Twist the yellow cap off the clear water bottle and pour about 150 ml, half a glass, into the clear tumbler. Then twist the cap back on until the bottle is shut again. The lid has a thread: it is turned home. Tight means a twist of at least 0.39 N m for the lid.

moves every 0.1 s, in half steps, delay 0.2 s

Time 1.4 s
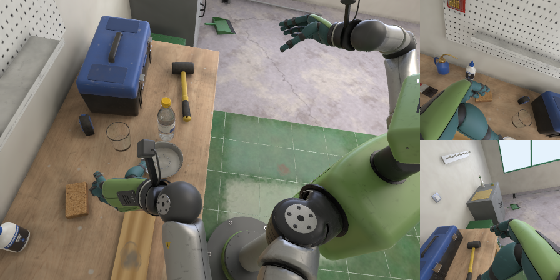C558 R570612413421561510516505599096t515488623i521606624m504606625r487607622l472604602e669616424 L468637311485565574591480536096t515512623i521394624m504394625r487393622l472396602e521618204

hold
Rm500498500
Ri498500500m500481499r500489501l500498501
Ri496500500m500456485r500458494l502476507
Ri495500500m502445462r502437467l506446496
Rm502460456r503450448l507439468
Ri498500500l505462455
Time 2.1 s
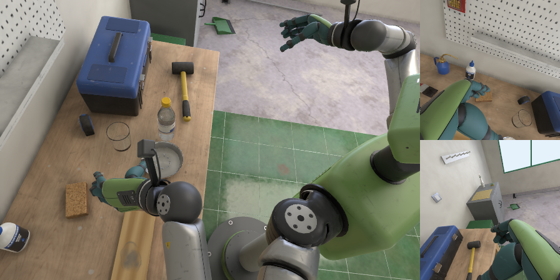C558 R570612413421561510516505599086t515488623i518605624m504572617r487576620l473589608e669616424 L468637311485565574591480536096t515512623i521394624m504394625r487393622l472396602e521618204

Rl501489465
Rm500499494l500500486
Rm500500495r500501495l501500495
Rl501501497 L500500503
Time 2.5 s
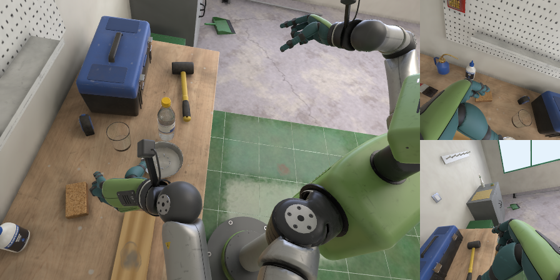C558 R570612413421561510516505599072t515488623i515605624m506543579r490539571l478538564e669616424 L468637311485565574591480536096t515512623i521394624m504394625r487393622l472396602e521618204

Rl500501497 L503504510500504500500
Rl500501499 L507510520501512498500
L515514533501520496500e490494507
L521518545502528494500e485488511
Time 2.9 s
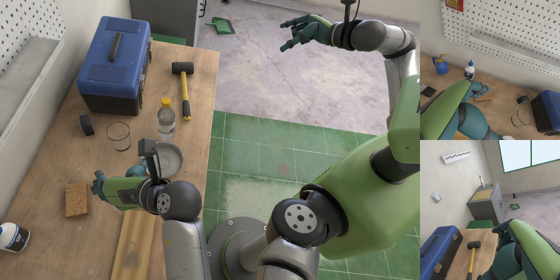C558 R570612413421561510516505599072t515488623i515605624m506544574r490540566l479539560e669616424 L468638313487565575592480534096t515512623i521394624m504394625r487393622l472396602e521618204

L529524556505534494500e479490515
L537528564508538493500e474492518
L544528572510544493500e469492522
L551526576515546493500e467492525
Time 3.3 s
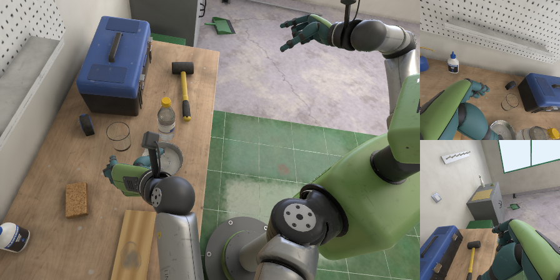C558 R570612413421561510516505599072t515488623i515605624m506544574r490541566l479539560e669616424 L476643325510563577596475508096t515512623i521394624m504394625r487393622l472396602e516616207

L555524574520546493500e464494529
L557522574525546493500e462498529
L555518570530542492500e459500532
L550514564535536493500e460504535
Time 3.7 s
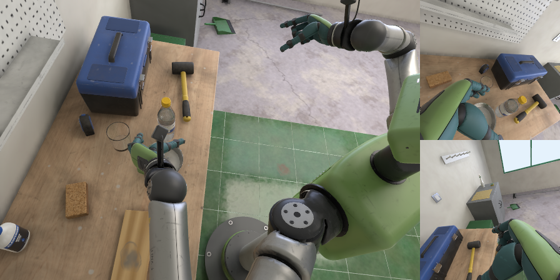C558 R570612413421561510516505599072t515488623i515605624m506544574r490541566l479539560e669616424 L487647340536553577593471476096t515512623i521394624m504394625r487393622l472396602e510615212

L540510557537528493500e460508535
L530508551541520495500e460512538
L517510545542510496500e460518538
L504514535541500495500e464522536
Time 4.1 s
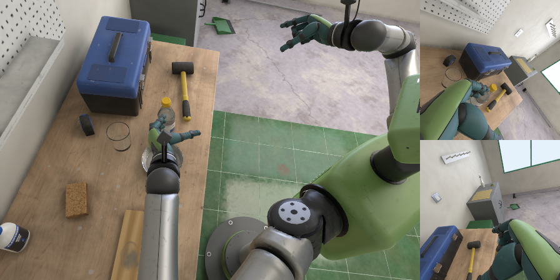C558 R570612413421561510516505599072t515488623i515605624m506544574r490541566l479539560e669616424 L497649353557531576582477447096t515512623i521394624m504394625r487393622l472396602e501616219

L491518526537490497500e467524535
L477524518533480499500
L470534510529474501500
L464540501520470503500
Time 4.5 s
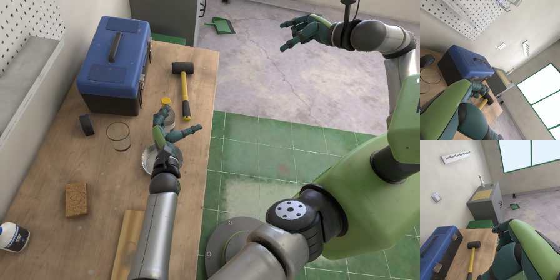C558 R570612413421561510516505599072t515488623i515605624m506544574r490541566l479539560e669616424 L497653361554504584584494446096t515512623i521394624m504394625r487393622l472396602e491622229

L460548493515466503500
L462552487509464504500
L463554483505464504500
L468552479499466504500
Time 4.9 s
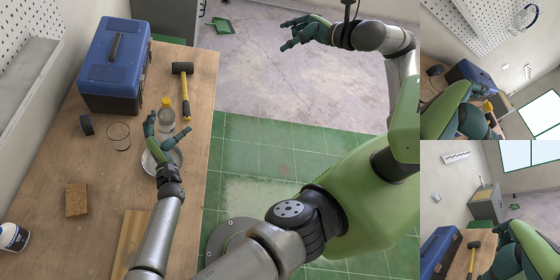C558 R570612413421561510516505599072t515488623i515605624m506544574r490541566l479539560e669616424 L489661361536495593593501464096t515512623i521394624m504394625r487393622l472396602e488628233

L472550477496468505500
L476546478495472504500
L481538481495478504500
L489528485496484502500
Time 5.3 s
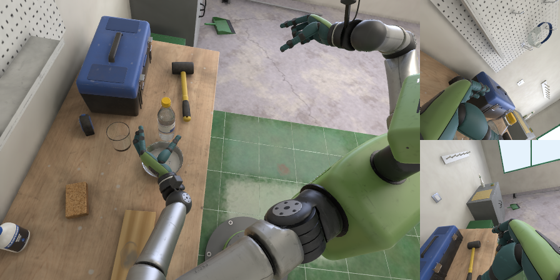C558 R570612413421561510516505599072t515488623i515605624m506544574r490541566l479539560e669616424 L481674356509498600599505491096t515512623i521394624m504394625r487393622l472396602e485635238

L493518490497490500500
L496508495
hold
L500500500
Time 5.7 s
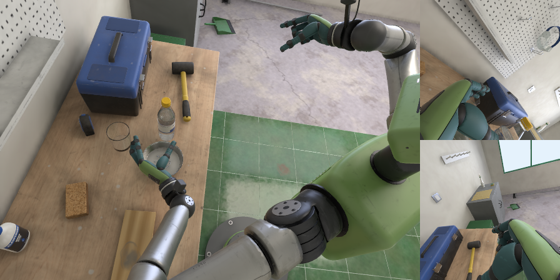C558 R570612413421561510516505599072t515488623i515605624m506544574r490541566l479539560e669616424 L478678353501500600600506499096t515512623i521394624m504394625r487393622l472396602e485637238

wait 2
L508514526t500496501i500505501m500505500r500505500l500503502
L516530553
L518538570t500496501i500505501m500505500r500505500l500503502e491588550
L519542576499498502500t500494500i500506500m500505500r500505500l500504502e496592556
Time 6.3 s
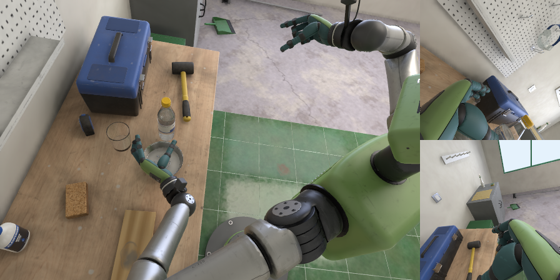C558 R570612413421561510516505599072t515488623i515605624m506544574r490541566l479539560e669616424 L480680357502500600600506498096t515510624i521398625m504396625r488396622l472397603e484640240

L519544576t500494500m500505500r500505500
L516542581t500495500i500504500m500505500r500505500l500503501
L510540581t500495500i500505500m500505500r500505500
L506536581t500494500i500505500m500505500r500505500
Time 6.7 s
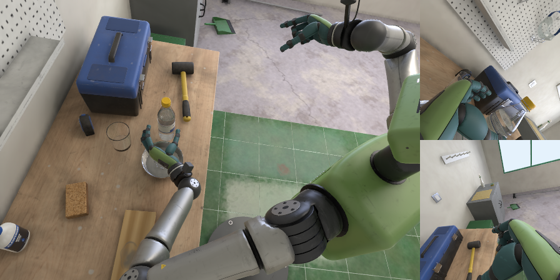C558 R570612413421561510516505599072t515488623i515605624m506544574r490541566l479539560e669616424 L484689373501500600600506499084t515503624i521405625m504403625r488402622l472402605e483658252

L501526573i500504500m500505500r500505500l500504502
L500516564t500495500i500505500m500505500r500505500l501509504
L500508547t500495500i500505500m500505500r500505500l501514503
L502504531t500495500i500505500m500505500r500505500l501509502
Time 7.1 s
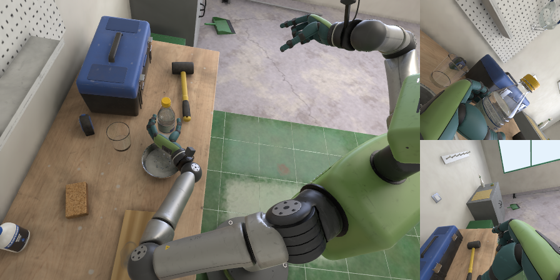C558 R570612413421561510516505599072t515488623i515605624m506544574r490541566l479539560e669616424 L484696390501500600600507499072t515497624i521410625m504409625r488409622l472405607e485672266

L501502516t500495500i500505500m500505500r500505500l500504500
Lt500495500i500505500m500505500r500505500l500498500
L500500500t500495500i500505500m500505500r500505500
Lt500496500i500505500m500505500r500505500l500499500
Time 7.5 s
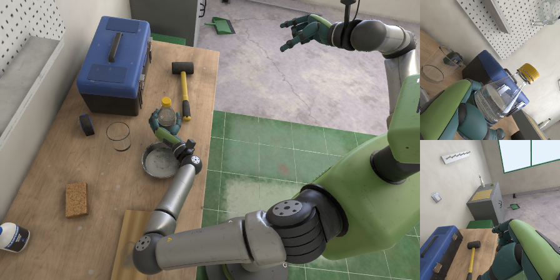C558 R570612413421561510516505599072t515488623i515605624m506544574r490541566l479539560e669616424 L485697396501500600600507499060t515491624i521417625m504415625r488415622l473416609e486676273

Lt500496500i500505500m500505500r500505500l500499500
Lt500496500i500505500m500505500r500505500
Lt500496500i500505500m500505500r500505500
Lt500496500i500505500m500505500r500505500
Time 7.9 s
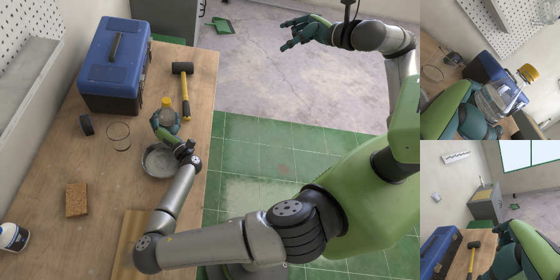C558 R570612413421561510516505599072t515488623i515606624m506544574r490541566l479539560e669616424 L485697396501500600600506499048t515486624i521423625m504422625r488421622l473413609e486676273

Lt500501500i501500500m500505500r500505500
Li500499500m500505500r500505500
Lm500505500r500505500
Lm500505500r500505500
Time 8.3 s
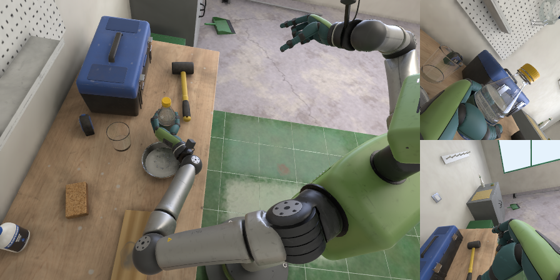C558 R570612413421561510516505599072t515488623i515606624m506544574r490541566l479539560e669616424 L485697396501500600600506499043t515485624i521424626m504429625r488429622l473413609e486676273

Lm500505500r500505500
Lm500505500r500505500
Lm500505500r500499500
Lm500505500r500499500
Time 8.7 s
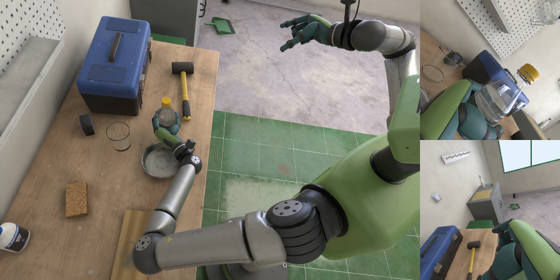C558 R570612413421561510516505599072t515488623i515605624m506544574r490541566l479539560e669616424 L485697396501500600600506499041t515486624i521424626m504434625r488433622l473413609e486676273

Lm500505500
Lt500491499i500504499m500502499r500501499
Lt501474495i500513497m500505497r500503499
Lt503461488i500520495m500509495r500505499l500501500
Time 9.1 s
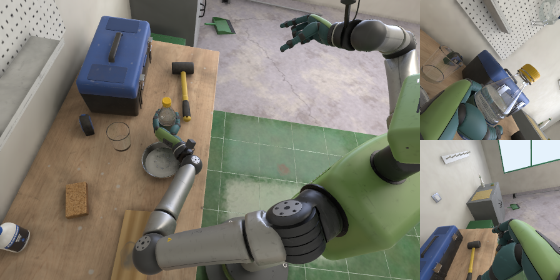C558 R570612413421561510516505599072t515488623i515605624m506544574r490541566l479539560e669616424 L485697396501500600600507499038t515485624i521425625m504439626r488433622l473413609e486676273

Lt503462487i499520495m500512494r500506499
Li499521495m501515494r501507498l500501500
Lt502471490r501507498l500501500
Rt500503501i500498501 L500498500i500518495r501507498
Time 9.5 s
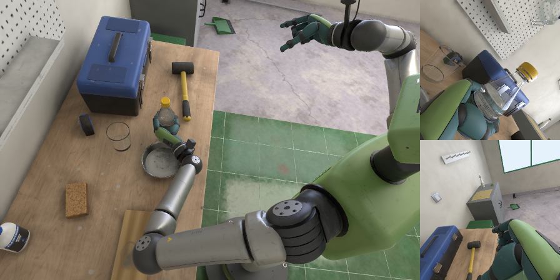C558 R570612413421561510516505599072t515488623i515605624m506544574r490541566l479539560e669616424 L485697396501500600600506499020t516471621i521431624m504440624r487435621l473414609e486676273

R498506499501498506500t500508501i500492501 L503478500l500501500
R496512495502496511500t500511501i500488501 L507454500e488480499
R494520491503496517500t500511500i500489500 L512422504e483470500
R493524490504494522500t500512500i500493499 L518402506e482466501
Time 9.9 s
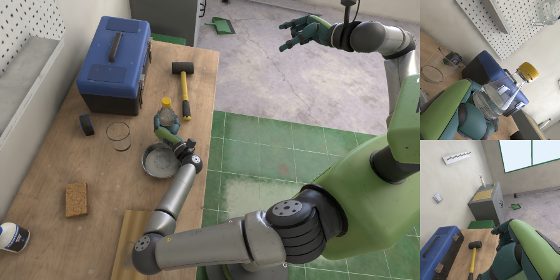C558 R569613412420559509515505599063t515493624i515599626m506544574r490541566l479539560e669617424 L485694396501500600600506499017t515471621i521435623m505443624r488437621l473415610e486676272

R493528490502492524500t500511500i500492499 L527394507e485468507
R493528490502492524500t500507500i500495500 L537400507500502500500e487476515
R488530489504492525500t500504500i500495500 L556416511500504500500i499514496m500510495r500506498l500501500e494490528
R488530489504492525500t500508500i500492500r500500499l500500499 L574434517e501506546
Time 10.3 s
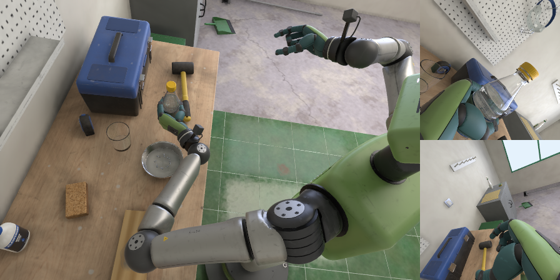C558 R567618410410543506509505599041t515509624i516586625m506544574r490541566l479539560e674627425 L491672397501500600600506499017t515471621i521435623m505443624r488437621l473416610e482668274

R488530489502492524500t500501500i500498500 L591460522500504500500e511524560
R488530489502494524500 L598480525500506500500e519534569
R485532487504494525500 L601494524499506502500e527540572
R482536487504492525500r500500501l500500501e501572491 L603498525499506502500e532540575
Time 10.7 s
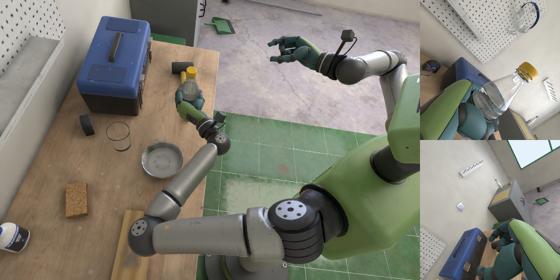C558 R564623408404528502503504600035t515512624i516581625m506544574r490540566l479539559e677635424 L507663401504500600600506496017t515471621i520435623m505443623r488438621l473417610e483670282

R478536489502492524500e495588486 L601500524500506500500e537540574
R474538488502492524500e487598481 L601500524500506500500e543538573
R469536488503494520500e479596477 L589500520500506500500t503473491r501507498l500501500e543532566
R468534489504496515500e473586476 L574498517e537524554
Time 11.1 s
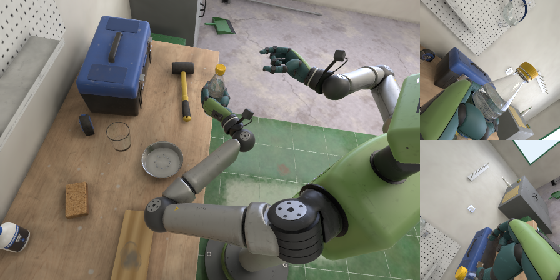C558 R560629405401510497497502600038t515510624i516583625m506544574r490540566l479539560e676650423 L529662406508500600599507492017t515471621i520435623m505443623r488438621l473417610e490679298

R469526492503498510500e474564478 L555498513498504499500e531516542
R478518496e478542486 L540498509e522510528
R487508498e488520493 L521500505e511504515
L507500500499502502500
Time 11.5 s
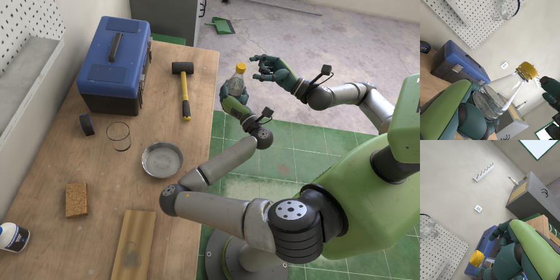C558 R553635403400500494494500600038t515510624i516583625m506544574r490540566l479539560e671668418 L544662410511500599599506489017t516471621i520435623m505443623r488438621l473418610e498685310

L500498500
hold
L500498500
Lr500507497l500501500
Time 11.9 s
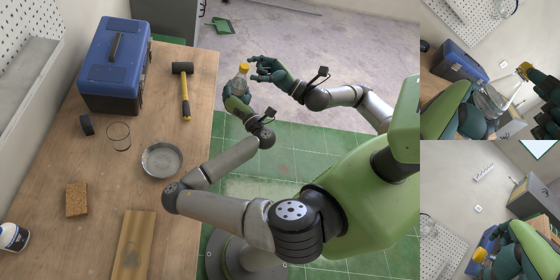C558 R552636403400500495495500600038t515510624i516583625m506544574r490540566l479539560e669670417 L545662410512500599599507488017t516471621i520435623m505443623r488438621l473418610e500685312

R493498500t500505500i500495500e490508497
R478494496e468520494
R468492494500500497500t500505500i500495500e453520493
R463492493t500504500i500495500
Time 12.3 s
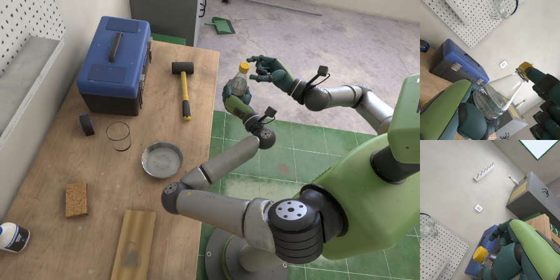C558 R551635403400500495495500600035t515512624i516580625m506544574r490540566l479539560e669671417 L545662410512500599599507488017t516471621i520435623m505443623r487439620l473419610e500685312

R469492495500500497500t500504500i500495500
R476494495i500495500
R485498497t500504500i500495500
R494498498t500504500i500496500
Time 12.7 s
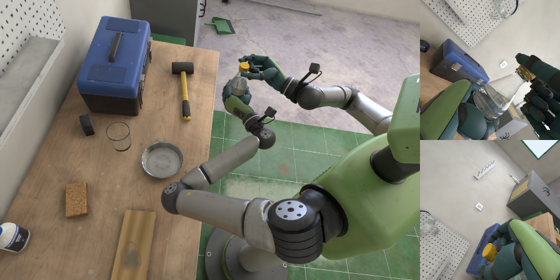C558 R544634402400502494494500600026t515518624i516574625m506543574r490540566l479539560e659673416 L545662410512500599599507488017t516471621i520435623m505443623r487439620l473419610e500685312

Rt499504500i499495500
Rt499504500i499495500 Lt501474491m500509496r501507497
Rt500504500i500495500
Rt500505500i500495500
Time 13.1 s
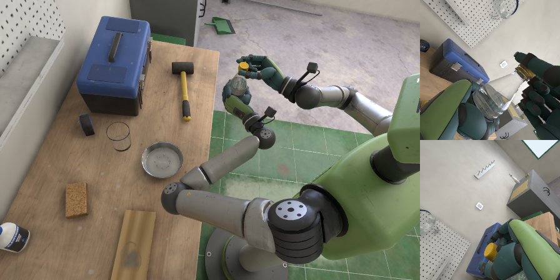C558 R543634402400502494494500600020t515522624i515569625m506543574r490540566l479539560e656673416 L545662410512500599599506488017t516471622i520435623m505444623r487439620l473419610e500685312

Rt500505500i500495500
Rt500505500i500499500
Rt500505500
Rt501507498i501490497r500500499l500500499
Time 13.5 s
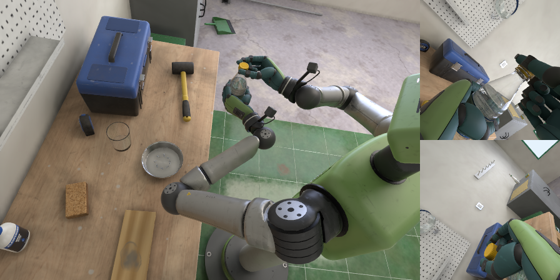C558 R543634402400502494494500600012t515528625i515565626m506543574r490540566l479539560e656673416 L545662410512500599599506488017t516471621i520435623m505444623r488439620l473419610e500685312

Rt503525491i505471489m500500498r500500497l500500498
Rt505540480i508458477m500500497l501500497
Rt506545475i510457473m500500497r500500497
R499500502498482499500m500500497r500500497l501501497 L502500501500516500500
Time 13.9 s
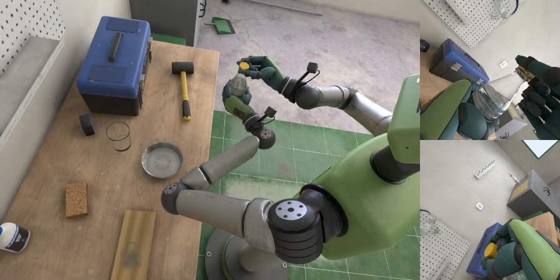C558 R543634402400502494494500600007t515530624i515561625m506544572r490540565l478539559e656673416 L545662410512500599599506488016t516471621i520435623m505444623r488439620l473419610e500685312

R496502502498452499500t506544475m500500497r500500497 L507498500502548501500e432436448
R496500502498432499500i509461475m500500498r500500497l500500498 L510498500502570501500e401382435
R500498503497436500500i508463477m500500499r500500497l500500498 L506498495500566500500e416380442
R504496505496454502500 L505500494498546499500e451416459
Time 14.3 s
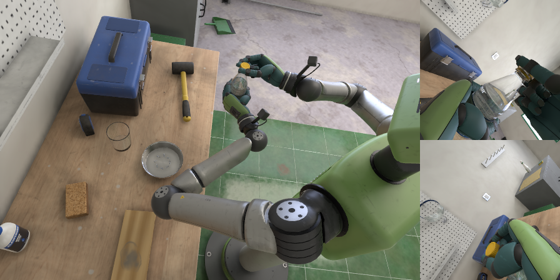C558 R542634401404503472472501596002t516534623i516557623m506546563r490540561l479540555e663670418 L547662410534499594594508466016t515471621i520435623m505444623r488439620l473419610e493680307

R503496502499466502500t503540477i507466479r500501497l500501498 L504500495497534500500t502477492m500505498e472446470
R500496500499468502500 L501500498497532500500e481466471
R500496497500468500500 L501502496500532500500e485478469
R500496497500468500500t502540476r499501499l500501499 L502502497500532500500e491486471
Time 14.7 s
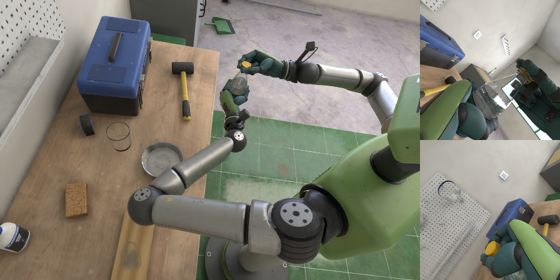C558 R542634400417502444444502583000t518535623i517554622m506545559r490541558l479540553e675657421 L549662409561499579579507439012t515468621i520436622m505447622r488444618l473418610e481662298

R500496500500470500500 L502502497500532500500e493494475
R499494502499472502500 L501500498500530500500e498504479
R500492503500472500500r500501499l500501499 L501500498500530500500e503514480
R503494502503472500500 L502500497502530501500e510532480
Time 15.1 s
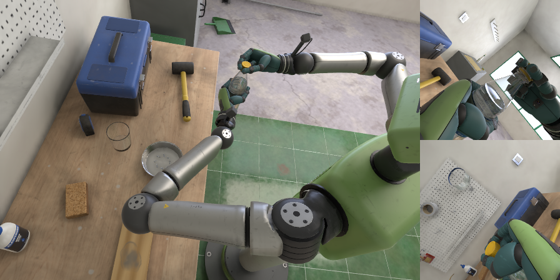C558 R542634399431501427427502569000t518534623i518553622m506546560r490542557l478541552e677636424 L551662408577498564564507423011t515468621i520436622m505447622r488444618l473418610e479659293

R502494501503470500500e466428495 L504500495503528500500e520558480
R500496500501470498500 L504502495501528498500e541596478
R500498500502470497500 L500504497500528500500t500478493i501514497m500503499e563624484
R500498500502472497500 L494508498500524503500
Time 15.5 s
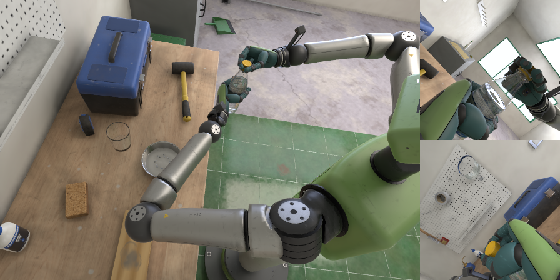C558 R543634399448500415415502552000t518535622i518553622m506546560r490543556l478542551e671616424 L552661406589498545545507411011t516467621i520436622m505447622r488444618l473418610e481665289

R498496499501472498500 L496504495503526500500
R498496499500470500500 L499502494503526500500
R498496499501460498500 L501504496503538500500
R500496500501442498500i506469480m501499502 L500504493503558500500
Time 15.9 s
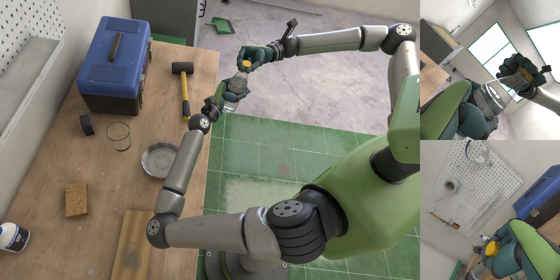C558 R544634398467500406406502533000t516535622i518553622m506546560r490543556l478542551e663610423 L552662405597499526526507404012t516468621i522435623m505447622r488444618l473418609e492684288

R498494499500426497500 L500502493504574498500
R498494499500440497500 L500500493505560496500
R500496497500470500500 L501500496
R502496497500492500500 Li499513497r500501500
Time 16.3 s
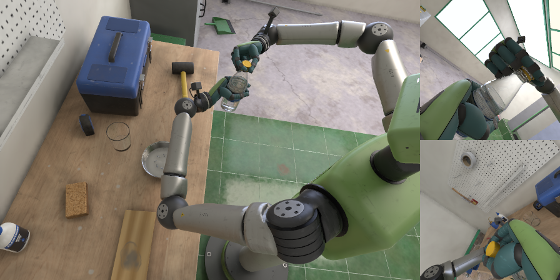C558 R545634398509500400400503491000t515534622i517553622m507546560r490543555l478542551e644611423 L552662402599498483483507402012t517468621i522435623m505447622r488444618l473418610e498688302

hold
R500500500500500500500t506541476 Li499515496l501499500
L500502500
hold
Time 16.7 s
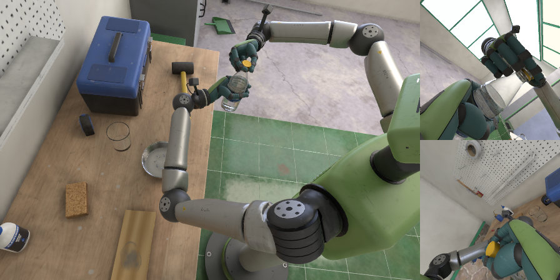C558 R545634398516500401401503484000t515534622i517553622m507546560r490543555l478542551e637613422 L552662401597498477477508403013t517468621i521434623m505447622r488444618l473418610e499687307

hold
hold
R500500500500500500500
Lt498478493m500503500l500499500
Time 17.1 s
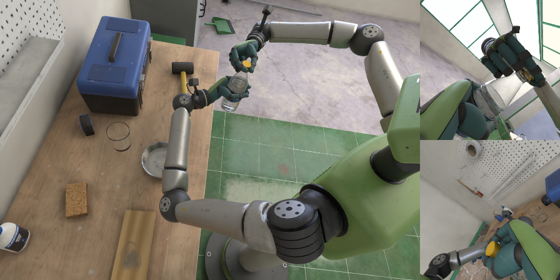C558 R546634398516500401401502484000t515535622i517553622m507546560r490543555l478542551e638613422 L552662401597498477477508403012t517468621i521434623m505447622r488444618l474417609e499687307

Rt507541476i506469481
L500500500503502500500
Rt504529487i504479489
R500496500498498499500t500507498i501494498m500500501 L500500500503500500500
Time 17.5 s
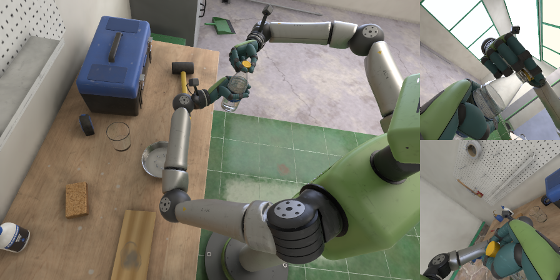C558 R545634398516501401401502484000t516535622i517553622m507546560r490543555l478542551e637613422 L552662401597498477477508403013t516469621i521435623m505446624r488444618l473416609e499687307

R499494502t499499500i501500500
R500494503498500499500t500499500i501500500
Rt500499499i500500499
Rt500499499i499500499 Lm500504497r500501500l500499500
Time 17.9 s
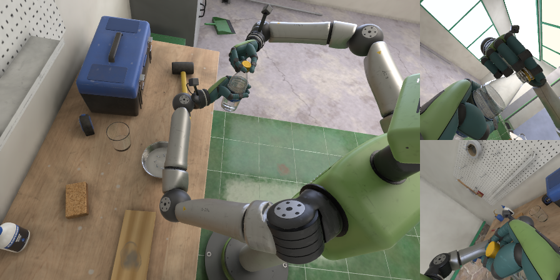C558 R545634398516500401401503484004t515532623i518556624m507546561r490543556l478542551e637613422 L552662401597498477477508403012t516468621i521435623m505446624r488444618l473416609e499687307

Rt500493500i499508500m500498503r500498503l500499501
Rt500486501i498518501m500496507r500499504l501498505
Rt500478501i498527501m500496510r500497505l501497505 Li500514497m500503499l500499500
Rt500486501i499518501m499500511r500499506l500499504
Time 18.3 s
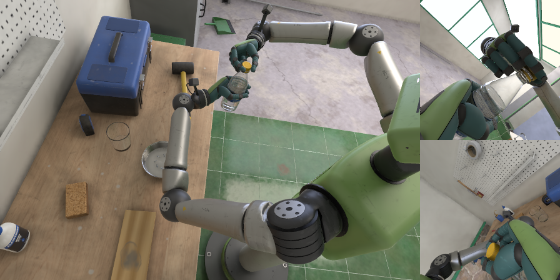C558 R545633398516499401401502484012t515527623i516562624m507545563r490541557l478542552e637613422 L552662401597498476477508403012t514468621i521435623m504447622r488443619l473415609e499687307

Rt500495501i500507501m499501509l500500503
R500502497i500499501m499501508r500501503l500500503
Rm500502507r500500502 Lt504477493i500511497m500502500l500501500
R500502497r500500502
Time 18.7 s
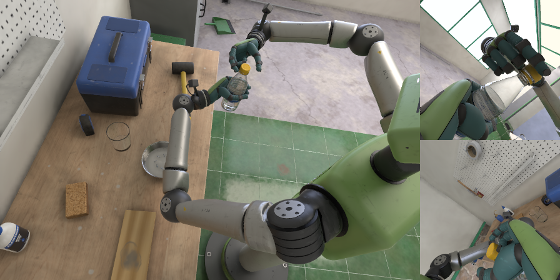C558 R545633399516500401401503484037t515511624i515583625m506543574r490540564l478540557e637613422 L552662401597498477477509403012t512469621i521437623m504447622r488443619l473412609e500688307

R500502500m500502505l501500501
R499502502 Lt506476493i499510498r500502500
R498502503m500501503
R497502508
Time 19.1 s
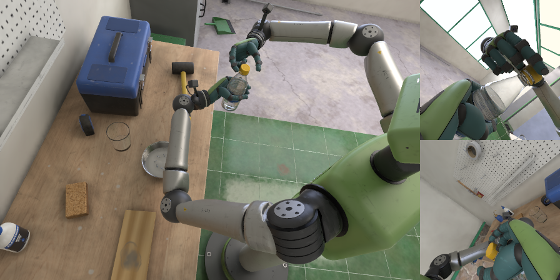C558 R545633399516500401401503484036t515512625i515582626m506544579r490540566l479540559e637613422 L552662401597497477477510403013t513470621i522437623m504446623r488442619l473412609e500688307

R498502513
R498500516m500499499 Lt505477493i499513497r500503499
R499500514m500498497
Rm500498496
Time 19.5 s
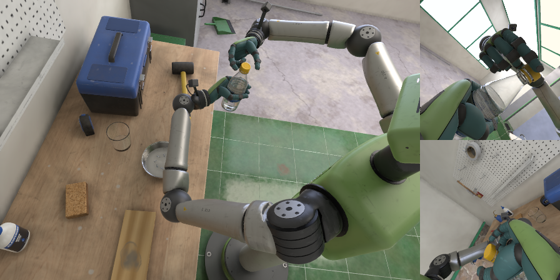C558 R545633402516500401401503484036t515512625i515582626m506544581r490540566l479540559e635614422 L552662401597497477477509403013t515469621i521435623m504446623r488443619l473413609e500688307

Rm500500495
hold
hold
R502500501500514500500 L499498502502484501500t503478493i500514496
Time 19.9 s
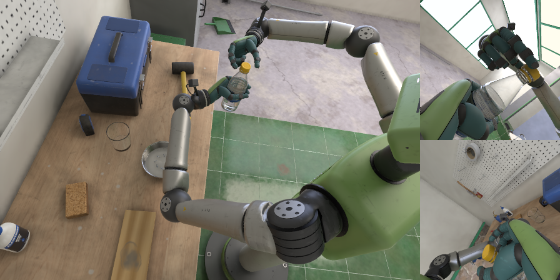C558 R545633403516500401401503484035t515512625i515582626m506543575r490540566l479540559e635615422 L552662401597497477477509403013t515469621i521435623m504446623r488443619l473413609e500688307

R506500502500532500500 L500498503500468500500
R513500502499548502500 L502498504497452500500
R513500502500558503500 L501498506497442500500
R513500499502562501500 L498498506498438499500
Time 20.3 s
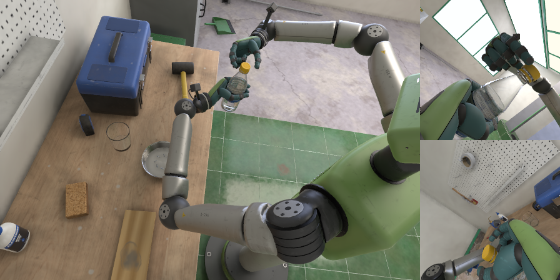C558 R545633403501499400400503499035t515512625i515582626m506543575r490540566l479540559e642613423 L552662402600497492492509401012t515469621i521436623m504446623r488443619l473413609e499689302

R512498497502560501500e606500498 L498498506498440496500
R507502498500544500500e572508496 L499498504500456497500
R504502498500526500500 L503494500501476498500
R501502498500518500500 L509492501503486500500e439398512
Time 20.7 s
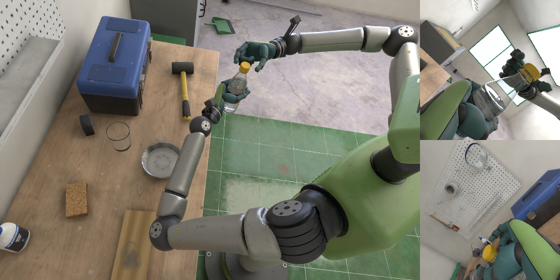C558 R546633403456499410410501544035t515512625i515582626m506543575r490540566l479540559e669612423 L552662406593496538538507408012t515469621i521436623m504446623r488443619l473413609e491684286

R503500500500516500500 L500496500500484500500e440382521
R503500500500516500500 L489502502497482500500e458402517
R502500497500516500500 L489504502497482500500e478438514
R502500497500516500500 L498500503499484502500e488460516
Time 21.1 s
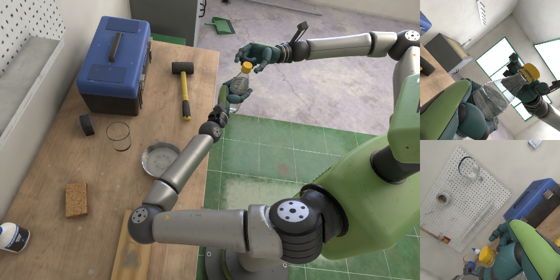C558 R546633403446500416416501554035t515512625i515582626m506543575r490540566l479540559e673615423 L552662406588495547547507412012t515469621i521436623m504446623r488443619l473413609e482668289

R504500498500516500500 L498500503499482502500e494472515
R502500497500518500500 L499498502500480500500e495480516
R501500496499520502500 L500498503500480500500e500488517
R500502493499520502500 L500498503500480500500e501494518
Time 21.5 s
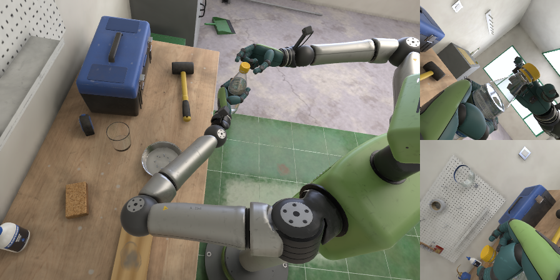C558 R546633403436500423423502564035t515512625i515582626m506543575r490540566l479540559e678621423 L551662407581495559559506419012t515469621i521436623m504446623r488443619l473413609e479658291

R502502494500520500500 L498500503498480499500e503498520
R504502495501520498500 L499500502498478499500e505500521
R505500494500526500500e492626477 L499498504500472500500
R503500490502540501500e472642467 L499498504500462500500t504478493i500512497r500501500
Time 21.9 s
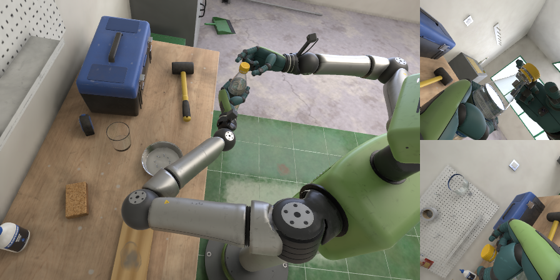C558 R547634402424501435435501576035t515512625i515582626m506543575r490540566l479540559e682646422 L550662408569494572572505431012t515469621i521436623m504446623r488443619l473413609e479657296

R504500491502550501500e452640460 L496498505500452497500
R503498490500558503500e431620459 L494498505500444497500
R502496487500560503500 L494498505500440497500
R501494486500552503500 L495500504501448496500
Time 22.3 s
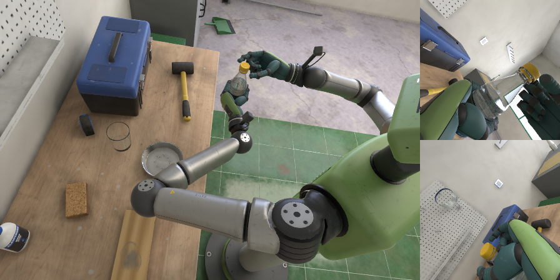C558 R547634402409501459459500591035t515512625i515582626m506543575r490540566l479540559e677668416 L548662410546493589589504454012t515469621i521436623m504446623r488443619l473413609e482661303

R499496487500540500500 L496500505502458497500
R497498490500522500500 L498498503501476498500
R496500495500508500500
hold
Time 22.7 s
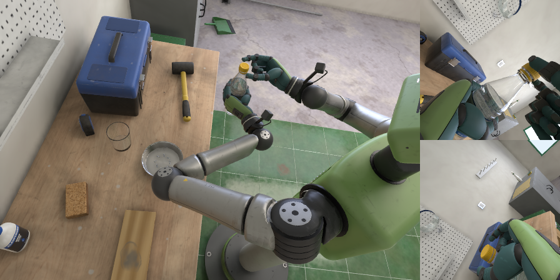C558 R548633401400500493493500600035t515512625i515582626m506543575r490540566l479540559e660683410 L546662411513492599599503487012t515469621i521436623m504446623r488443620l473413609e493671317

hold
hold
hold
hold
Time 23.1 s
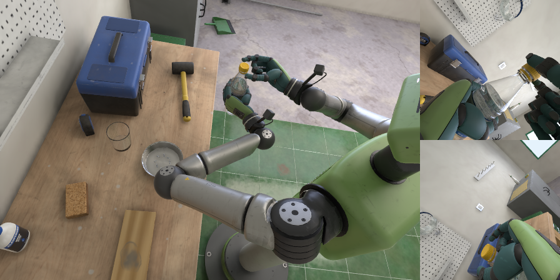C558 R547633401400500494494500600035t515512625i515582626m506543575r490540566l479540559e657684409 L546662411512492599599502488012t515469621i521436623m504446623r488443620l473413609e494672319

R500500497
hold
hold
hold
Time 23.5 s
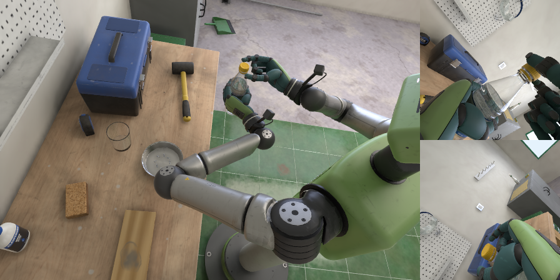C558 R547633401400500494494500600035t515512625i515582626m506543575r490540566l479540559e657684409 L546662411512491599599502488012t515469621i521436623m504446623r488443620l473413609e494672319

R493500502500500497500t500505500i500495500
R486500505499500494500e487486511
Ri500495500
Rt500504500i500494500 L500498500
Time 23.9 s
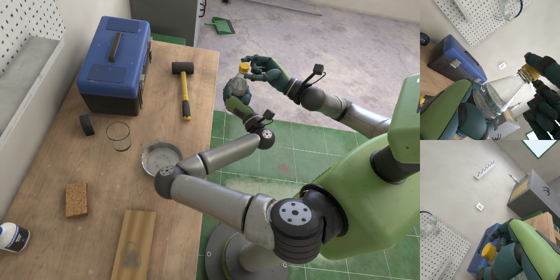C558 R546633401400502494494501600032t515515625i515579626m506543575r490540566l479540559e656684409 L546662411512491599599502488012t515469621i521436623m504446623r488443620l473413609e494672319

Rt500504500i500494500
Rt500504500i500493500
Rt500504500i500493500
Rt500504500i500493500
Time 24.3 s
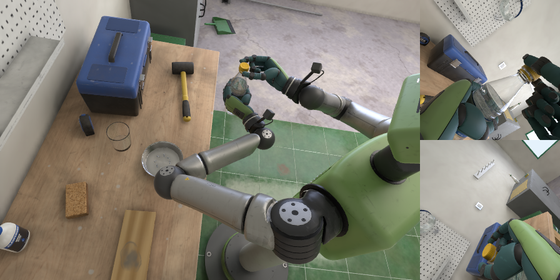C558 R546633401400503494494501600023t515520625i515572626m506543574r490540566l479540559e655683410 L546662411512491599599502488012t515469621i521436623m504446623r488443620l473413609e494672319

Rt500505500i500498500
Rt500505500i500499499
Rt500505500
Rt500502499i500494499
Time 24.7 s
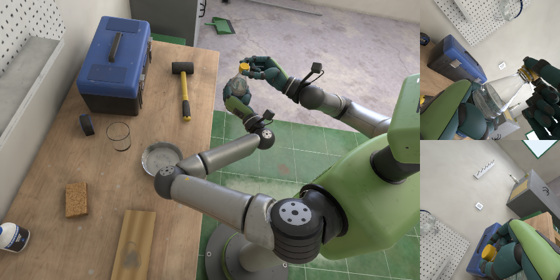C558 R546633401400503494494501600017t515524625i515568626m506543574r490540566l479540559e655683410 L546662411512491599599502488012t515469621i521436623m504446623r488443620l473413609e494672319

Rt500506498i501488498m500500498r500500499l500500499
Rt501511497i502484496m500500497r500500497l500500497
Rt501513497i502485496m500500497
Rm500500497r500500497l501500497
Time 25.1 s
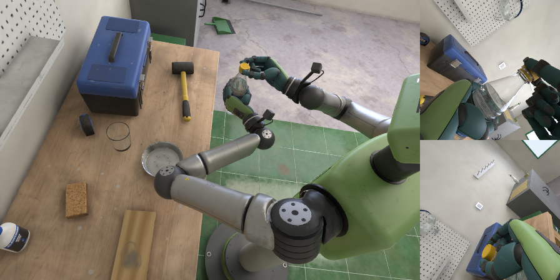C558 R546633401400503494494501600015t515525624i515567626m506543573r490540566l479540559e655683410 L546662411512491599599503488012t515469621i521436623m504446623r488442620l473413609e494672319

Rm500500497r500500497
Rm500500497l501501498
Rm500500497r500500497l500500498
R502500501
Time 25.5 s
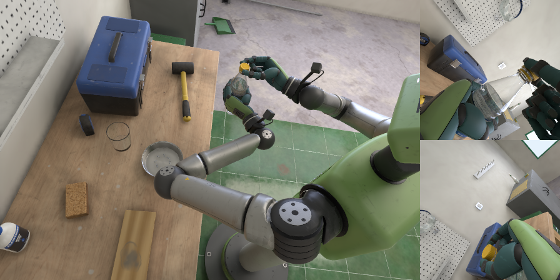C558 R546633401400503494494501600014t515526624i515566625m506544569r490540561l479540555e655683410 L546662411512491599599503489012t515469621i521436623m504446623r488442620l473413609e494672319

Rm500500497r500501497l500500498
hold
Rm500500497r500501498l500501498
hold
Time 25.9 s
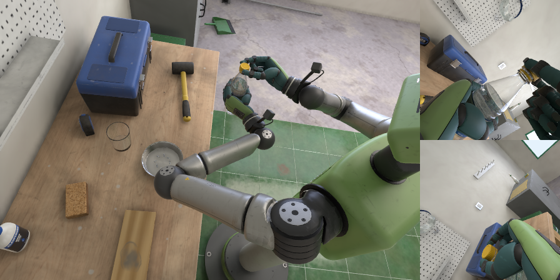C558 R546633401400503494494501600014t515526624i515566625m506544566r490541558l479540553e656683410 L546662411512491599599503489012t515469621i522436623m504446623r488442620l473413609e494672319

Rt501513497m500501498r499501499l500501499
Le508524489
Le517544480
Rr500501499 Le521548478
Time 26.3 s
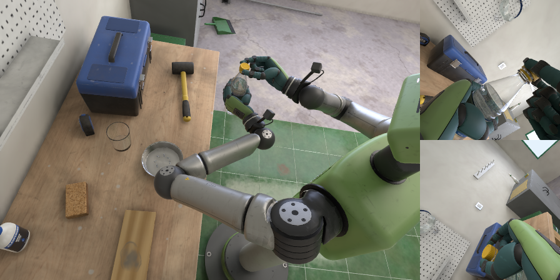C558 R546633401400503494494501600014t515526624i515566625m506544563r490541557l478541551e656683410 L546662411512491599599503489012t515469621i521436623m504446623r488442620l473413609e494672319

L500498500498500499500
hold
hold
R500500503498486499500 L502498501498514499500t505478493r500503499l501500500
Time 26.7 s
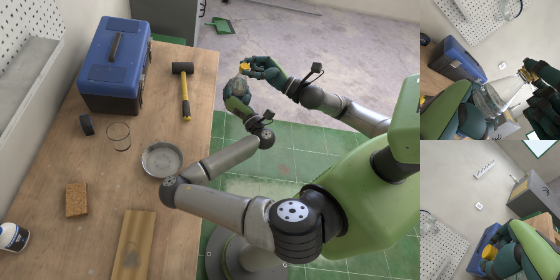C558 R546633401400503494494501600015t515526624i515566625m506545563r490542556l478541551e656683410 L546662411511492599599502489012t515469621i522436623m504446623r488442620l473413609e498681315

R499500504498472499500 L504498501500530500500
R500502507497458500500 L508498499500542500500
R500502507497448500500e584442527 L510498497500552500500
R501500508497444500500e581420532 L511496495500556500500t504476492i499513497m500504497r500504498l500501500
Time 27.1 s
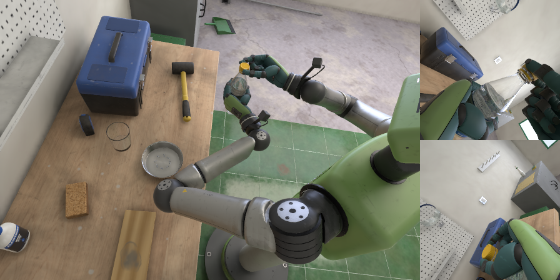C558 R545634401403503476476502597015t515526624i515566625m506545563r490542556l478541551e664679413 L547662411529491595596503471012t516469621i522436623m504446623r488443619l473413609e492677308

R501500508499448502500e565406533 L509496494498554499500l499503501
R501498508499462502500e541420525 L506496495497540500500l500501500
R502498507499478502500e523440516 L502496497497524500500
R500500503499486502500e513452512 L500498497497516500500m500502500r501502500
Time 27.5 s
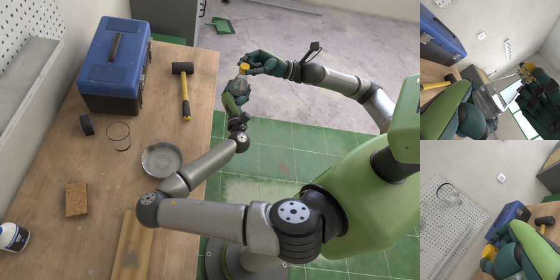C558 R545634401416502445446502584014t515526624i515566625m506545563r490542556l478541551e676666418 L550662409559490580581502441012t515468621i521436623m504447622r488444619l473415609e485670299

R499500502498486499500e511448513 L501498498498514499500
R500500503498486499500 L501498498498514499500
R496500495500484500500 L501498498499514502500
R495500489500482500500 L501498498499514502500
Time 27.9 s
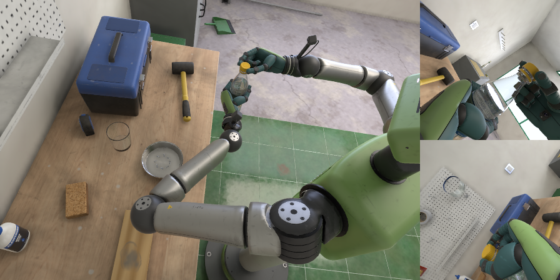C558 R545633401423502436436503577014t515526624i515566625m506545563r490542556l478541551e679654421 L551661409568489573573502432012t515468621i521436623m504447623r488443619l473414609e483667295

R500498503500488500500 L501498498498514499500
R501496513502490501500 L501500498498516499500
R503498510500486500500e470354490 L501500498497520500500
R502498507501482498500e466388485 L500500497499520502500
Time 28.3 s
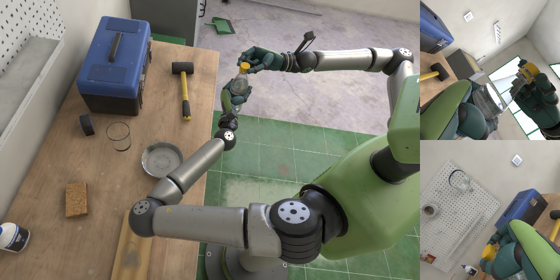C558 R545633401430501428428503570014t515526624i515566625m506545563r490542556l478541551e680631424 L552661408575489565566503425012t515468621i521436623m504447623r488443619l473414609e482667292

R502498504501480498500e467428488 L502498497500520500500
R500500503500480500500e466454492 L504500495500520500500
R499502502500480500500 L502500497500522500500
R497500500500472500500 L504498495500528500500
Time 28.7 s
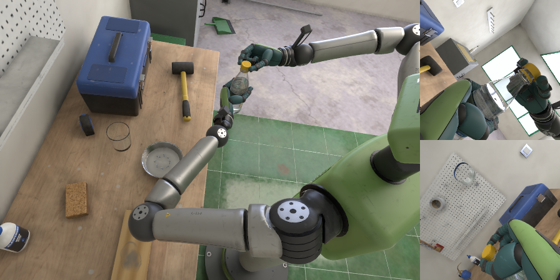C558 R545633402441501420420503559014t515526624i515566625m506545563r490542556l478541551e673608422 L553661407584490553554503416012t516468621i521436623m504447623r488443619l473414609e482668290

R496500502500464500500e448484500 L502500494500534500500
R494502501498460499500e440498504 L498502493500538500500
R494500501498454499500e428506504 L499502492501544498500
R493498500500448500500e413510501 L503496490503552500500
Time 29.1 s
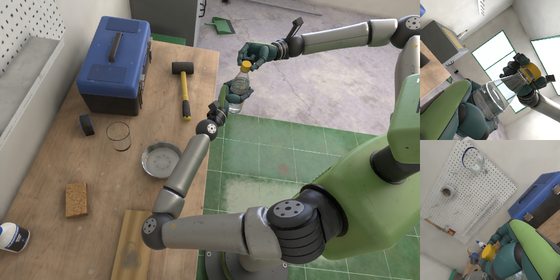C558 R545633402463500407407503537014t515526624i515566625m506545563r490542556l478541551e661602421 L554662405595490530530502405012t516468621i521436623m504447623r488443619l473414609e493686288

R491498499498446499500e402518498 L501496488503556500500
R491498499497448500500e403526494 L500494490503554500500
R495496496497454500500 L500496490501544498500
R497496498500466500500 L500496493502534501500
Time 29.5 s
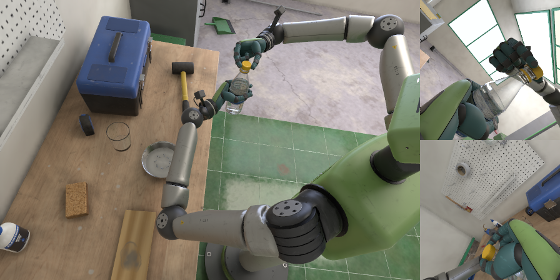C558 R545633402496499400400504504014t515526624i515566625m506545563r490542556l478541551e646604421 L555662401599488496497503400012t516468621i521436623m504447623r488443619l473414609e498690295

R500498497500484500500 L501496496502518501500
hold
hold
hold
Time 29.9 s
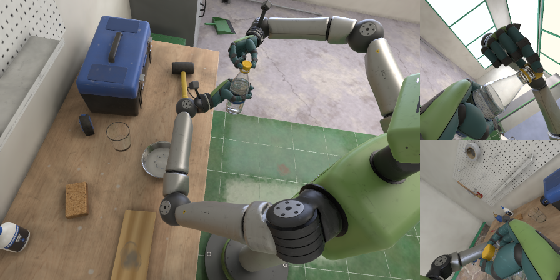C558 R545632401516499401401503484014t515526624i515566625m506545563r490542556l478541551e633608419 L555661399596488476477504403012t516468621i521436623m504447623r488443619l473414609e499689305

R500492500
R500480503
R509460514499502502500
R521448533499508502500 L497500500500500503500
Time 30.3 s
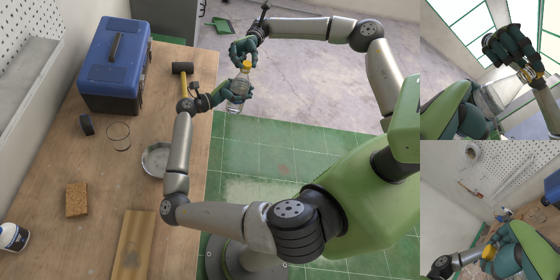C558 R545630402516499401401503484014t515526624i515566625m506545563r490542556l478541551e633608419 L554661399596488477477504403012t516468621i521436623m504447623r488443619l473414609e499688305

R538460553500514500500 L488500493500494507500
R550484564500516500500 L475502487497486510500
R550494564500516500500 L458502477495478516500
R542496555500512500500e536496504 L447504471493472520500i499514496r500503499l499503501
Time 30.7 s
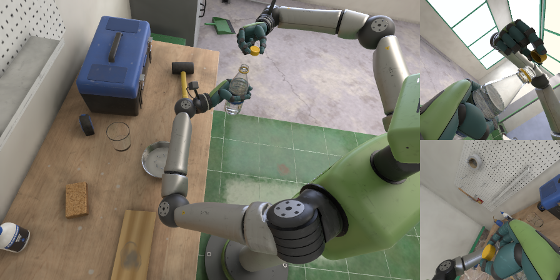C558 R550623410509499400400503491014t515526624i515566625m506545563r490542556l478541551e639605420 L553662399597491480480503402012t516468621i521436623m504447623r488443619l473414609e498688303

R531498540500510500500 L442504468494470522500m500502499l500501500
R520500527500506500500 L442506468494470522500
R511500515500504500500 L441504469494470522500
L441504469492470521500t503476492l500503500
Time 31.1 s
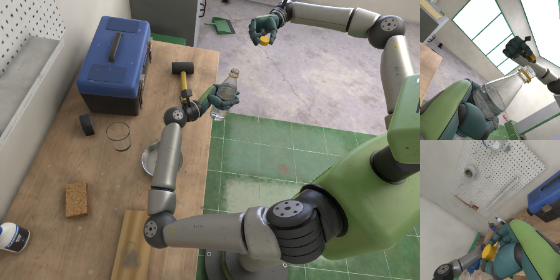C558 R558622420500498400400503500014t515526624i515566625m506545563r490542556l478541551e648604421 L541663393600504500500497400012t516468621i520436623m504447623r488444619l473416609e491682289

L444504469492470521500
L444506469492470524500
L445504470492470524500l500503500
L444504469491470523500
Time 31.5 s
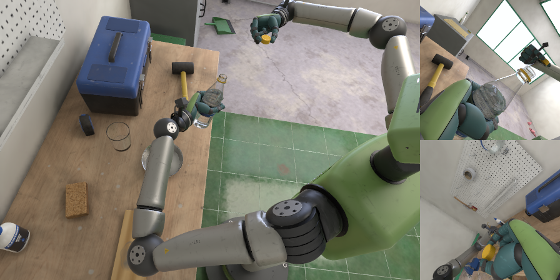C558 R559622422499498400400503501014t515526624i515566625m506545563r490542556l478541551e649605421 L527666387594523525527493404012t516468621i520436623m504447623r488444619l473418609e483669268

L444506469492470521500
L442508470494470522500l500503500
L446510473492470524500l500501500
L447508471491470523500
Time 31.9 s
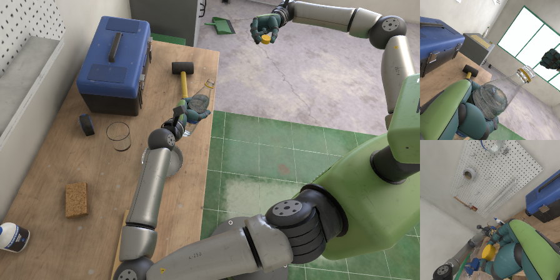C558 R559622422499498400400503501014t515526624i515566625m506545563r490542556l478541551e649605421 L514668381581539543549494413012t516468621i520436623m504447623r488444619l473421609e481654254

L445508470491470523500l501501500
L445512470492470521500
L446514473492470521500
L447514471491470523500
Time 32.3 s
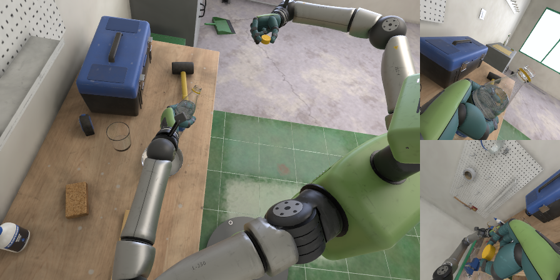C558 R559622422499498400400503501014t515526624i515566625m506545563r490542556l478541551e649605421 L503670376565552555566498425012t516468621i520436623m504447623r488444619l473422609e482644247

L446514473492470524500
L446516473492468524500
L446518473491468523500
L446518473491470523500
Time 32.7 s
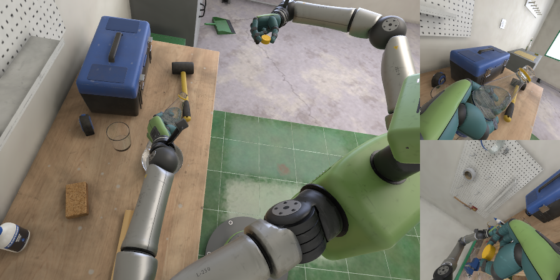C558 R559622422499498400400503501014t515526624i515566625m506545563r490542556l478541551e649605421 L489675369538566565582508444012t516468621i520436623m504447623r488444619l474423609e484635240

L447520474492470521500
L447520474494468522500
L447522474492468524500
L447524474491470523500
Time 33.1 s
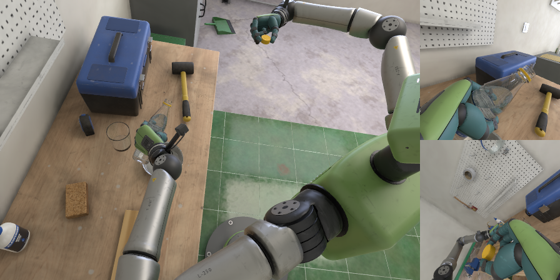C558 R559622422499498400400503501014t515526624i515566625m506545563r490542556l478541551e649605421 L478679365516572567590517460012t516468621i520436623m504447623r488444619l474423609e485634239

L446526476491470523500t502476492m501501500l499500500
L448528477491470523500
L446530476491468523500
L446532476490468520500
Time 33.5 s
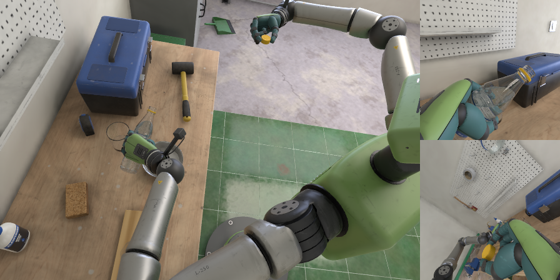C558 R559622422499498400400503501014t515526624i515566625m506545563r490542556l478541551e649605421 L465685359488576564593531480012t516469621i520436623m504446623r488444619l473423609e484637240

L448532477490470520500e495542524
L448532477491470523500e496544526
L448530477491468523500
L448532477492468521500
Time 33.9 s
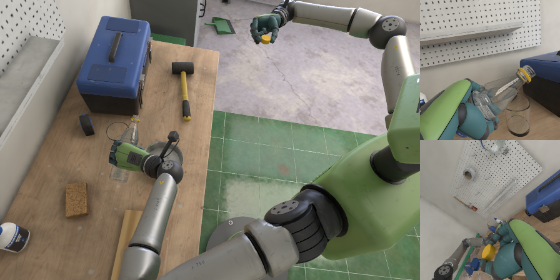C558 R559622422499498400400503501014t515526624i515566625m506545563r490542556l478541551e649605421 L452692353462576553589545499012t516469621i520436623m505446623r488444619l473423609e483646244

L453528480491472519500
L460524483493478517500
L469516488493482512500t504469486i500518495m500509496r500500501l500503500
L480512490497488508500
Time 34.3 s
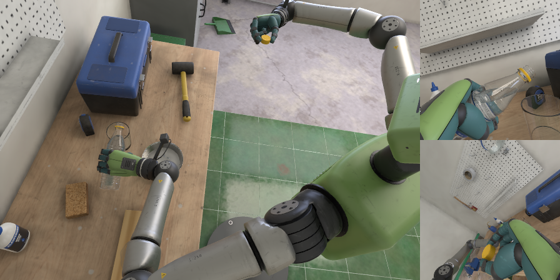C558 R559622422499498400400503501014t515526624i515566625m506545563r490542556l478541551e649605421 L440699348439570538579560515012t516469621i520436623m505446623r488444619l473423609e483658251

L489504495498494503500
L498502499t503471488r500502499l500503500
hold
hold
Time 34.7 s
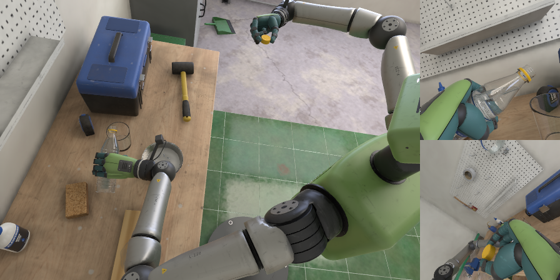C558 R559622422499498400400503501014t515526624i515566625m506545563r490542556l478541551e649605421 L437700346435568533575563519009t516467620i521437623m504448623r488443620l473425609e484661253

Lm500508497r500501500l500503500
hold
L500498500498498499500
hold
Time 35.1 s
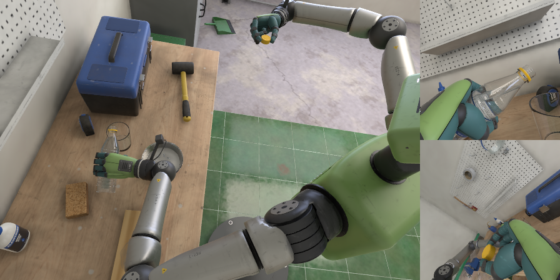C558 R559622422499498400400503501014t515526624i515566625m506545563r490542556l478541551e649605421 L437701346435568533575563519010t516467621i521437623m504448623r488443620l472428609e484661253

L501498498498500499500t503469487r500502500l500503500
L501496498
hold
R502500501
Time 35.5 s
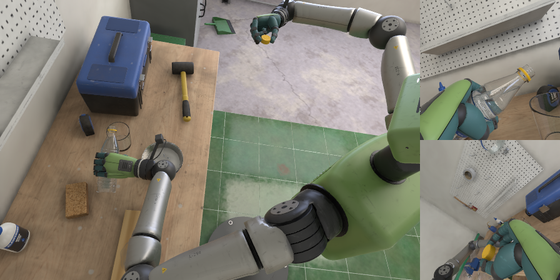C558 R559622422499498400400503501014t515526624i515566625m506545563r490542556l478541551e649605421 L437701346435568532575563519010t516468621i521437623m504449623r488444620l472429609e484661253

hold
Rt499513497
hold
hold
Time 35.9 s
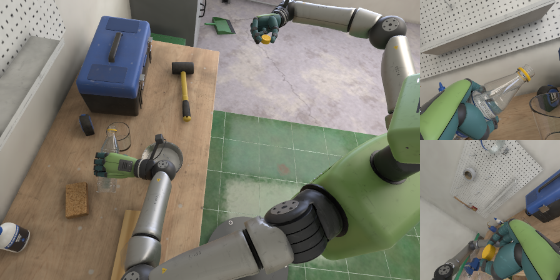C558 R559622422499498400400503501014t515526624i515566625m506545563r490542556l478541551e649605421 L437700346435568532575563519010t516468621i521437623m504449623r488444620l472430609e484661253

hold
Rt502513497
hold
L501500498498500499500
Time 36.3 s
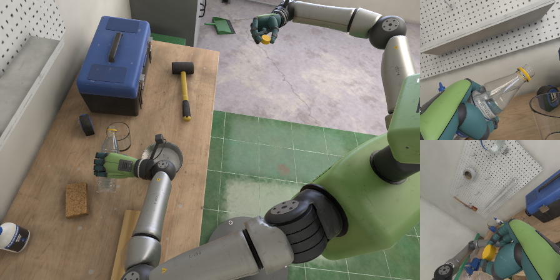C558 R559622422499498400400503501014t513526624i515566625m506545563r490542556l478541551e649605421 L437700346435568532575563519010t516468621i521437623m504449623r488444620l472430609e484661253

L503504492493500500500
L507508488487500498500
L505512489484500498500
L502512494486500499500
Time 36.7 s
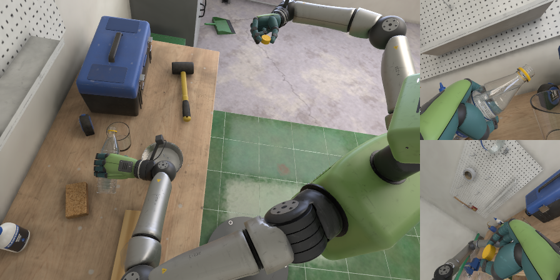C558 R559622422499498400400503501014t514526624i515566625m506545563r490542556l478541551e649605421 L437701345435569530575563517010t516468621i521437623m504449623r488444620l472430609e484661253

L501510498486500499500
L501506498486500499500
L502502497488500499500
L500498497493500500500
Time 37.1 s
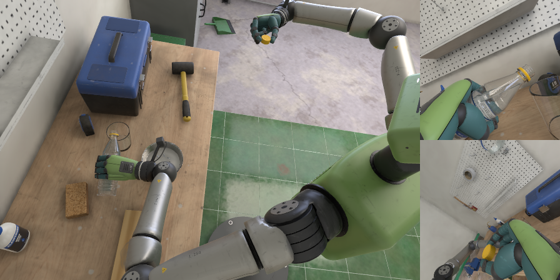C558 R559622422499498400400503501014t514526624i515566625m506545563r490542556l478541551e649605421 L438705344435573522576565509010t516468621i521437623m504449623r488444620l472430609e484662253

L500496497496500499500
L501496498496500499500
L501496498496500499500
L500498500496500499500
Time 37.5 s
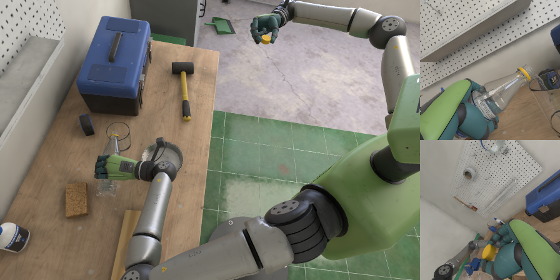C558 R559622422499498400400503501014t514526624i515566625m506545563r490542556l478541551e649605421 L438704343435574519576565507010t516468621i521437623m504449623r488444620l472430609e484661253

L500496500496500499500
Rt503513497i502487497 L501496498496500499500
L501494498496500499500
L501494498496500499500
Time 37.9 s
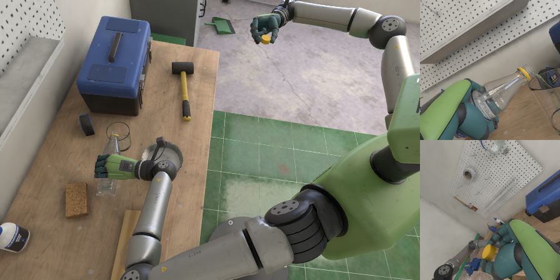C558 R559622422499498400400503501014t515526624i515566626m506545563r490542556l478541551e649605421 L438704343435574517576565505010t516468621i521437623m504449623r488444620l472430609e484661254

L501494498496500499500
L501494498494500498500
L500494500494500498500
L502496501496500499500
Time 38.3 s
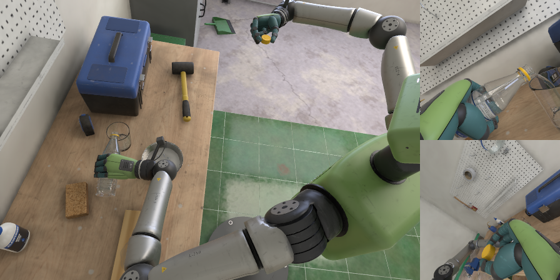C558 R559622422499498400400503501014t516526624i515566626m506544563r490542556l478541551e649605421 L438703342436575515576565503010t516468621i521437623m504449623r488444620l472430609e483661254

L502496501494500501500
L501494498
Rt500513496m500501500 L501494498496500499500
L501494498
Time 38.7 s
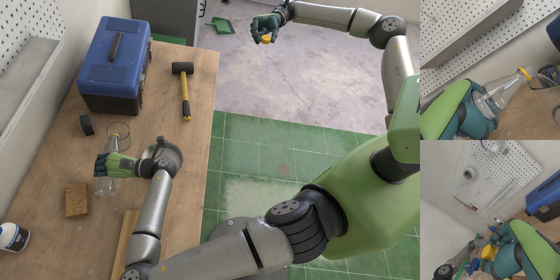C558 R559622422499498400400503501014t516526624i515566626m506544563r490542556l478541551e649605421 L438703342435575512576565501010t516468621i521437623m504449623r488444620l472430609e483661254

hold
hold
hold
hold
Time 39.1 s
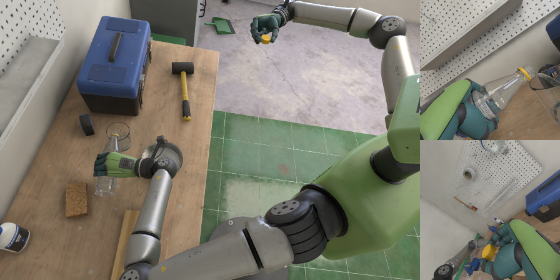C558 R559622422499498400400503501014t515527624i515566626m506545563r490542556l478541551e649605421 L438702342435576511576565500010t516468621i521437623m504449623r488444620l472430609e483660254

hold
hold
hold
hold
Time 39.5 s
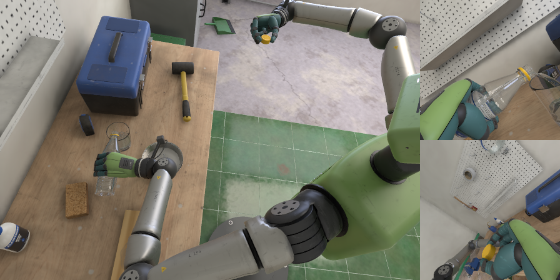C558 R559622422499498400400503501014t515527624i515566626m506545563r490542556l478541551e649605421 L438702342435576511576565500010t516468621i521437623m504449623r488444620l472430609e483660254

hold
hold
hold
hold
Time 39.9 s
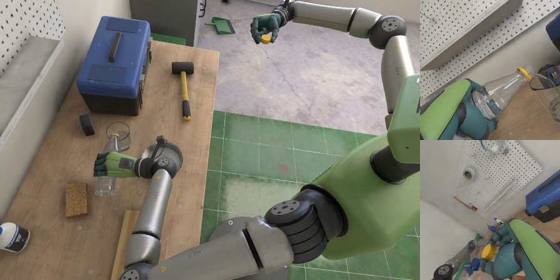C558 R559622422499498400400503501014t515527624i515566626m506545563r490542556l478541551e649605421 L438702342435576511576565500010t516468621i521437623m504449623r488444620l472430609e483660254

hold
hold
hold
hold
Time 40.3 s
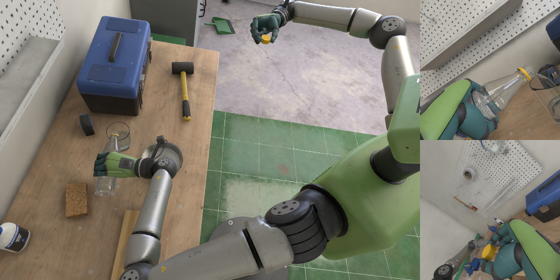C558 R559622422499498400400503501014t515527624i515566626m506545563r490542556l478541551e649605421 L438702342435576511576565500010t516468621i521437623m504449623r488444620l472430609e483660254

hold
hold
hold
hold
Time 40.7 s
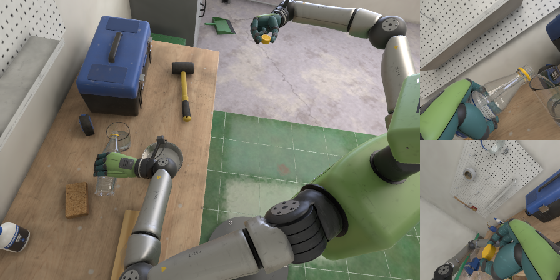C558 R559622422499498400400503501014t515527624i515566626m506545563r490542556l478541551e649605421 L438702342435576511576565500010t516468621i521437623m504449623r488444620l472430609e483660254

hold
hold
hold
hold
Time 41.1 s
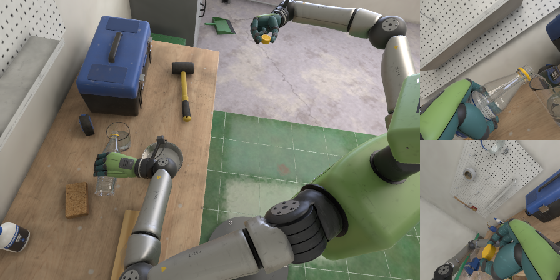C558 R559622422499498400400503501014t515527624i515566626m506545563r490542556l478541551e649605421 L438702342435576511576565500010t516468621i521437623m504449623r488444620l472430609e483660254

Rt499512497i502486496
hold
hold
hold
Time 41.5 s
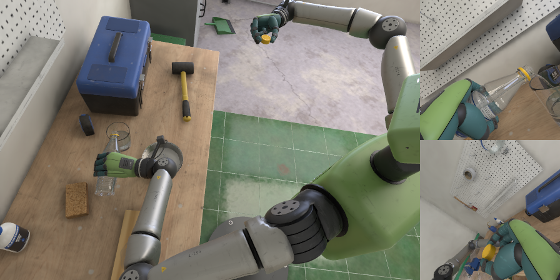C558 R559622422499498400400503501014t514527624i515566626m506545563r490542556l478541551e649605421 L438702342435576511576565500010t516468621i521437623m504449623r488444620l472430609e483660254

hold
Rt502512497
hold
hold
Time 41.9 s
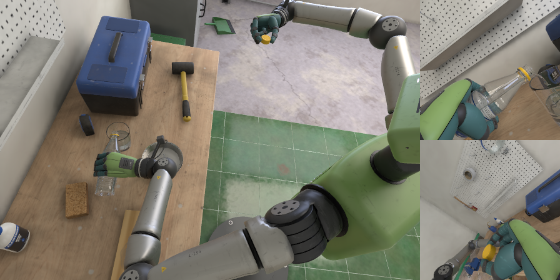C558 R559622422499498400400503501014t514526624i515566626m506545563r490542556l478541551e649605421 L438702342435576511576565500010t516468621i521437623m504449623r488444620l472430609e483660254

hold
hold
hold
hold
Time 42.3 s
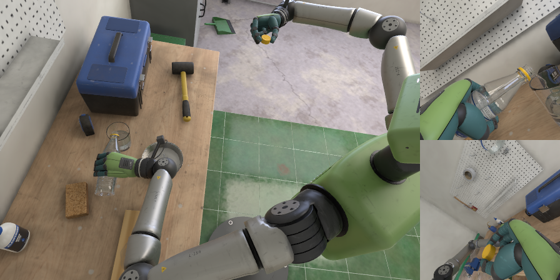C558 R559622422499498400400503501014t515526624i515566626m506545563r490542556l478541551e649605421 L438702342435576511576565500010t516468621i521437623m504449623r488444620l472430609e483660254

hold
hold
hold
hold
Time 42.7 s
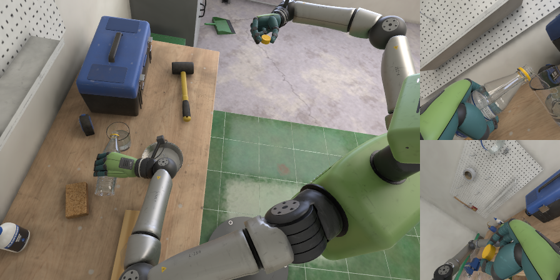C558 R559622422499498400400503501014t515526624i515566626m506545563r490542556l478541551e649605421 L438702342435576511576565500010t516468621i521437623m504449623r488444620l472430609e483660254

hold
hold
hold
hold
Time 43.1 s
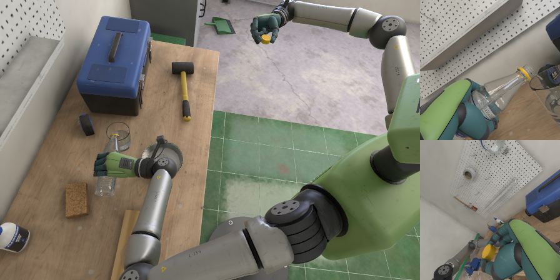C558 R559622422499498400400503501014t515526624i515566626m506545563r490542556l478541551e649605421 L438702342435576511576565500010t516468621i521437623m504449623r488444620l472430609e483660254

hold
hold
hold
hold
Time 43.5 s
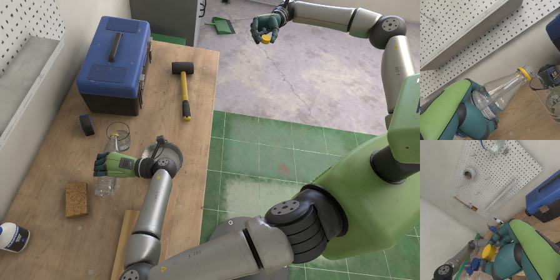C558 R559622422499498400400503501014t515526624i515566626m506545563r490542556l478541551e649605421 L438702342435576511576565500010t516468621i521437623m504449623r488444620l472430609e483660254

hold
hold
hold
hold
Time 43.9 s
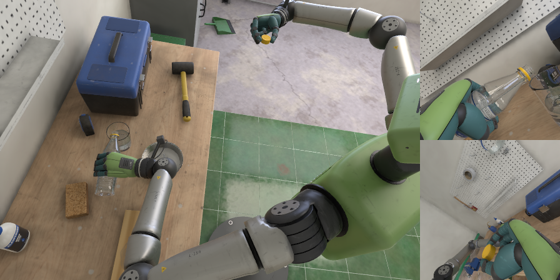C558 R559622422499498400400503501014t515526624i515566626m506545563r490542556l478541551e649605421 L438702342435576511576565500010t516468621i521437623m504449623r488444620l472430609e483660254

hold
hold
hold
hold
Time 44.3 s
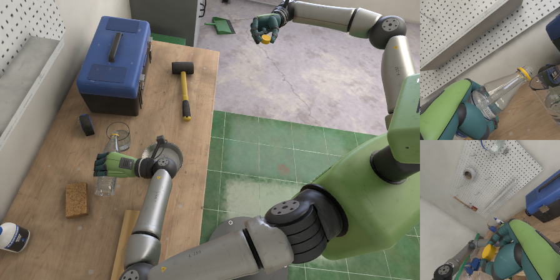C558 R559622422499498400400503501014t515526624i515566626m506545563r490542556l478541551e649605421 L438702342435576511576565500010t516468621i521437623m504449623r488444620l472430609e483660254

hold
hold
hold
hold
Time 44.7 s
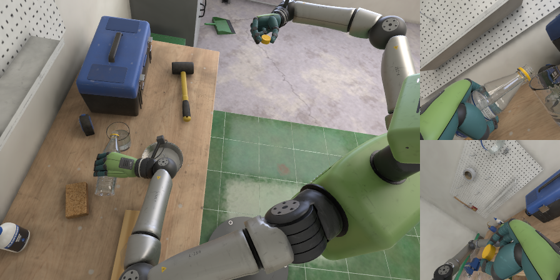C558 R559622422499498400400503501014t515526624i515566626m506545563r490542556l478541551e649605421 L438702342435576511576565500010t516468621i521437623m504449623r488444620l472430609e483660254

hold
hold
hold
hold
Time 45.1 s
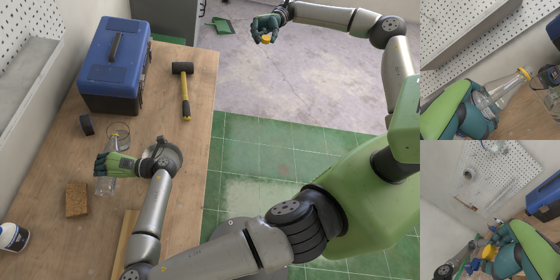C558 R559622422499498400400503501014t515526624i515566626m506545563r490542556l478541551e649605421 L438702342435576511576565500010t516468621i521437623m504449623r488444620l472430609e483660254

hold
hold
hold
hold
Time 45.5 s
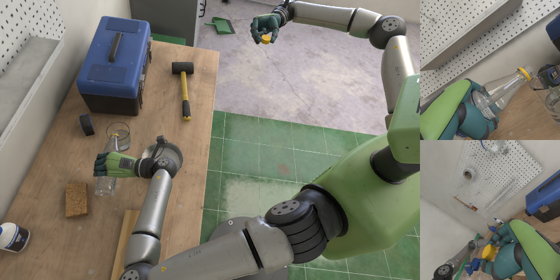C558 R559622422499498400400503501014t515526624i515566626m506545563r490542556l478541551e649605421 L438702342435576511576565500010t516468621i521437623m504449623r488444620l472430609e483660254

hold
hold
hold
hold
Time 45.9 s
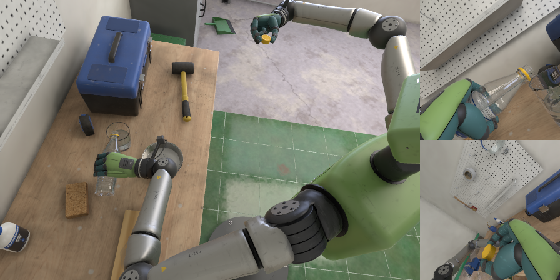C558 R559622422499498400400503501014t515526624i515566626m506545563r490542556l478541551e649605421 L438702342435576511576565500010t516468621i521437623m504449623r488444620l472430609e483660254

hold
hold
hold
hold
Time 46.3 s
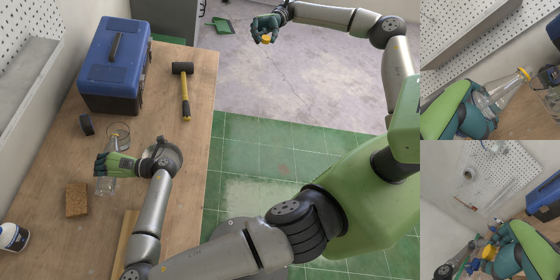C558 R559622422499498400400503501014t515526624i515566626m506545563r490542556l478541551e649605421 L438702342435576511576565500010t516468621i521437623m504449623r488444620l472430609e483660254

hold
hold
hold
hold
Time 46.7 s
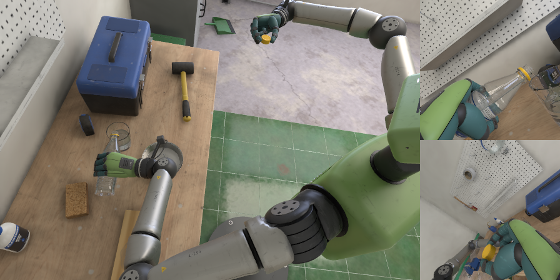C558 R559622422499498400400503501014t515526624i515566626m506545563r490542556l478541551e649605421 L438702342435576511576565500010t516468621i521437623m504449623r488444620l472430609e483660254

hold
hold
hold
hold
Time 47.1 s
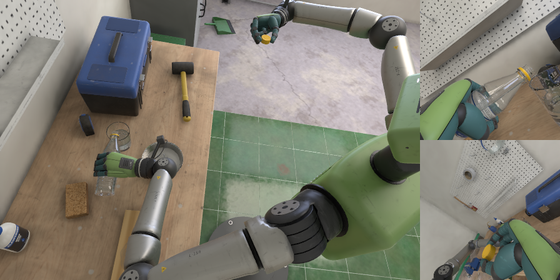C558 R559622422499498400400503501014t515526624i515566626m506545563r490542556l478541551e649605421 L438702342435576511576565500010t516468621i521437623m504449623r488444620l472430609e483660254

hold
hold
hold
hold
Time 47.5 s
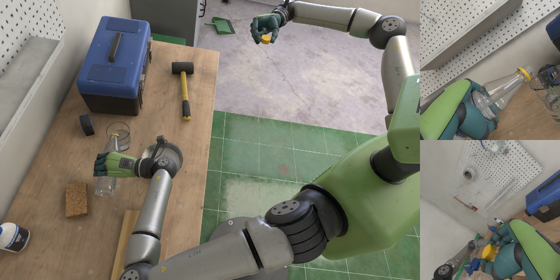C558 R559622422499498400400503501014t515526624i515566626m506545563r490542556l478541551e649605421 L438702342435576511576565500010t516468621i521437623m504449623r488444620l472430609e483660254

Rt502512498
hold
hold
hold
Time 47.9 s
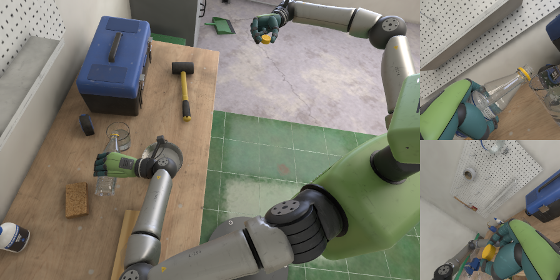C558 R559622422499498400400503501015t515526624i515566626m506545563r490542556l478541551e649605421 L438702342435576511576565500010t516468621i521437623m504449623r488444620l472430609e483660254

hold
hold
hold
hold
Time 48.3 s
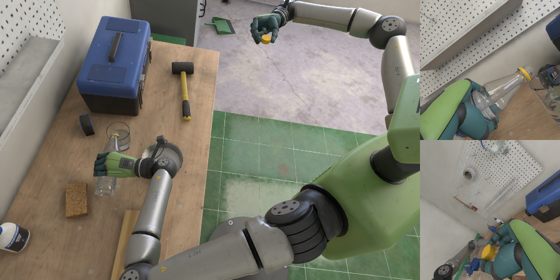C558 R559622422499498400400503501015t516526624i515566626m506545563r490542556l478541551e649605421 L438702342435576511576565500010t516468621i521437623m504449623r488444620l472430609e483660254

hold
hold
hold
hold
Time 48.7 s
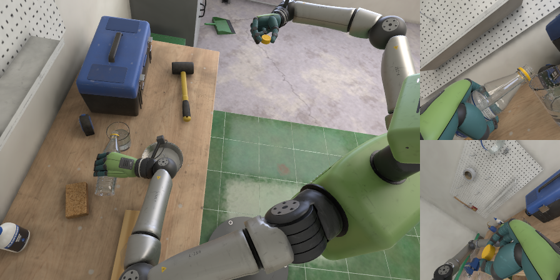C558 R559622422499498400400503501015t516526624i515566626m506545563r490542556l478541551e649605421 L438702342435576511576565500010t516468621i521437623m504449623r488444620l472430609e483660254

hold
hold
L500496500497500500500
L500494500496500499500
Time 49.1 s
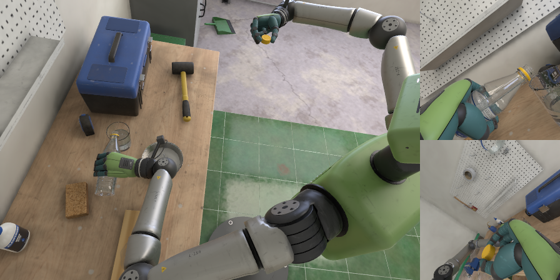C558 R559622422499498400400503501015t516526624i515566626m506545563r490542556l478541551e649605421 L438702342435576511576565500010t516468621i521437623m504449623r488444620l472430609e483660254

hold
hold
hold
hold
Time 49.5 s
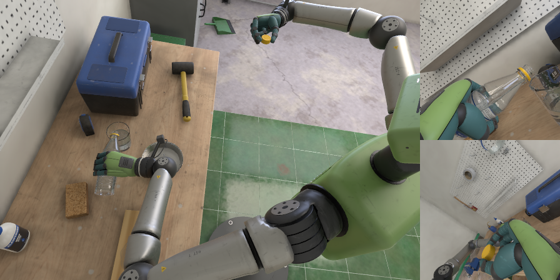C558 R559622422499498400400503501015t516526624i515566626m506545563r490542556l478541551e649605421 L438702342436576510576565499010t516468621i521437623m504449623r488444620l472430609e483660254

Rt500513497
hold
hold
hold
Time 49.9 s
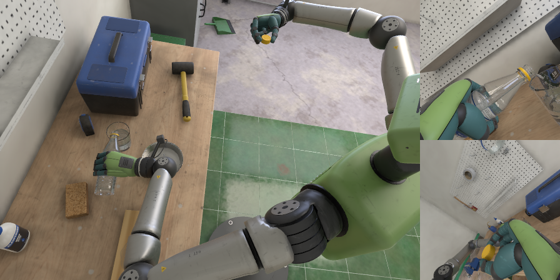C558 R559622422499498400400503501015t515526624i515566626m506545563r490542556l478541551e649605421 L438702342436576510576565499010t516468621i521437623m504449623r488444620l472430609e483660254

hold
hold
hold
hold
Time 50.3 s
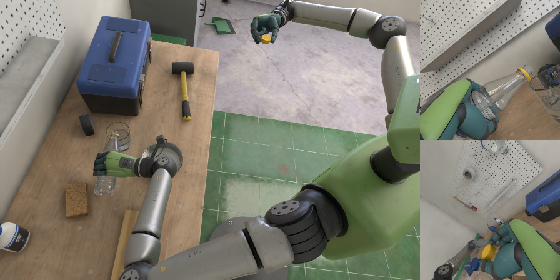C558 R559622422499498400400503501015t515526624i515566626m506545563r490542556l478541551e649605421 L438702342436576510576565499010t516468621i521437623m504449623r488444620l472430609e483660254

hold
hold
hold
hold
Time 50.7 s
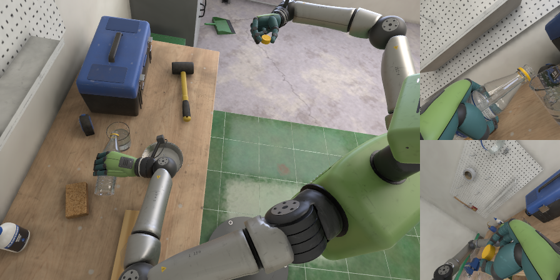C558 R559622422499498400400503501015t515526624i515566626m506545563r490542556l478541551e649605421 L438702342436576510576565499010t516468621i521437623m504449623r488444620l472430609e483660254

hold
hold
hold
hold
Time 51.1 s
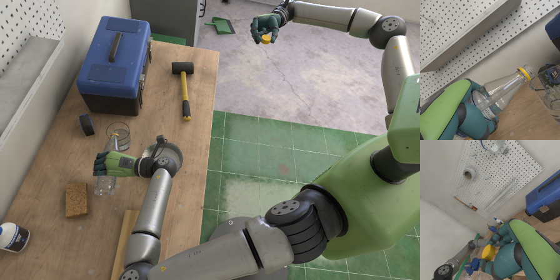C558 R559622422499498400400503501015t515526624i515566626m506545563r490542556l478541551e649605421 L438702342436576510576565499010t516468621i521437623m504449623r488444620l472430609e483660254

hold
hold
hold
hold
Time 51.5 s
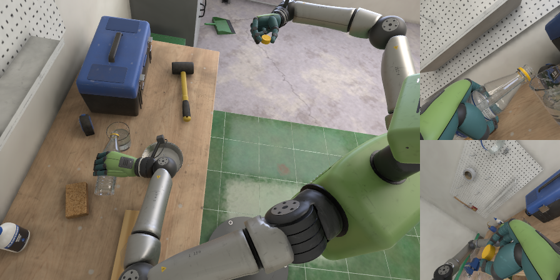C558 R559622422499498400400503501015t515526624i515566626m506545563r490542556l478541551e649605421 L438702342436576510576565499010t516468621i521437623m504449623r488444620l472430609e483660254

hold
L500512503514500501500
L501522506529500501500e502506497
L500520507534500500500
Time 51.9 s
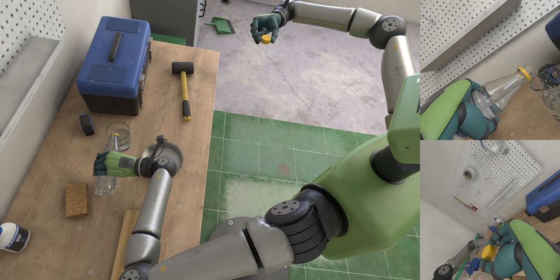C558 R559622422499498400400503501015t515526624i515566626m506545563r490542556l478541551e649605421 L438703343435575513576565502010t516468621i521437623m504449623r488444620l472430609e483661254

L504506508531502498500
L524486515521512491500
L543468519512524484500
L554460522508528479500
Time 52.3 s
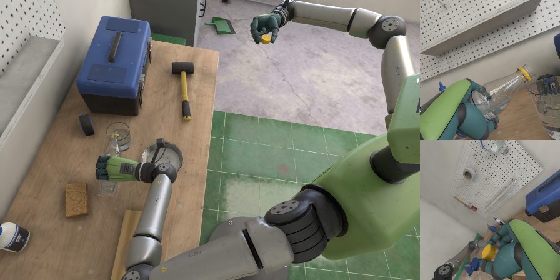C558 R559622422499498400400503501015t515526624i515566626m506545563r490542556l478541551e649605421 L439705345436571530577563514010t516468621i521437623m504449623r488444620l472430609e484661253

L552460523508530479500
L551462525508530479500
L552462523506530478500
L552462523506530478500
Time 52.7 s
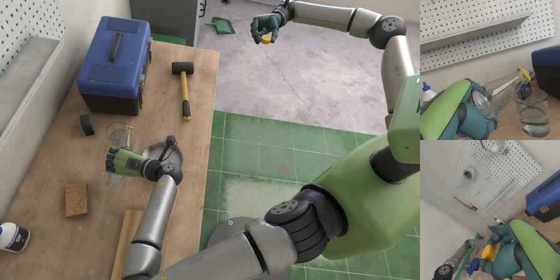C558 R559622422499498400400503501015t515526624i515566626m506545563r490542556l478541551e649605421 L452696351458577548588548499010t516468621i521437623m504449623r488444620l472430609e483650246

L552460523508530479500
L551462522508530479500
L551462525505530479500
L551462525505530479500
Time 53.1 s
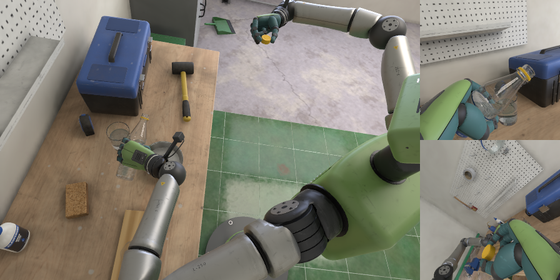C558 R559622422499498400400503501015t515526624i515566626m506545563r490542556l478541551e649605421 L464689357483578560592534482010t516468621i521437623m504449623r488444620l472430609e484640241

L551464525508530479500
L550466524508530479500
L551468525508530479500
L550470526506530478500
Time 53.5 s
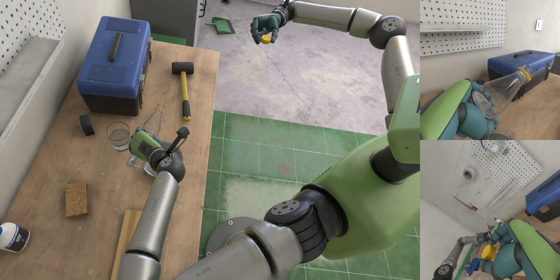C558 R559622422499498400400503501015t515526624i515566626m506545563r490542556l478541551e649605421 L475682362506576565591523465010t516468621i521437623m504449623r488444620l472430609e484635239

L550474526505530479500
L550476526507530480500
L550478526507528480500
L550480526507528480500
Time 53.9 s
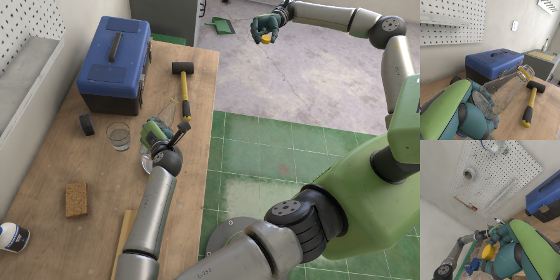C558 R559622422499498400400503501015t515526624i515566626m506545563r490542556l478541551e649605421 L488675369535568564582510444010t516468621i521437623m504449623r488444620l472430609e484635240

L552482528508530479500
L552486528505530479500
L552486528505530479500
L554488527507530480500
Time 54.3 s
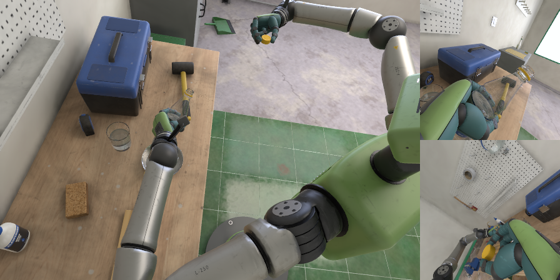C558 R559622422499498400400503501015t515526624i515566626m506545563r490542556l478541551e649605421 L499671374556559559571502430010t516468621i521437623m504449623r488444620l472430609e483639243

L553490529507530480500e491540540
L553492529507530480500
L553492529507530480500
L553492529507530480500
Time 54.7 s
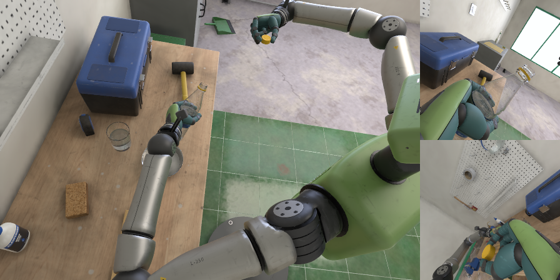C558 R559622422499498400400503501015t515526624i515566626m506545563r490542556l478541551e649605421 L512668381578544545551496414010t516468621i521437623m504449623r488444620l472430609e481650253

L553492529507530480500
L553494529507530480500
L553494529505530479500
L555494530507530480500
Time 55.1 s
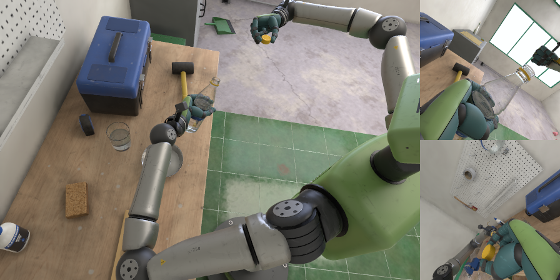C558 R559622422499498400400503501015t515526624i515566626m506545563r490542556l478541551e649605421 L525666386592528527530495405010t516468621i521437623m504449623r488444620l472430609e482665266

L556494531507530480500
L555494533507530480500
R498500499 L555492533507530480500e528540577
R488504493500496500500 L555494530507528480500e529534576
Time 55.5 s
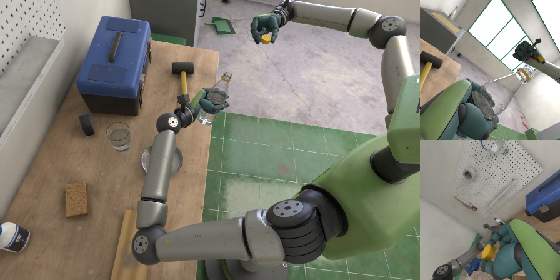C558 R559622422499498400400503501015t515526624i515566626m506545563r490542556l478541551e649605421 L537665392599512506507497400010t516468621i521437623m504449623r488444620l472430609e487678282

R475510487502492501500 L556494528506528482500
R456518478500486503500 L550494526505526484500
R446522476500484503500 L542494523505522486500
R446522476500484503500 L531496518504516488500
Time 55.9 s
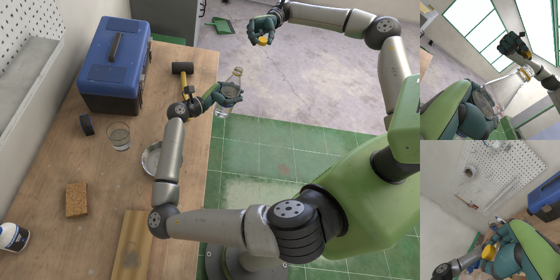C558 R554624419505499400400502495015t515526624i515566626m506545563r490542556l478541551e642607421 L549663398599498485486502401010t516468621i521437623m504449623r488444620l472430609e494685298

R456518478500486503500 L523498512503510492500
R467514484502490501500 L512498507502506497500
R475510487502494501500 L503498502500502500500
hold
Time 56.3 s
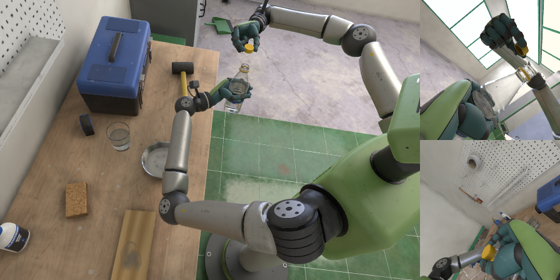C558 R545628415514500401401500486015t515526624i515566626m506545563r490542556l478541551e630613420 L554662400597492477477506403010t516468621i521437623m504449623r488444620l472430609e499687305

hold
R500500500500500500500
R500500500
hold
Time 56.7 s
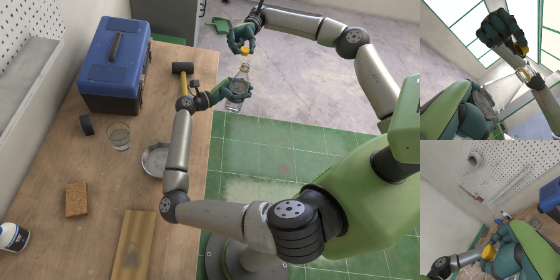C558 R543629414516500401401500484015t515526624i515566626m506545563r490542556l478541551e626615419 L554662401597492476477506403010t516468621i521437623m504449623r488444620l472430609e499687306

hold
hold
R500500503
hold
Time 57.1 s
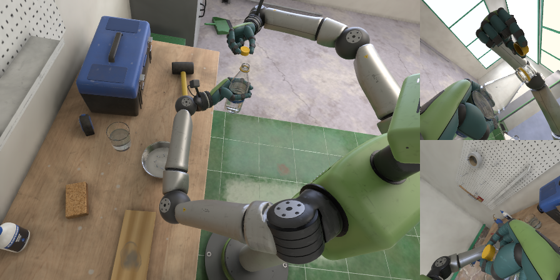C558 R543629414516500401401500484015t515526624i515566626m506545563r490542556l478541551e626615419 L554662400597492476477506403010t516468621i521437623m504449623r488444620l472430609e499687306

R500500500
hold
hold
R502502484
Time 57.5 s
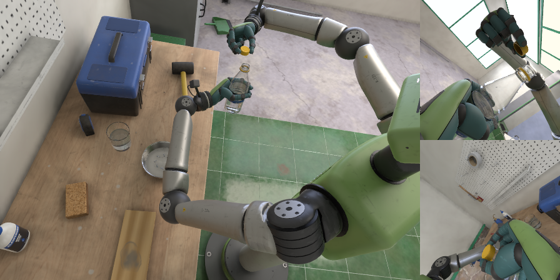C558 R543629414516500401401500484015t515526624i515566626m506545563r490542556l478541551e626615419 L554662400597492477477506403010t516468621i521437623m504449623r488444620l472430609e499687306

R505504469
R508502459
R506504458
R504506464
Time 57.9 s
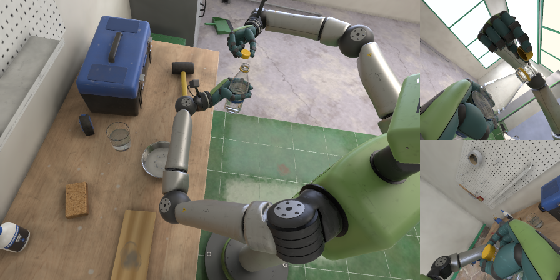C558 R544629410516500401401500484015t515526624i515566626m506545563r490542556l478541551e628613419 L554662400597492477477506403010t516468621i521437623m504449623r488444620l472430609e499687306

R503508475
R502504487
hold
R500500500
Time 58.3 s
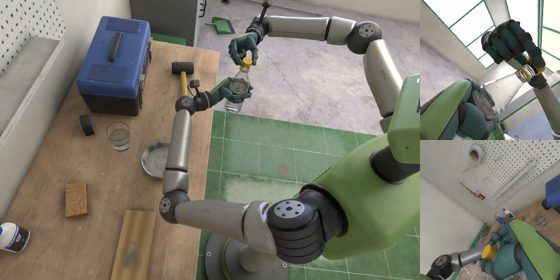C558 R545631403516500401401500484015t515526624i515566626m506545563r490542556l478541551e633610420 L554662401597492477477506403010t516468621i521437623m504449623r488444620l472430609e499687306

hold
hold
hold
hold
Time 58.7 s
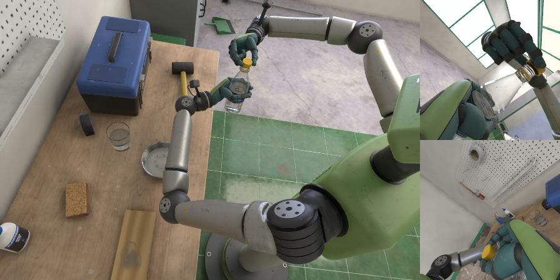C558 R545631403516500401401500484015t515526624i515566626m506545563r490542556l478541551e633610420 L554662401597492477477506403010t516468621i521437623m504449623r488444620l472430609e499687306

R498500499
hold
hold
hold
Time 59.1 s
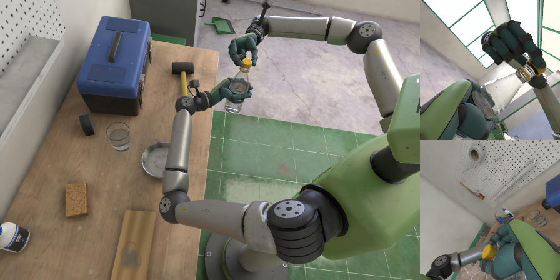C558 R544631403516500401401500484015t515526624i515566626m506545563r490542556l478541551e633610420 L554662400597492477477506403010t516468621i521437623m504449623r488444620l472430609e499687306

R500502500
R500506500
R500508500
R500508500
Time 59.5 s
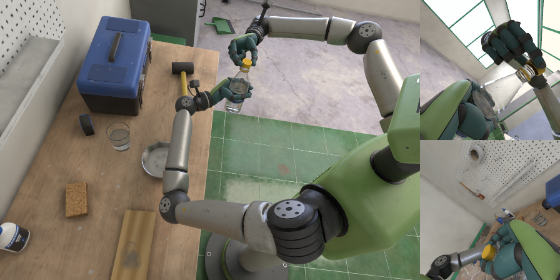C558 R544631403516500401401500484015t515526624i515566626m506545563r490542556l478541551e633610420 L554662400597492477477506403010t516468621i521437623m504449623r488444620l472430609e499687306

R500506500
R500506500
hold
hold
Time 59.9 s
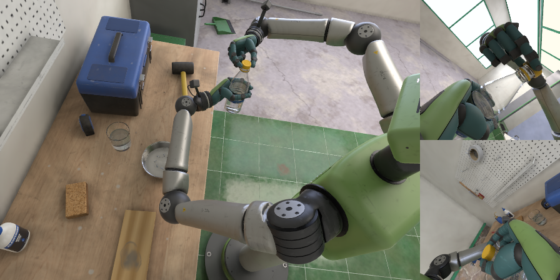C558 R544633403516500401401500484015t515526624i515566626m506545563r490542556l478541551e633611420 L554662400597492477477506403010t516468621i521437623m504449623r488444620l472430609e499687306

hold
R500504500
R500506500500502500500 L500500500500498500500
R503506500500514500500t499513496 L500500503500486500500
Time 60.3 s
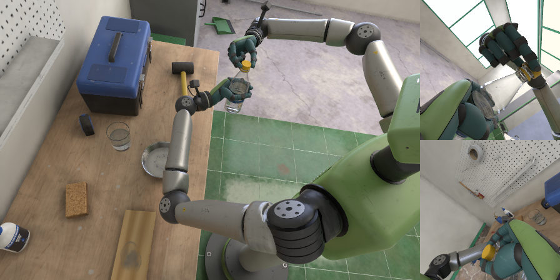C558 R544633403516500401401500484015t515526624i515566626m506545563r490542556l478541551e633611420 L554662400597492477477506403010t516468621i521437623m504449623r488444620l472430609e499687306

R506502502500528500500 L501498506500472500500
R509500501500540500500 L501498508500458503500
R509500501500550500500e594470507 L500498510500450503500e485502439
R509500501500556500500 L500498510500446500500e481494441
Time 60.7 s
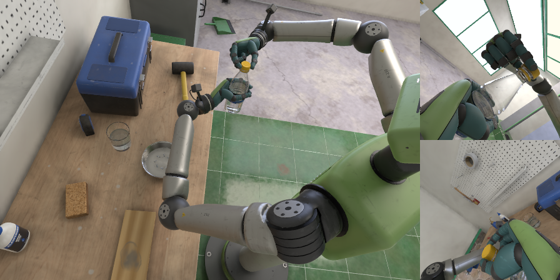C558 R545634403498500400400500502014t515526624i515566626m506545563r490542556l478541551e643608422 L554662403600492495496506400010t516468621i521437623m504449623r488444620l472430609e498690299

R507502500500554500500 L499498512500446500500
R506502499500544500500 L499498509500456500500
R506500499500534500500 L498498506500466500500
R504500498502528501500 L501496506500472500500
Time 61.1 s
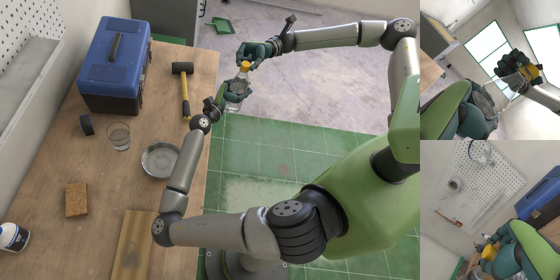C558 R545634403465500406406500535014t515526624i515566626m506545563r490542556l478541551e658606422 L554662406596492528529506404010t516468621i521437623m504449623r488444620l472430609e495688290

R503502500502526501500 L499496504500474500500e437390516
R503502500500530500500 L495498504500470500500e452398522
R503502500500532500500 L491500506499468502500e470424525
R501502498499534502500 L492500507500466503500e486454527
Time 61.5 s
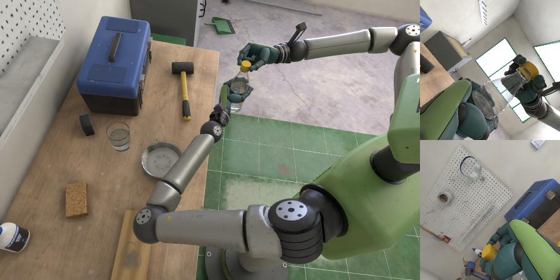C558 R545634403446500416416500554014t516526624i515566626m506545563r490542556l478541551e670609423 L554662408588491548548505413010t516468621i521437623m504449623r488444620l472430609e485672290

R499506487498524499500 L492500507500470503500e495478524
R502508484500516497500e521640498 L496500505499476502500
R502502497501518498500e513646489 L498498503499482502500
R501502508500522500500t500510498e502626484 L496500505497484500500
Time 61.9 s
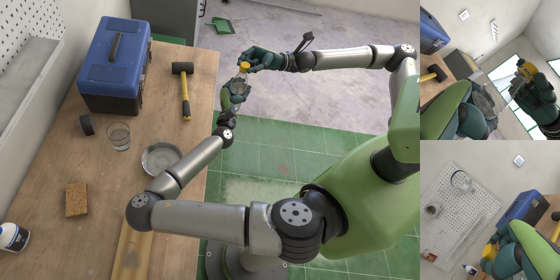C558 R545634401431501428428501569014t515527623i515566626m506545563r490542556l478541551e679627424 L552662409575492566567506426009t515468621i521438623m504449623r488444620l472430609e481662294

R501502506499520502500e494600481 L498498506497484500500
R500502500499518502500e489580482 L498496503500484500500t505468487r500503499l501503500
R501502498500518500500e486570482 L498496503500482500500
R499502494500528500500e472588474 L494498505500470500500
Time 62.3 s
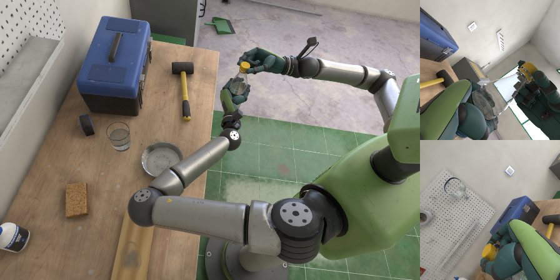C558 R545634402420501440440500580014t515527624i515566626m506545563r490542556l478541551e680657420 L551662411565492576576506436009t515468621i521438623m504449623r488444620l472430609e482663298

R499504492500544500500e451606465 L491498506497456500500
R499502492500554500500e432602461 L491498506497448500500
R500500490499556502500e418586463 L489496505498446499500
R499500492500548503500e422562468 L489498505498452499500
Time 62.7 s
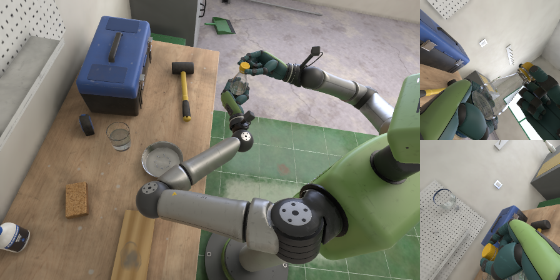C558 R545634402406502466466500594014t515527624i515566626m506545563r490542556l478541551e670676414 L548662412539492592592507461009t515468621i521438623m504449623r487444620l472430609e487669307

R499500492500540503500e427542474 L492498504498460499500
R499500494499524502500 L495498504498476499500
hold
L499498502498498499500t506468487l500502500
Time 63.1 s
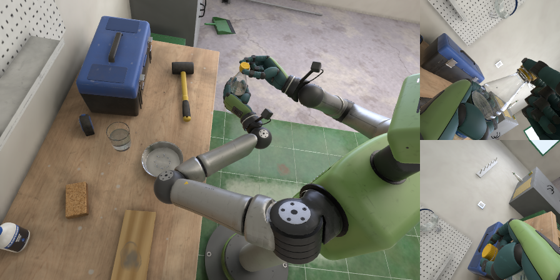C558 R546634403400501492492500600014t515527624i515566626m506545563r490542556l478541551e659684409 L546662413514492599599506487009t516468621i521438623m504449623r487444620l472430609e494675316

hold
Rt500509498i502487497
Rt500504499i501495499
R501500498t500499500i500501500
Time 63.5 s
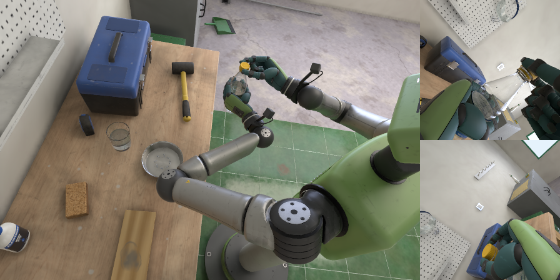C558 R546634403400501494494500600014t515527624i515566626m506545563r490542556l478541551e657685409 L545662413511492599599506489009t516468621i521438623m504449623r487444620l472430609e496676318

hold
Rt500498500i500501500
Rt500497500i500501499
Rt500495500i500503499r500500501
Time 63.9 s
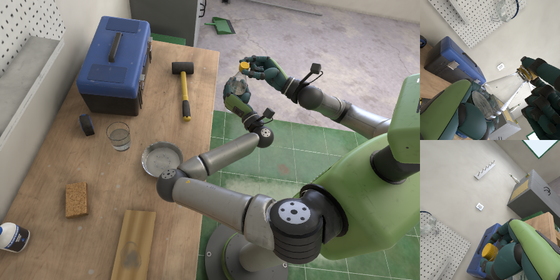C558 R546634402400501494494500600017t515526624i515570626m506545563r490542556l478541551e657685409 L545662413511492599599506489009t517468621i521438623m504449623r487445620l472430609e496676318

Rt500490500i500510499m500499505r500498503l500499504
Rt500488500i500514499m500499506r500498506l500499503
Rt500492501i500509500m500500506r500499504l500498506
Ri500502500m500500506
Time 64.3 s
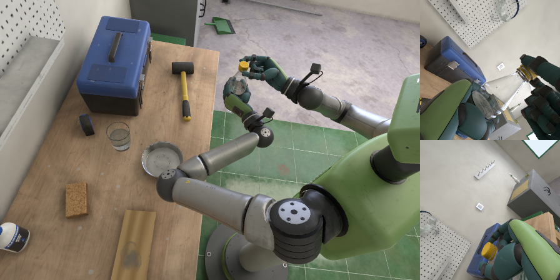C558 R546634402400501494494500600031t515516624i515580625m506544567r490541559l478540554e657685409 L545662413511492599599506489010t517468621i521438623m504450623r487445620l472431609e496676318

Rm500499505r500500502l501499504
Rm500499504
R499500502500490500500r500500502 L501498498500508500500
R499500504500474500500r500500502l500500501 L504498498500516500500
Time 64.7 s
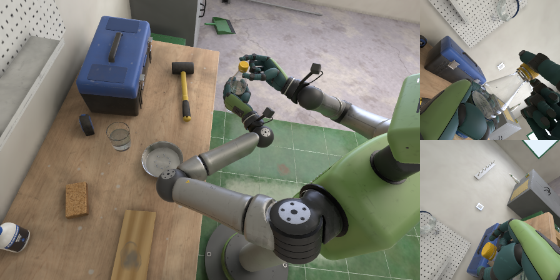C558 R546634402400501494494500600035t515512625i515582625m506544573r490540563l479539559e657685409 L545662413511492599599506489010t517468621i521438623m504450623r487445620l472431609e496676318

R500500507500460500500r500500502 L506500499499526502500
R500500510500450500500r500500502 L507500500499534502500
R497500510500444500500e580414536 L507498498500536500500
R499500509499444502500e568388542 L508498496500536500500t503468487m501506498l500502500
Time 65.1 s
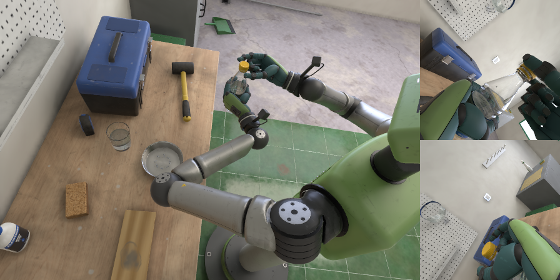C558 R545634402406501467467500594035t515513625i515582625m506544574r490540565l478539560e669678413 L547662413529492595596506471010t517468621i521438623m504450623r487445620l472431609e490672311

R503498510499458502500 L505500496499528502500
R503496510499476502500 L501500498499518502500
R501498506500482500500 L501500498500510500500
R500500503500484500500e509436514 L501500498498508499500
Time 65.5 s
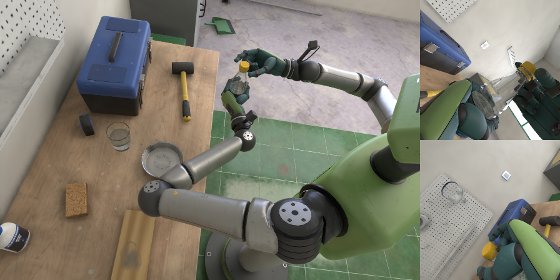C558 R545634402419500441441500581035t515513625i515582625m506544574r490540566l478539560e678662419 L549662412547492588588507454010t517469621i521438623m504449624r487445620l472431609e486668305

R498500499500484500500 L501498498497510500500
R497500500500486500500 L501498498499510502500
R496498502500488500500 L501500498500510500500e493488492
R501498506502486501500 L501500498500510500500e491486491
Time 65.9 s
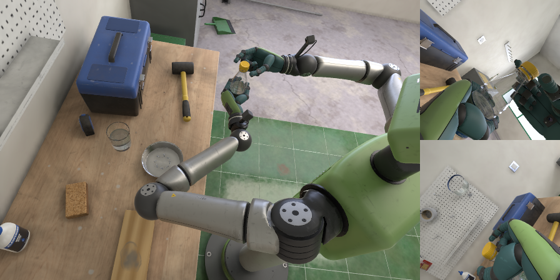C558 R545634402427500432432500573035t515513625i515582625m506544574r490540566l478539560e680647422 L549662412553493585585506447010t517469621i521438623m504449624r487445620l472431609e484666303

R501498508503478500500 L501498498499514502500
R498498506501468498500 L502498497499520502500
R498500503501462498500 L502498497500524500500i499516496m501507496r501501500
R496504502501456498500 L504498495500528500500
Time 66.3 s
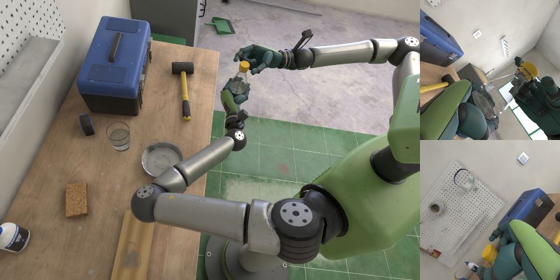C558 R545634403437500422422499563035t515513625i515582625m506544574r490540566l478539560e677620423 L550662411561493579579506440010t517469621i521438623m504449624r487445620l472431609e483663300

R493502502501450498500 L506500495500532500500
R493500500500452497500 L504500495499532502500
R496500499498460499500 L501500496499526502500
R498500499500476500500
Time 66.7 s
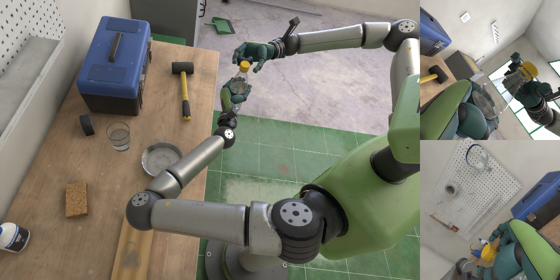C558 R545634403470500405405500530035t515513625i515582625m506544574r490540566l478539560e658606422 L552662409578493562562506422010t517468621i520437623m505449623r488444620l472431609e481662294

L501500498500504500500
R501500498
hold
Rt500502500i500498500
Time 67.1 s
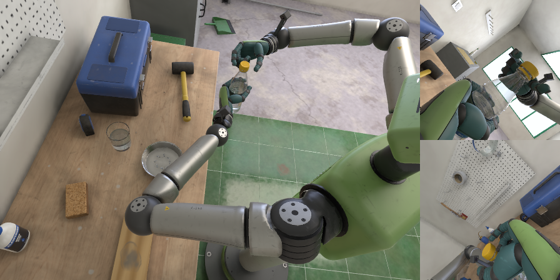C558 R545634403480500402402500520035t515513625i515582625m506544574r490540566l478539560e653606422 L552662409582493557557506418010t517468621i520437623m505449623r488444620l472431609e481663293

R496498492498500496500t500504500i500495500 Lt502468486i500518494r500501500l501502500
R493498482498500493500t500504500i500495500
R493500482499500494500t500504500i500495500
Rt500504500i500495500
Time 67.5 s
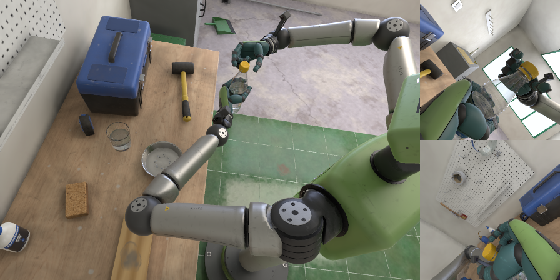C558 R544634401480500402402503520030t515516625i515578625m506544574r490540566l478539560e653605422 L552662409582492557557506418009t517468621i521438623m505449623r488444621l473431609e481663292

Rt500504500i500495500
Rt500504500i500496500 Lt502468487i499516496r500503499l500502500
Rt500505500i500496500 L499500502499500502500
Rt500505500i500496500
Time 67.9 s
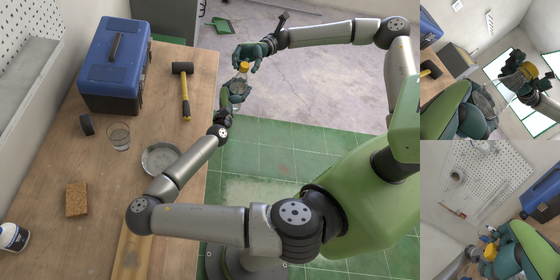C558 R544634400480500402402504520024t515519625i515573625m506543574r490540566l478539560e652605422 L552662409582492557557506418009t517468621i521438623m505449623r488444621l473431609e481663292

Rt500505500i500496500 L500500500
Rt500506500i500496500
Rt500505500i500496500
Rt500506500i500496500
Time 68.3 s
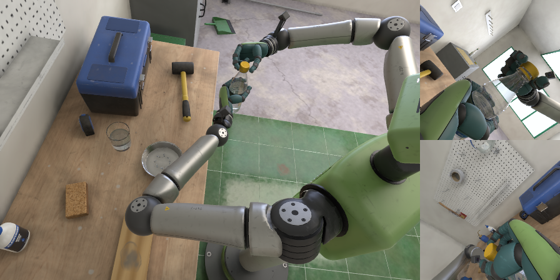C558 R544634400480500402402504520016t515525625i515568625m506543574r490540566l478539560e652605422 L552662409582493557557506418010t517468621i520437623m505449623r488444621l473431609e481663292

Rt500501499i500495500
Rt500502499i500499500
Rt501518494i502484495m500500499r500500499l501500499
Rt504536485i506468485m500500497r500500497l501500497
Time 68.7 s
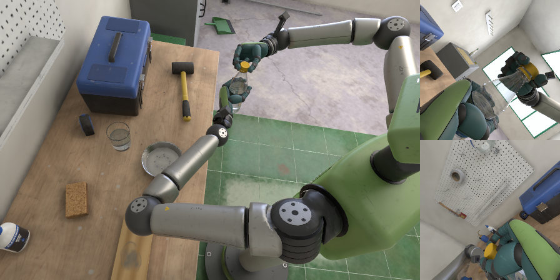C558 R544634400480500402402504520011t515528625i515565626m506543574r490540566l478539560e652605422 L552662409582493557557506418010t517468621i520437623m505449623r488444621l473431609e481663292

Rt506547473i509457473m500500497
Ri509460475m500500497r500500497l501500497 Li500518494m499506498
Rt506545474i508463477m500500497r500500497l501500497
R500498503500504500500t506544476m500500498 L500500500500498500500
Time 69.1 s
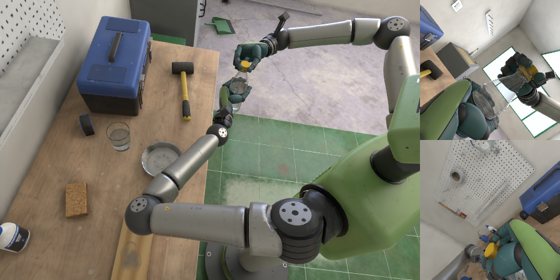C558 R544634400480500402402504520004t516532623i516558623m507545568r490540563l479539557e652605422 L552662409582493557557506418010t517468621i521437623m505449623r488445621l473431609e481662293

R499496502502528501500t506543475m500500498r500500497l500500498e538484495 L499498502500482500500
R500496500502556501500t506543475m500500498l500500498e580494499 L498498503500466500500
R502496497502570501500r500501497e604536507 L498500503500456503500
R501500498503554500500t504539479i507466480l500501498 L498504503499464502500
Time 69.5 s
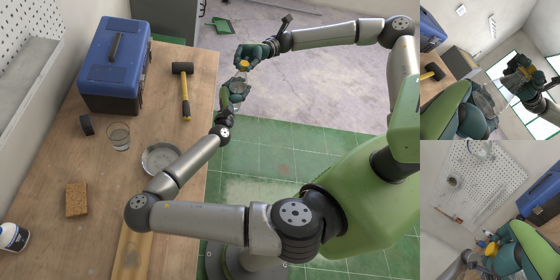C558 R543634400460500408408503540004t516534623i516559623m506547565r490540559l479539554e661604422 L551662410574493567567505426010t517468621i521437623m503449624r488445620l473432609e480660295

R500502500501530498500t504535483i506470484m500499499 L498506503500478500500
R500500500501516498500t503532485i505472486r499501498 L497504500502488501500
R498498499500512500500t503531486i505474487m500498499l500501499 L500502500502492501500
R497498498500512500500r500501499 L500500500500492500500
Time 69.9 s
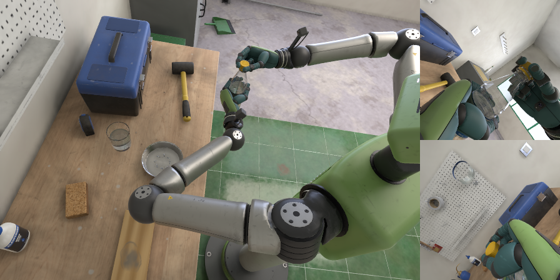C558 R542634400437501422422503563004t516534623i516559623m507547564r490541557l479540552e672613423 L550662411561494579579506439010t517468621i521438623m503449624r488445620l473432609e482662299

R497498500500512500500m500498499r500502499l500501499 L500500500500492500500
R493500485l500501500 L500500500500492500500
R491500481502506501500e495636496 L500500500502492501500
R498498499500512500500t504534483i506470484e495654484 L499500502502492501500
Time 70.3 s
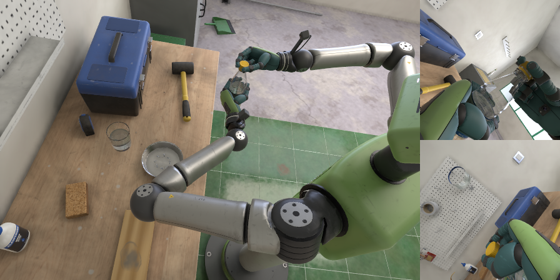C558 R542634400431502428428503569004t516534623i516559623m507546563r490543556l478541551e676626424 L550662411557494582582505443010t518468621i521438623m503449624r488445620l473432609e482663301

R505500511500514500500t505538480i507466481e495626479 L502500504499492502500
R504500505500512500500t506541476i508464477 L502502504499492502500
R499498502500512500500 L499500502500492500500
R498498499500512500500i507465478 L498500499500492500500
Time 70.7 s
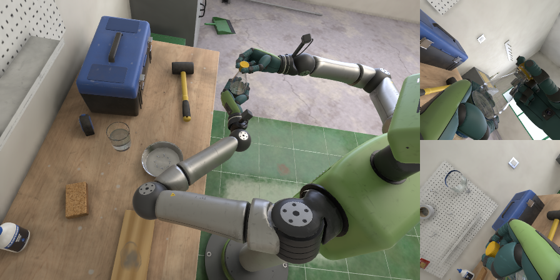C558 R542634400426503433433503574002t516535623i516558623m507546563r490543556l478542551e676653422 L549662411553494585585506448009t517468621i521438623m503449624r488445621l473431609e483664302

R498498499502512501500 L498500499499490502500
R498498499502514501500 L499500502500490500500
R498498499500512500500 L499500502500492500500
R498498499500512500500 L500500500500492500500t500468487i499516496m501506497
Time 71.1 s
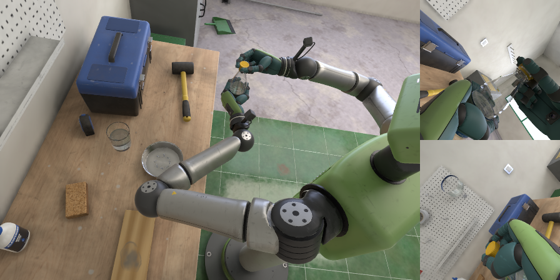C558 R542634400420503440440502580002t516535622i517557623m507547563r490543556l478542551e674663419 L549662411548495588588506453009t517468621i521438623m503449624r488445621l473431609e484665304

R498498499500512500500e482540484 L500500500500490500500
R500498497500514500500 L499500502502490501500
R500498497500514500500 L499502502500490503500
R498498496502518501500e466550475 L497502500499486502500i500518494m501507496e510508520
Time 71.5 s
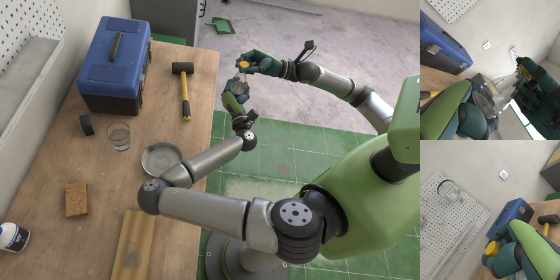C558 R542634401416503446446503584002t516535622i517557623m506547563r490543556l478542551e671670417 L548662412543494590590505457010t517468621i521437623m504449623r488445621l473431609e486666306

R495500494504542498500e419602441 L494502501498470499500e525520540
R494500495504568498500e375616417 L493502502500454500500e545536560
R497496498503572500500e377582425 L494502501499452502500e553540563
R501494498502548501500t504539478i506470481e422536458 L496502502497468500500e537526541
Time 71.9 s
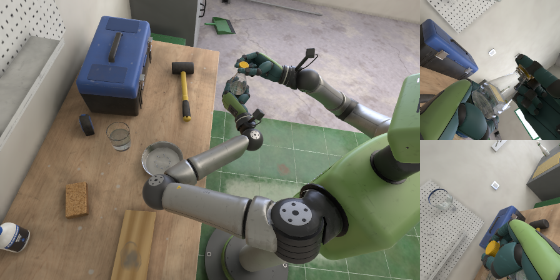C558 R541635401406504467467501594000t517536622i517555622m506547563r490543556l478542551e662683410 L547662412530495595595505471009t517468621i522438623m504450623r488445621l473431609e488669310

Re465510484 Le516510519
Li499516496m500505498
L499504502
Rt502528487i503480489m500499500
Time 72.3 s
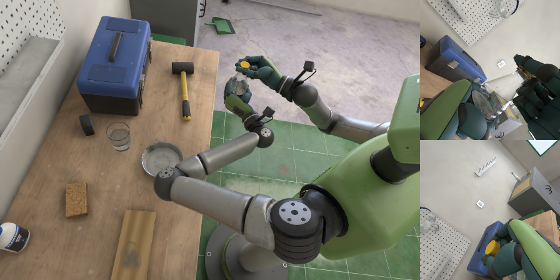C558 R541634402400503492492501600000t517536622i517553622m506547563r490543556l478542551e647694400 L546662412514496599599505486010t517469621i522438623m504450623r488445621l473431609e494673318

R501496498t501507498i501495498m500500501
R504494498t500499500i499500500
Rt500499500i499500500
R504496498t500499499i500500499 L499504502500496500500
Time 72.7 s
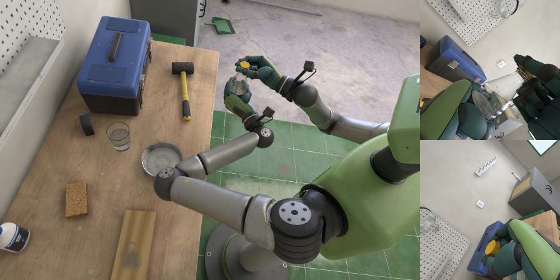C558 R541634402400503492492501600002t518534622i518555623m506548563r490543556l478542551e647694400 L546662412514496599599506487010t517469621i522437623m504450623r488445621l473431609e494673318

R504496498t500499499i500500499
R506496499t499492501i499509501m500499502r500499502l500499501
R506496499t498484502i498519502m500497505r500498506l500499503
R504500501t498479502i499528501m500496510r500499504
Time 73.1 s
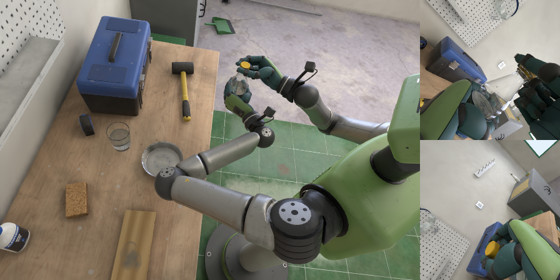C558 R542634402400503494494501600007t517531622i517558623m506548563r490543556l478542551e647694400 L546662412512495599599506488010t517469621i522437623m504450623r488445621l473431609e495673318

R502504501t499481501i499526500r500497504l501499506
R506504502t500487500i500514500m500499507r500498504l501499503
R516502502i500504501m500500508l500500503
R530500502t500497500m500500507l500500502 L496498499
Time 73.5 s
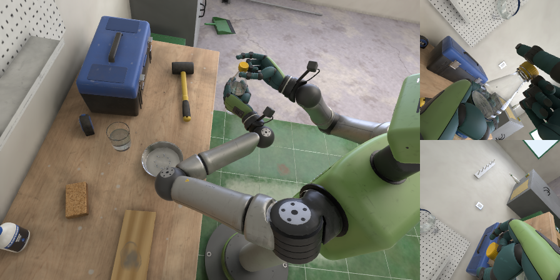C558 R543633402400503494494500600045t515507624i515590625m506543573r490540562l478540557e648694400 L545663412512496599599505488010t516469621i522437623m504450623r488445621l473431609e495674318

R547498507m500500502r500500502e547496507 L476498495500496503500
R557496514m500500497e561492512 L454498489499492502500
R556488526m500500496r500501501e563486516 L431498482499490502500
R551482535r500501501l501499501e560480516 L412498478499488502500
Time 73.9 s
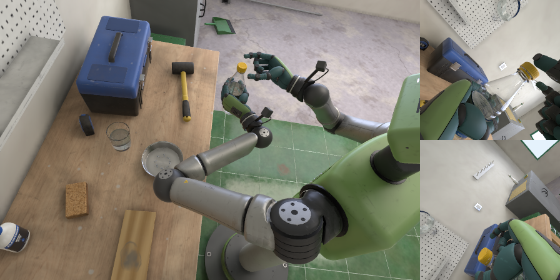C558 R551633403400504494494501600048t515504624i515590626m506543578r490539565l478540559e653694401 L542663412510495599599506490010t516469621i522438623m504450623r488445621l473431609e494673317

R545480540e557474517 L406498479499486502500
R541480542499500502500e554474517 L406496479500486500500i498517494r500501500l500502500
R535480540 L409498478499486502500
R528482533 L406500476497486500500
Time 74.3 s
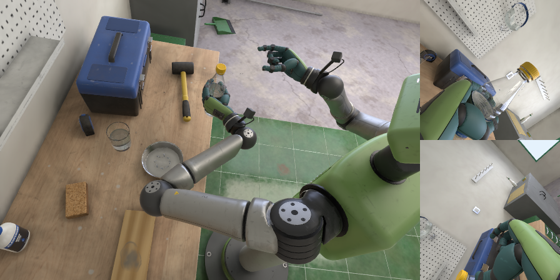C558 R561629411400504494494500600048t515504624i515589626m506543575r490540566l479539560e667690404 L523662407501496600600507500010t516469621i522438623m504450623r488445621l473431609e487669306

R521488525 L406500476497486500500e477472446
R515492516 L409506478499486502500t503468487i500515496r500503499e481474451
L414524482499486502500e489484455
L421544482498488499500e494496461
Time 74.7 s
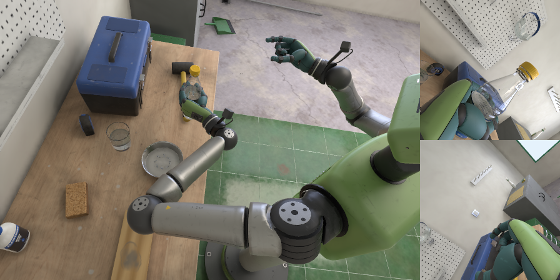C558 R567626417400503494494501600048t515504624i515589626m506543575r490540566l479539560e675685406 L502662402491497600599508510009t516469621i520439622m504450623r488444621l472431609e481664294

L441568486e501510471
R500500500 L460584491500496500500e507520483
L473592493e510528493
L479590495e513528499
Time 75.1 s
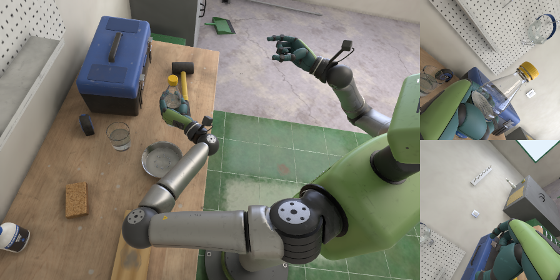C558 R568626417400503494494501600048t515504624i515589626m506543575r490540566l479539560e677685406 L487674399484497599598508516010t516469621i521438623m504450623r487445621l472431609e480663285

L484582495
L488562499
L494540498
L498520499
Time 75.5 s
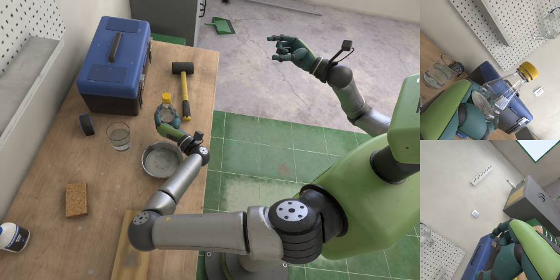C558 R568626418400503494494501600048t515504624i515589626m506543575r490540566l479539560e677685406 L483694398484496599598508517010t516469621i521438623m504450623r487445621l472431609e483671285

R500500500 L500508500
L500504500
L500502500
hold
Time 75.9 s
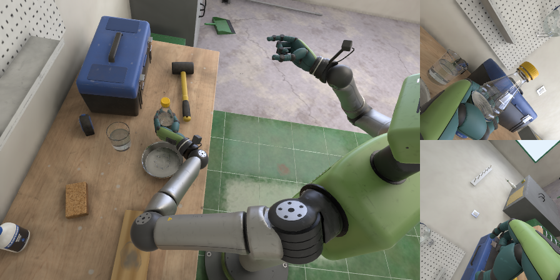C558 R568626418400503494494501600048t515504624i515589626m506543575r490540566l479539560e677685406 L482697398484496599598508517010t516469621i521438623m504450623r487445621l472431609e484672285

hold
L500500500
hold
hold
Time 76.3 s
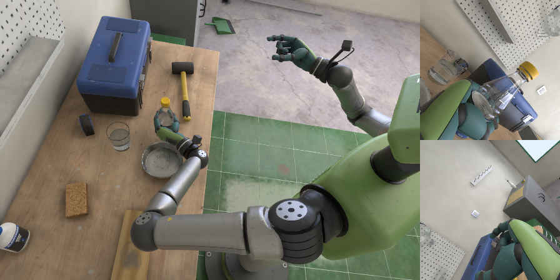C558 R568626418400503494494501600048t515504624i515589626m506543575r490540566l479539560e677685406 L482697398483497599598508517010t516469621i521438623m504450623r487445621l472431609e484672285

hold
hold
hold
hold
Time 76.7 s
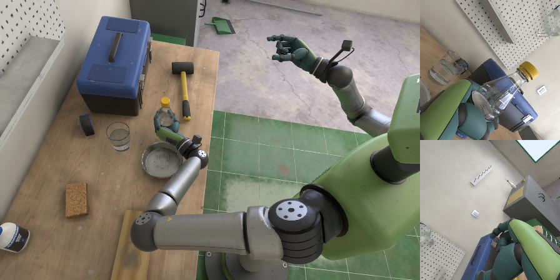C558 R568626418400503494494501600048t515504624i515589626m506543575r490540566l479539560e677685406 L482697398483497599598508517010t516469621i521438623m504450623r487445621l472431609e484672285

hold
Lt501472489i500514496m501504498
Lt500488497i500506499m500502500r500501500l500501500
Lt500501500i500499500m500499500r500499500l500499500
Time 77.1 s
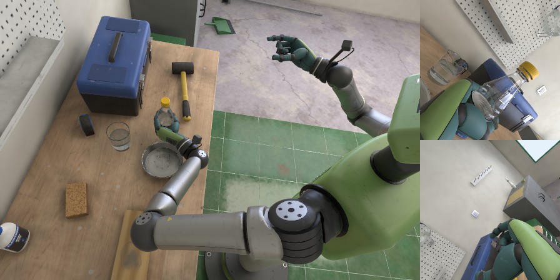C558 R568626418400503494494501600048t515504624i515589626m506543575r490540566l479539560e677685406 L482697398483497599598508517010t516469621i521438623m504450623r487445621l472431609e484672285

hold
Lt500499500i500499500m500498500r500498500l500498500
Lt500499500i500499500m500498500r500498500l500497500
Lt500501500i500497500m500495500r500495500l500495500
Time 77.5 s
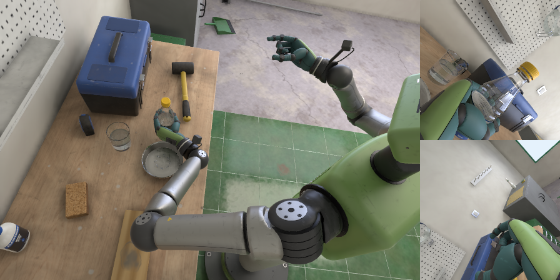C558 R568626418400503494494501600048t515504624i515589626m506543575r490540566l479539560e677685406 L482697398483497599598508517017t517474622i521435623m504448623r487444621l472430609e484672285

Lt499509501i500488501m500481500r500487500l500492500
Lt498517502i500478501m500472500r500475500l500484499
Lt498525501i500471500m500475501r500479501l499481498
Lt499523500i500478500m500477501r500479501l501482496
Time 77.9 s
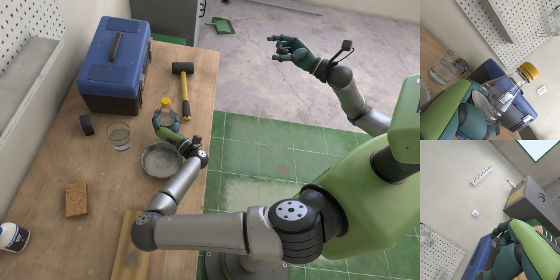C558 R568626418400503494494501600048t515504624i515589626m506543575r490540566l479539560e677685406 L482697398483497599598508517035t516481623i521426624m503435624r487434621l472422609e484672285

Lt500517500i500486500m500480501r500480500l501487495
Lt500512499m500481500r500480499l502488493
Li500496499m501486500r500488499l500491495
Lr500492500l499497498
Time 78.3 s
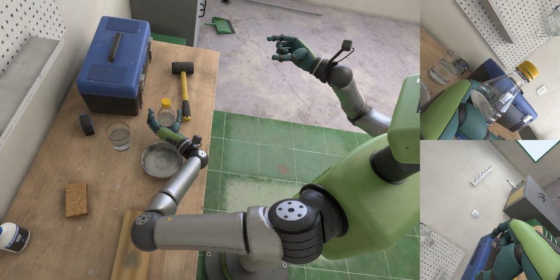C558 R568626418400503494494501600048t515504624i515589626m506543575r490540566l479539560e677685406 L482697398484497599598508517095t515510624i521397625m503401625r487401622l473398604e484672285

hold
Li500499500
Lt501500500
L500500497
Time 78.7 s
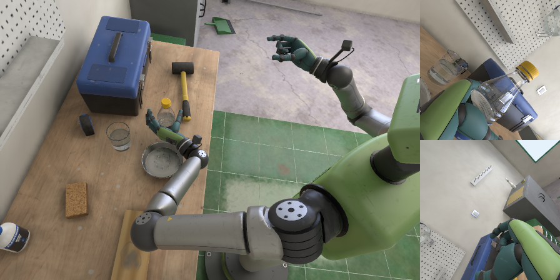C558 R568626418400503494494501600048t515504624i515589626m506543575r490540566l479539560e677685406 L482697398483497599598508517096t515512623i521395624m504394625r487393622l473398603e484672285

L503496482
L507490460
L511476434
L514462416
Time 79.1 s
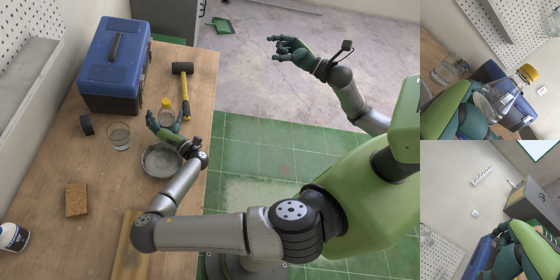C558 R568626418400503494494501600048t515504624i515589626m506543575r490540566l479539560e677685406 L483696393483497599598508517096t515512623i521394624m504394625r487393622l473398604e483671282

L516446410e485450425
L515434415
L512434429
L510440443
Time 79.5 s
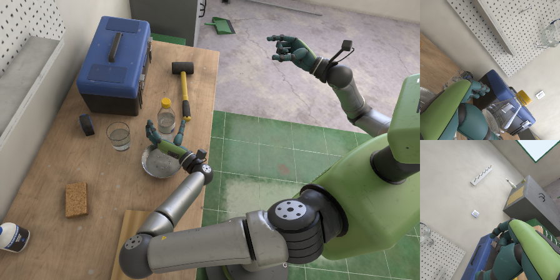C558 R568626418400503494494501600048t515504624i515589626m506543575r490540566l479539560e677685406 L486687377483497599598508517096t515512623i521394624m504394625r487393622l473398604e481664270

L506452458
L505464469
L503480482
hold
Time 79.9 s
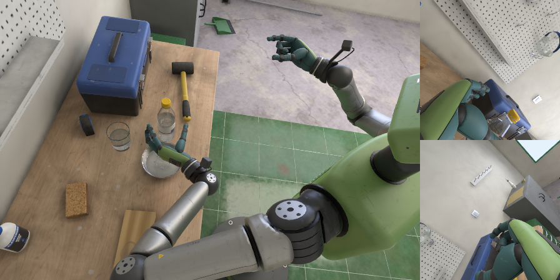C558 R568626418400503494494501600048t515504624i515589626m506543575r490540566l479539560e677685406 L488675366483497599598508517096t516512623i521394624m504394625r487393622l473398604e480654257

hold
hold
hold
hold
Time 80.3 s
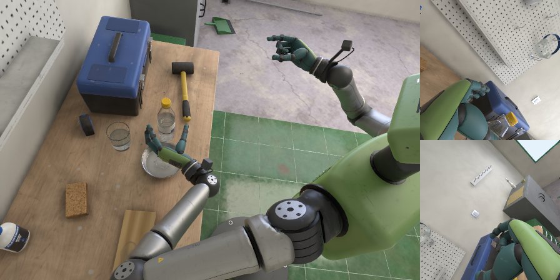C558 R568626418400503494494501600048t515504624i515589626m506543575r490540566l479539560e677685406 L488673364483497599598508517096t516512623i521394624m504394625r487393622l473398604e480652255

hold
hold
hold
hold
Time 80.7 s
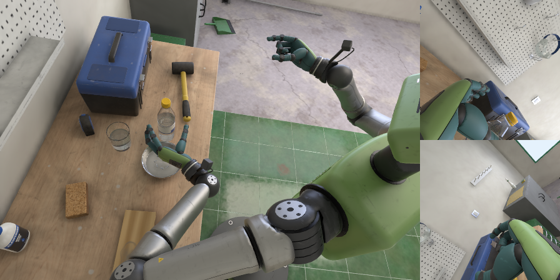C558 R568626418400503494494501600048t515504624i515589626m506543575r490540566l479539560e676685406 L488673364483497599598508517096t516512623i521394624m504394625r487393622l473398604e480652255

hold
hold
hold
hold
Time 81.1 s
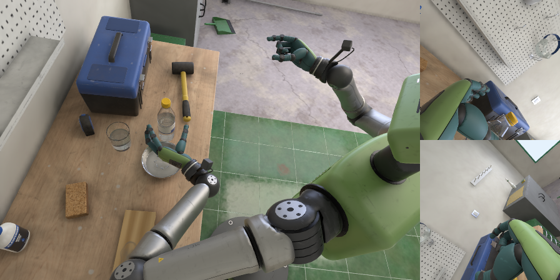C558 R568626418400503494494501600048t515504624i515589626m506543575r490540566l479539560e676685406 L488673364483497599598508517096t516512623i521394624m504394625r487393622l473398604e480652255

hold
hold
hold
hold
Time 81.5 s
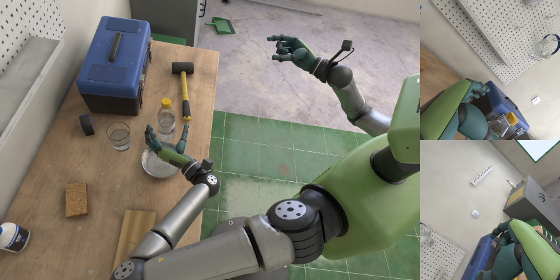C558 R568626418400503494494501600048t515504624i515589626m506543575r490540566l479539560e677685406 L488673364483497599598508517096t516512623i521394624m504394625r487393622l473398604e480652255

hold
hold
hold
hold
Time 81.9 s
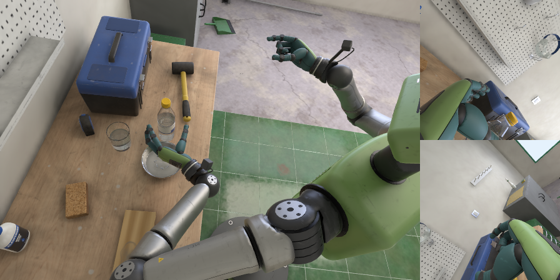C558 R568626418400503494494501600048t515504624i515589626m506543575r490540566l479539560e677685406 L488673364483497599598508517096t516512623i521394624m504394625r487393622l473398604e480652255

hold
hold
hold
hold
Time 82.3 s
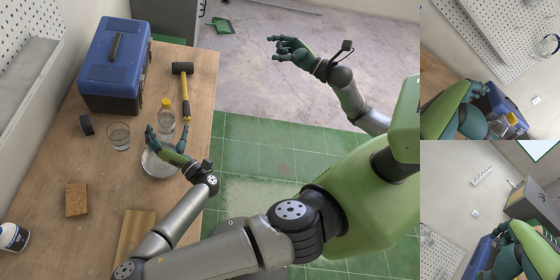C558 R568626418400503494494501600048t515504624i515589626m506543575r490540566l479539560e677685406 L488673364483497599598508517096t516512623i521394624m504394625r487393622l473398604e480652255

hold
hold
hold
hold
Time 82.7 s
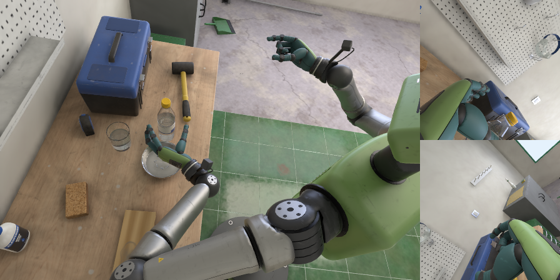C558 R568626418400503494494501600048t515504624i515589626m506543575r490540566l479539560e677685406 L488673364483497599598508517096t516512623i521394624m504394625r487393622l473398604e480652255

hold
hold
hold
hold
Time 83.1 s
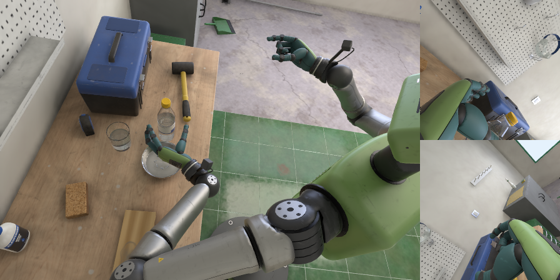C558 R568626418400503494494501600048t515504624i515589626m506543575r490540566l479539560e677685406 L488673364483497599598508517096t516512623i521394624m504394625r487393622l473398604e480652255

hold
hold
hold
hold
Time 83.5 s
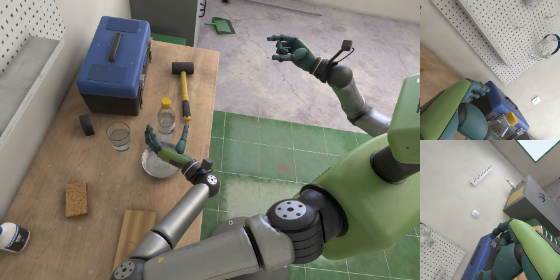C558 R568626418400503494494501600048t515504624i515589626m506543575r490540566l479539560e677685406 L488673364483497599598508517096t516512623i521394624m504394625r487393622l473398604e480652255

hold
hold
hold
hold
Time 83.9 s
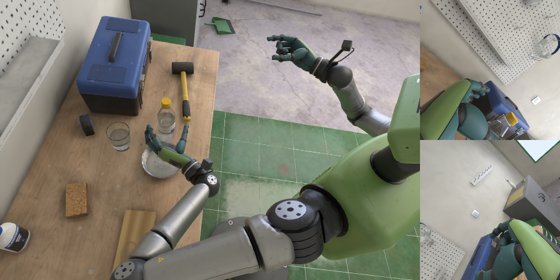C558 R568626418400503494494501600048t515504624i515589626m506543575r490540566l479539560e677685406 L488673364483497599598508517096t516512623i521394624m504394625r487393622l473398604e480652255

hold
hold
hold
hold
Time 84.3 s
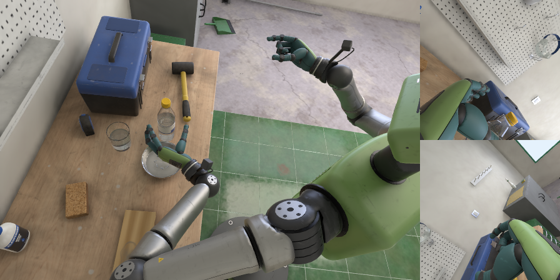C558 R568626418400503494494501600048t515504624i515589626m506543575r490540566l479539560e677685406 L488673364483497599598508517096t516512623i521394624m504394625r487393622l473398604e480652255

hold
hold
hold
hold
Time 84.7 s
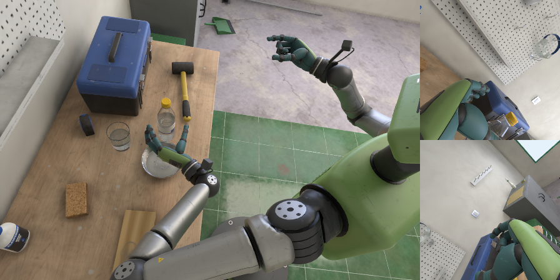C558 R568626418400503494494501600048t515504624i515589626m506543575r490540566l479539560e677685406 L488673364483497599598508517096t516512623i521394624m504394625r487393622l473398604e480652255

hold
hold
hold
hold
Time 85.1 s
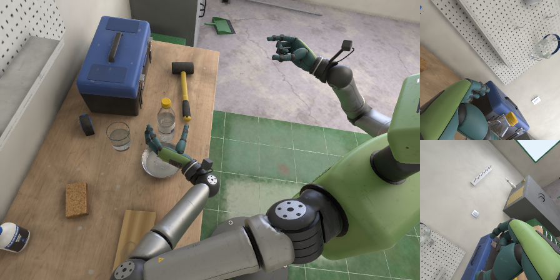C558 R568626418400503494494501600048t515504624i515589626m506543575r490540566l479539560e677685406 L488673364483497599598508517096t516512623i521394624m504394625r487393622l473398604e480652255

hold
hold
hold
hold
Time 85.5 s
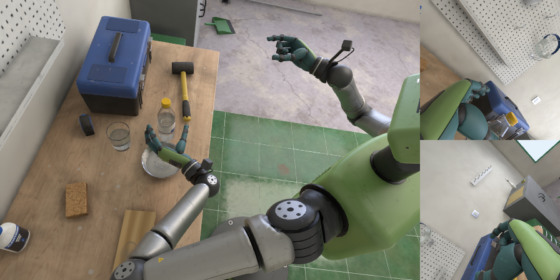C558 R568626418400503494494501600048t515504624i515589626m506543575r490540566l479539560e677685406 L488673364483497599598508517096t516512623i521394624m504394625r487393622l473398604e480652255

done
